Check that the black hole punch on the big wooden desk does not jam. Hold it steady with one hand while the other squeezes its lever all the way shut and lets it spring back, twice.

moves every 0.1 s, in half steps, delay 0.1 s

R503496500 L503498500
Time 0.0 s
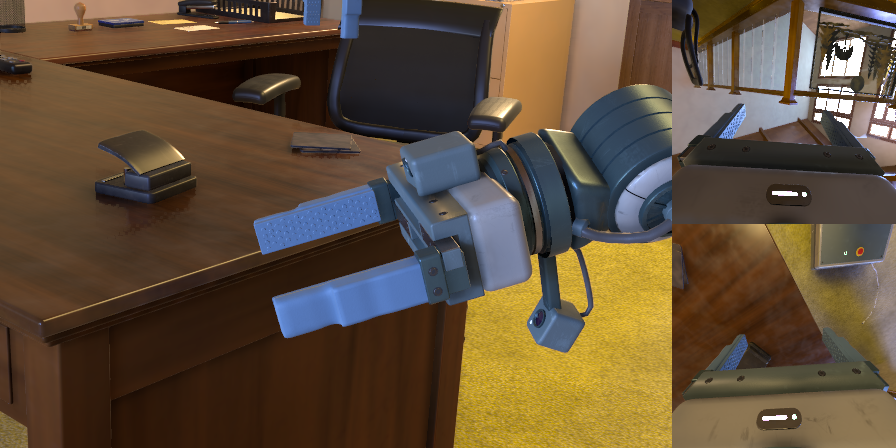C518 R501545575500600500540500408110e549464647 L493554379405529486515501401110e627554422

R496500501500502503500
R486508502498508510500
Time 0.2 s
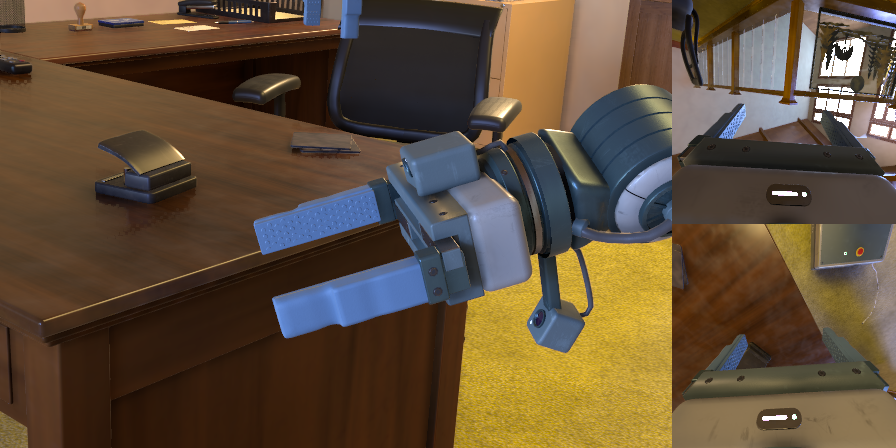C518 R501545575500600500540500408110e549464647 L493554379406529486515501401110e627554422

R470518506497514517500
R454528507498522524500
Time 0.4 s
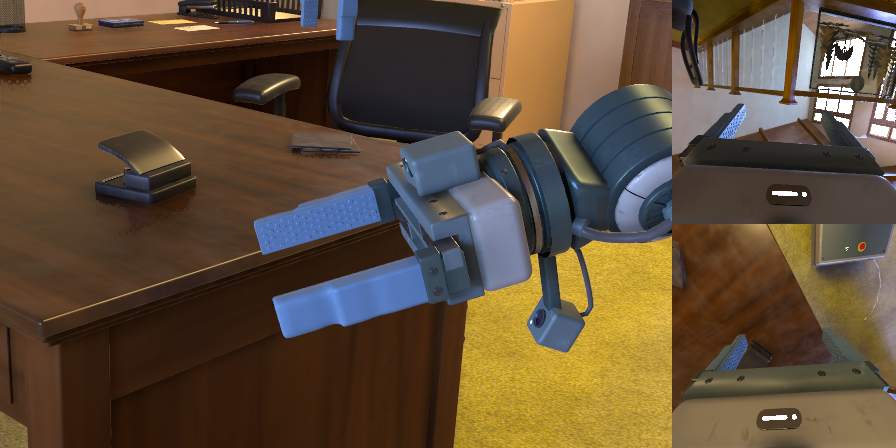C518 R498547575496600499536501407110e550466647 L494554380406529486515501401110e627554422

R440534509498528530500 L503498497
R432540509496532534500
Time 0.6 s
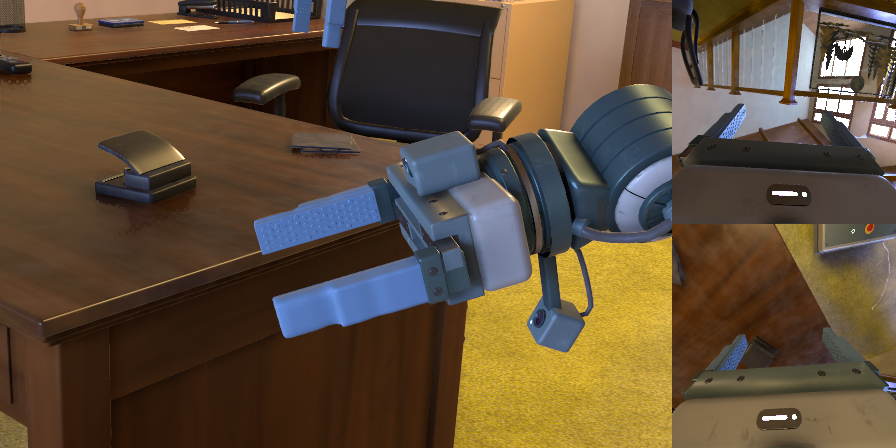C518 R494550576488599499529502404110e554475647 L494554379406529486515501401110e627554422

R426544511496534534500
R425548510496538534500
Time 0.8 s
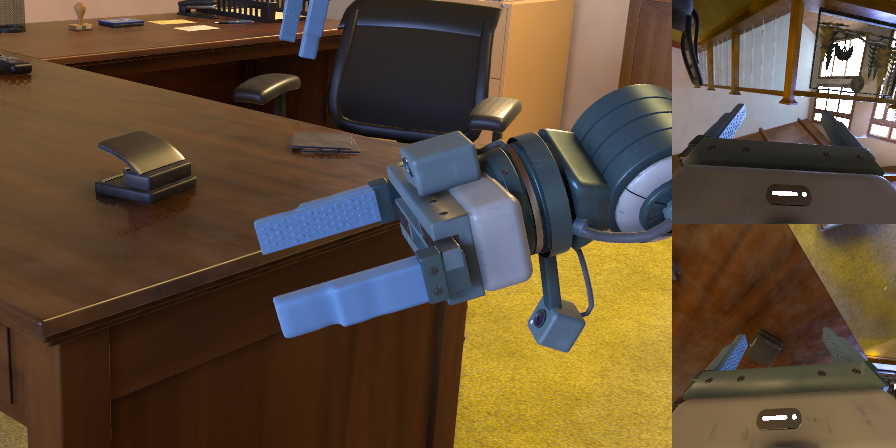C518 R487554577479598499520504402110e557486645 L494554379406529486515501401110e628554422

R425550510497540532500 L501498499
R425552510499540531500
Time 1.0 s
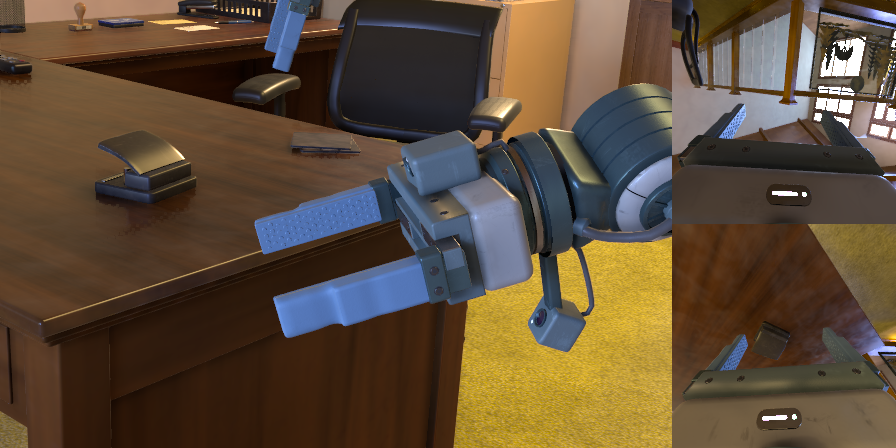C518 R481558578470595501509504400110e561498641 L494554379406529486515501401110e627554422

R426556511499542531500
R427560510500544530500
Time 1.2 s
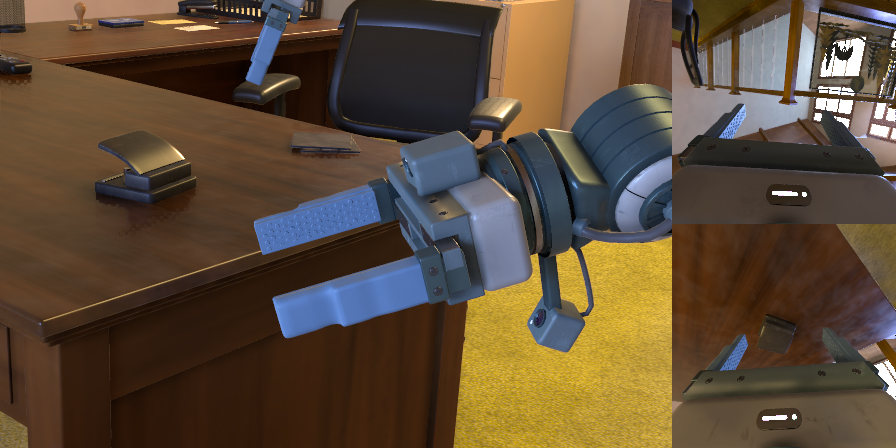C518 R476561578464593503500504400110e562504638 L494554379406529486515501401110e627554422

R429566509502544528500
R430572507502546526500
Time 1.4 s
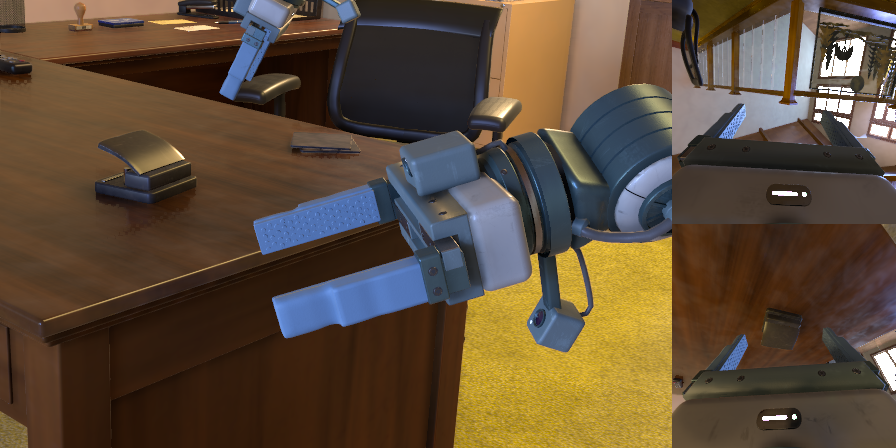C518 R468568580456589510484503401110e566521627 L493554379406529486515501401110e627554422

R438576503502544523500
R446578501502540520500
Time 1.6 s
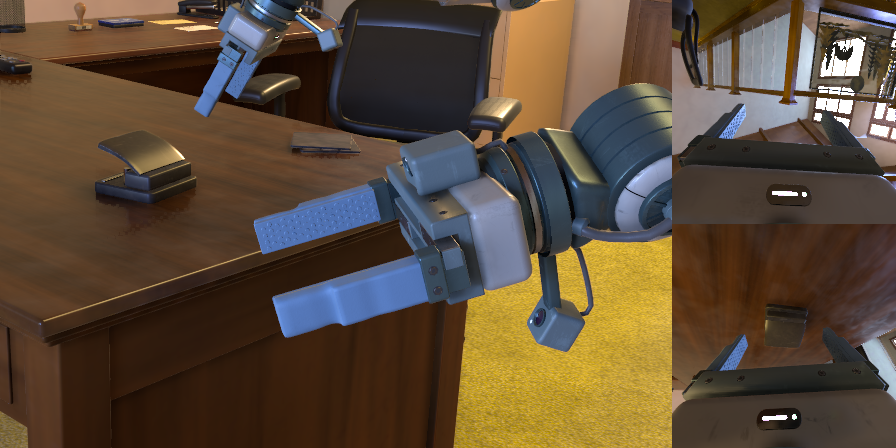C518 R463574580452586516471501404110e566530618 L493554379406529486515501401110e627554422

R459572497504534516500
R472560496504526513500
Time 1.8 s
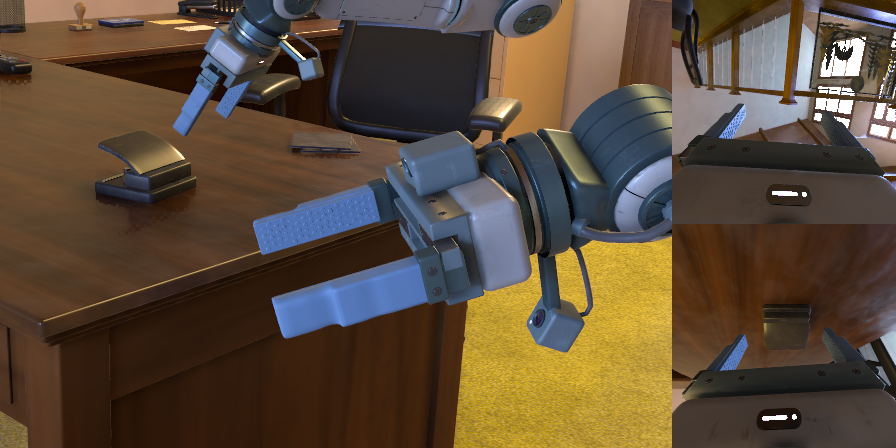C518 R459580580451585520463501407110e567534614 L493554379406530486515501401110e627554422

R482540495503516509500
R492520497
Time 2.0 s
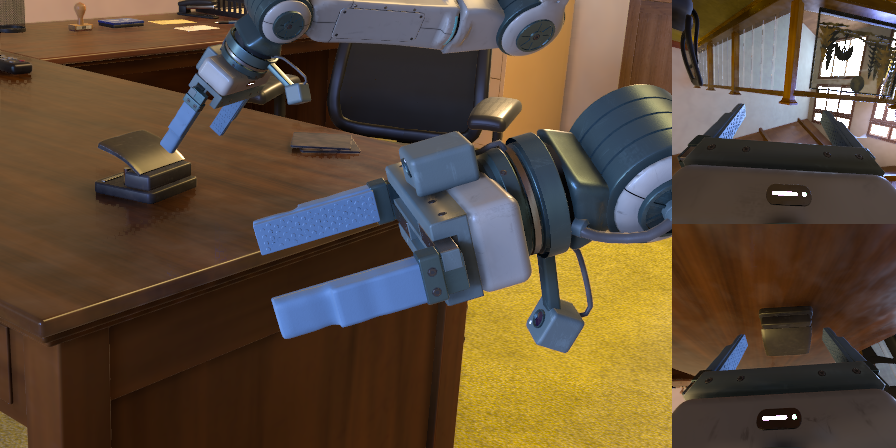C518 R456585580449582525456500410110e567540604 L493554379406529486515501401110e627554422

R499506499501504501500
hold
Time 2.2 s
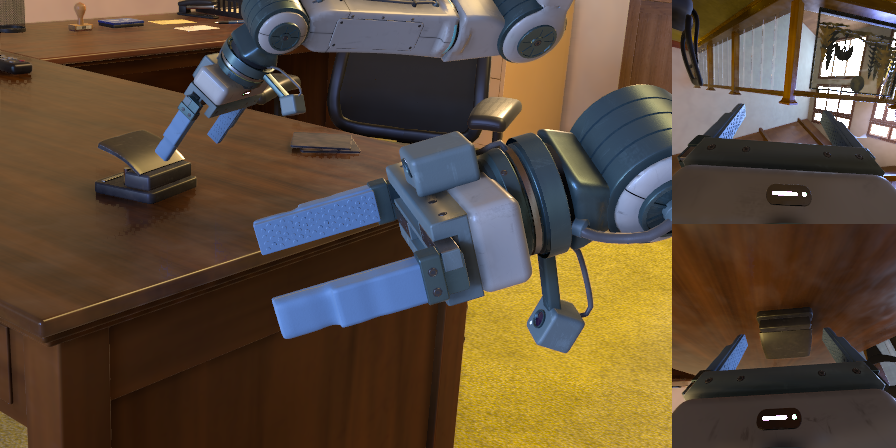C518 R456586580449582526455500411110e567541603 L493554379406529486515501401110e627554422

hold
hold
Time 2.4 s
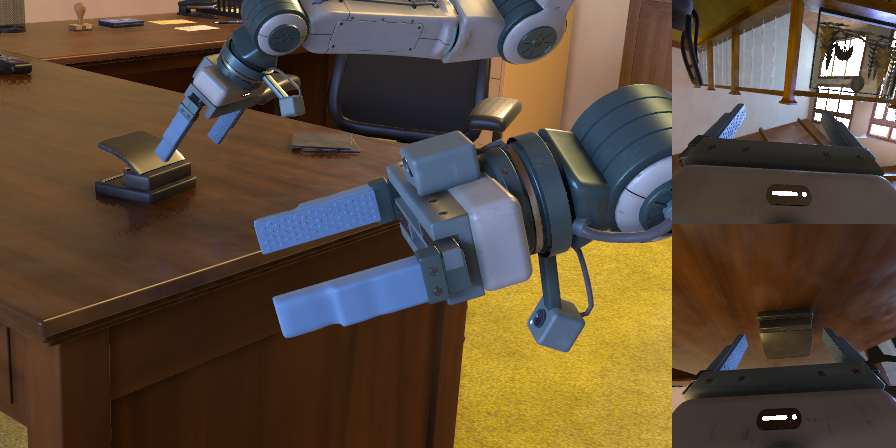C518 R456587580449582527454500411110e567541602 L494554379406529486515501401110e627554422

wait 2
R503494500
hold
R504494502
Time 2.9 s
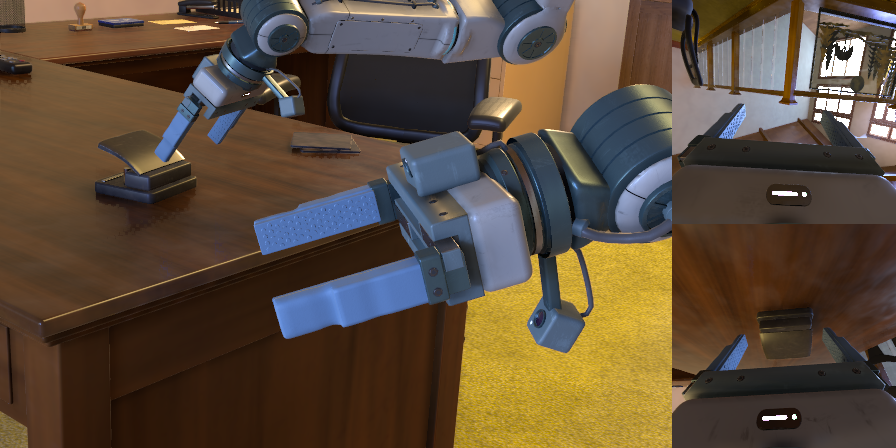C518 R456586580449582527454500411110e567541602 L493554379406529486515501401110e627554422

hold
hold
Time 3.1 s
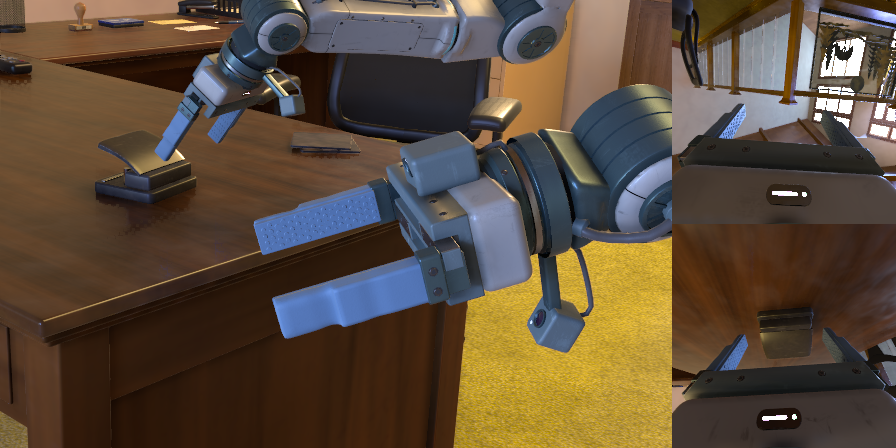C518 R456586580449582527454500411110e567541603 L493554379406529486515501401110e627554422

hold
R493510501
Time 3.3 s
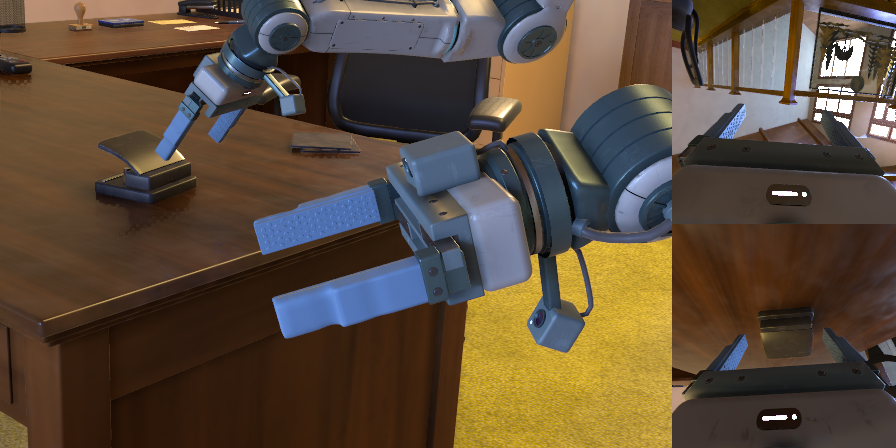C518 R456586580449582527454500411110e567541603 L493554379406529486515501401110e627554422

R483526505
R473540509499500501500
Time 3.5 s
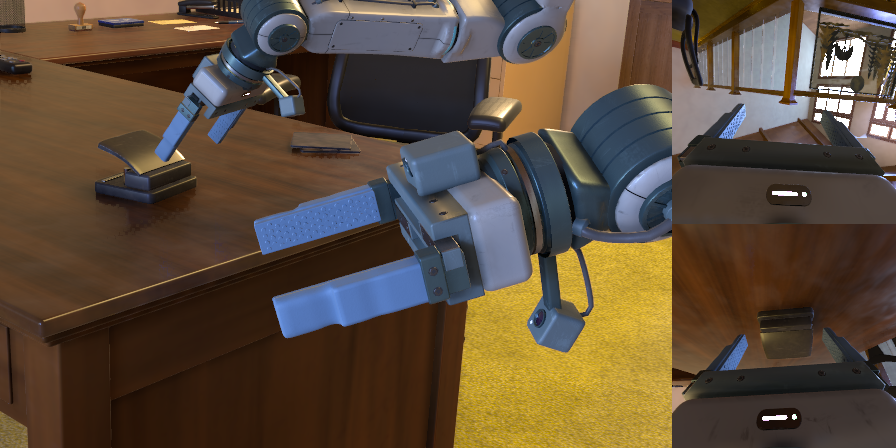C518 R455588580449582527454500411110e566542602 L494554379406529486515501401110e627554422

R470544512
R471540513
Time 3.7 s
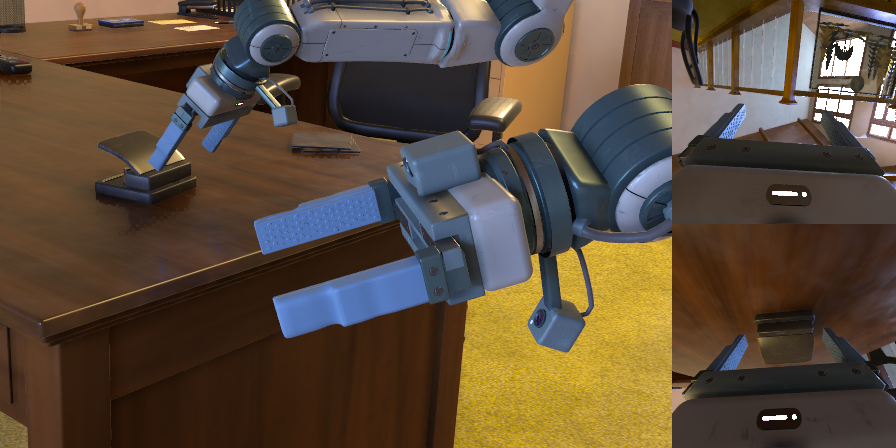C518 R452592581449582526454500411110e565542600 L493554379406529486515501401110e627554422

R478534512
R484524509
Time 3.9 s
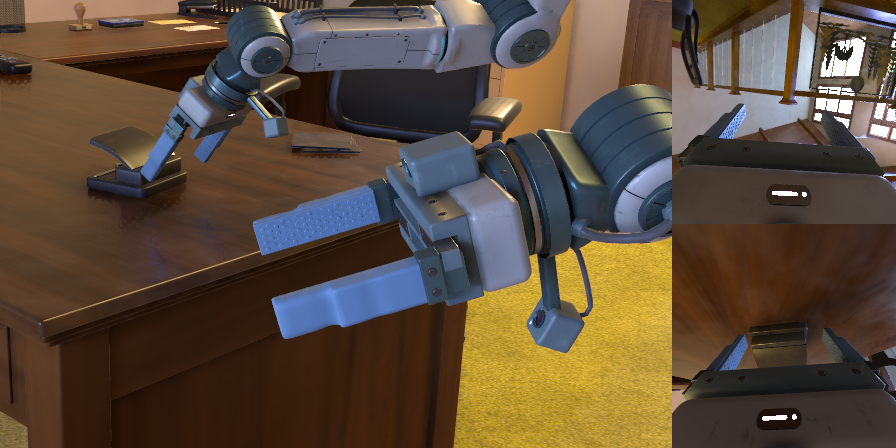C518 R450595582449582526454500411110e563543598 L493554379406529486515501401110e627554422

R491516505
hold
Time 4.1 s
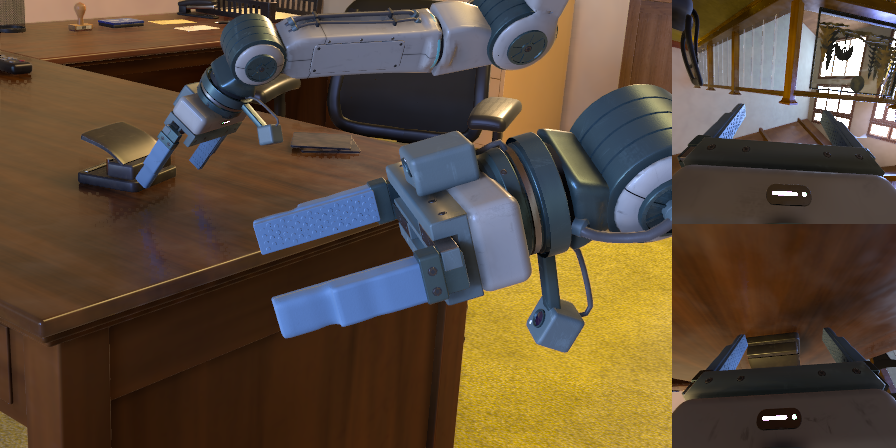C518 R449597583449582526454500411110e563543598 L493554379406529486515501401110e627554422

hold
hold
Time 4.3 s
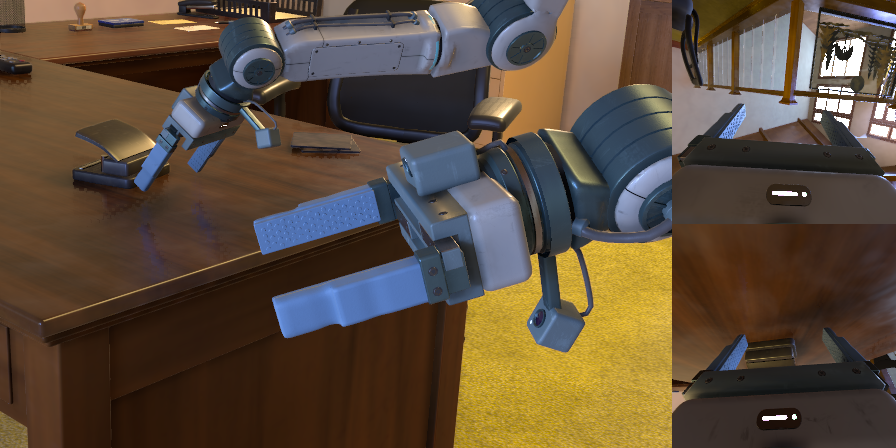C518 R449598583449582526454500411110e562543597 L493554379406529486515501401110e627554422

hold
R497490511
R492482524500498500500
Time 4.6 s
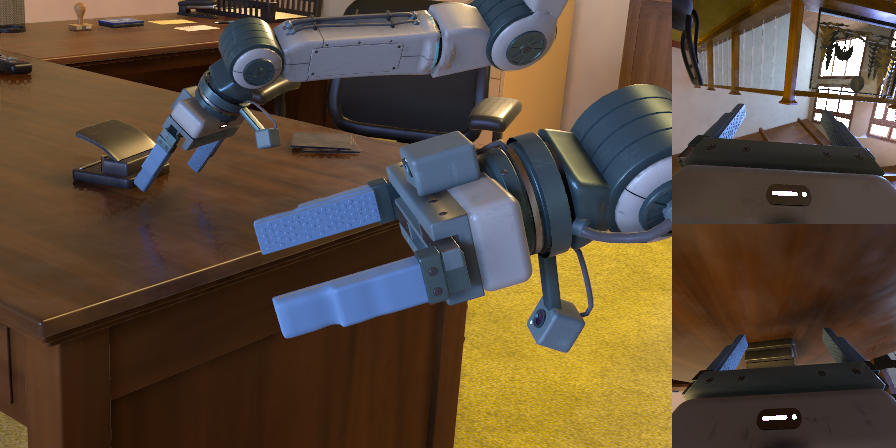C518 R449598583449582526454500411110e562543597 L494554379406529486515501401110e627554422

R486472541500494500500
R480468552500492500500
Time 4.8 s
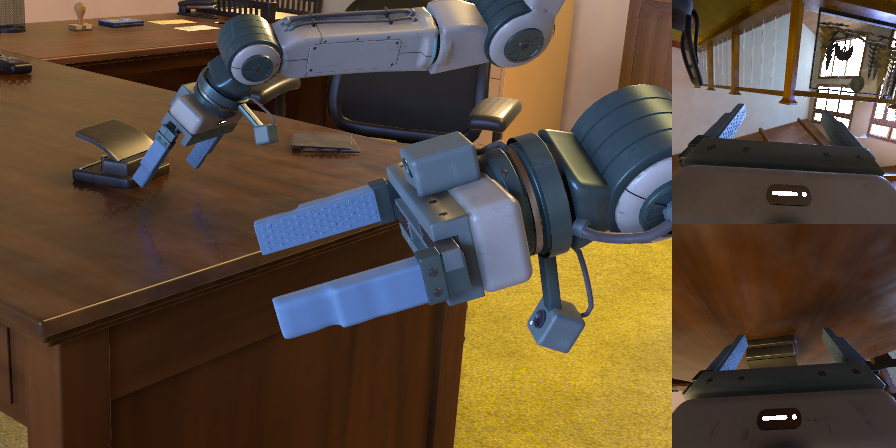C518 R447596586449582525455500411110e561541600 L493554379406529486515501401110e627554422

R474470560501490501500
R468480560501490501500
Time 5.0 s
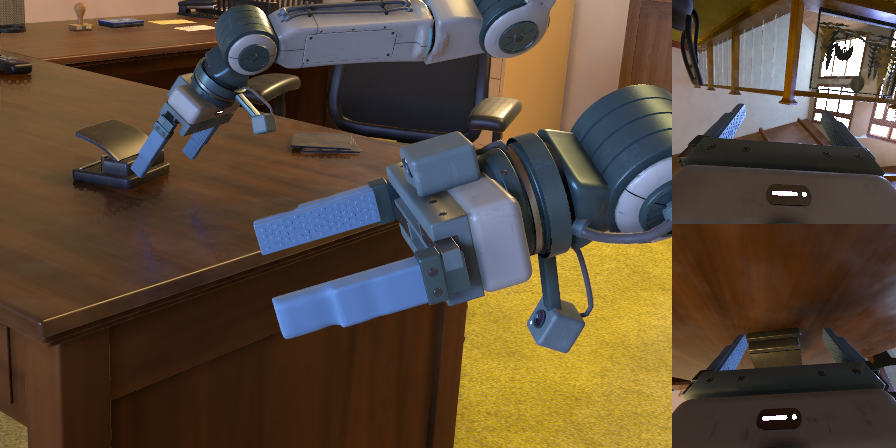C518 R445593591448582524458500409110e560538604 L493554379406529486515501401110e627554422

R469498548
R469512534
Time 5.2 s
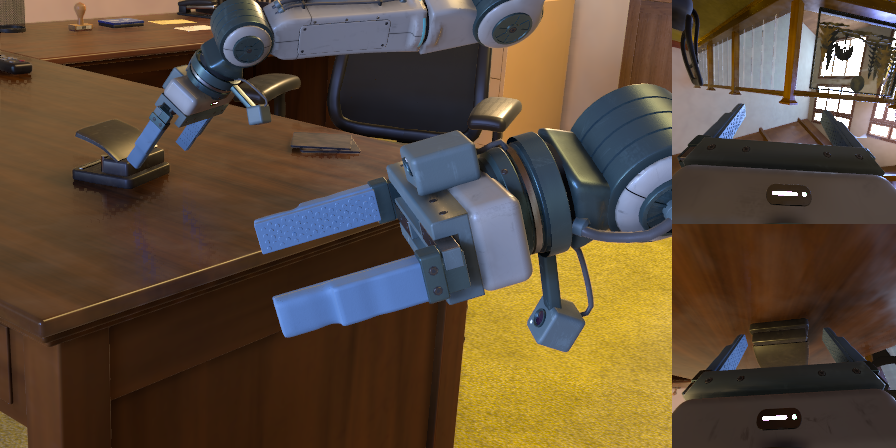C518 R442593596447582523460500408110e558536607 L494554379406529486515501401110e627554422

R475522520
R481522512
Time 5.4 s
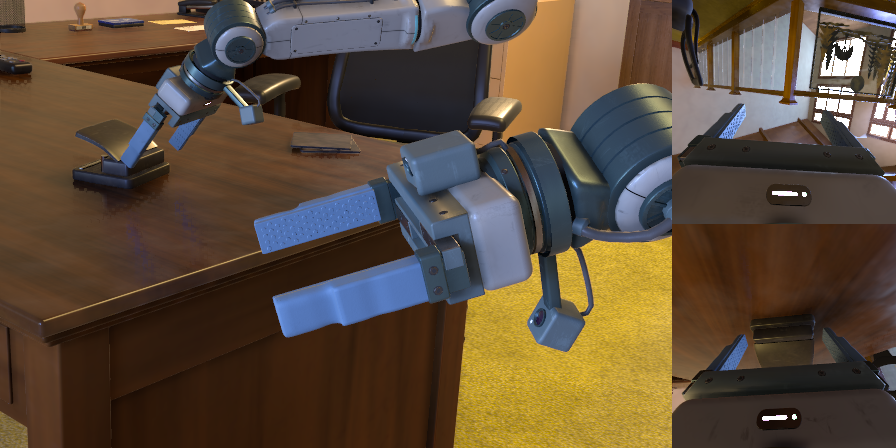C518 R440595598447582523460500408110e556536606 L493554379406529486515501401110e627554422

R487518507500500500500
R493510504
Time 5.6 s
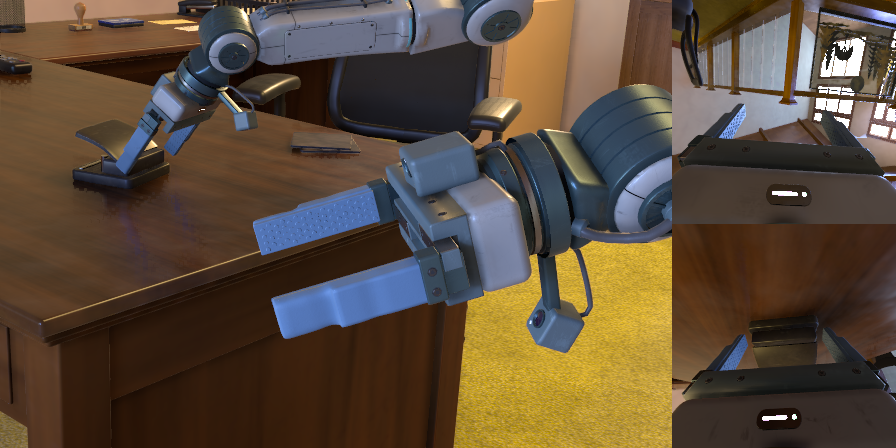C518 R438597598447582523460500408110e555536604 L493554379406529486515501401110e627554422

hold
R501500501
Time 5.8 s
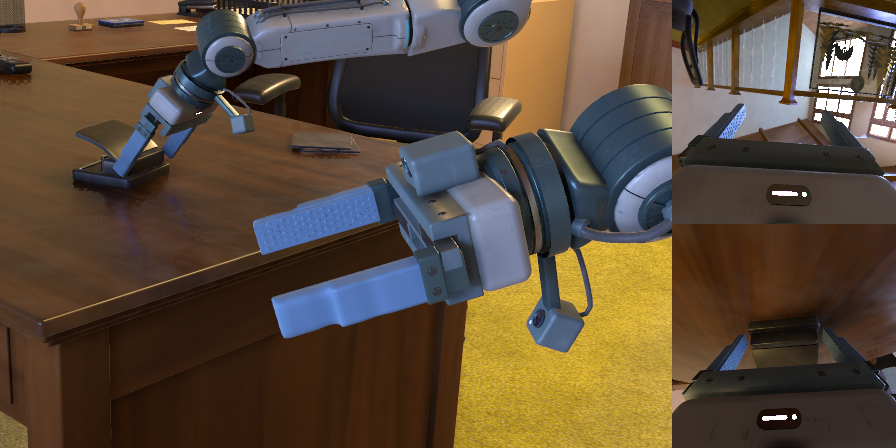C518 R438598599447582523460500408110e555536604 L493554379406529486515501401110e627554422

hold
hold
R501496499500500500460
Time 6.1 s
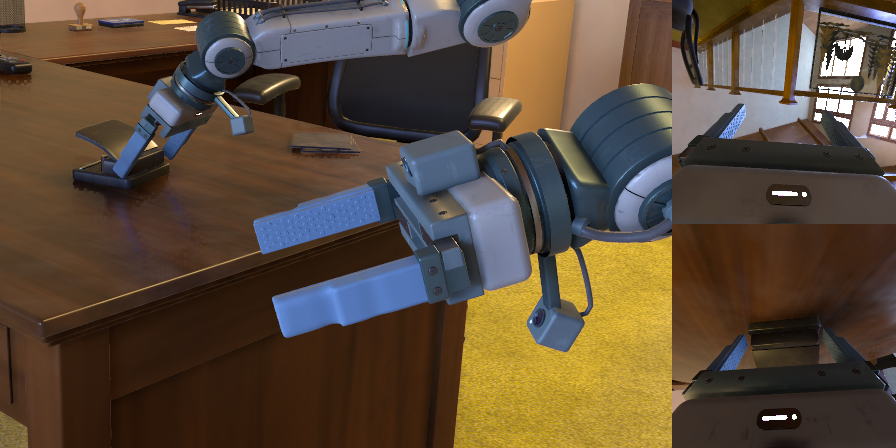C518 R438598599447582523460500408110e554536604 L493554379406529486515501401110e627554422

R501496499500500500460
R501496499500500500460
hold
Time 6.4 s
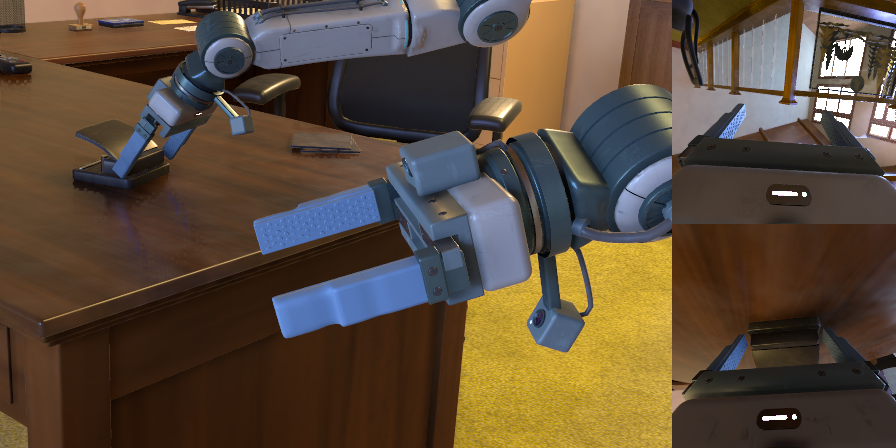C518 R438598599447582523460500408108e554536603 L493554379406529486515501401110e627554422

R503496500500500500460
R503496500500500500490
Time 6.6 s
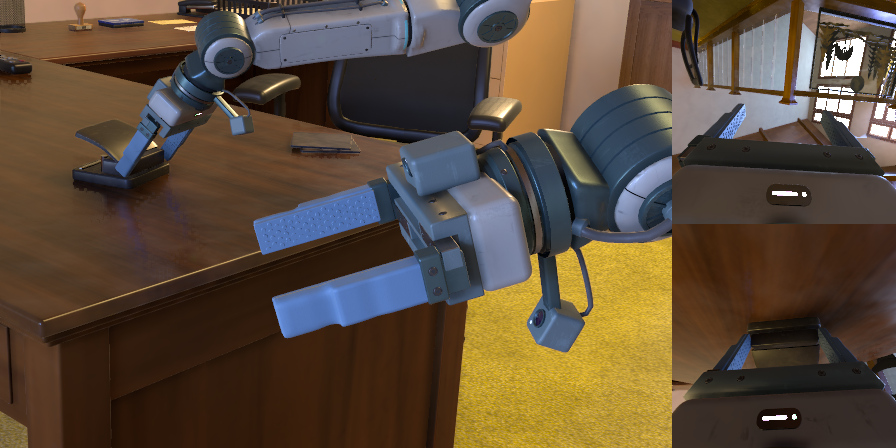C518 R438598599447582523460500408097e554536603 L493554379406529486515501401110e627554422

R503494497500500500490
R504486493500498500490
R508476485500494500500
R515464467501486501500
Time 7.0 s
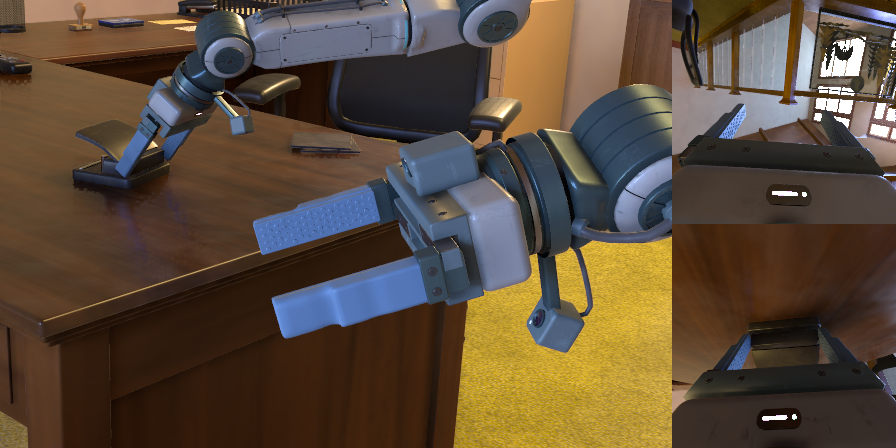C518 R438598599448582523460500408097e554536604 L493554379406529486515501401110e627554422

R523456446501476501500 L504498499501500501460
R534450422501466501500 L501500507507502499460
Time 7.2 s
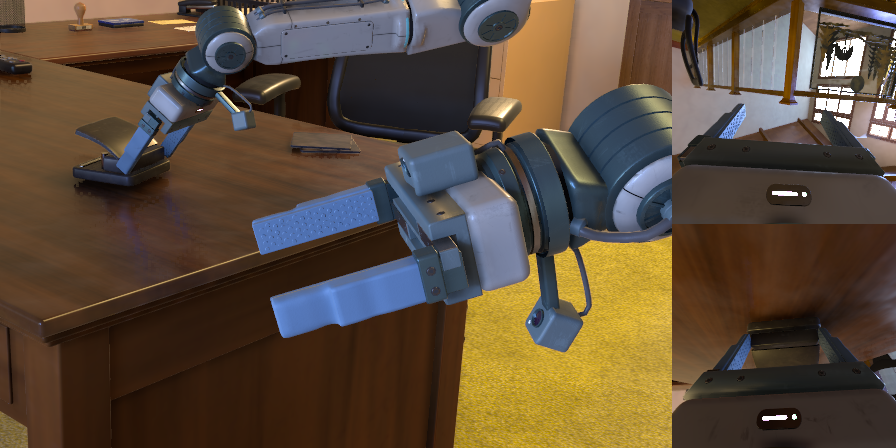C518 R439595596447582520465500406097e556536605 L493554379406529486515501401110e627554422

R540450405500460503500 L499504517514506498460
R545454393499454501500 L495510532523510495500
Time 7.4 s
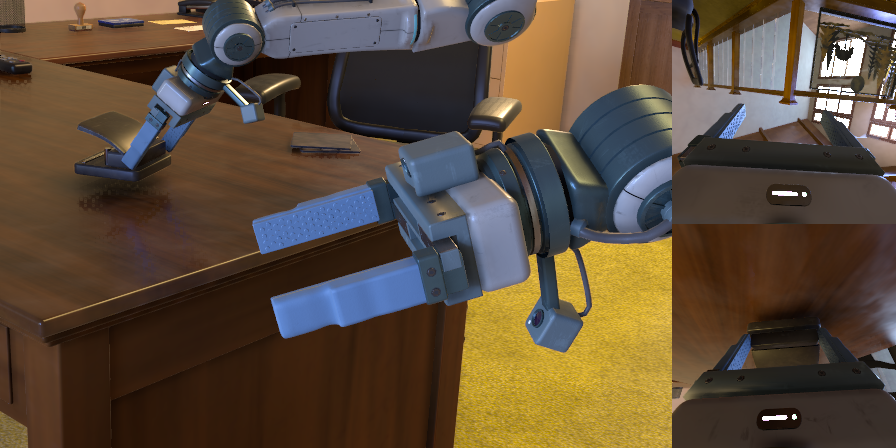C518 R441591589445582515474500403097e559536607 L493554380406530487515503401110e627554422

R544458388499452501500 L493516545529512493500
R544462386500452500500 L490518553536514491500
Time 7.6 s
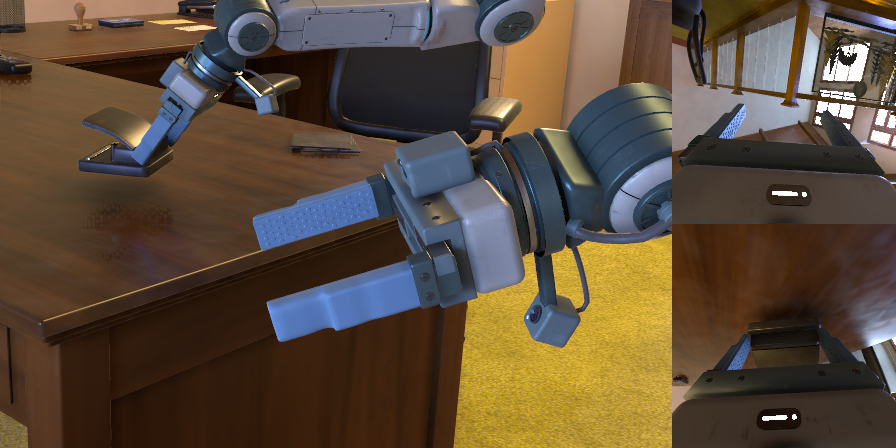C518 R444589583444582510483500401097e561536607 L493555382406531490513507401110e627554422

R542464384501452501500 L489520559540516490500
R541466385500452503500 L489522562543518490500
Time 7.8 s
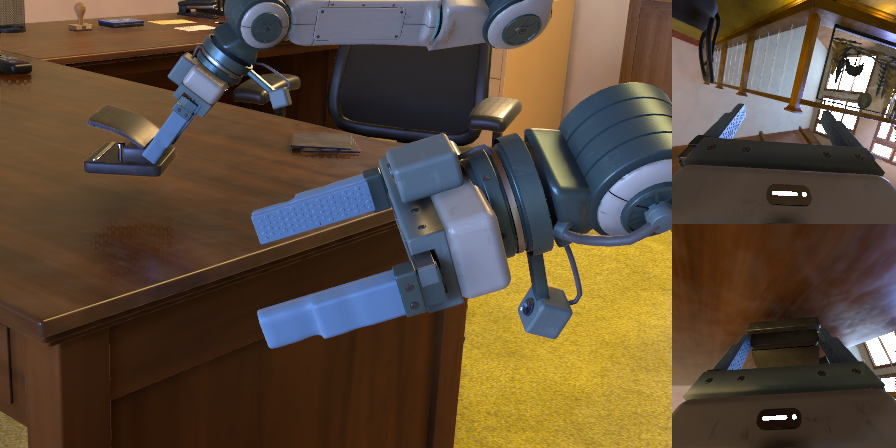C518 R448585571443582500501500400097e564538606 L491557387406535498509519402110e624554423

R541468385499452501500 L491522563544518489460
R539468387499450501500 L492522565544518489460
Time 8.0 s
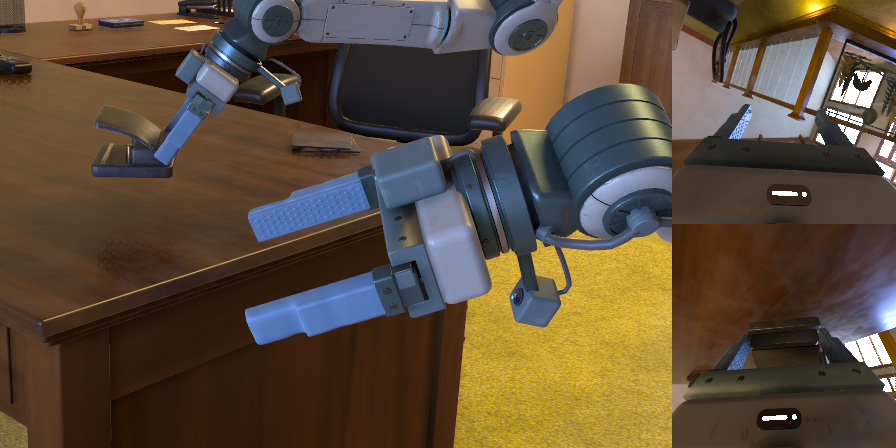C518 R451584564443582494511500401097e565539605 L491558391407537505506528404082e624554424

R538470385499450501500 L492520565544518489468
R535470385499452501500 L492520565543518490500
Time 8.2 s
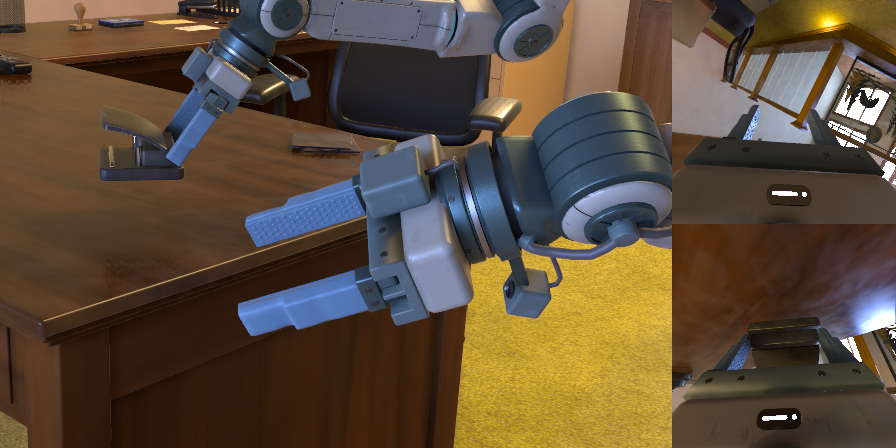C518 R455581553445582484528500404097e566542600 L489561398409539517501542409059e621554425

R534470384499452501500 L492520565543518490500
R534472384499452501500 L493520563544518489500
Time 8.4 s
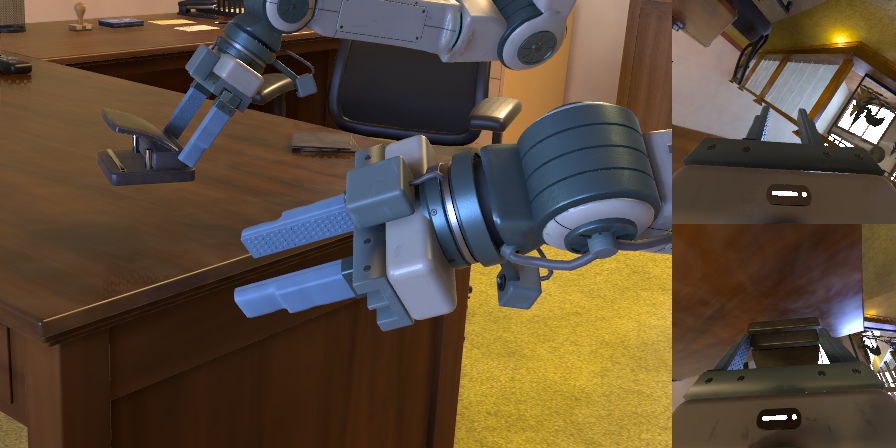C518 R457579543448582476541500409097e566545596 L488563404412539526498553415038e619554425

R534472384499452501500 L492518562544518489500
R534472384500452503500 L492516562544518489500
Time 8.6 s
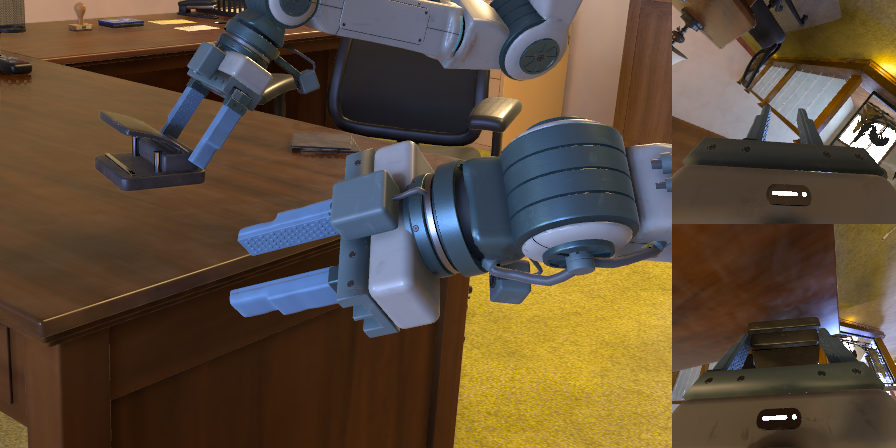C518 R459578536451582471551500414097e566546593 L488564408414538533496561421038e618553426

R533474382499452501500 L491516563543518490500
R530474382499452501500 L492516565543518490500
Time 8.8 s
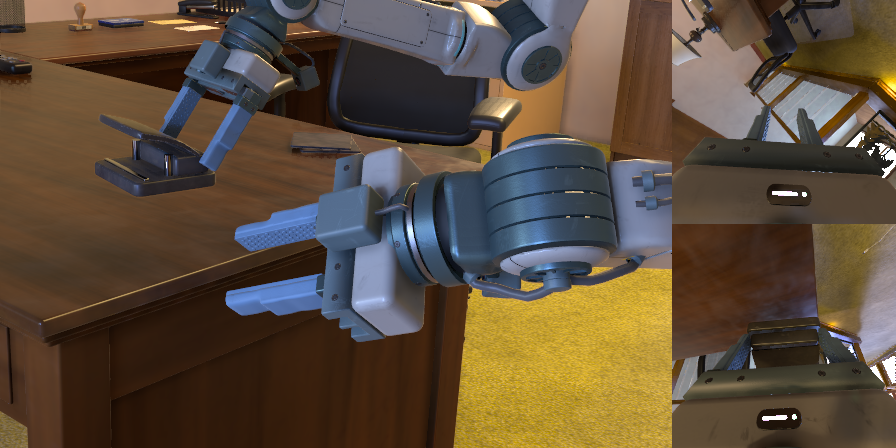C518 R462576526455582465562500422097e566548586 L487566413417536542495571429038e615553426

R530476382499452501500 L491514563543518490500
R530476382499452501500 L491512563544518489500
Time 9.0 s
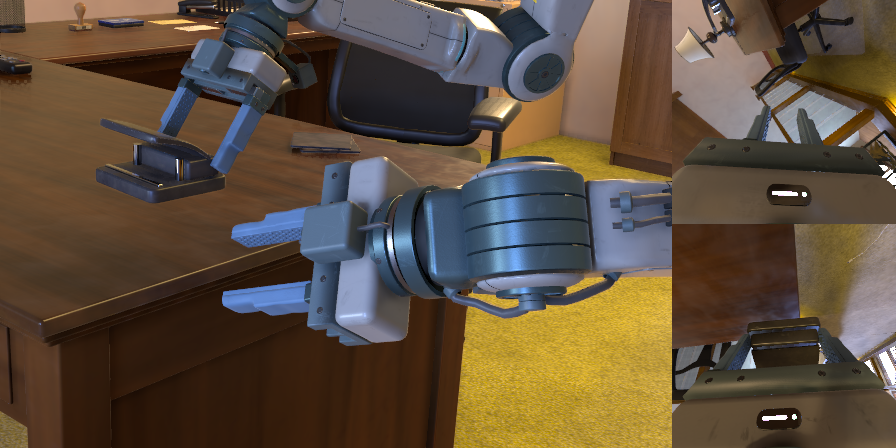C518 R465574514462582457575500434097e564551575 L486568419421532552493581441038e611552427

R530476379499452501500 L488512563544518489500
R530476379499452501500 L486510562543516490500
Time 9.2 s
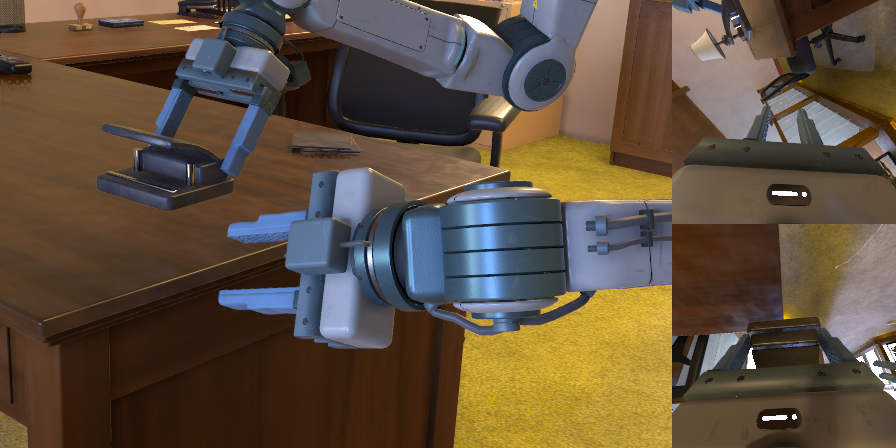C518 R467573507467582454581500442097e564552570 L485569423424528558493586450038e610552428

R527476379499452501500 L486510562543516490500
R527478388499456501500 L486506562543518490500
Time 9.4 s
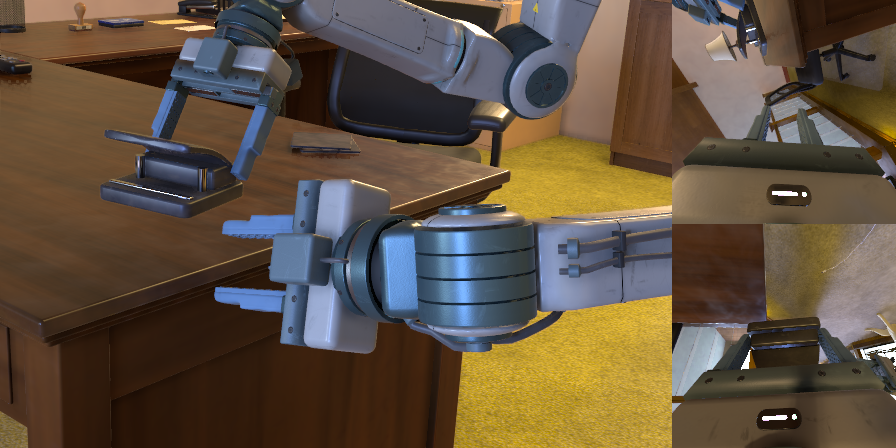C518 R469571495475582449590500457097e561553556 L483571430428521566494593464038e605550429

R523480399499460501500 L485506560543518490500
R520484416500468500500 L484504556540516490500
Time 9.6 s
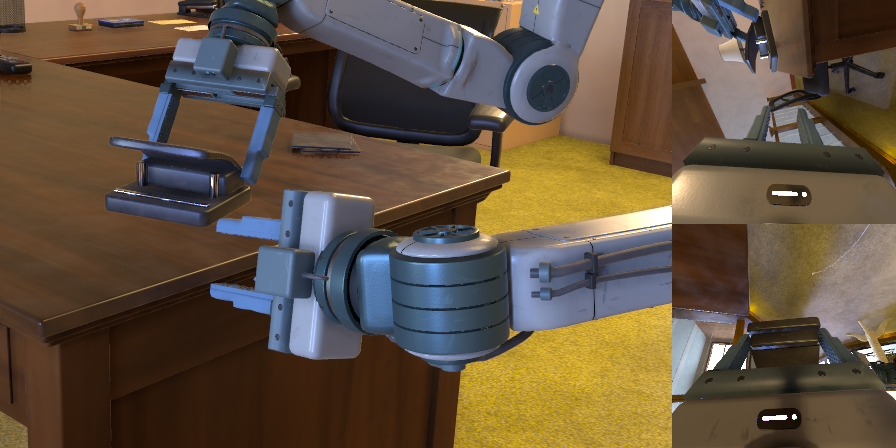C518 R471570487480582446594500466097e561552552 L482571434431516571495596473038e603550430

R515486434499474501500 L484500550536514491500
R512488454497482500500 L487498539529512493500
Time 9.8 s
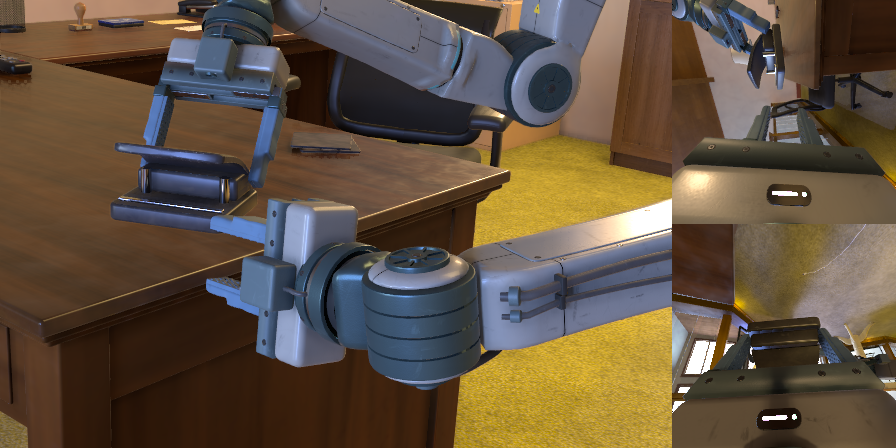C518 R473569478487582445597500477097e559551542 L480572439436507576497599488038e597547431

R508490471497488500500 L490498528520508495500
R505492485 L495496518513506496500
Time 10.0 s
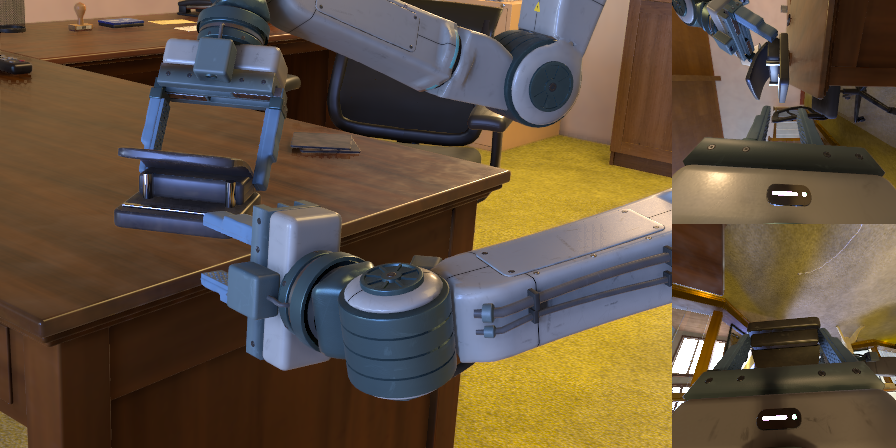C518 R473568474490582444598500483097e558551539 L479572442439502579499600496038e594546431

hold
hold
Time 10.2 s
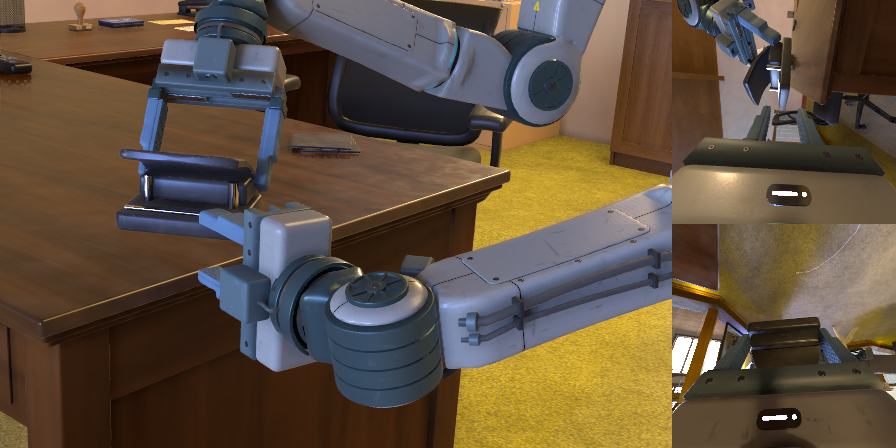C518 R473568473491582443599500484097e558550538 L478572444440500580500600500038e592545431

hold
hold
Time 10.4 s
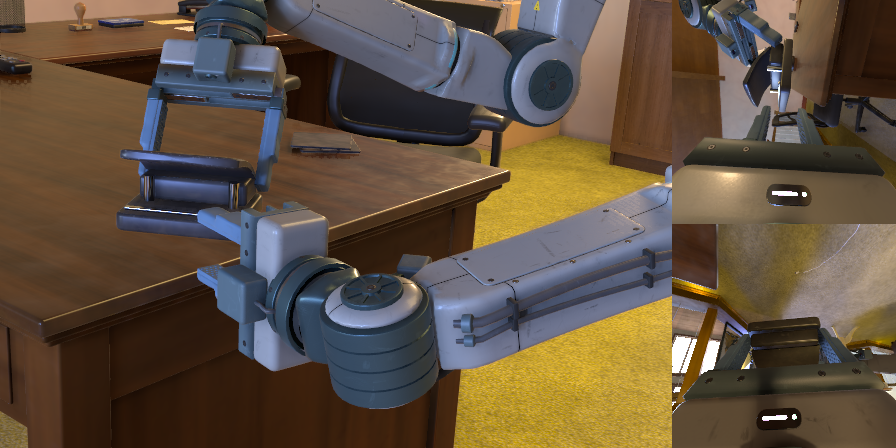C518 R474568473491582443599500484097e558550538 L478572444440500580500600500038e592545431

hold
hold
L506494500
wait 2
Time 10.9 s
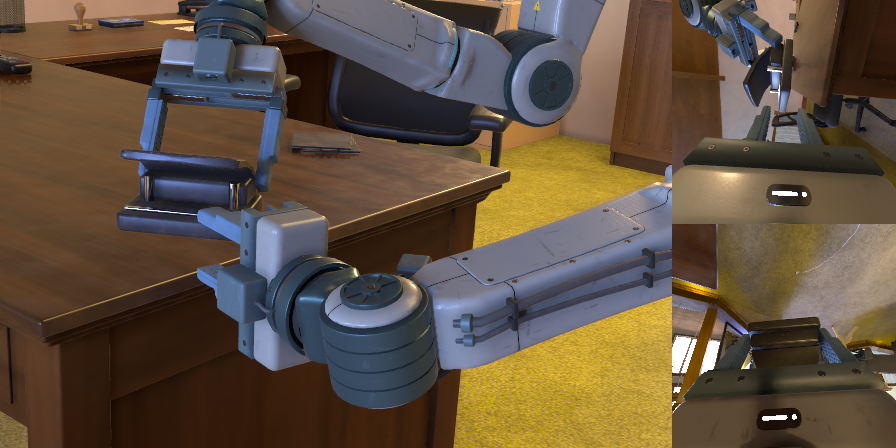C518 R474568473491582443599500484097e558550538 L478572444440500580500600500038e593545431

hold
hold
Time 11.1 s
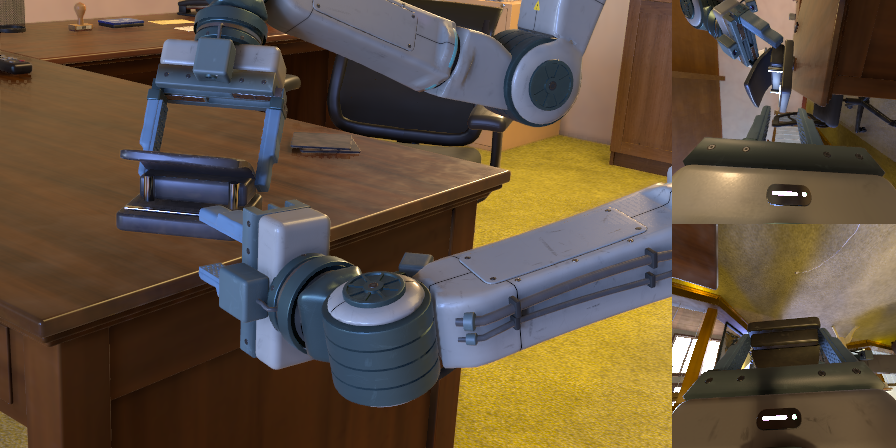C518 R474568473491582443599500484097e558550538 L479572444440500580500600500038e593545431

L492496512
L482496528499500501500
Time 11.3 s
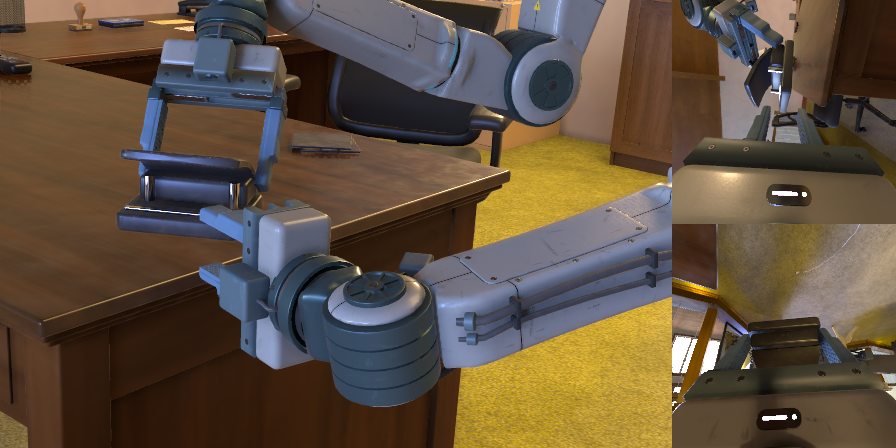C518 R474568473491582443599500484097e558550538 L478572444440500580501600500038e593545431

L469496546
L461496555
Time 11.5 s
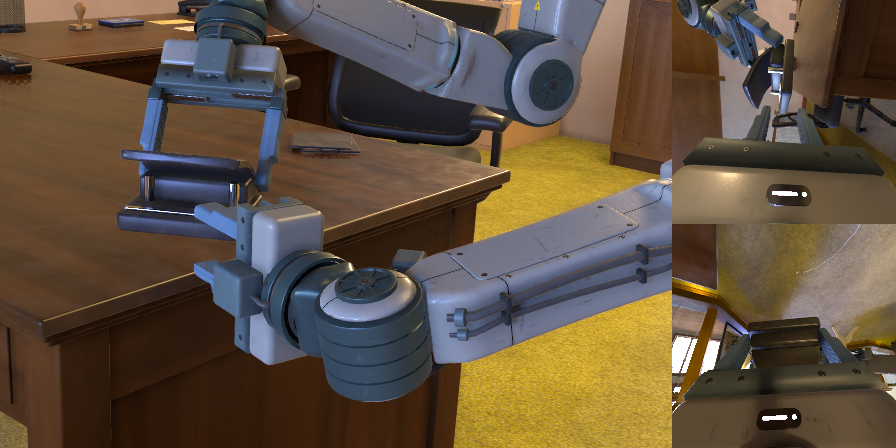C518 R474568473491582443599500484097e558550538 L477572446440500580500600500038e592545432

L460496559
L461496555
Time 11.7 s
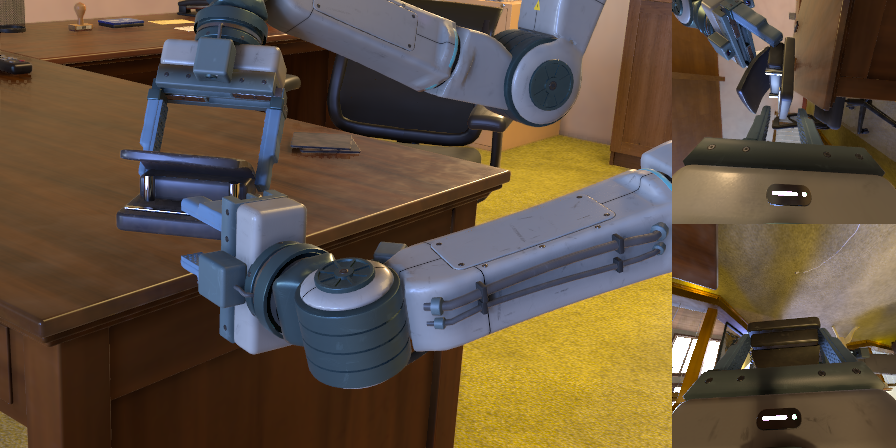C518 R474568473491582443599500484097e558550538 L473572451440500580500600500038e589544434

L469496546
L478498535
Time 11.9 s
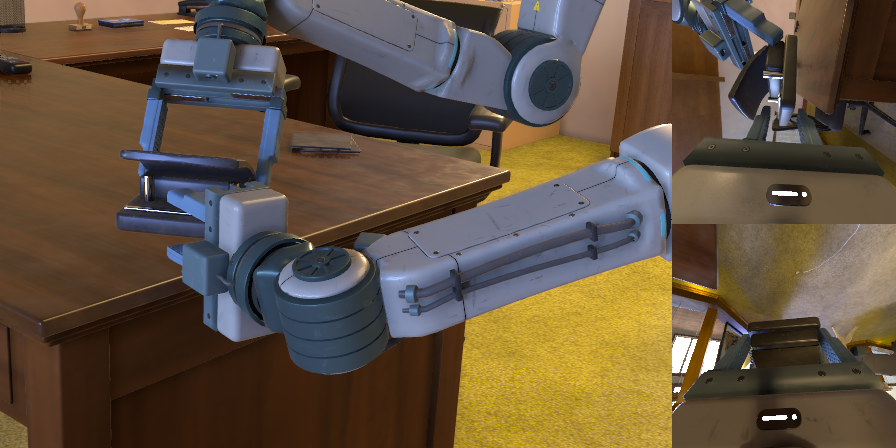C518 R473568473491582443599500484097e558550538 L469572456440500580500600500038e584541437

L485496525
L492498515
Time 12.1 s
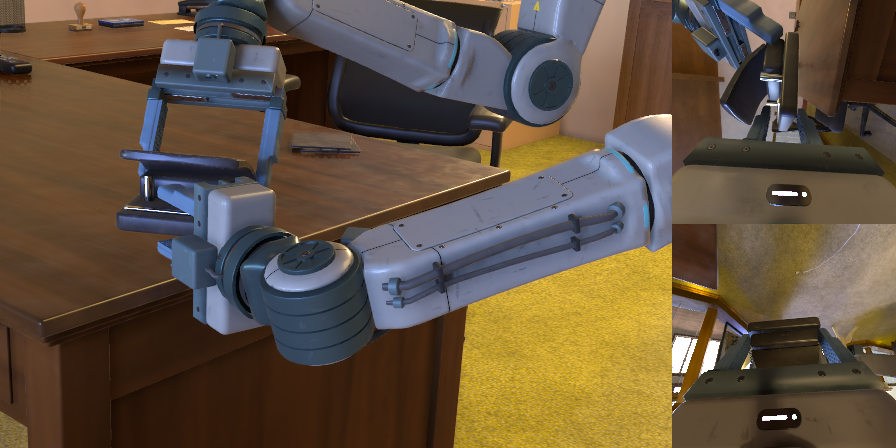C518 R474568473491582443599500484097e558550538 L467572459440500580500600500038e582540438

L497496508
hold
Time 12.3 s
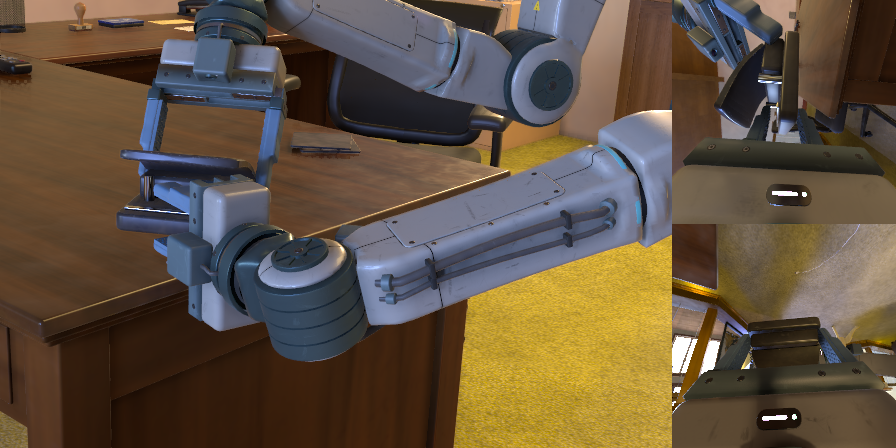C518 R474568473491582443599500484097e558550538 L467572460440500580500600500038e582540438

hold
L503496500500500500462
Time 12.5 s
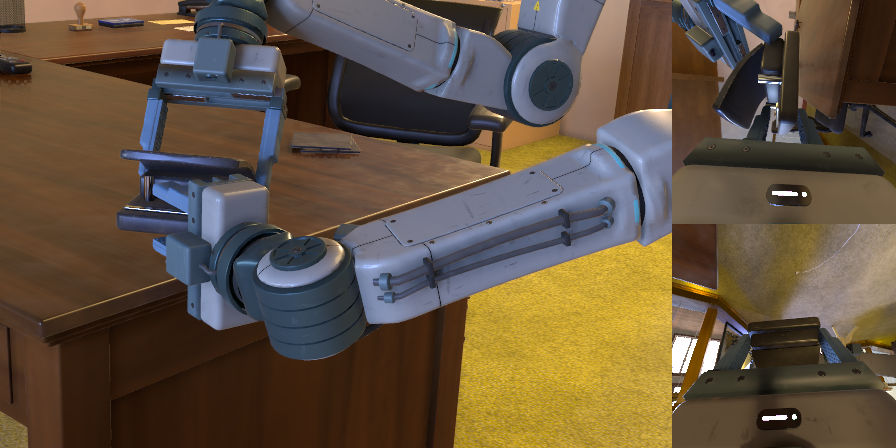C518 R474568473491582443599500484097e558550538 L467572460440500580500600500038e582539438

hold
hold
hold
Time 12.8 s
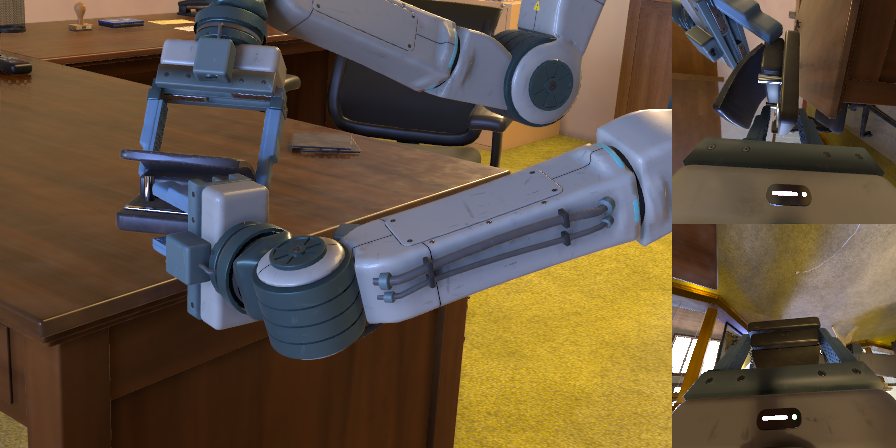C518 R474568473491582443599500484097e558550538 L467572460440500580500600500032e582539438

hold
hold
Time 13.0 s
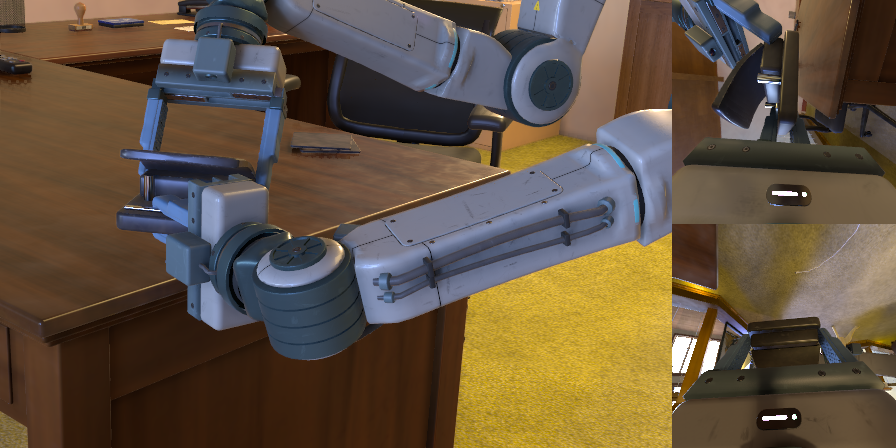C518 R474568473491582443599500484097e558550538 L467572460440500580500600500014e582539438

hold
hold
R503496500500500500513
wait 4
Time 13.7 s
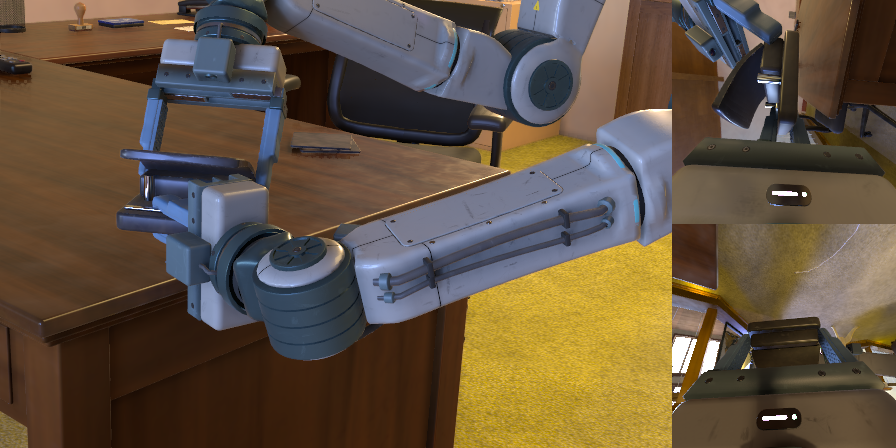C518 R474568473491582443599500484097e558550538 L467572460440500580500600500015e582539438

hold
R504494504
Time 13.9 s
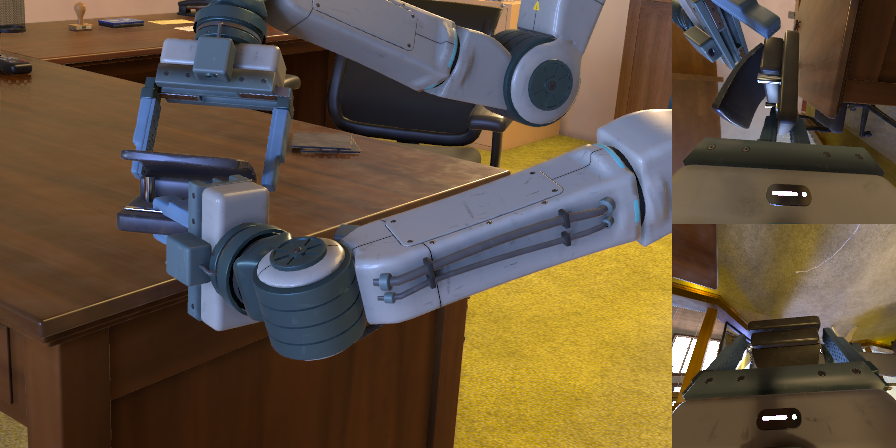C518 R474568473491582443599500484110e558550538 L467572460440501580500600499015e582540438

R504484510
R506470519500500500460
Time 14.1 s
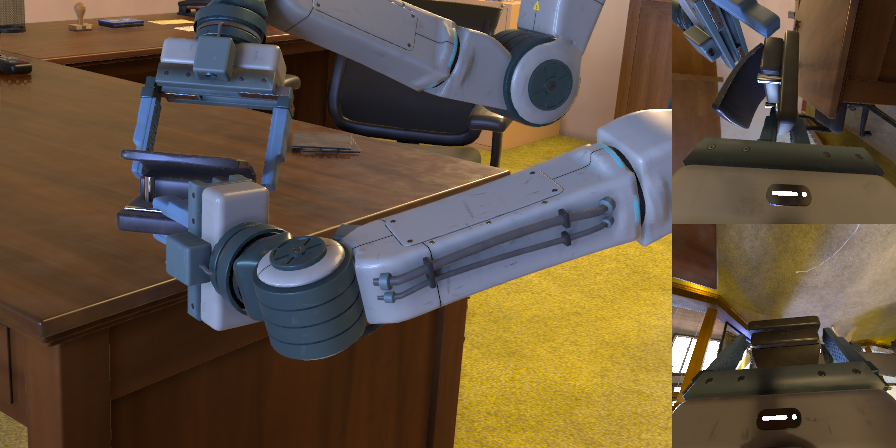C518 R474567473491582443599500484110e558550539 L467572460440501580500600499015e582540438

R508456526500500500460
R505440517500500500460
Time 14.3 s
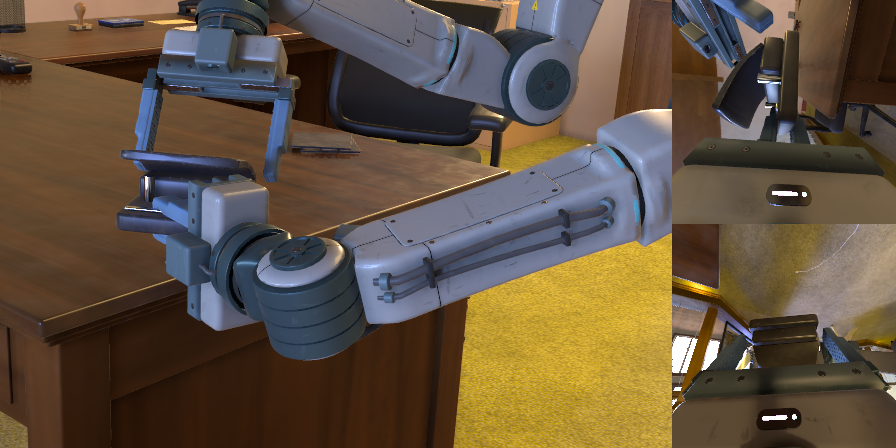C518 R474564475491582443599500484110e557550540 L467572460440501580500600499015e582540438

R502426496
R497422467500498500462
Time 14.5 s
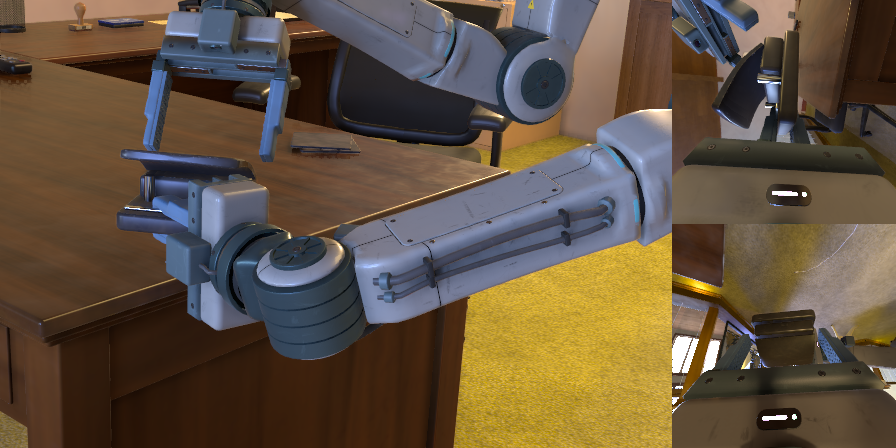C518 R474559476491582443599500484076e555550540 L467572460440501580500600499015e582539438

R492426442
R490440425
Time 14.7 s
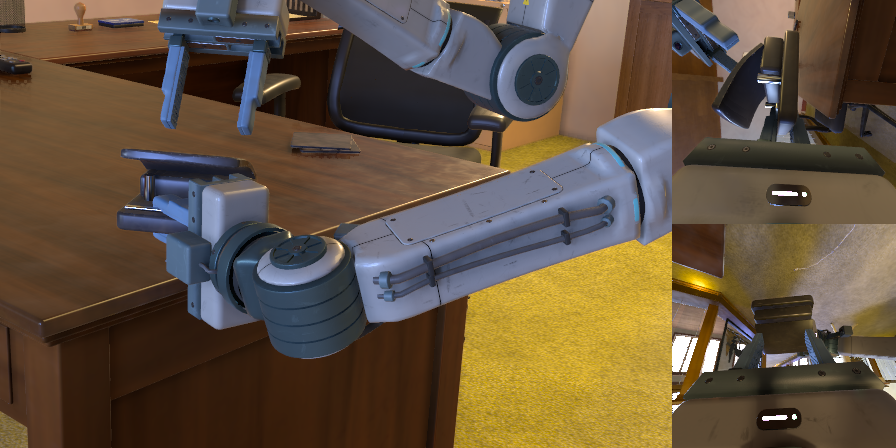C518 R473553472491582443599500485060e553548536 L467572460440501580500600499015e582539438

R489456412
R489480415
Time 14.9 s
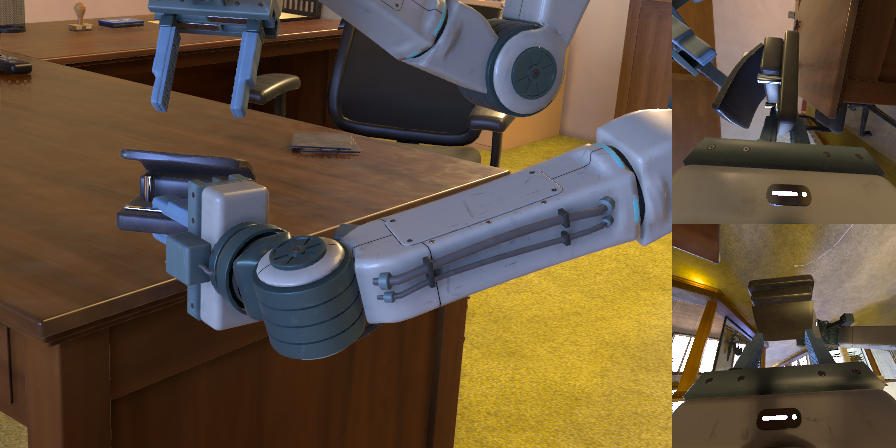C518 R472549465492582443599500485060e551545528 L466572460440501580500600499015e582539438

R491504426
R493522446
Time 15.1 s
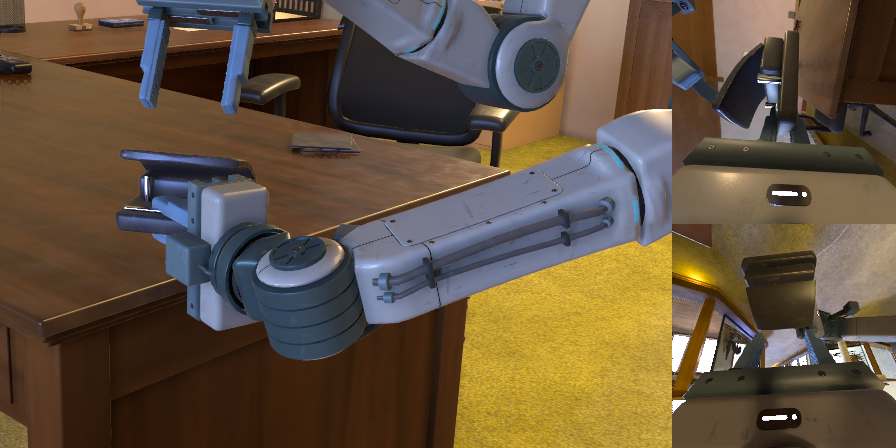C518 R471549458492582443599499485060e550543522 L467572460440501580500600499015e582540438

R497528467
R501522483
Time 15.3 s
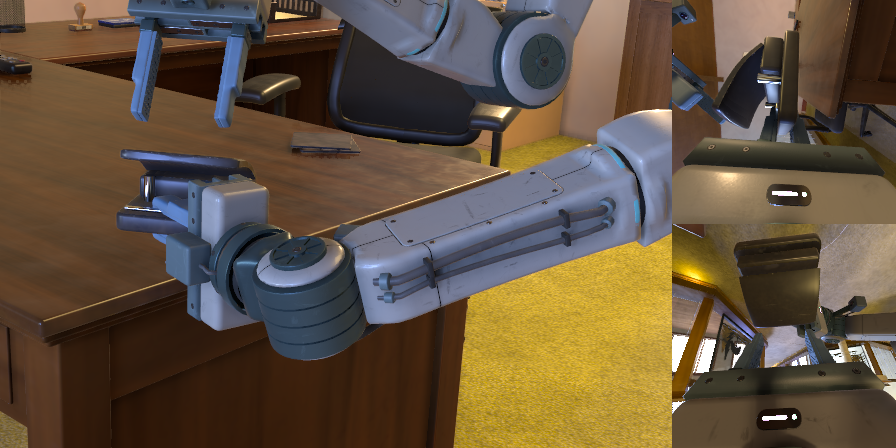C518 R470551455492582443599500485060e551543520 L467572460440501580500600499015e582540438

hold
hold
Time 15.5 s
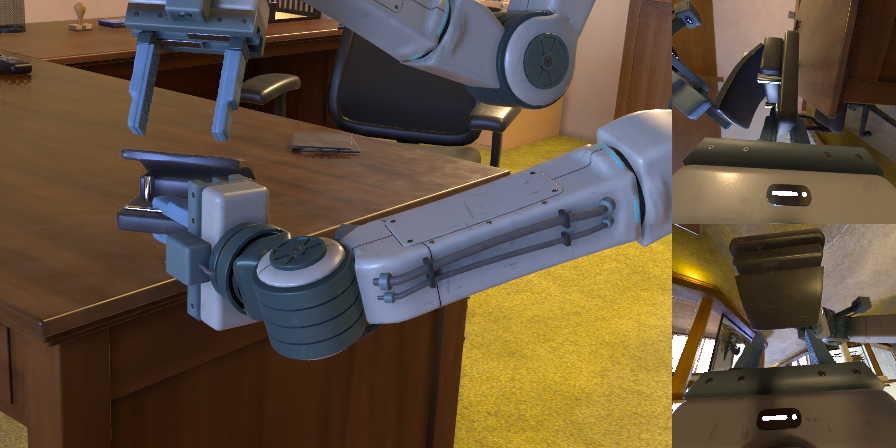C518 R470553454492582443599500485060e551543519 L467572460440501580500600499015e582540438

R503500500
hold
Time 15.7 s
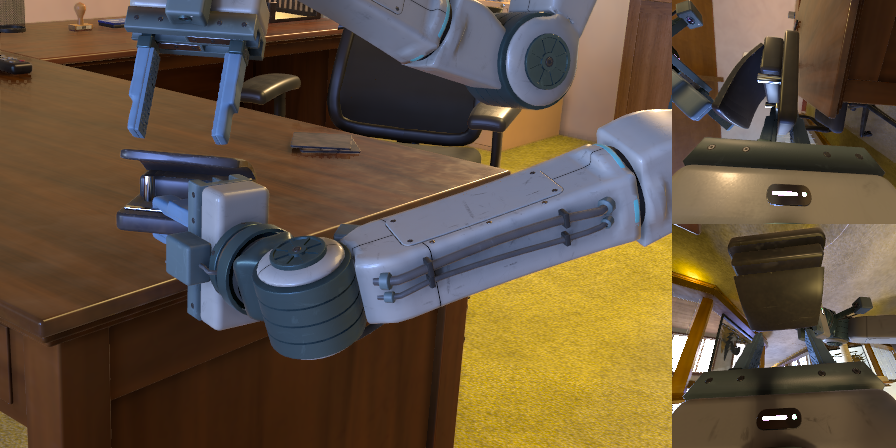C518 R470553454492582443599500485060e552543519 L467572460440501580500600499015e582540438

hold
R501506499500502500500
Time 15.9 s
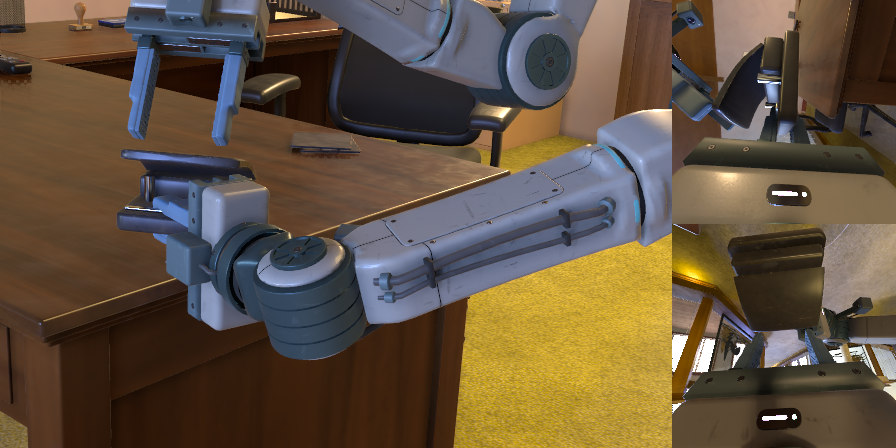C518 R470553454492582443599500485060e552543519 L467572460440501580500600499015e582540438

R503516497
R502528496 L503490500
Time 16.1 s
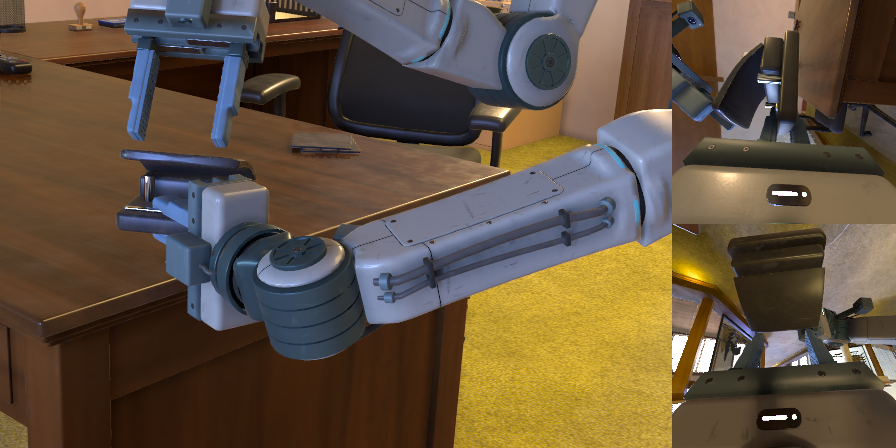C518 R470554454491582443599500484060e552543519 L467572460440501580500600499015e582540438

R503534494 L503486500
R500540494 L501480501
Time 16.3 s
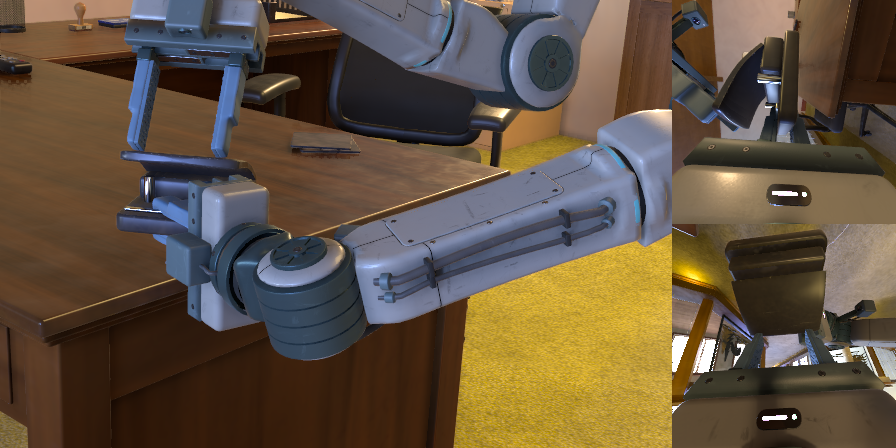C518 R470556453491582443599499484060e553543519 L467572460440501580501600499015e582540438

R500546494 L500472503
R500548497 L500464503
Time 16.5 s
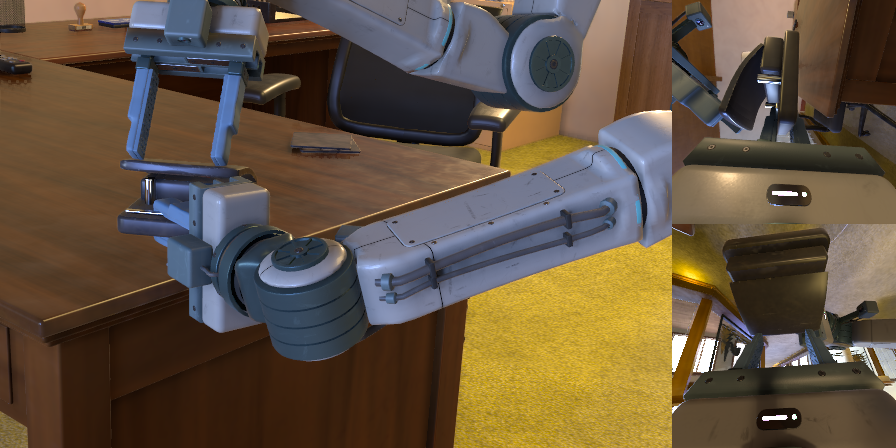C518 R470558452492581442599499484060e553544520 L467572460440502580501600499015e582540438

R501548499503502503500 L500460503
R501546501 L500458503
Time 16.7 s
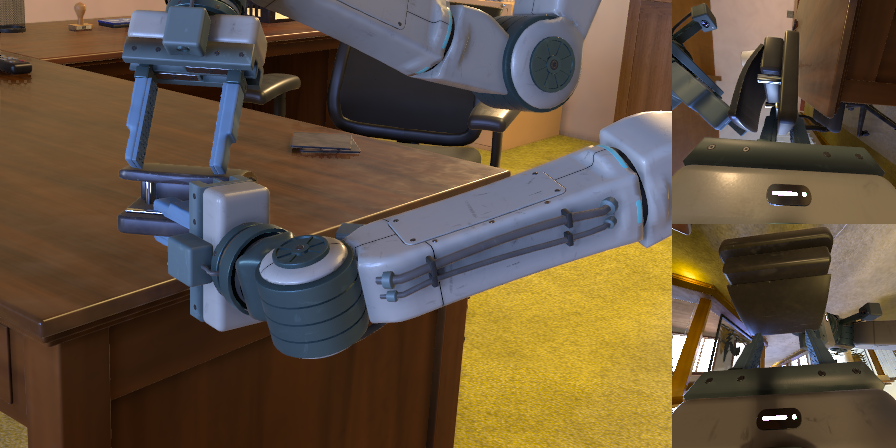C518 R470559452492581441599499484060e553544520 L467572460440502580502600499015e583540438

R501544501 L499458501
L499458501
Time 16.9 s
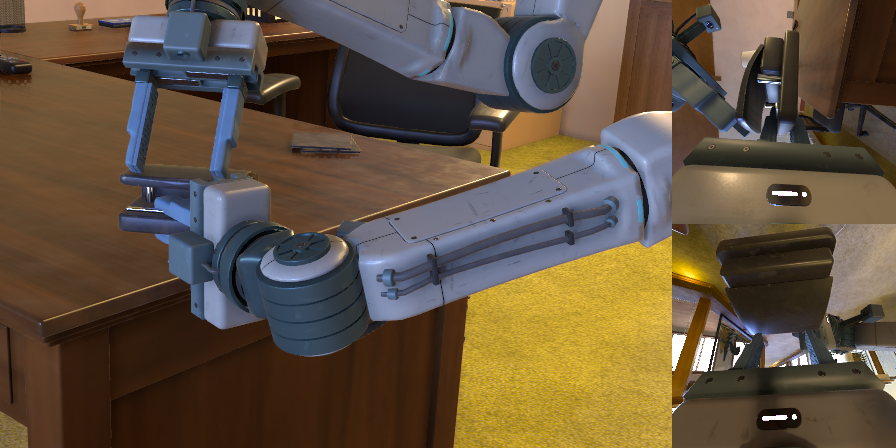C518 R470560452492580441599498484060e554544520 L467572460440502580502600499015e583540439

hold
R503496500500500500500 L503496500500500500500
hold
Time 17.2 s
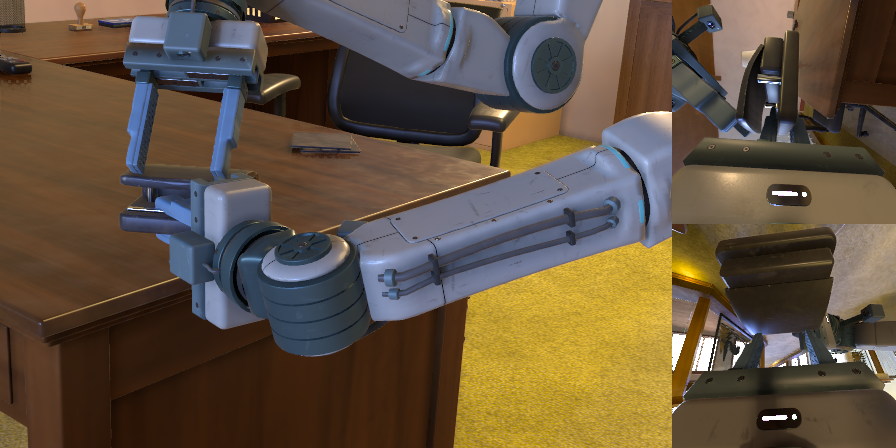C518 R471560452492580441599498484060e553544520 L467572460440502580502600499015e583540439

hold
hold
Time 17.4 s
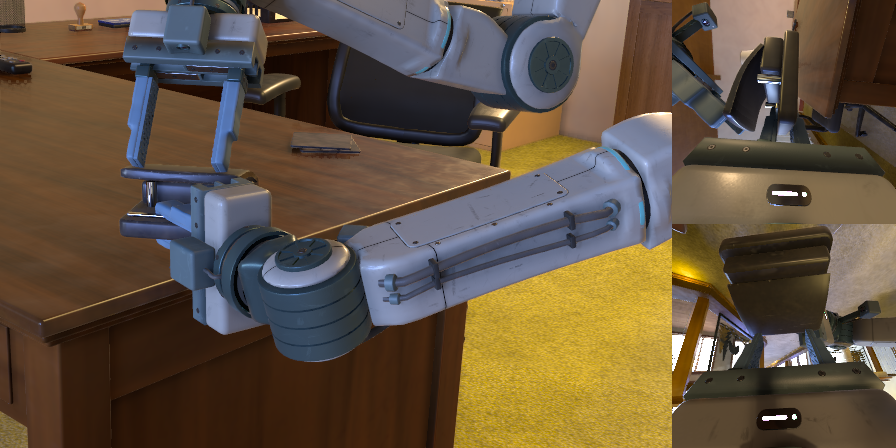C518 R471558452493580440599497485060e553544520 L467573459440502580503600499015e583540438

hold
R501494504505502506500 L498482510500502506500
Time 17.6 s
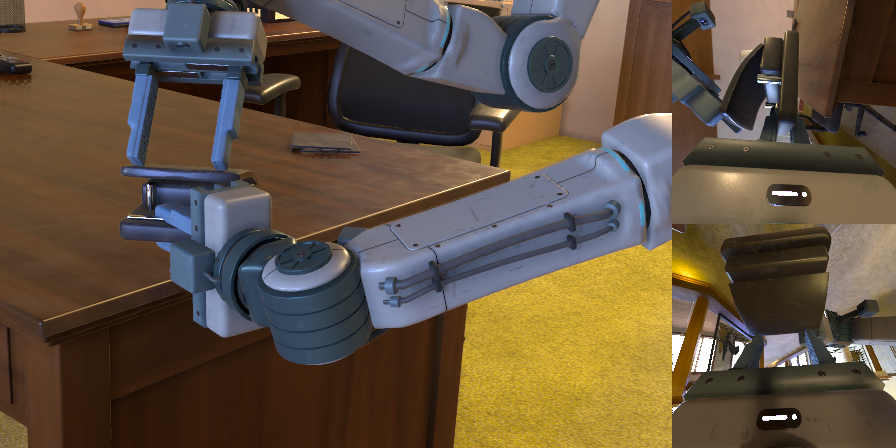C518 R471558452493580440599497485060e553544520 L467573459440502580503600499015e583540438

R500480508508502509500 L495480513500502508500
R500474508508502509500
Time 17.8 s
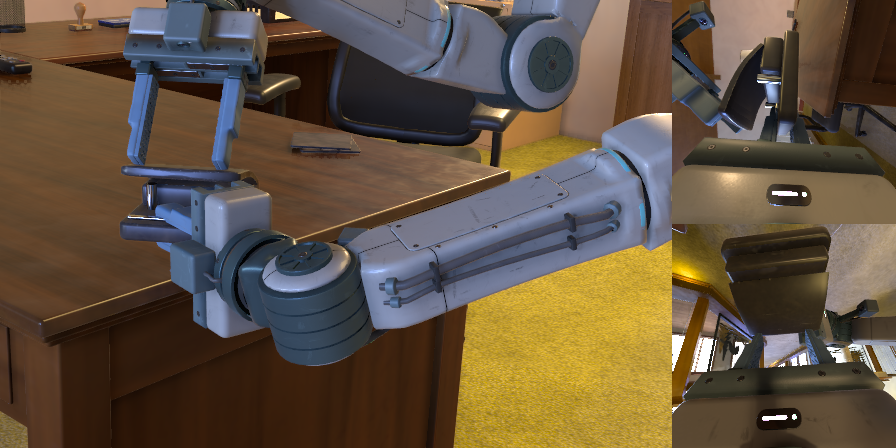C518 R471558452493580441599497485060e553544520 L467573459440502580502600500015e582540438

R500476503 L498486510
L500490506497500503500
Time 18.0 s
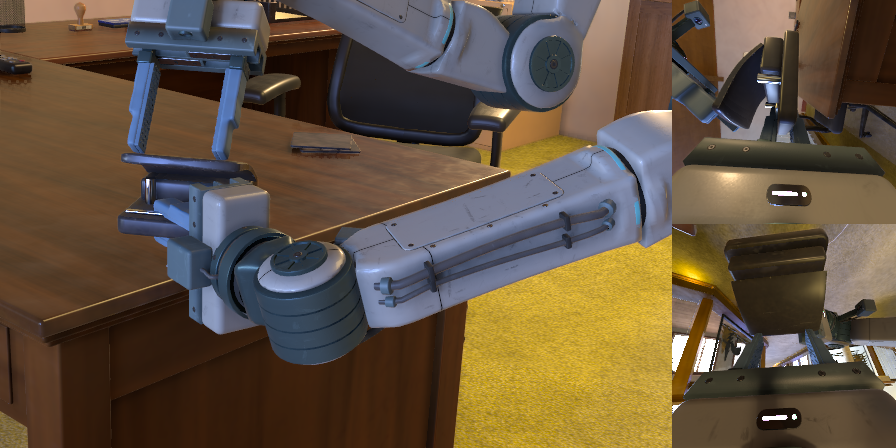C518 R470555454490582443599500484060e553543519 L467572460441500580500600500015e581539438

hold
hold
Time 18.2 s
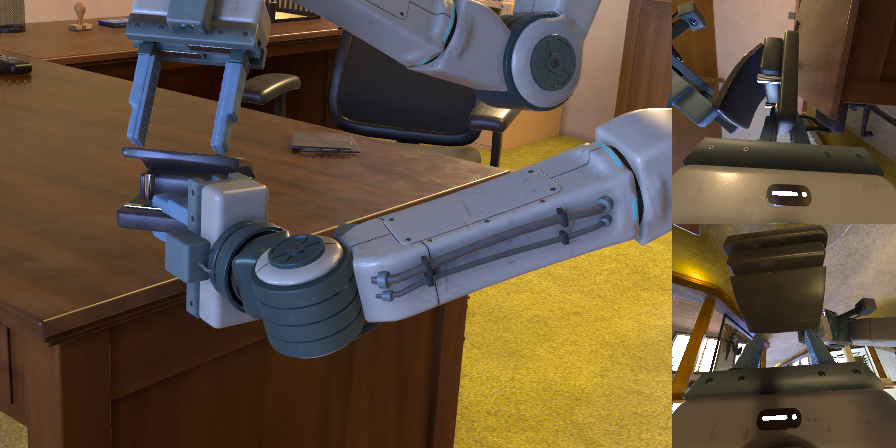C518 R470554453490582444599501484060e553543518 L466572460441501580499600499015e582539438

hold
hold
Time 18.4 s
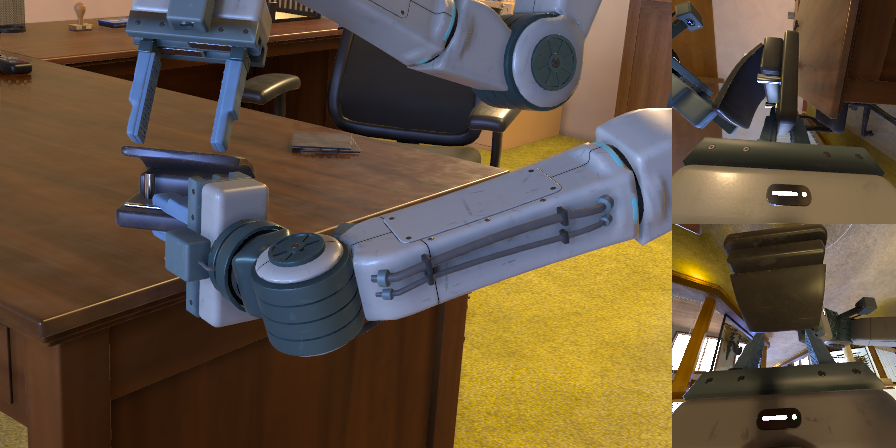C518 R470554453489582444599502484060e553543518 L466572460441501580499600498015e582539438

hold
hold
L504494502
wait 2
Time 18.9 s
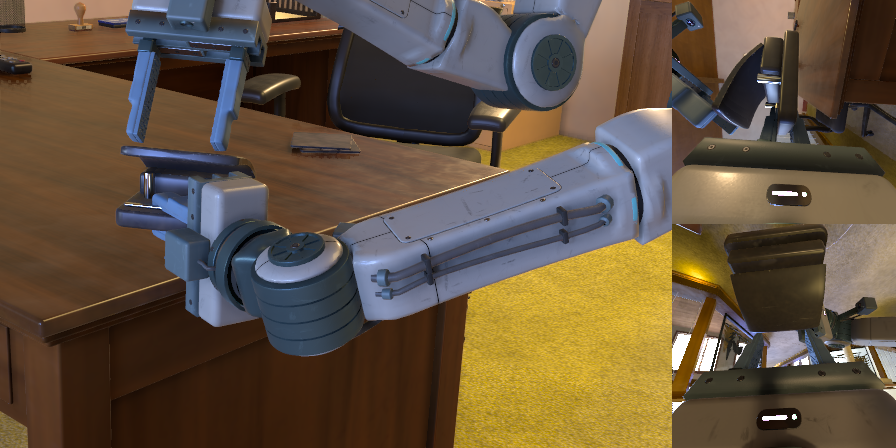C518 R470554453489582444599502484060e553543518 L466571460441501580499600498015e582539438

hold
R503502503500498497500 L504496499501500499500
R503510503499498496500 L504498496503498497500
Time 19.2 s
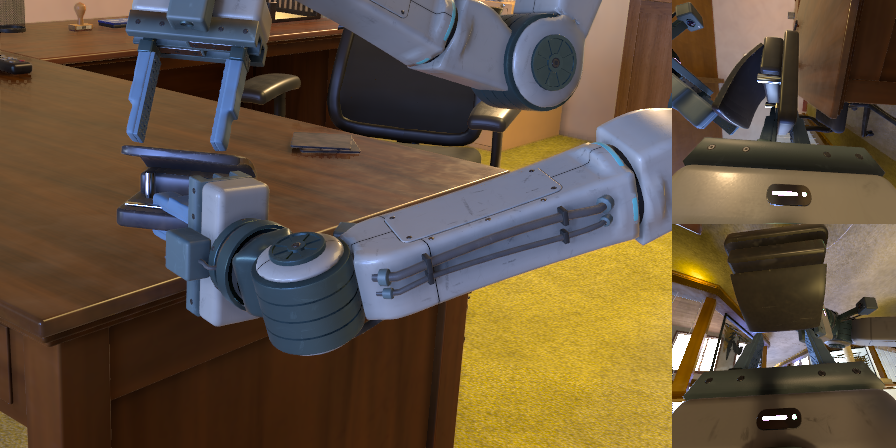C518 R470554453490582444599501484060e553543518 L467571461441501580499600498015e582540439

R504520502 L504496496
R504530499 L503490497
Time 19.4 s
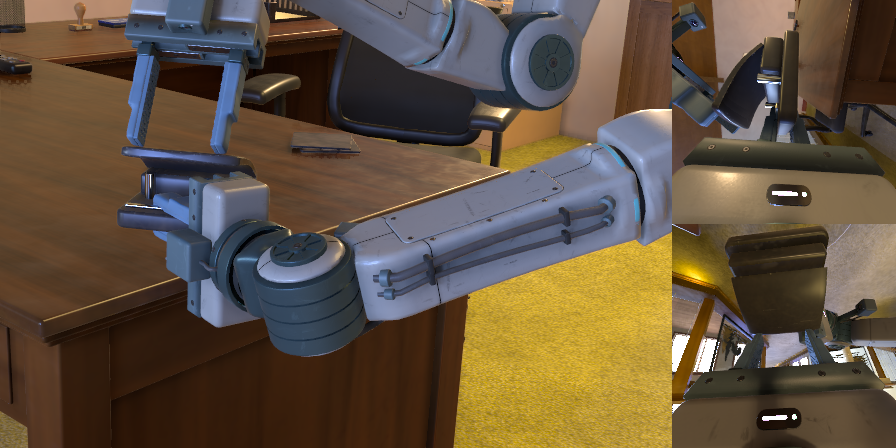C518 R470555453491582443599500484060e552543519 L467572460440501580500600499015e582540438

R503536497 L501482499
R503542497 L500476500
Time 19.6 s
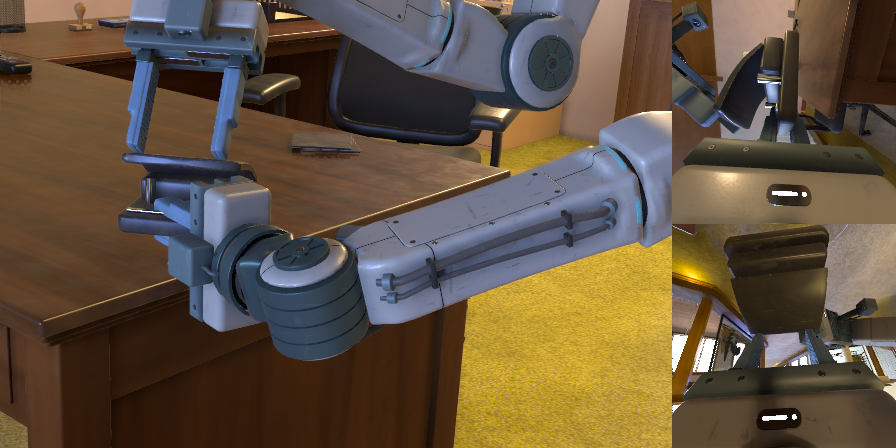C518 R470556453492581442599499485060e553543519 L467572460440501580500600499015e582540438

R501544499 L500470500
R503544500 L500464500
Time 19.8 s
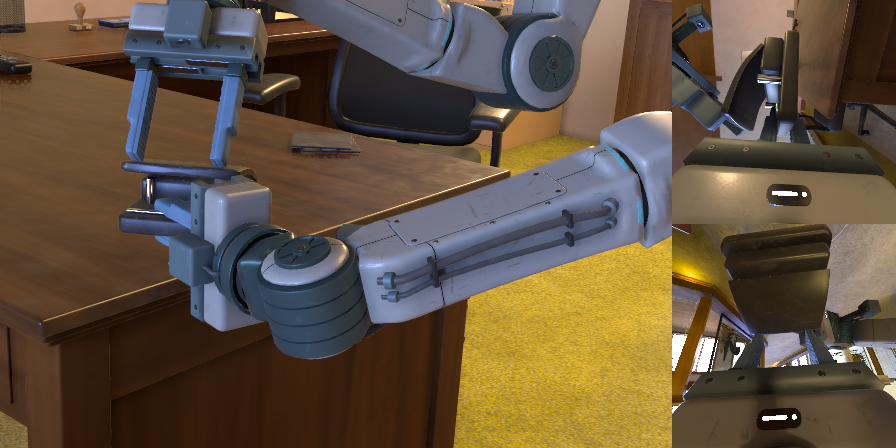C518 R470558452492581442599499485060e553544520 L467572460440502580501600499015e583540439

R501542501 L500462500
R503540503 L499462499
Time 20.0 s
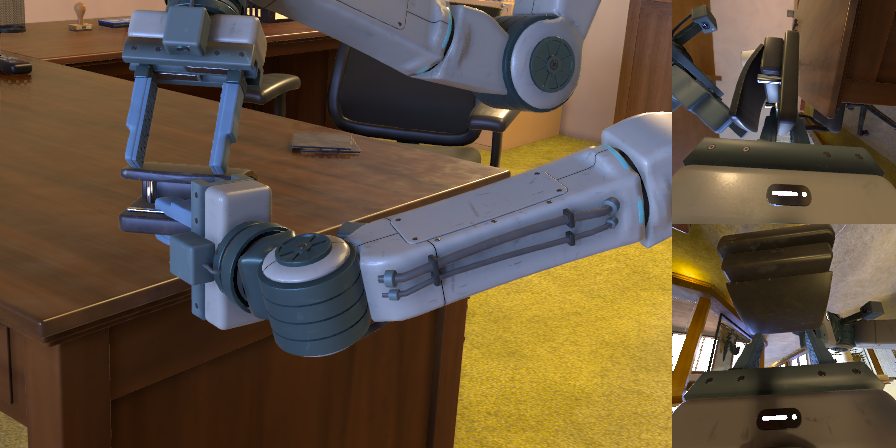C518 R470559452492580441599499485060e553544520 L467572460440502580502600499015e583541439

hold
L499464499
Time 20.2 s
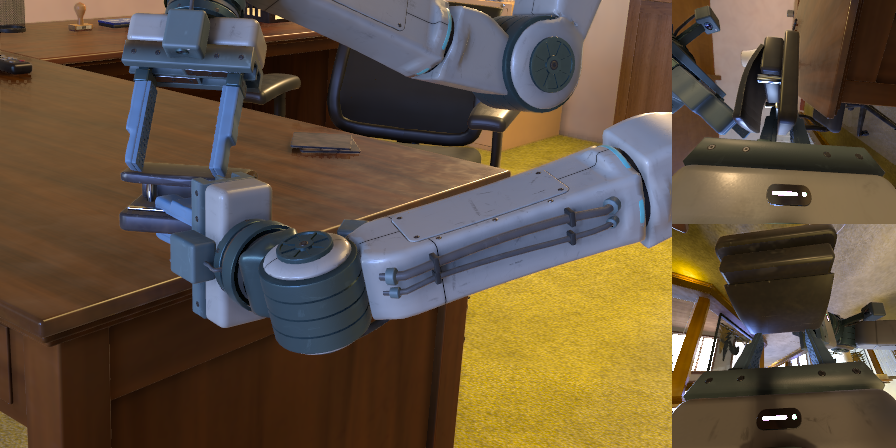C518 R470559452492580441599498485060e553544520 L467572460440502580502600499015e583541439

hold
hold
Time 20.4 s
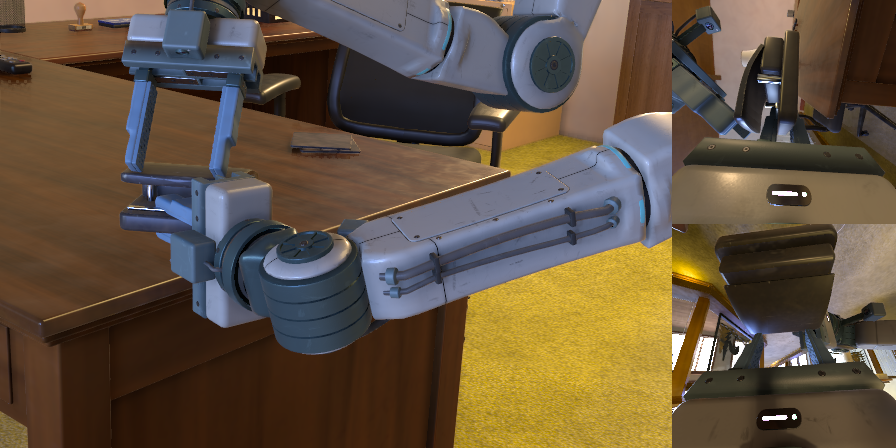C518 R470559452492580441599498485060e553544520 L467572460440502580502600499015e583541439

R503538506 L499464499
L499462499
R503540506
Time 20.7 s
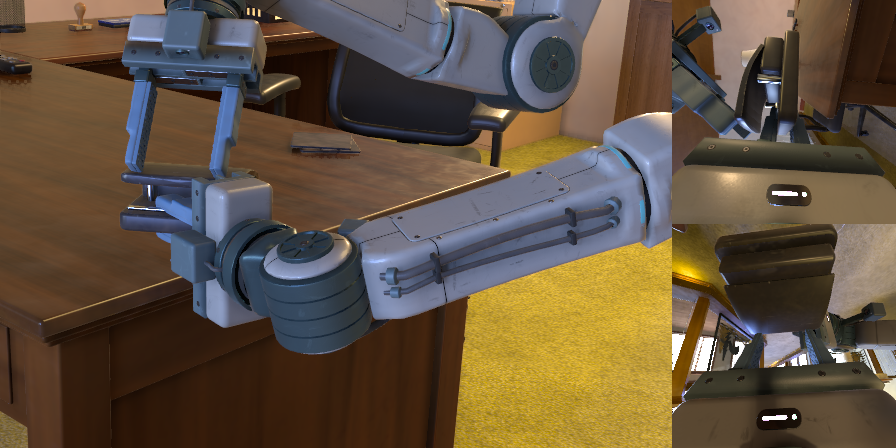C518 R470560452492580441599498485060e553544520 L467572460440502580502600499015e583541439

hold
hold
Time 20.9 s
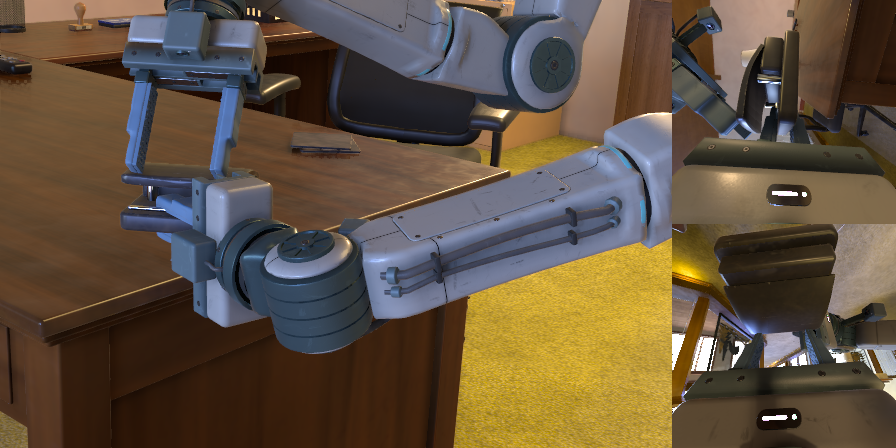C518 R470560452493580440599498485060e553544520 L467572460440502580502600499015e584541439

hold
R500540506 L497460500
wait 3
R501526507 L497470500
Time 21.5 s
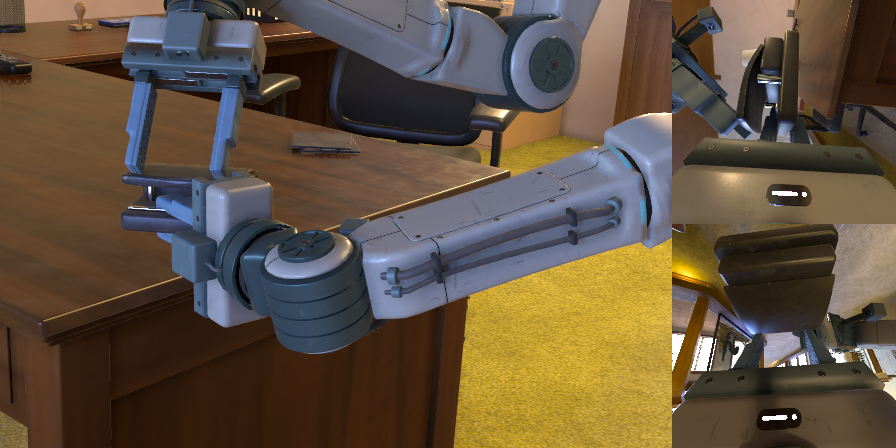C518 R470560452493580440599498485060e553544520 L467572460439502580502600499015e584541439

R502510511 L499480499
R504488513 L497488497
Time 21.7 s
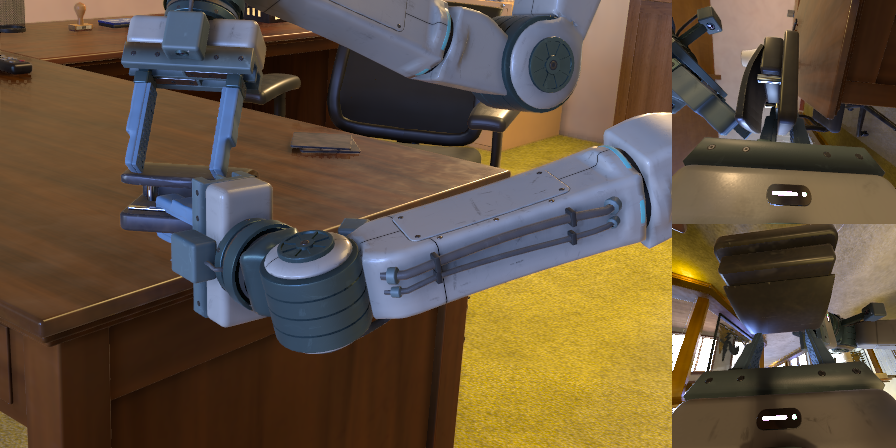C518 R470559452493580441599498485060e553544520 L467572460440502580502600499015e583541439

R504472516507500504540 L499492499
R506466530506500503540 L499490499
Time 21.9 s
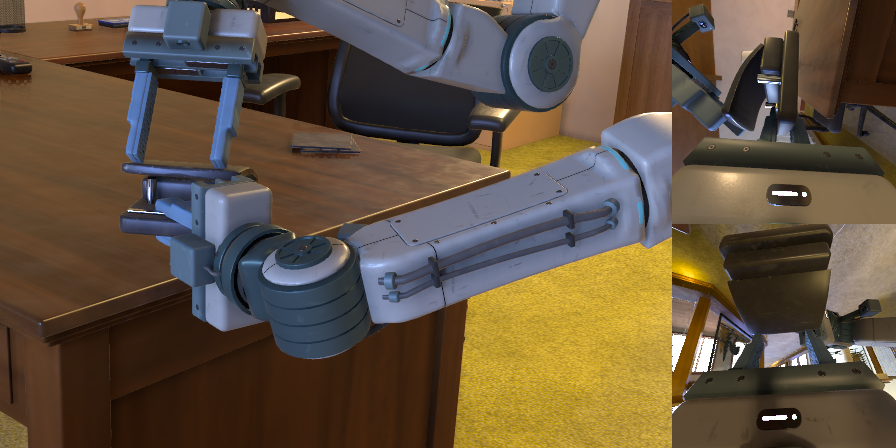C518 R470556453492581442599499485060e552543520 L467572460440501580501600499015e582540439

R511470550504500502540
R515480581503500500540
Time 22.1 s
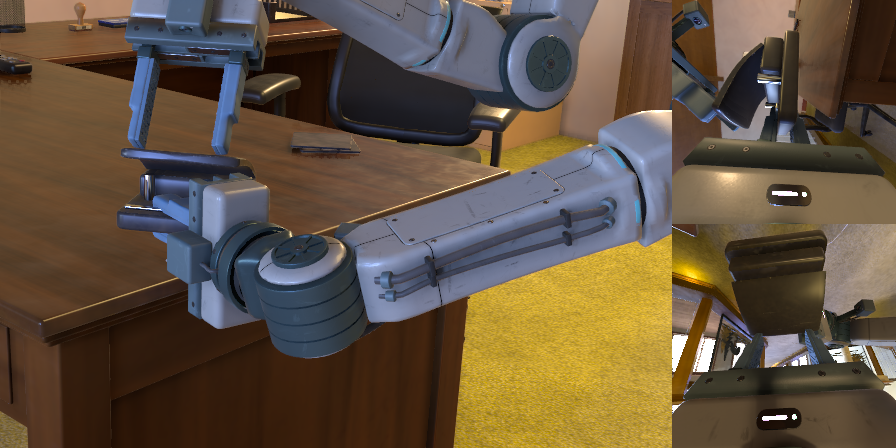C518 R471555455492582443599499485070e552543520 L466571460440500580500600499015e582540439

R519494605501498501529
R520510610
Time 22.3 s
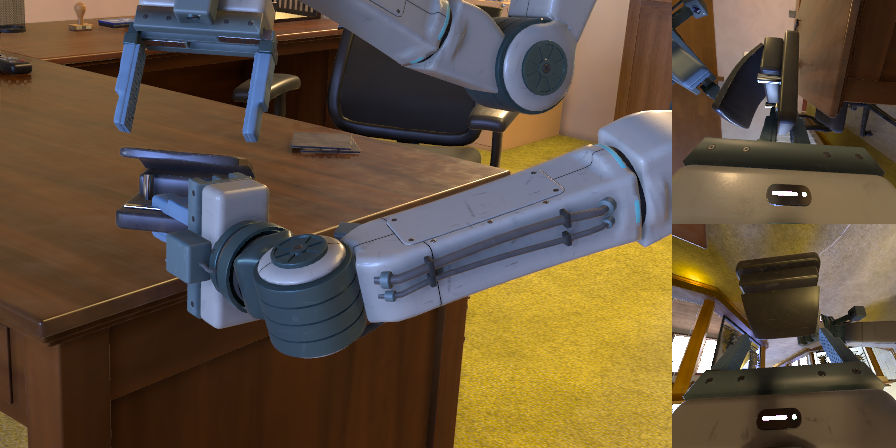C518 R472553462492582443599499485100e552545524 L466572460440500580500600499015e582540438

R519520600
R514524574
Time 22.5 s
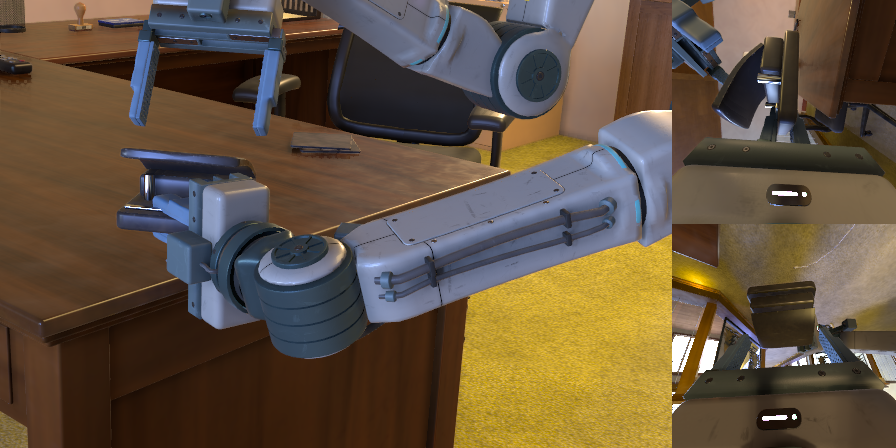C518 R473555473492582443599500485110e553548536 L467572460440501580500600499015e582540438

R510522548
R506516527
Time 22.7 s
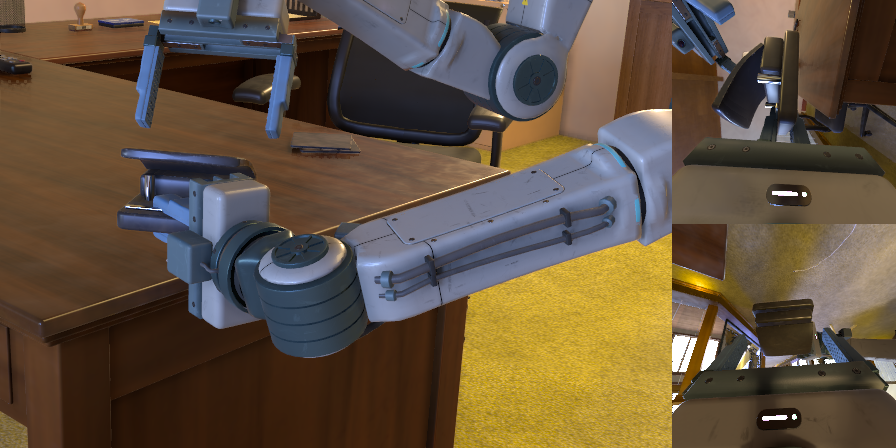C518 R474557477492582443599500485110e554549540 L467572460440501580500600499015e582540438

hold
hold
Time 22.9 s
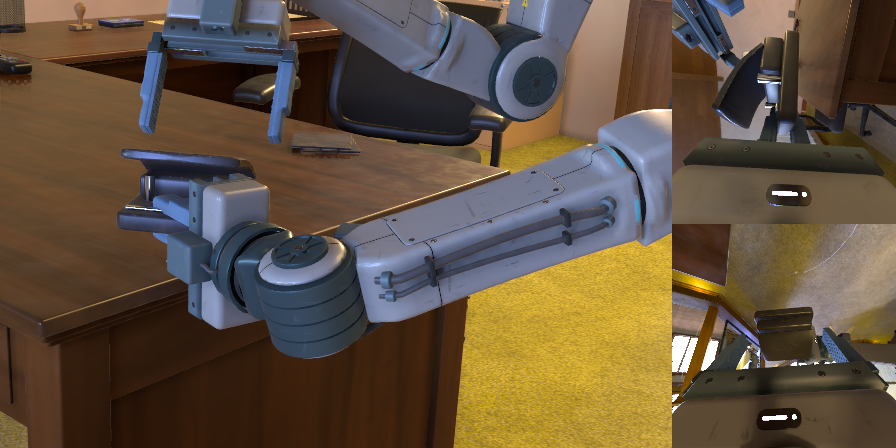C518 R474558479492582443599500486110e555550544 L467572460440501580500600499015e582540438

hold
hold
R503508492
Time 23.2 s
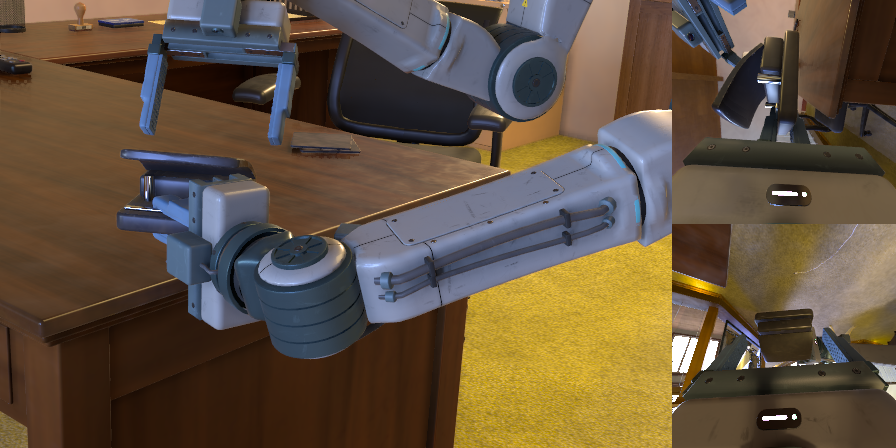C518 R474558480492582443599500486110e555550544 L467572460440501580500600499015e582540438

R502520485
R499530476
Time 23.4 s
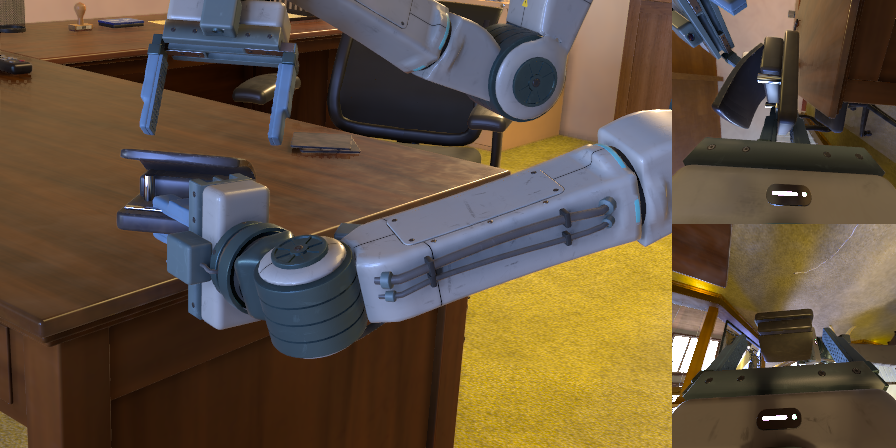C518 R474559479492582443599500486110e555550544 L467572460440501580500600499015e582540438

R498534474
R498532474
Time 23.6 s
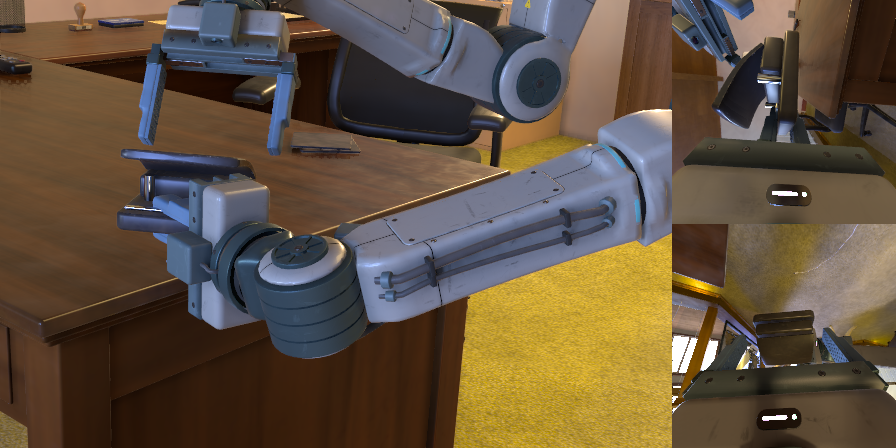C518 R474562477492582443599500486110e556550541 L467572460440501580500600499015e582540438

R499528479
R502520485
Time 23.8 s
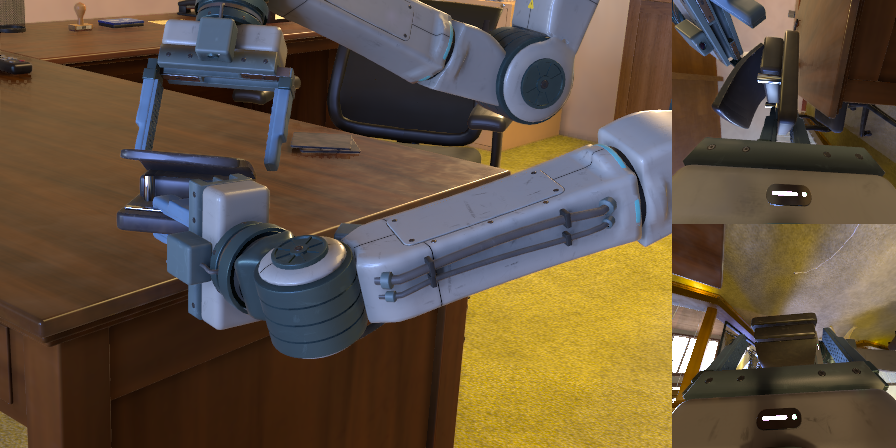C518 R474565475492582443599500486110e557550540 L467572460440501580500600499015e582540438

R502514490
hold
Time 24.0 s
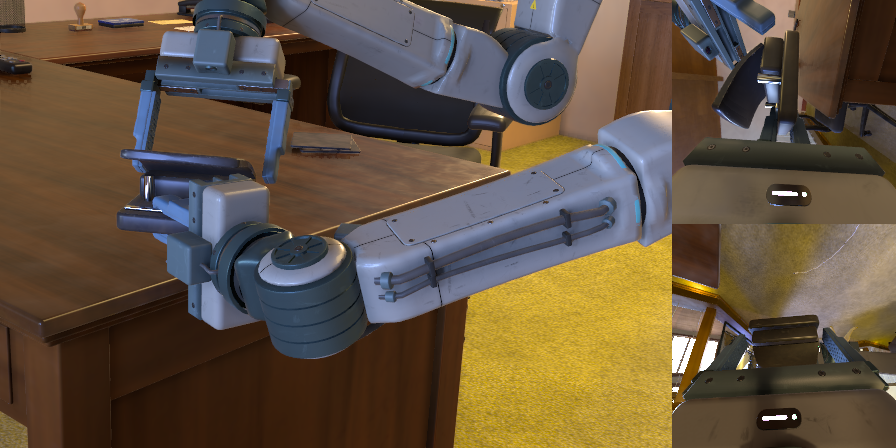C518 R474567474492582443599500486110e557550539 L467572460440501580500600499015e582540438

hold
hold
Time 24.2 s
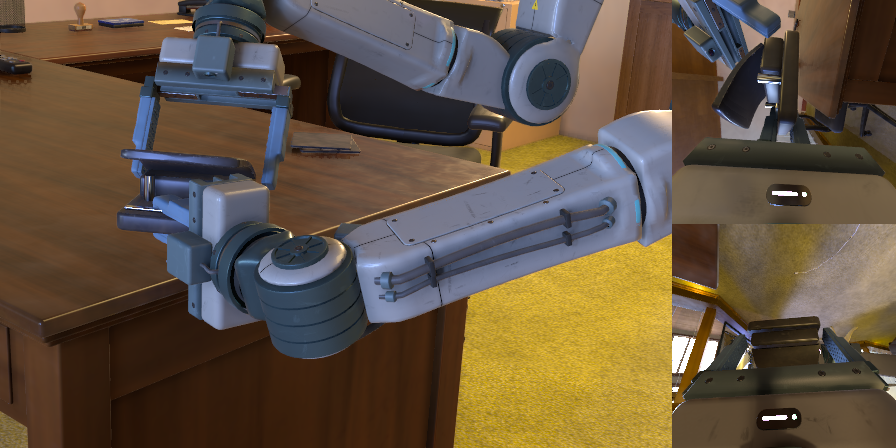C518 R473568473492582443599500486110e557550539 L467572460440501580500600499015e582540438

R503496500500500500460
R503496500500500500460
R503496500500500500460
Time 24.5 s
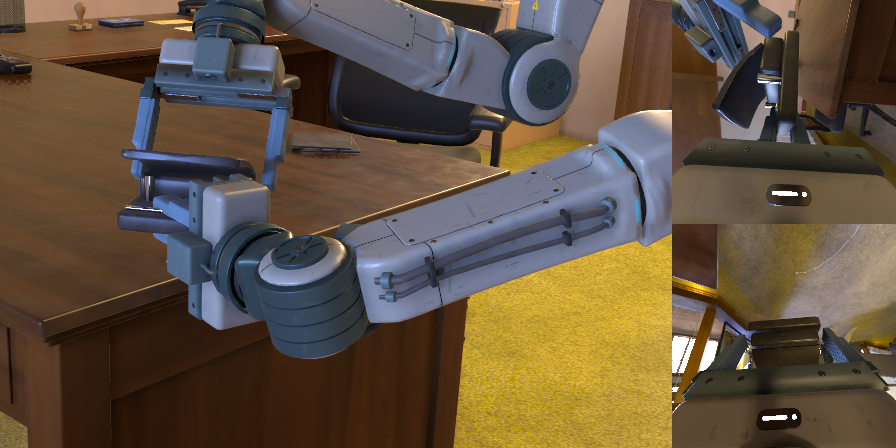C518 R473568473492582443599500486110e557550539 L467572460440501580500600499015e582540438

hold
R503498500500500500460
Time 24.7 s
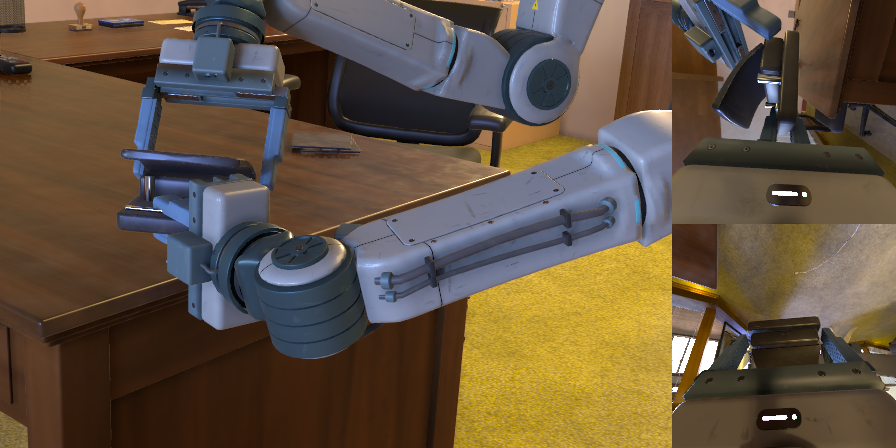C518 R474568473492582443599500486097e557550539 L467572460440501580500600499015e582540438

R503498500500500500490
R503498500500500500490
R503496500500500500490
hold
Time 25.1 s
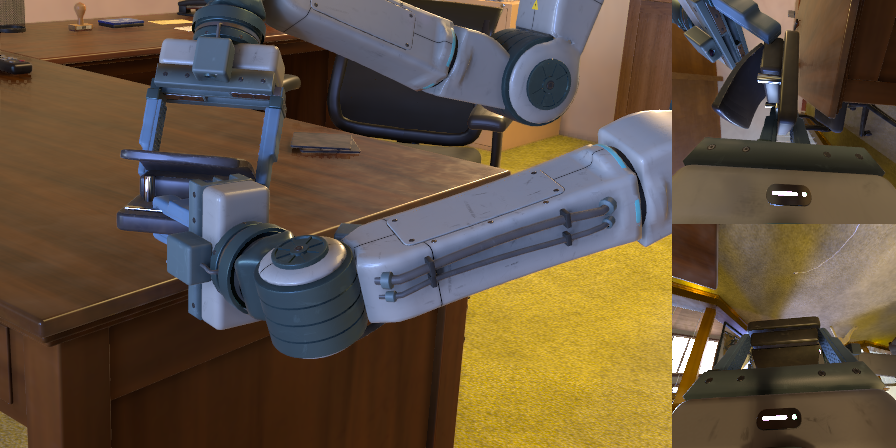C518 R474568473492582443599500486097e557550539 L467572460440501580500600499015e582540438

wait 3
L503494500500500500523
hold
hold
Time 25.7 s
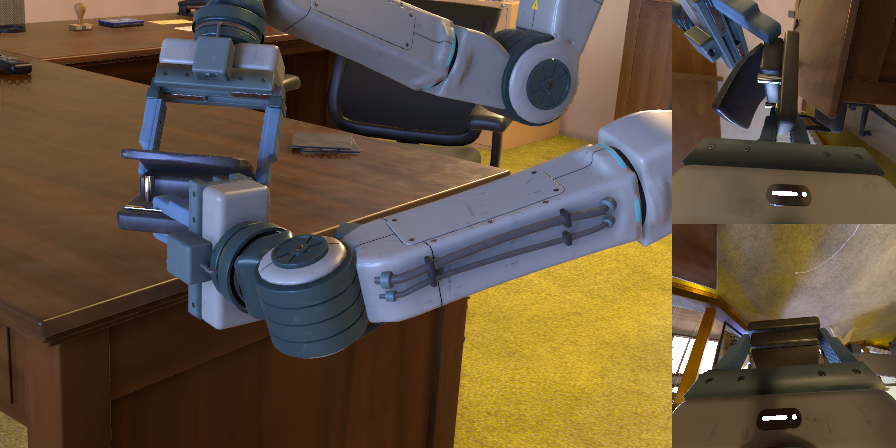C518 R474568473492582443599500486097e557550539 L467572460440501580500600499015e582540438

hold
R501496499
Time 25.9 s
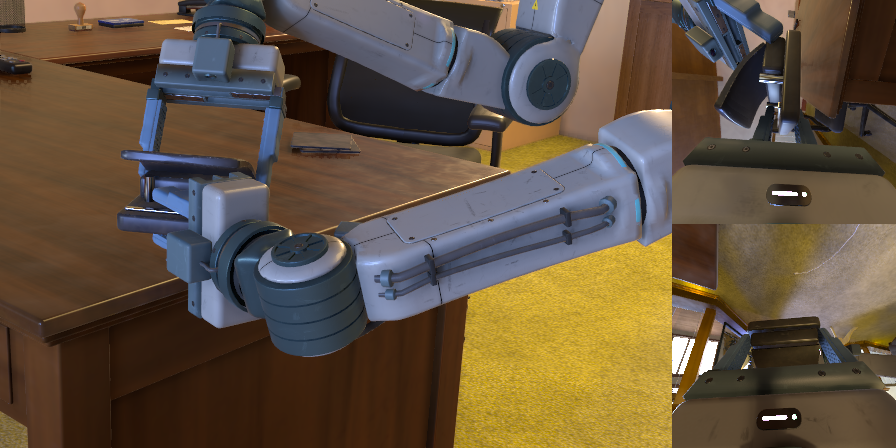C518 R474568473492582444599500486097e557550539 L466571460440501580500600499037e582540438

hold
L509498495
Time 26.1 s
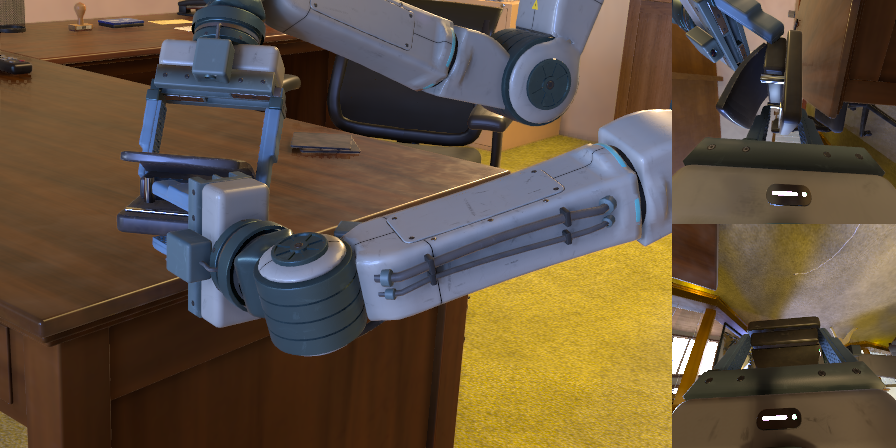C518 R473568473492582444599500486097e557550538 L466571460440501580500600499038e582540438

L515498486
L527498470
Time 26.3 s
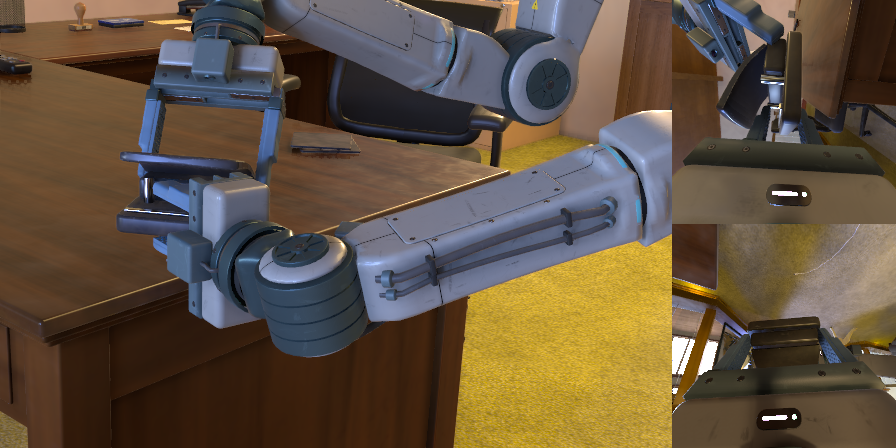C518 R473568473492582444599500486097e557550538 L467572459440501580500600499038e583540438

L540496452
L551496434
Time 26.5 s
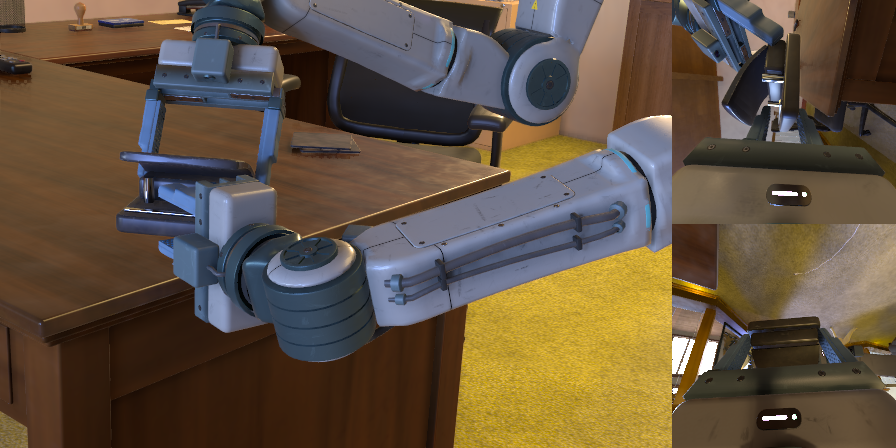C518 R473568473492582444599500486097e557550538 L470572456440501580501600499038e585542437

L559494423
R503496506499502501500 L561496419501500501540
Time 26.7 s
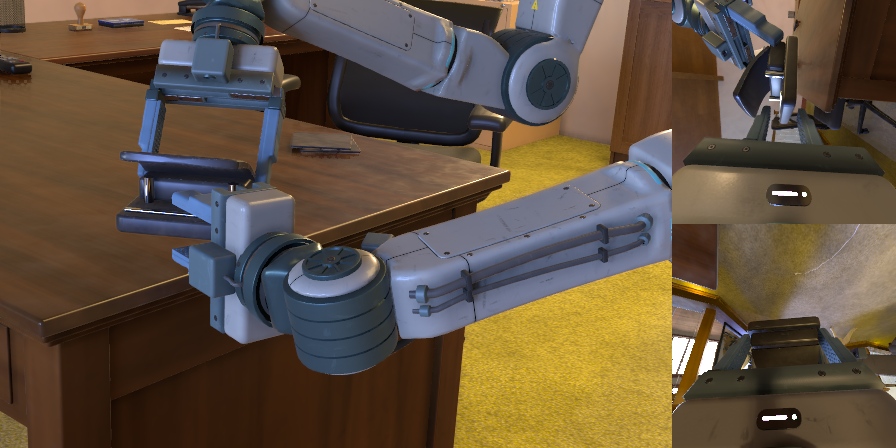C518 R473568473492582444599500486097e557550538 L473572452440501580501600499038e587543436

R499496514499506501500 L558496421501500501540
R497500532499512501500 L548496431501500501540
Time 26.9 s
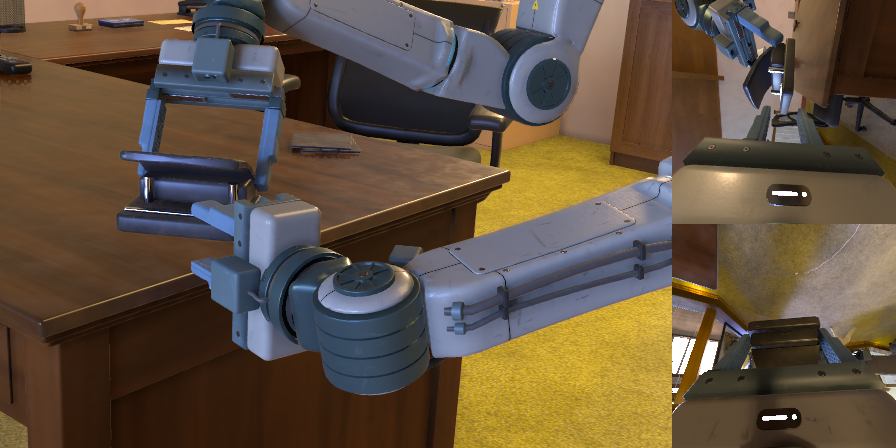C518 R473568474491582444599500484097e558550539 L479572443440501580500600500038e594546431

R494502552499520501500 L537496446500500500540
R489504573500530500500 L524496464500502500540
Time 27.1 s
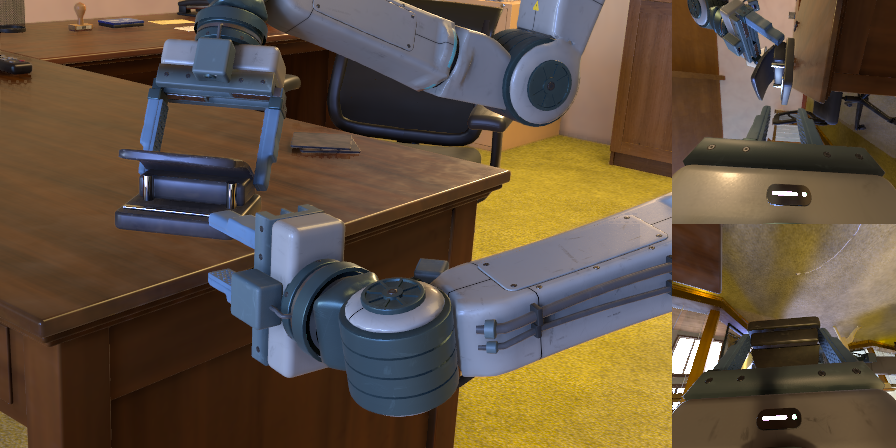C518 R473569477488582444598500480097e559551542 L482571438440500580500600500052e596546428

R485506593500540500500 L513496482500502500540
R485510607500546500500 L507496493500500500536
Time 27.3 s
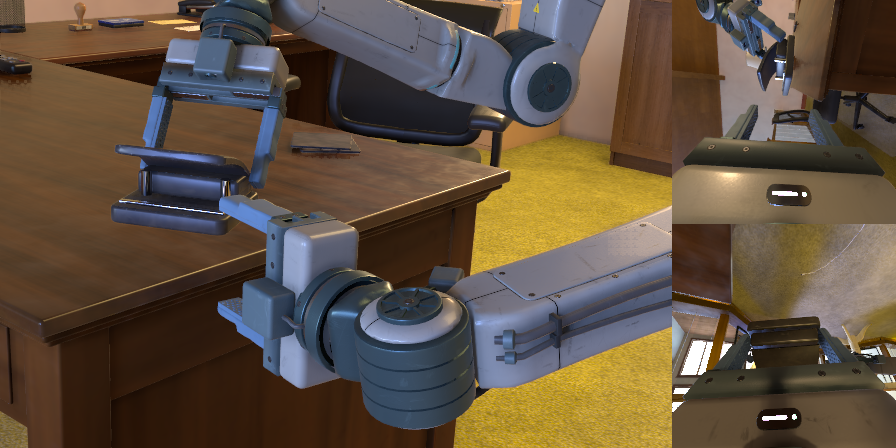C518 R472569482485582445596500473097e559552545 L483572436440500580500600500078e597547427

R485512613499548501500
R483512614499548501500
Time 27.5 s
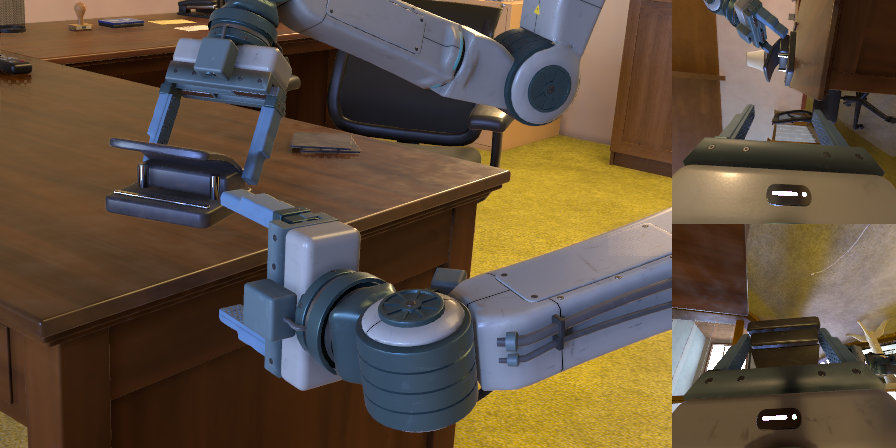C518 R470571493475582449590500457097e562553557 L484572435440501580501600500105e597547426

R482512613499548501500 L501496501
R480512611499548501500
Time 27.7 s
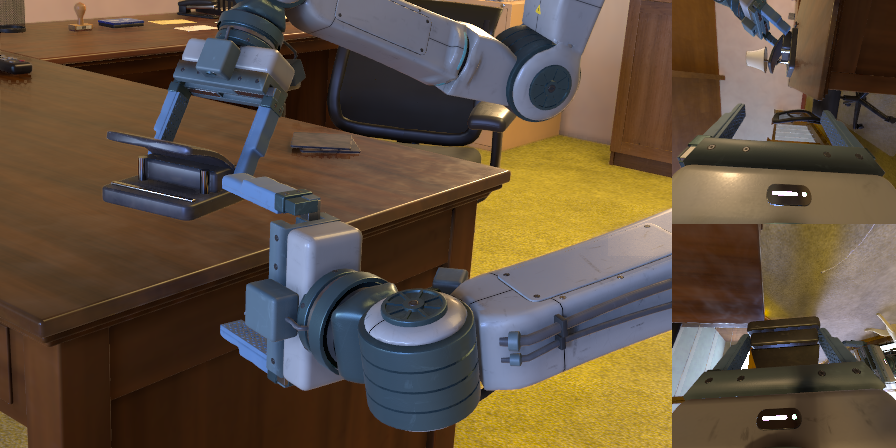C518 R468572503468582453583500444097e564553566 L484571435440501580501600500110e597547426

R479514610499548501500
R479514610499548501500
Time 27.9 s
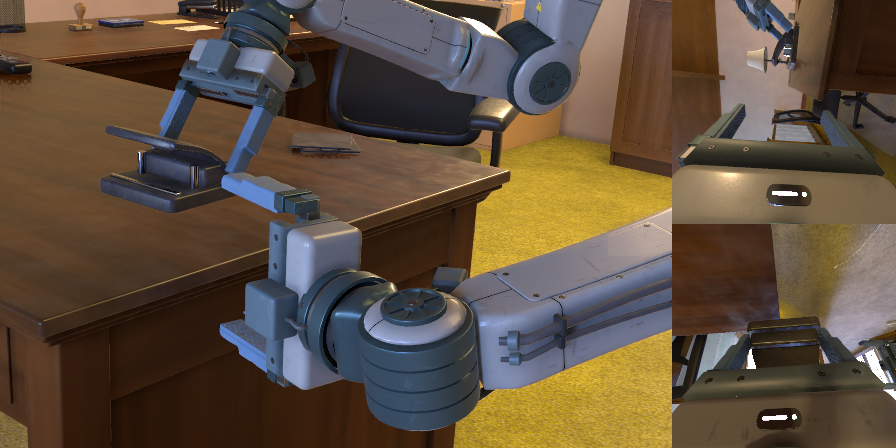C518 R466574512462582457575500433097e566552574 L484571436440501580501600500110e597547426

R478514608500550500500
R478514608500550500500
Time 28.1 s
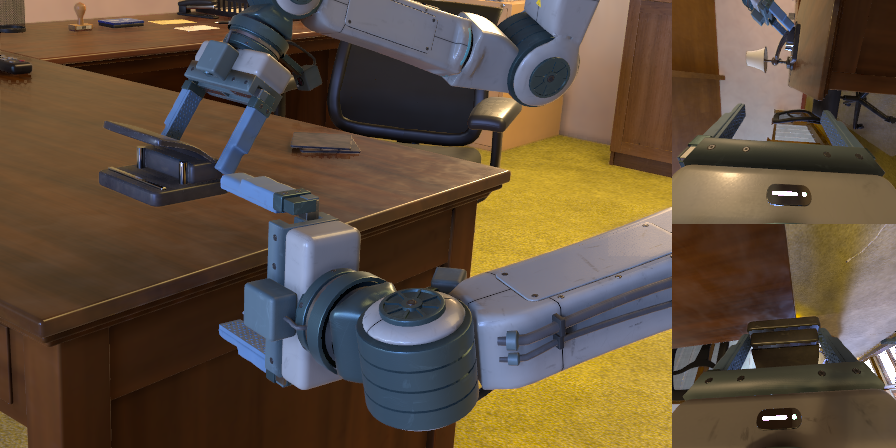C518 R464575521457582463564500424097e567550581 L483571436440501580501600500110e597547426

R478516608500550500500
R476516607500548503500
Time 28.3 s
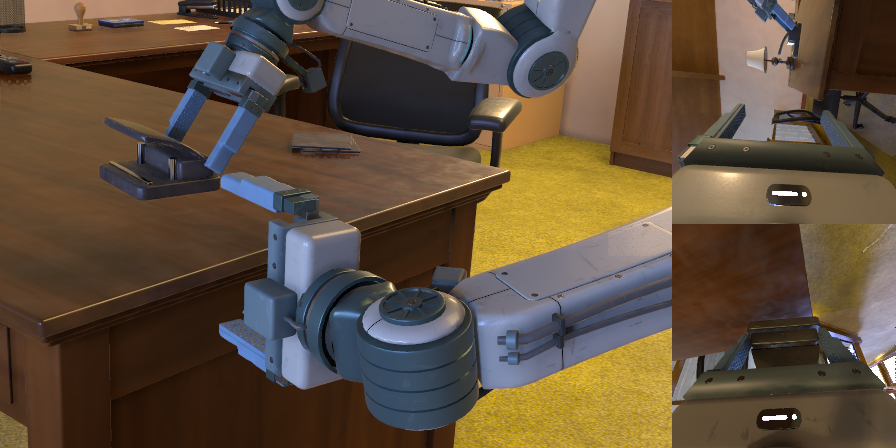C518 R462577530452582470553499415097e568548587 L484571436440501580501600500110e597547426

R476516607500548503500
R474516604500548503500
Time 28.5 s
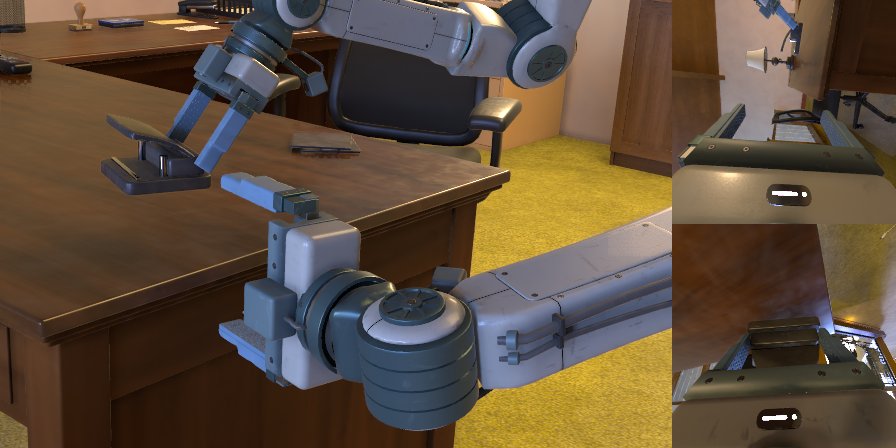C518 R460579539448582477540500408097e568546593 L483571436440501580501600500110e597547426

R474518604501550501500
R472520605500550500500
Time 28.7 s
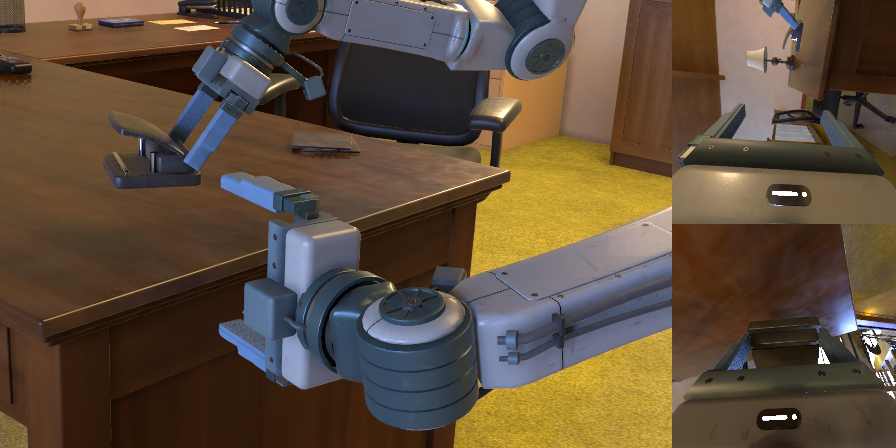C518 R458581548445582484527500404097e568545597 L484571436440501580501600500110e597547426

R471518604501550501500
R469520605501548501500
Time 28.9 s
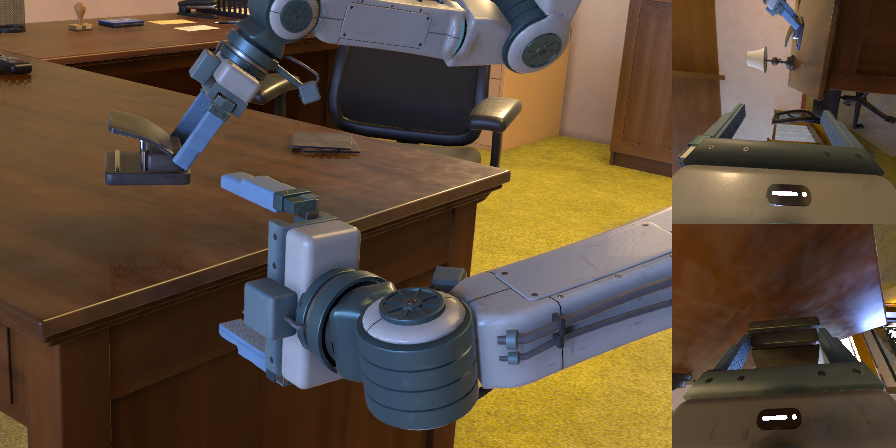C518 R455583556444582493513500401097e567543600 L483571436440501580501600500110e597547426

R469522605500548503500
R468524604500548503500
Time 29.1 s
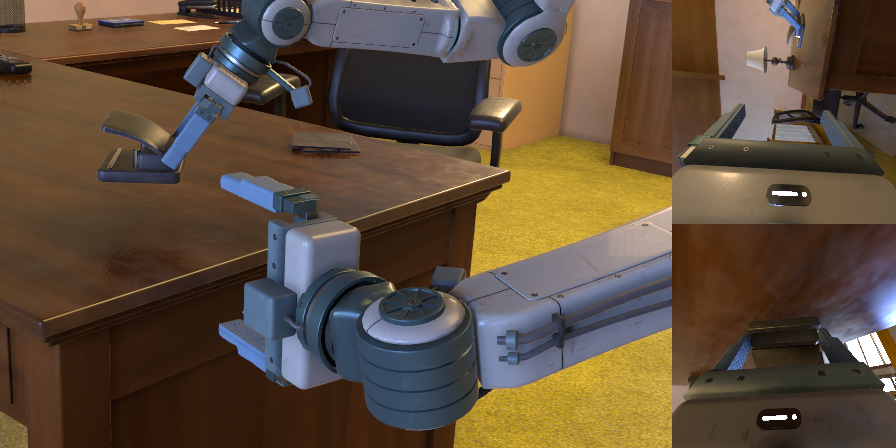C518 R452585565443582501499500400097e566541602 L483571436440501580501600500110e597547426

R468528604500550503500
R467530599501548501500
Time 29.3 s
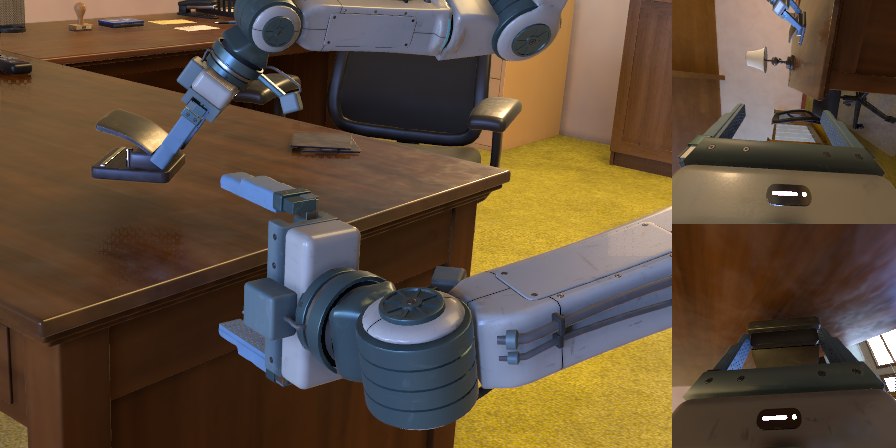C518 R450587572443582506488500401097e565540603 L483571436440501580501600500110e597547426

R470532591501544501500
R475532578501536501500
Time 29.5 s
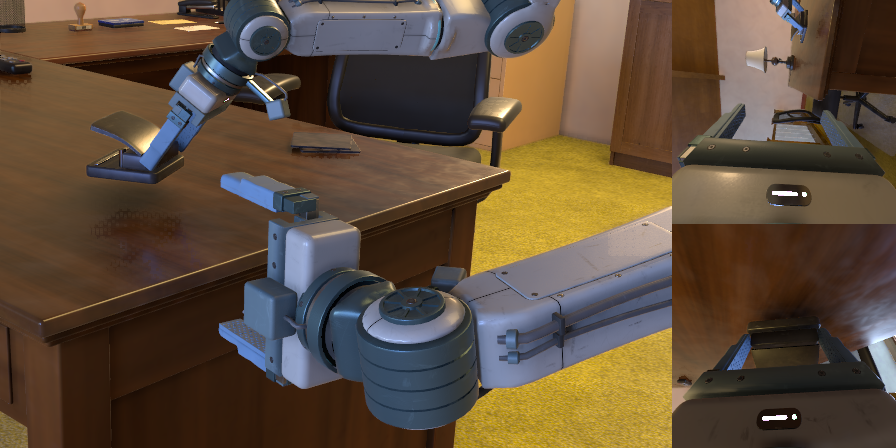C518 R446591582445582516472500404097e562539603 L483571436440501580501600500110e597547426

R481532562501528501500
R489528543501520501500
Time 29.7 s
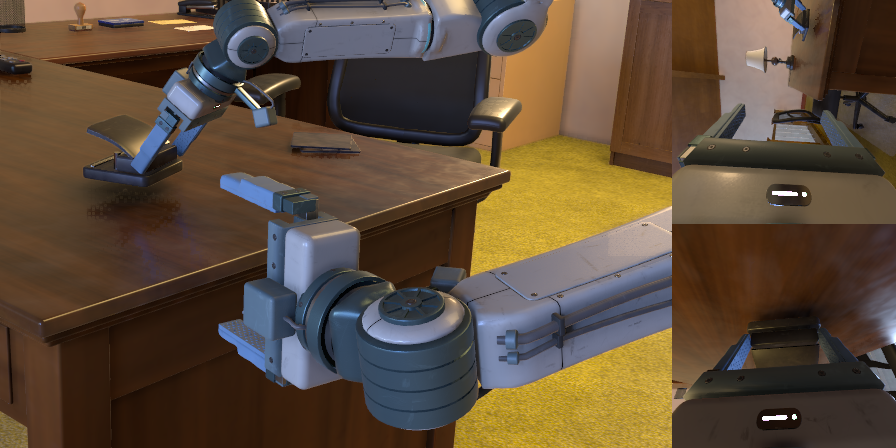C518 R444594588447582521463500407097e560539603 L483571436440501580501600500110e597547426

R493522525500512500500
R498514513500506500500
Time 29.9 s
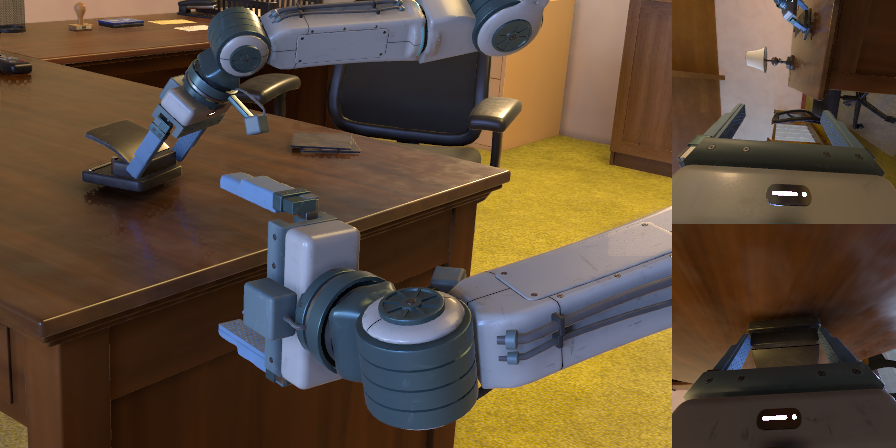C518 R443597591448582523459500409097e558539602 L483571436440501580501600500110e597547426

hold
hold
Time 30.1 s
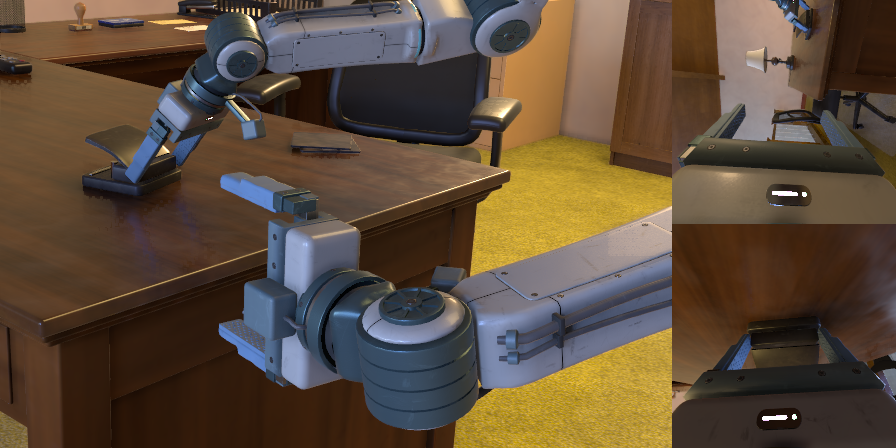C518 R443598591449582524458500409097e558539601 L484571436440501580501600500110e597547426

hold
hold
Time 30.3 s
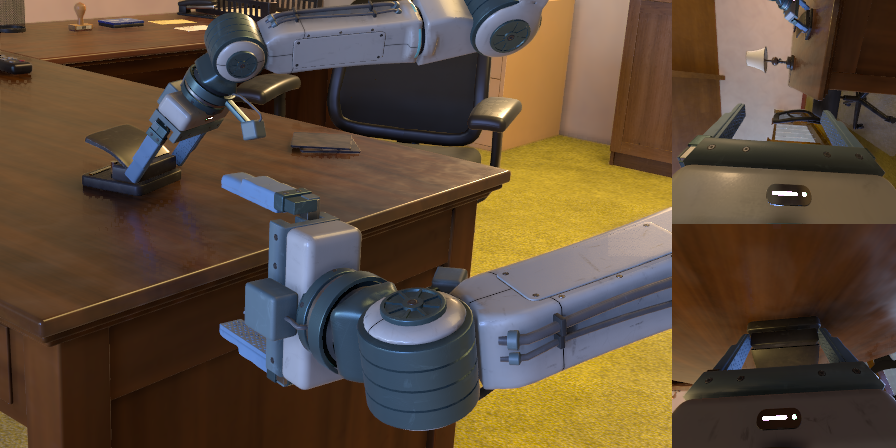C518 R443598591448582524458500409097e558539601 L484571436440501580501600500110e597547426

hold
hold
L501498499
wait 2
L503498497
hold
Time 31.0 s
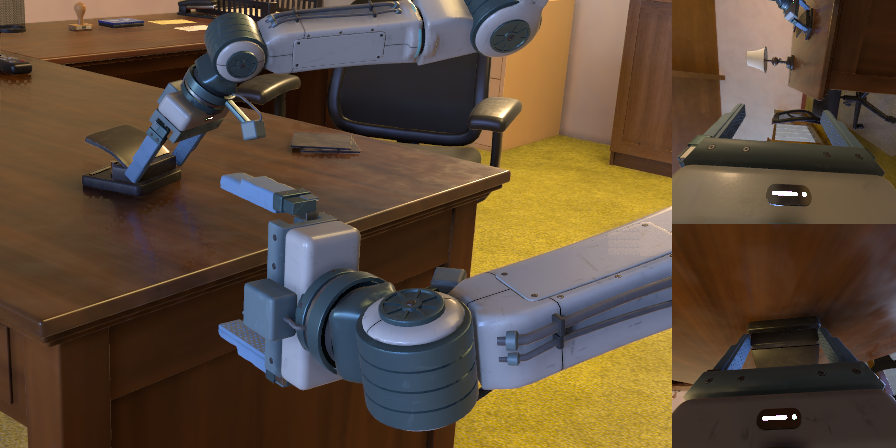C518 R443598591448582524458500409097e558539601 L483571436440501580500600500110e597546426

hold
L503498500
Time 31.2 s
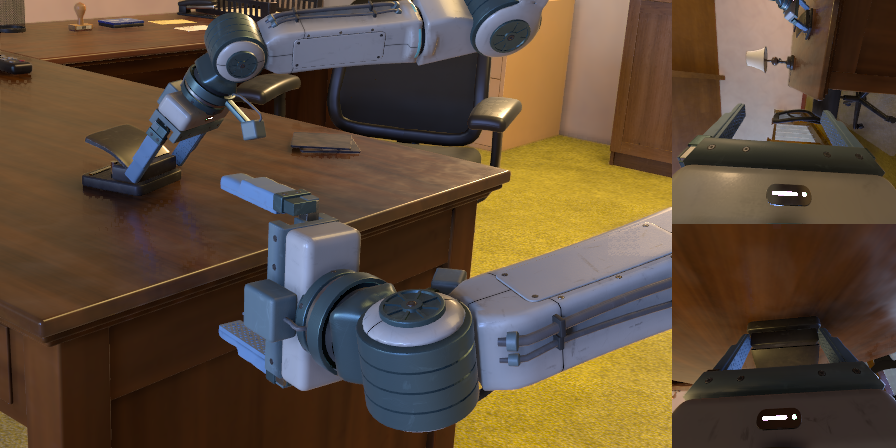C518 R443598591448582524458500409097e558539601 L484572435440501580500600500110e597546426

R501498499501502501513
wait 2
R501498499
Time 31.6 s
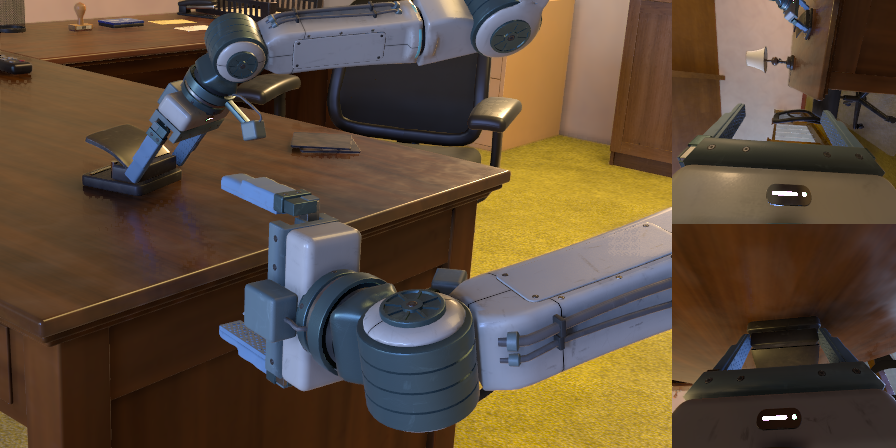C518 R443598591448582524457500410110e558539601 L484572435440501580500600500110e597546426

hold
R507488496
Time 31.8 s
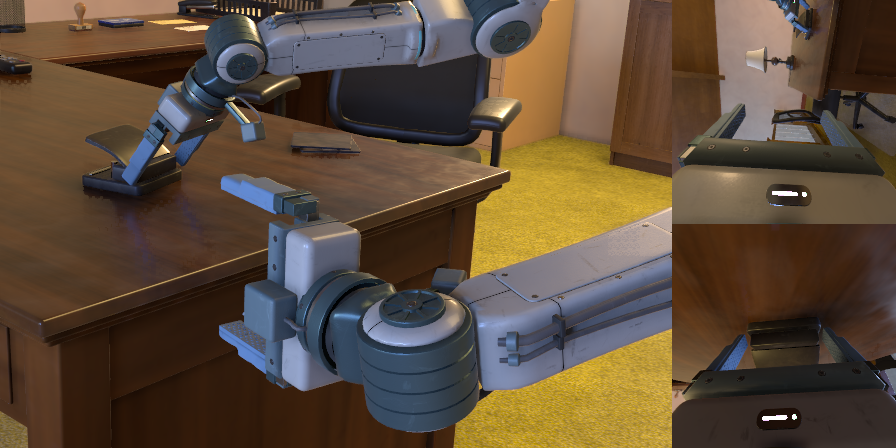C518 R443598591448582525457500410110e558539600 L483572436440501580501600500110e597546426

R514480495
R522464491
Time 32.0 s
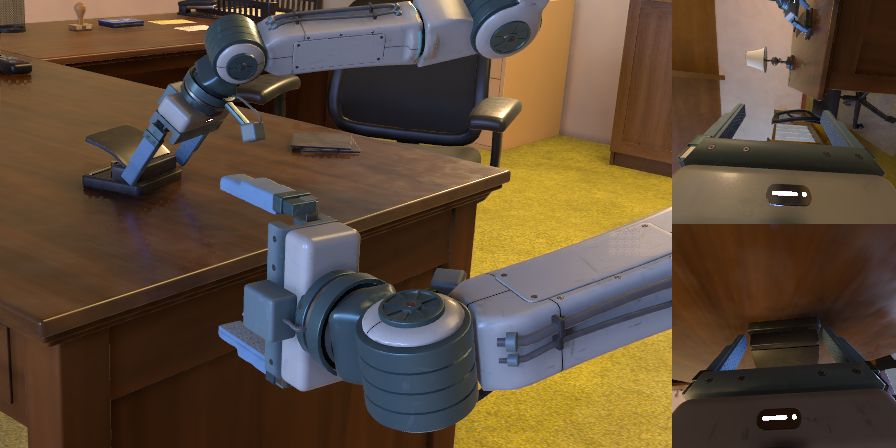C518 R443597591448582525457500410110e559539601 L483572435440501580501600500110e597547426

R530452488
R535442484
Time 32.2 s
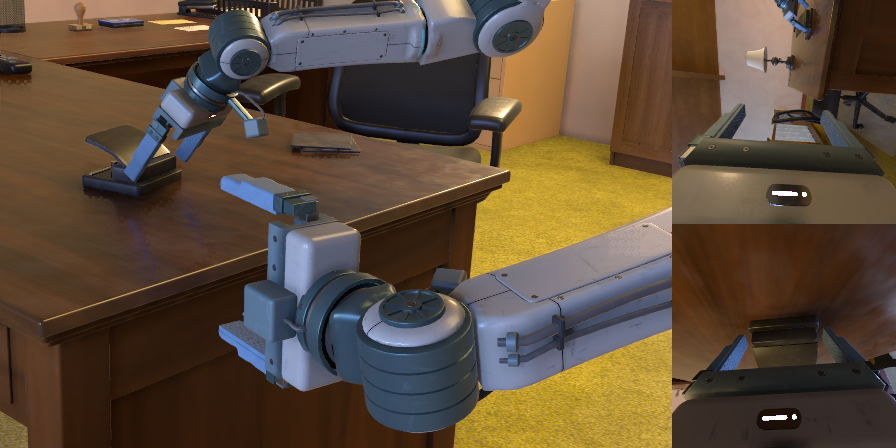C518 R445595590448582525457500410110e560539603 L484572435440501580501600500110e597546426

R536438483
R529446487
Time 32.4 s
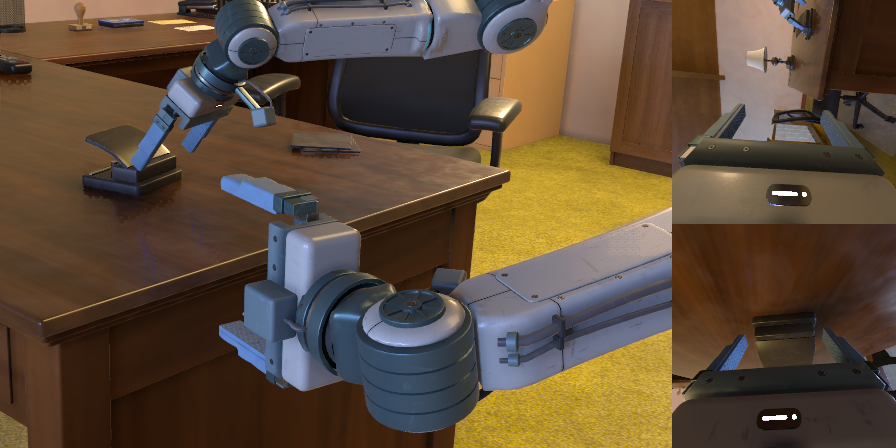C518 R447591589448582525457500410110e561538605 L484572436440501580501600500110e597546426

R520456489
R512474495
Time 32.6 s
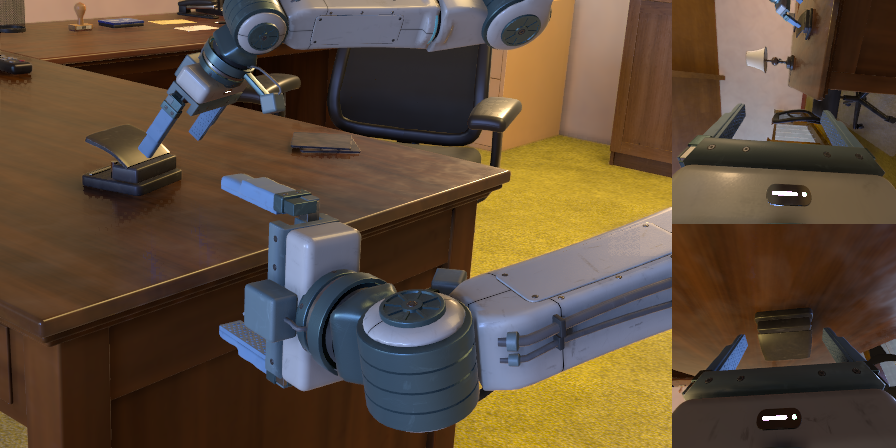C518 R450586588448582525457500410110e563537608 L484572435440501580500600500110e597546426

hold
hold
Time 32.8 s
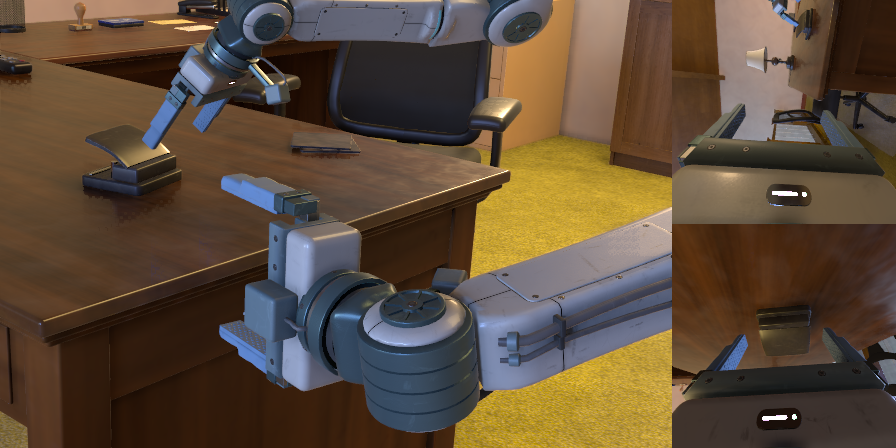C518 R450584587448582525457500410110e563536609 L484572435440501580500600500110e597546426

hold
hold
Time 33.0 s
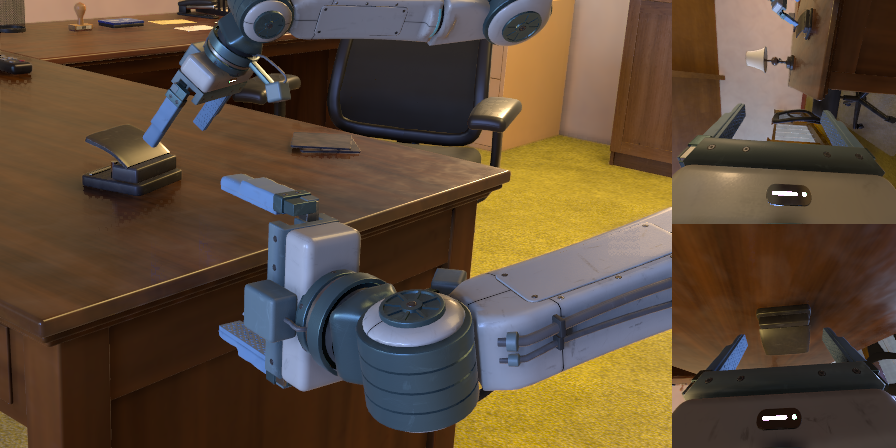C518 R450584587448582525457500410110e563536609 L483572435440501580501600500110e597546426

hold
hold
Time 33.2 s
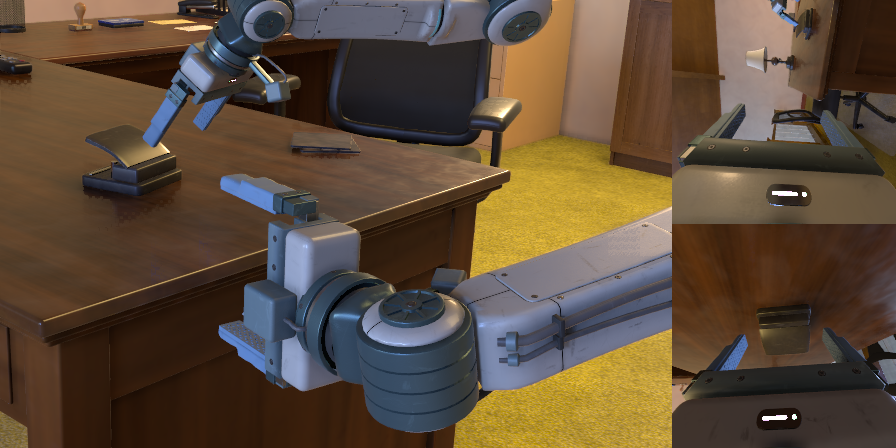C518 R450584587448582525457500410110e563536609 L484572435440501580501600500110e597546426

hold
R503496500
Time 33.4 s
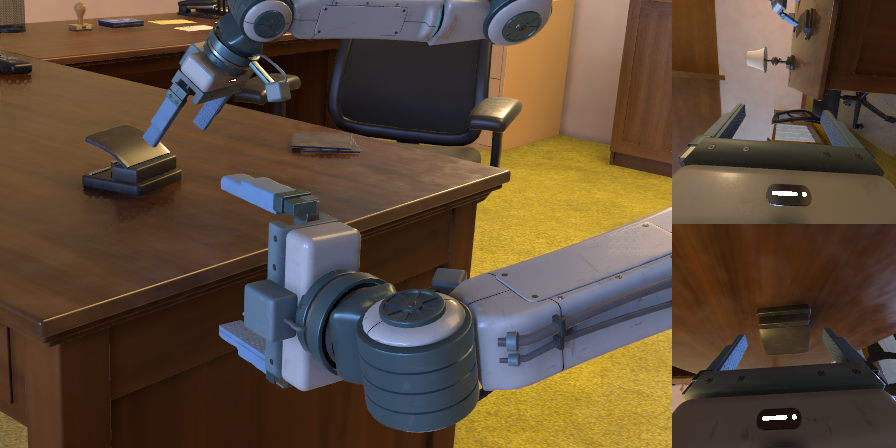C518 R450584587448582525457500410110e563536609 L484572435440501580501600500110e597546426

hold
hold
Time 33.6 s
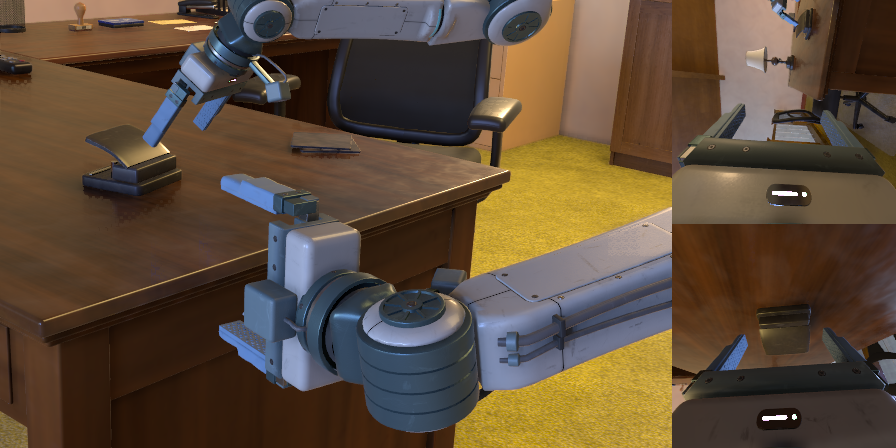C518 R450584587448582525457500410110e563536609 L484572435440501580501600500110e597546426

done
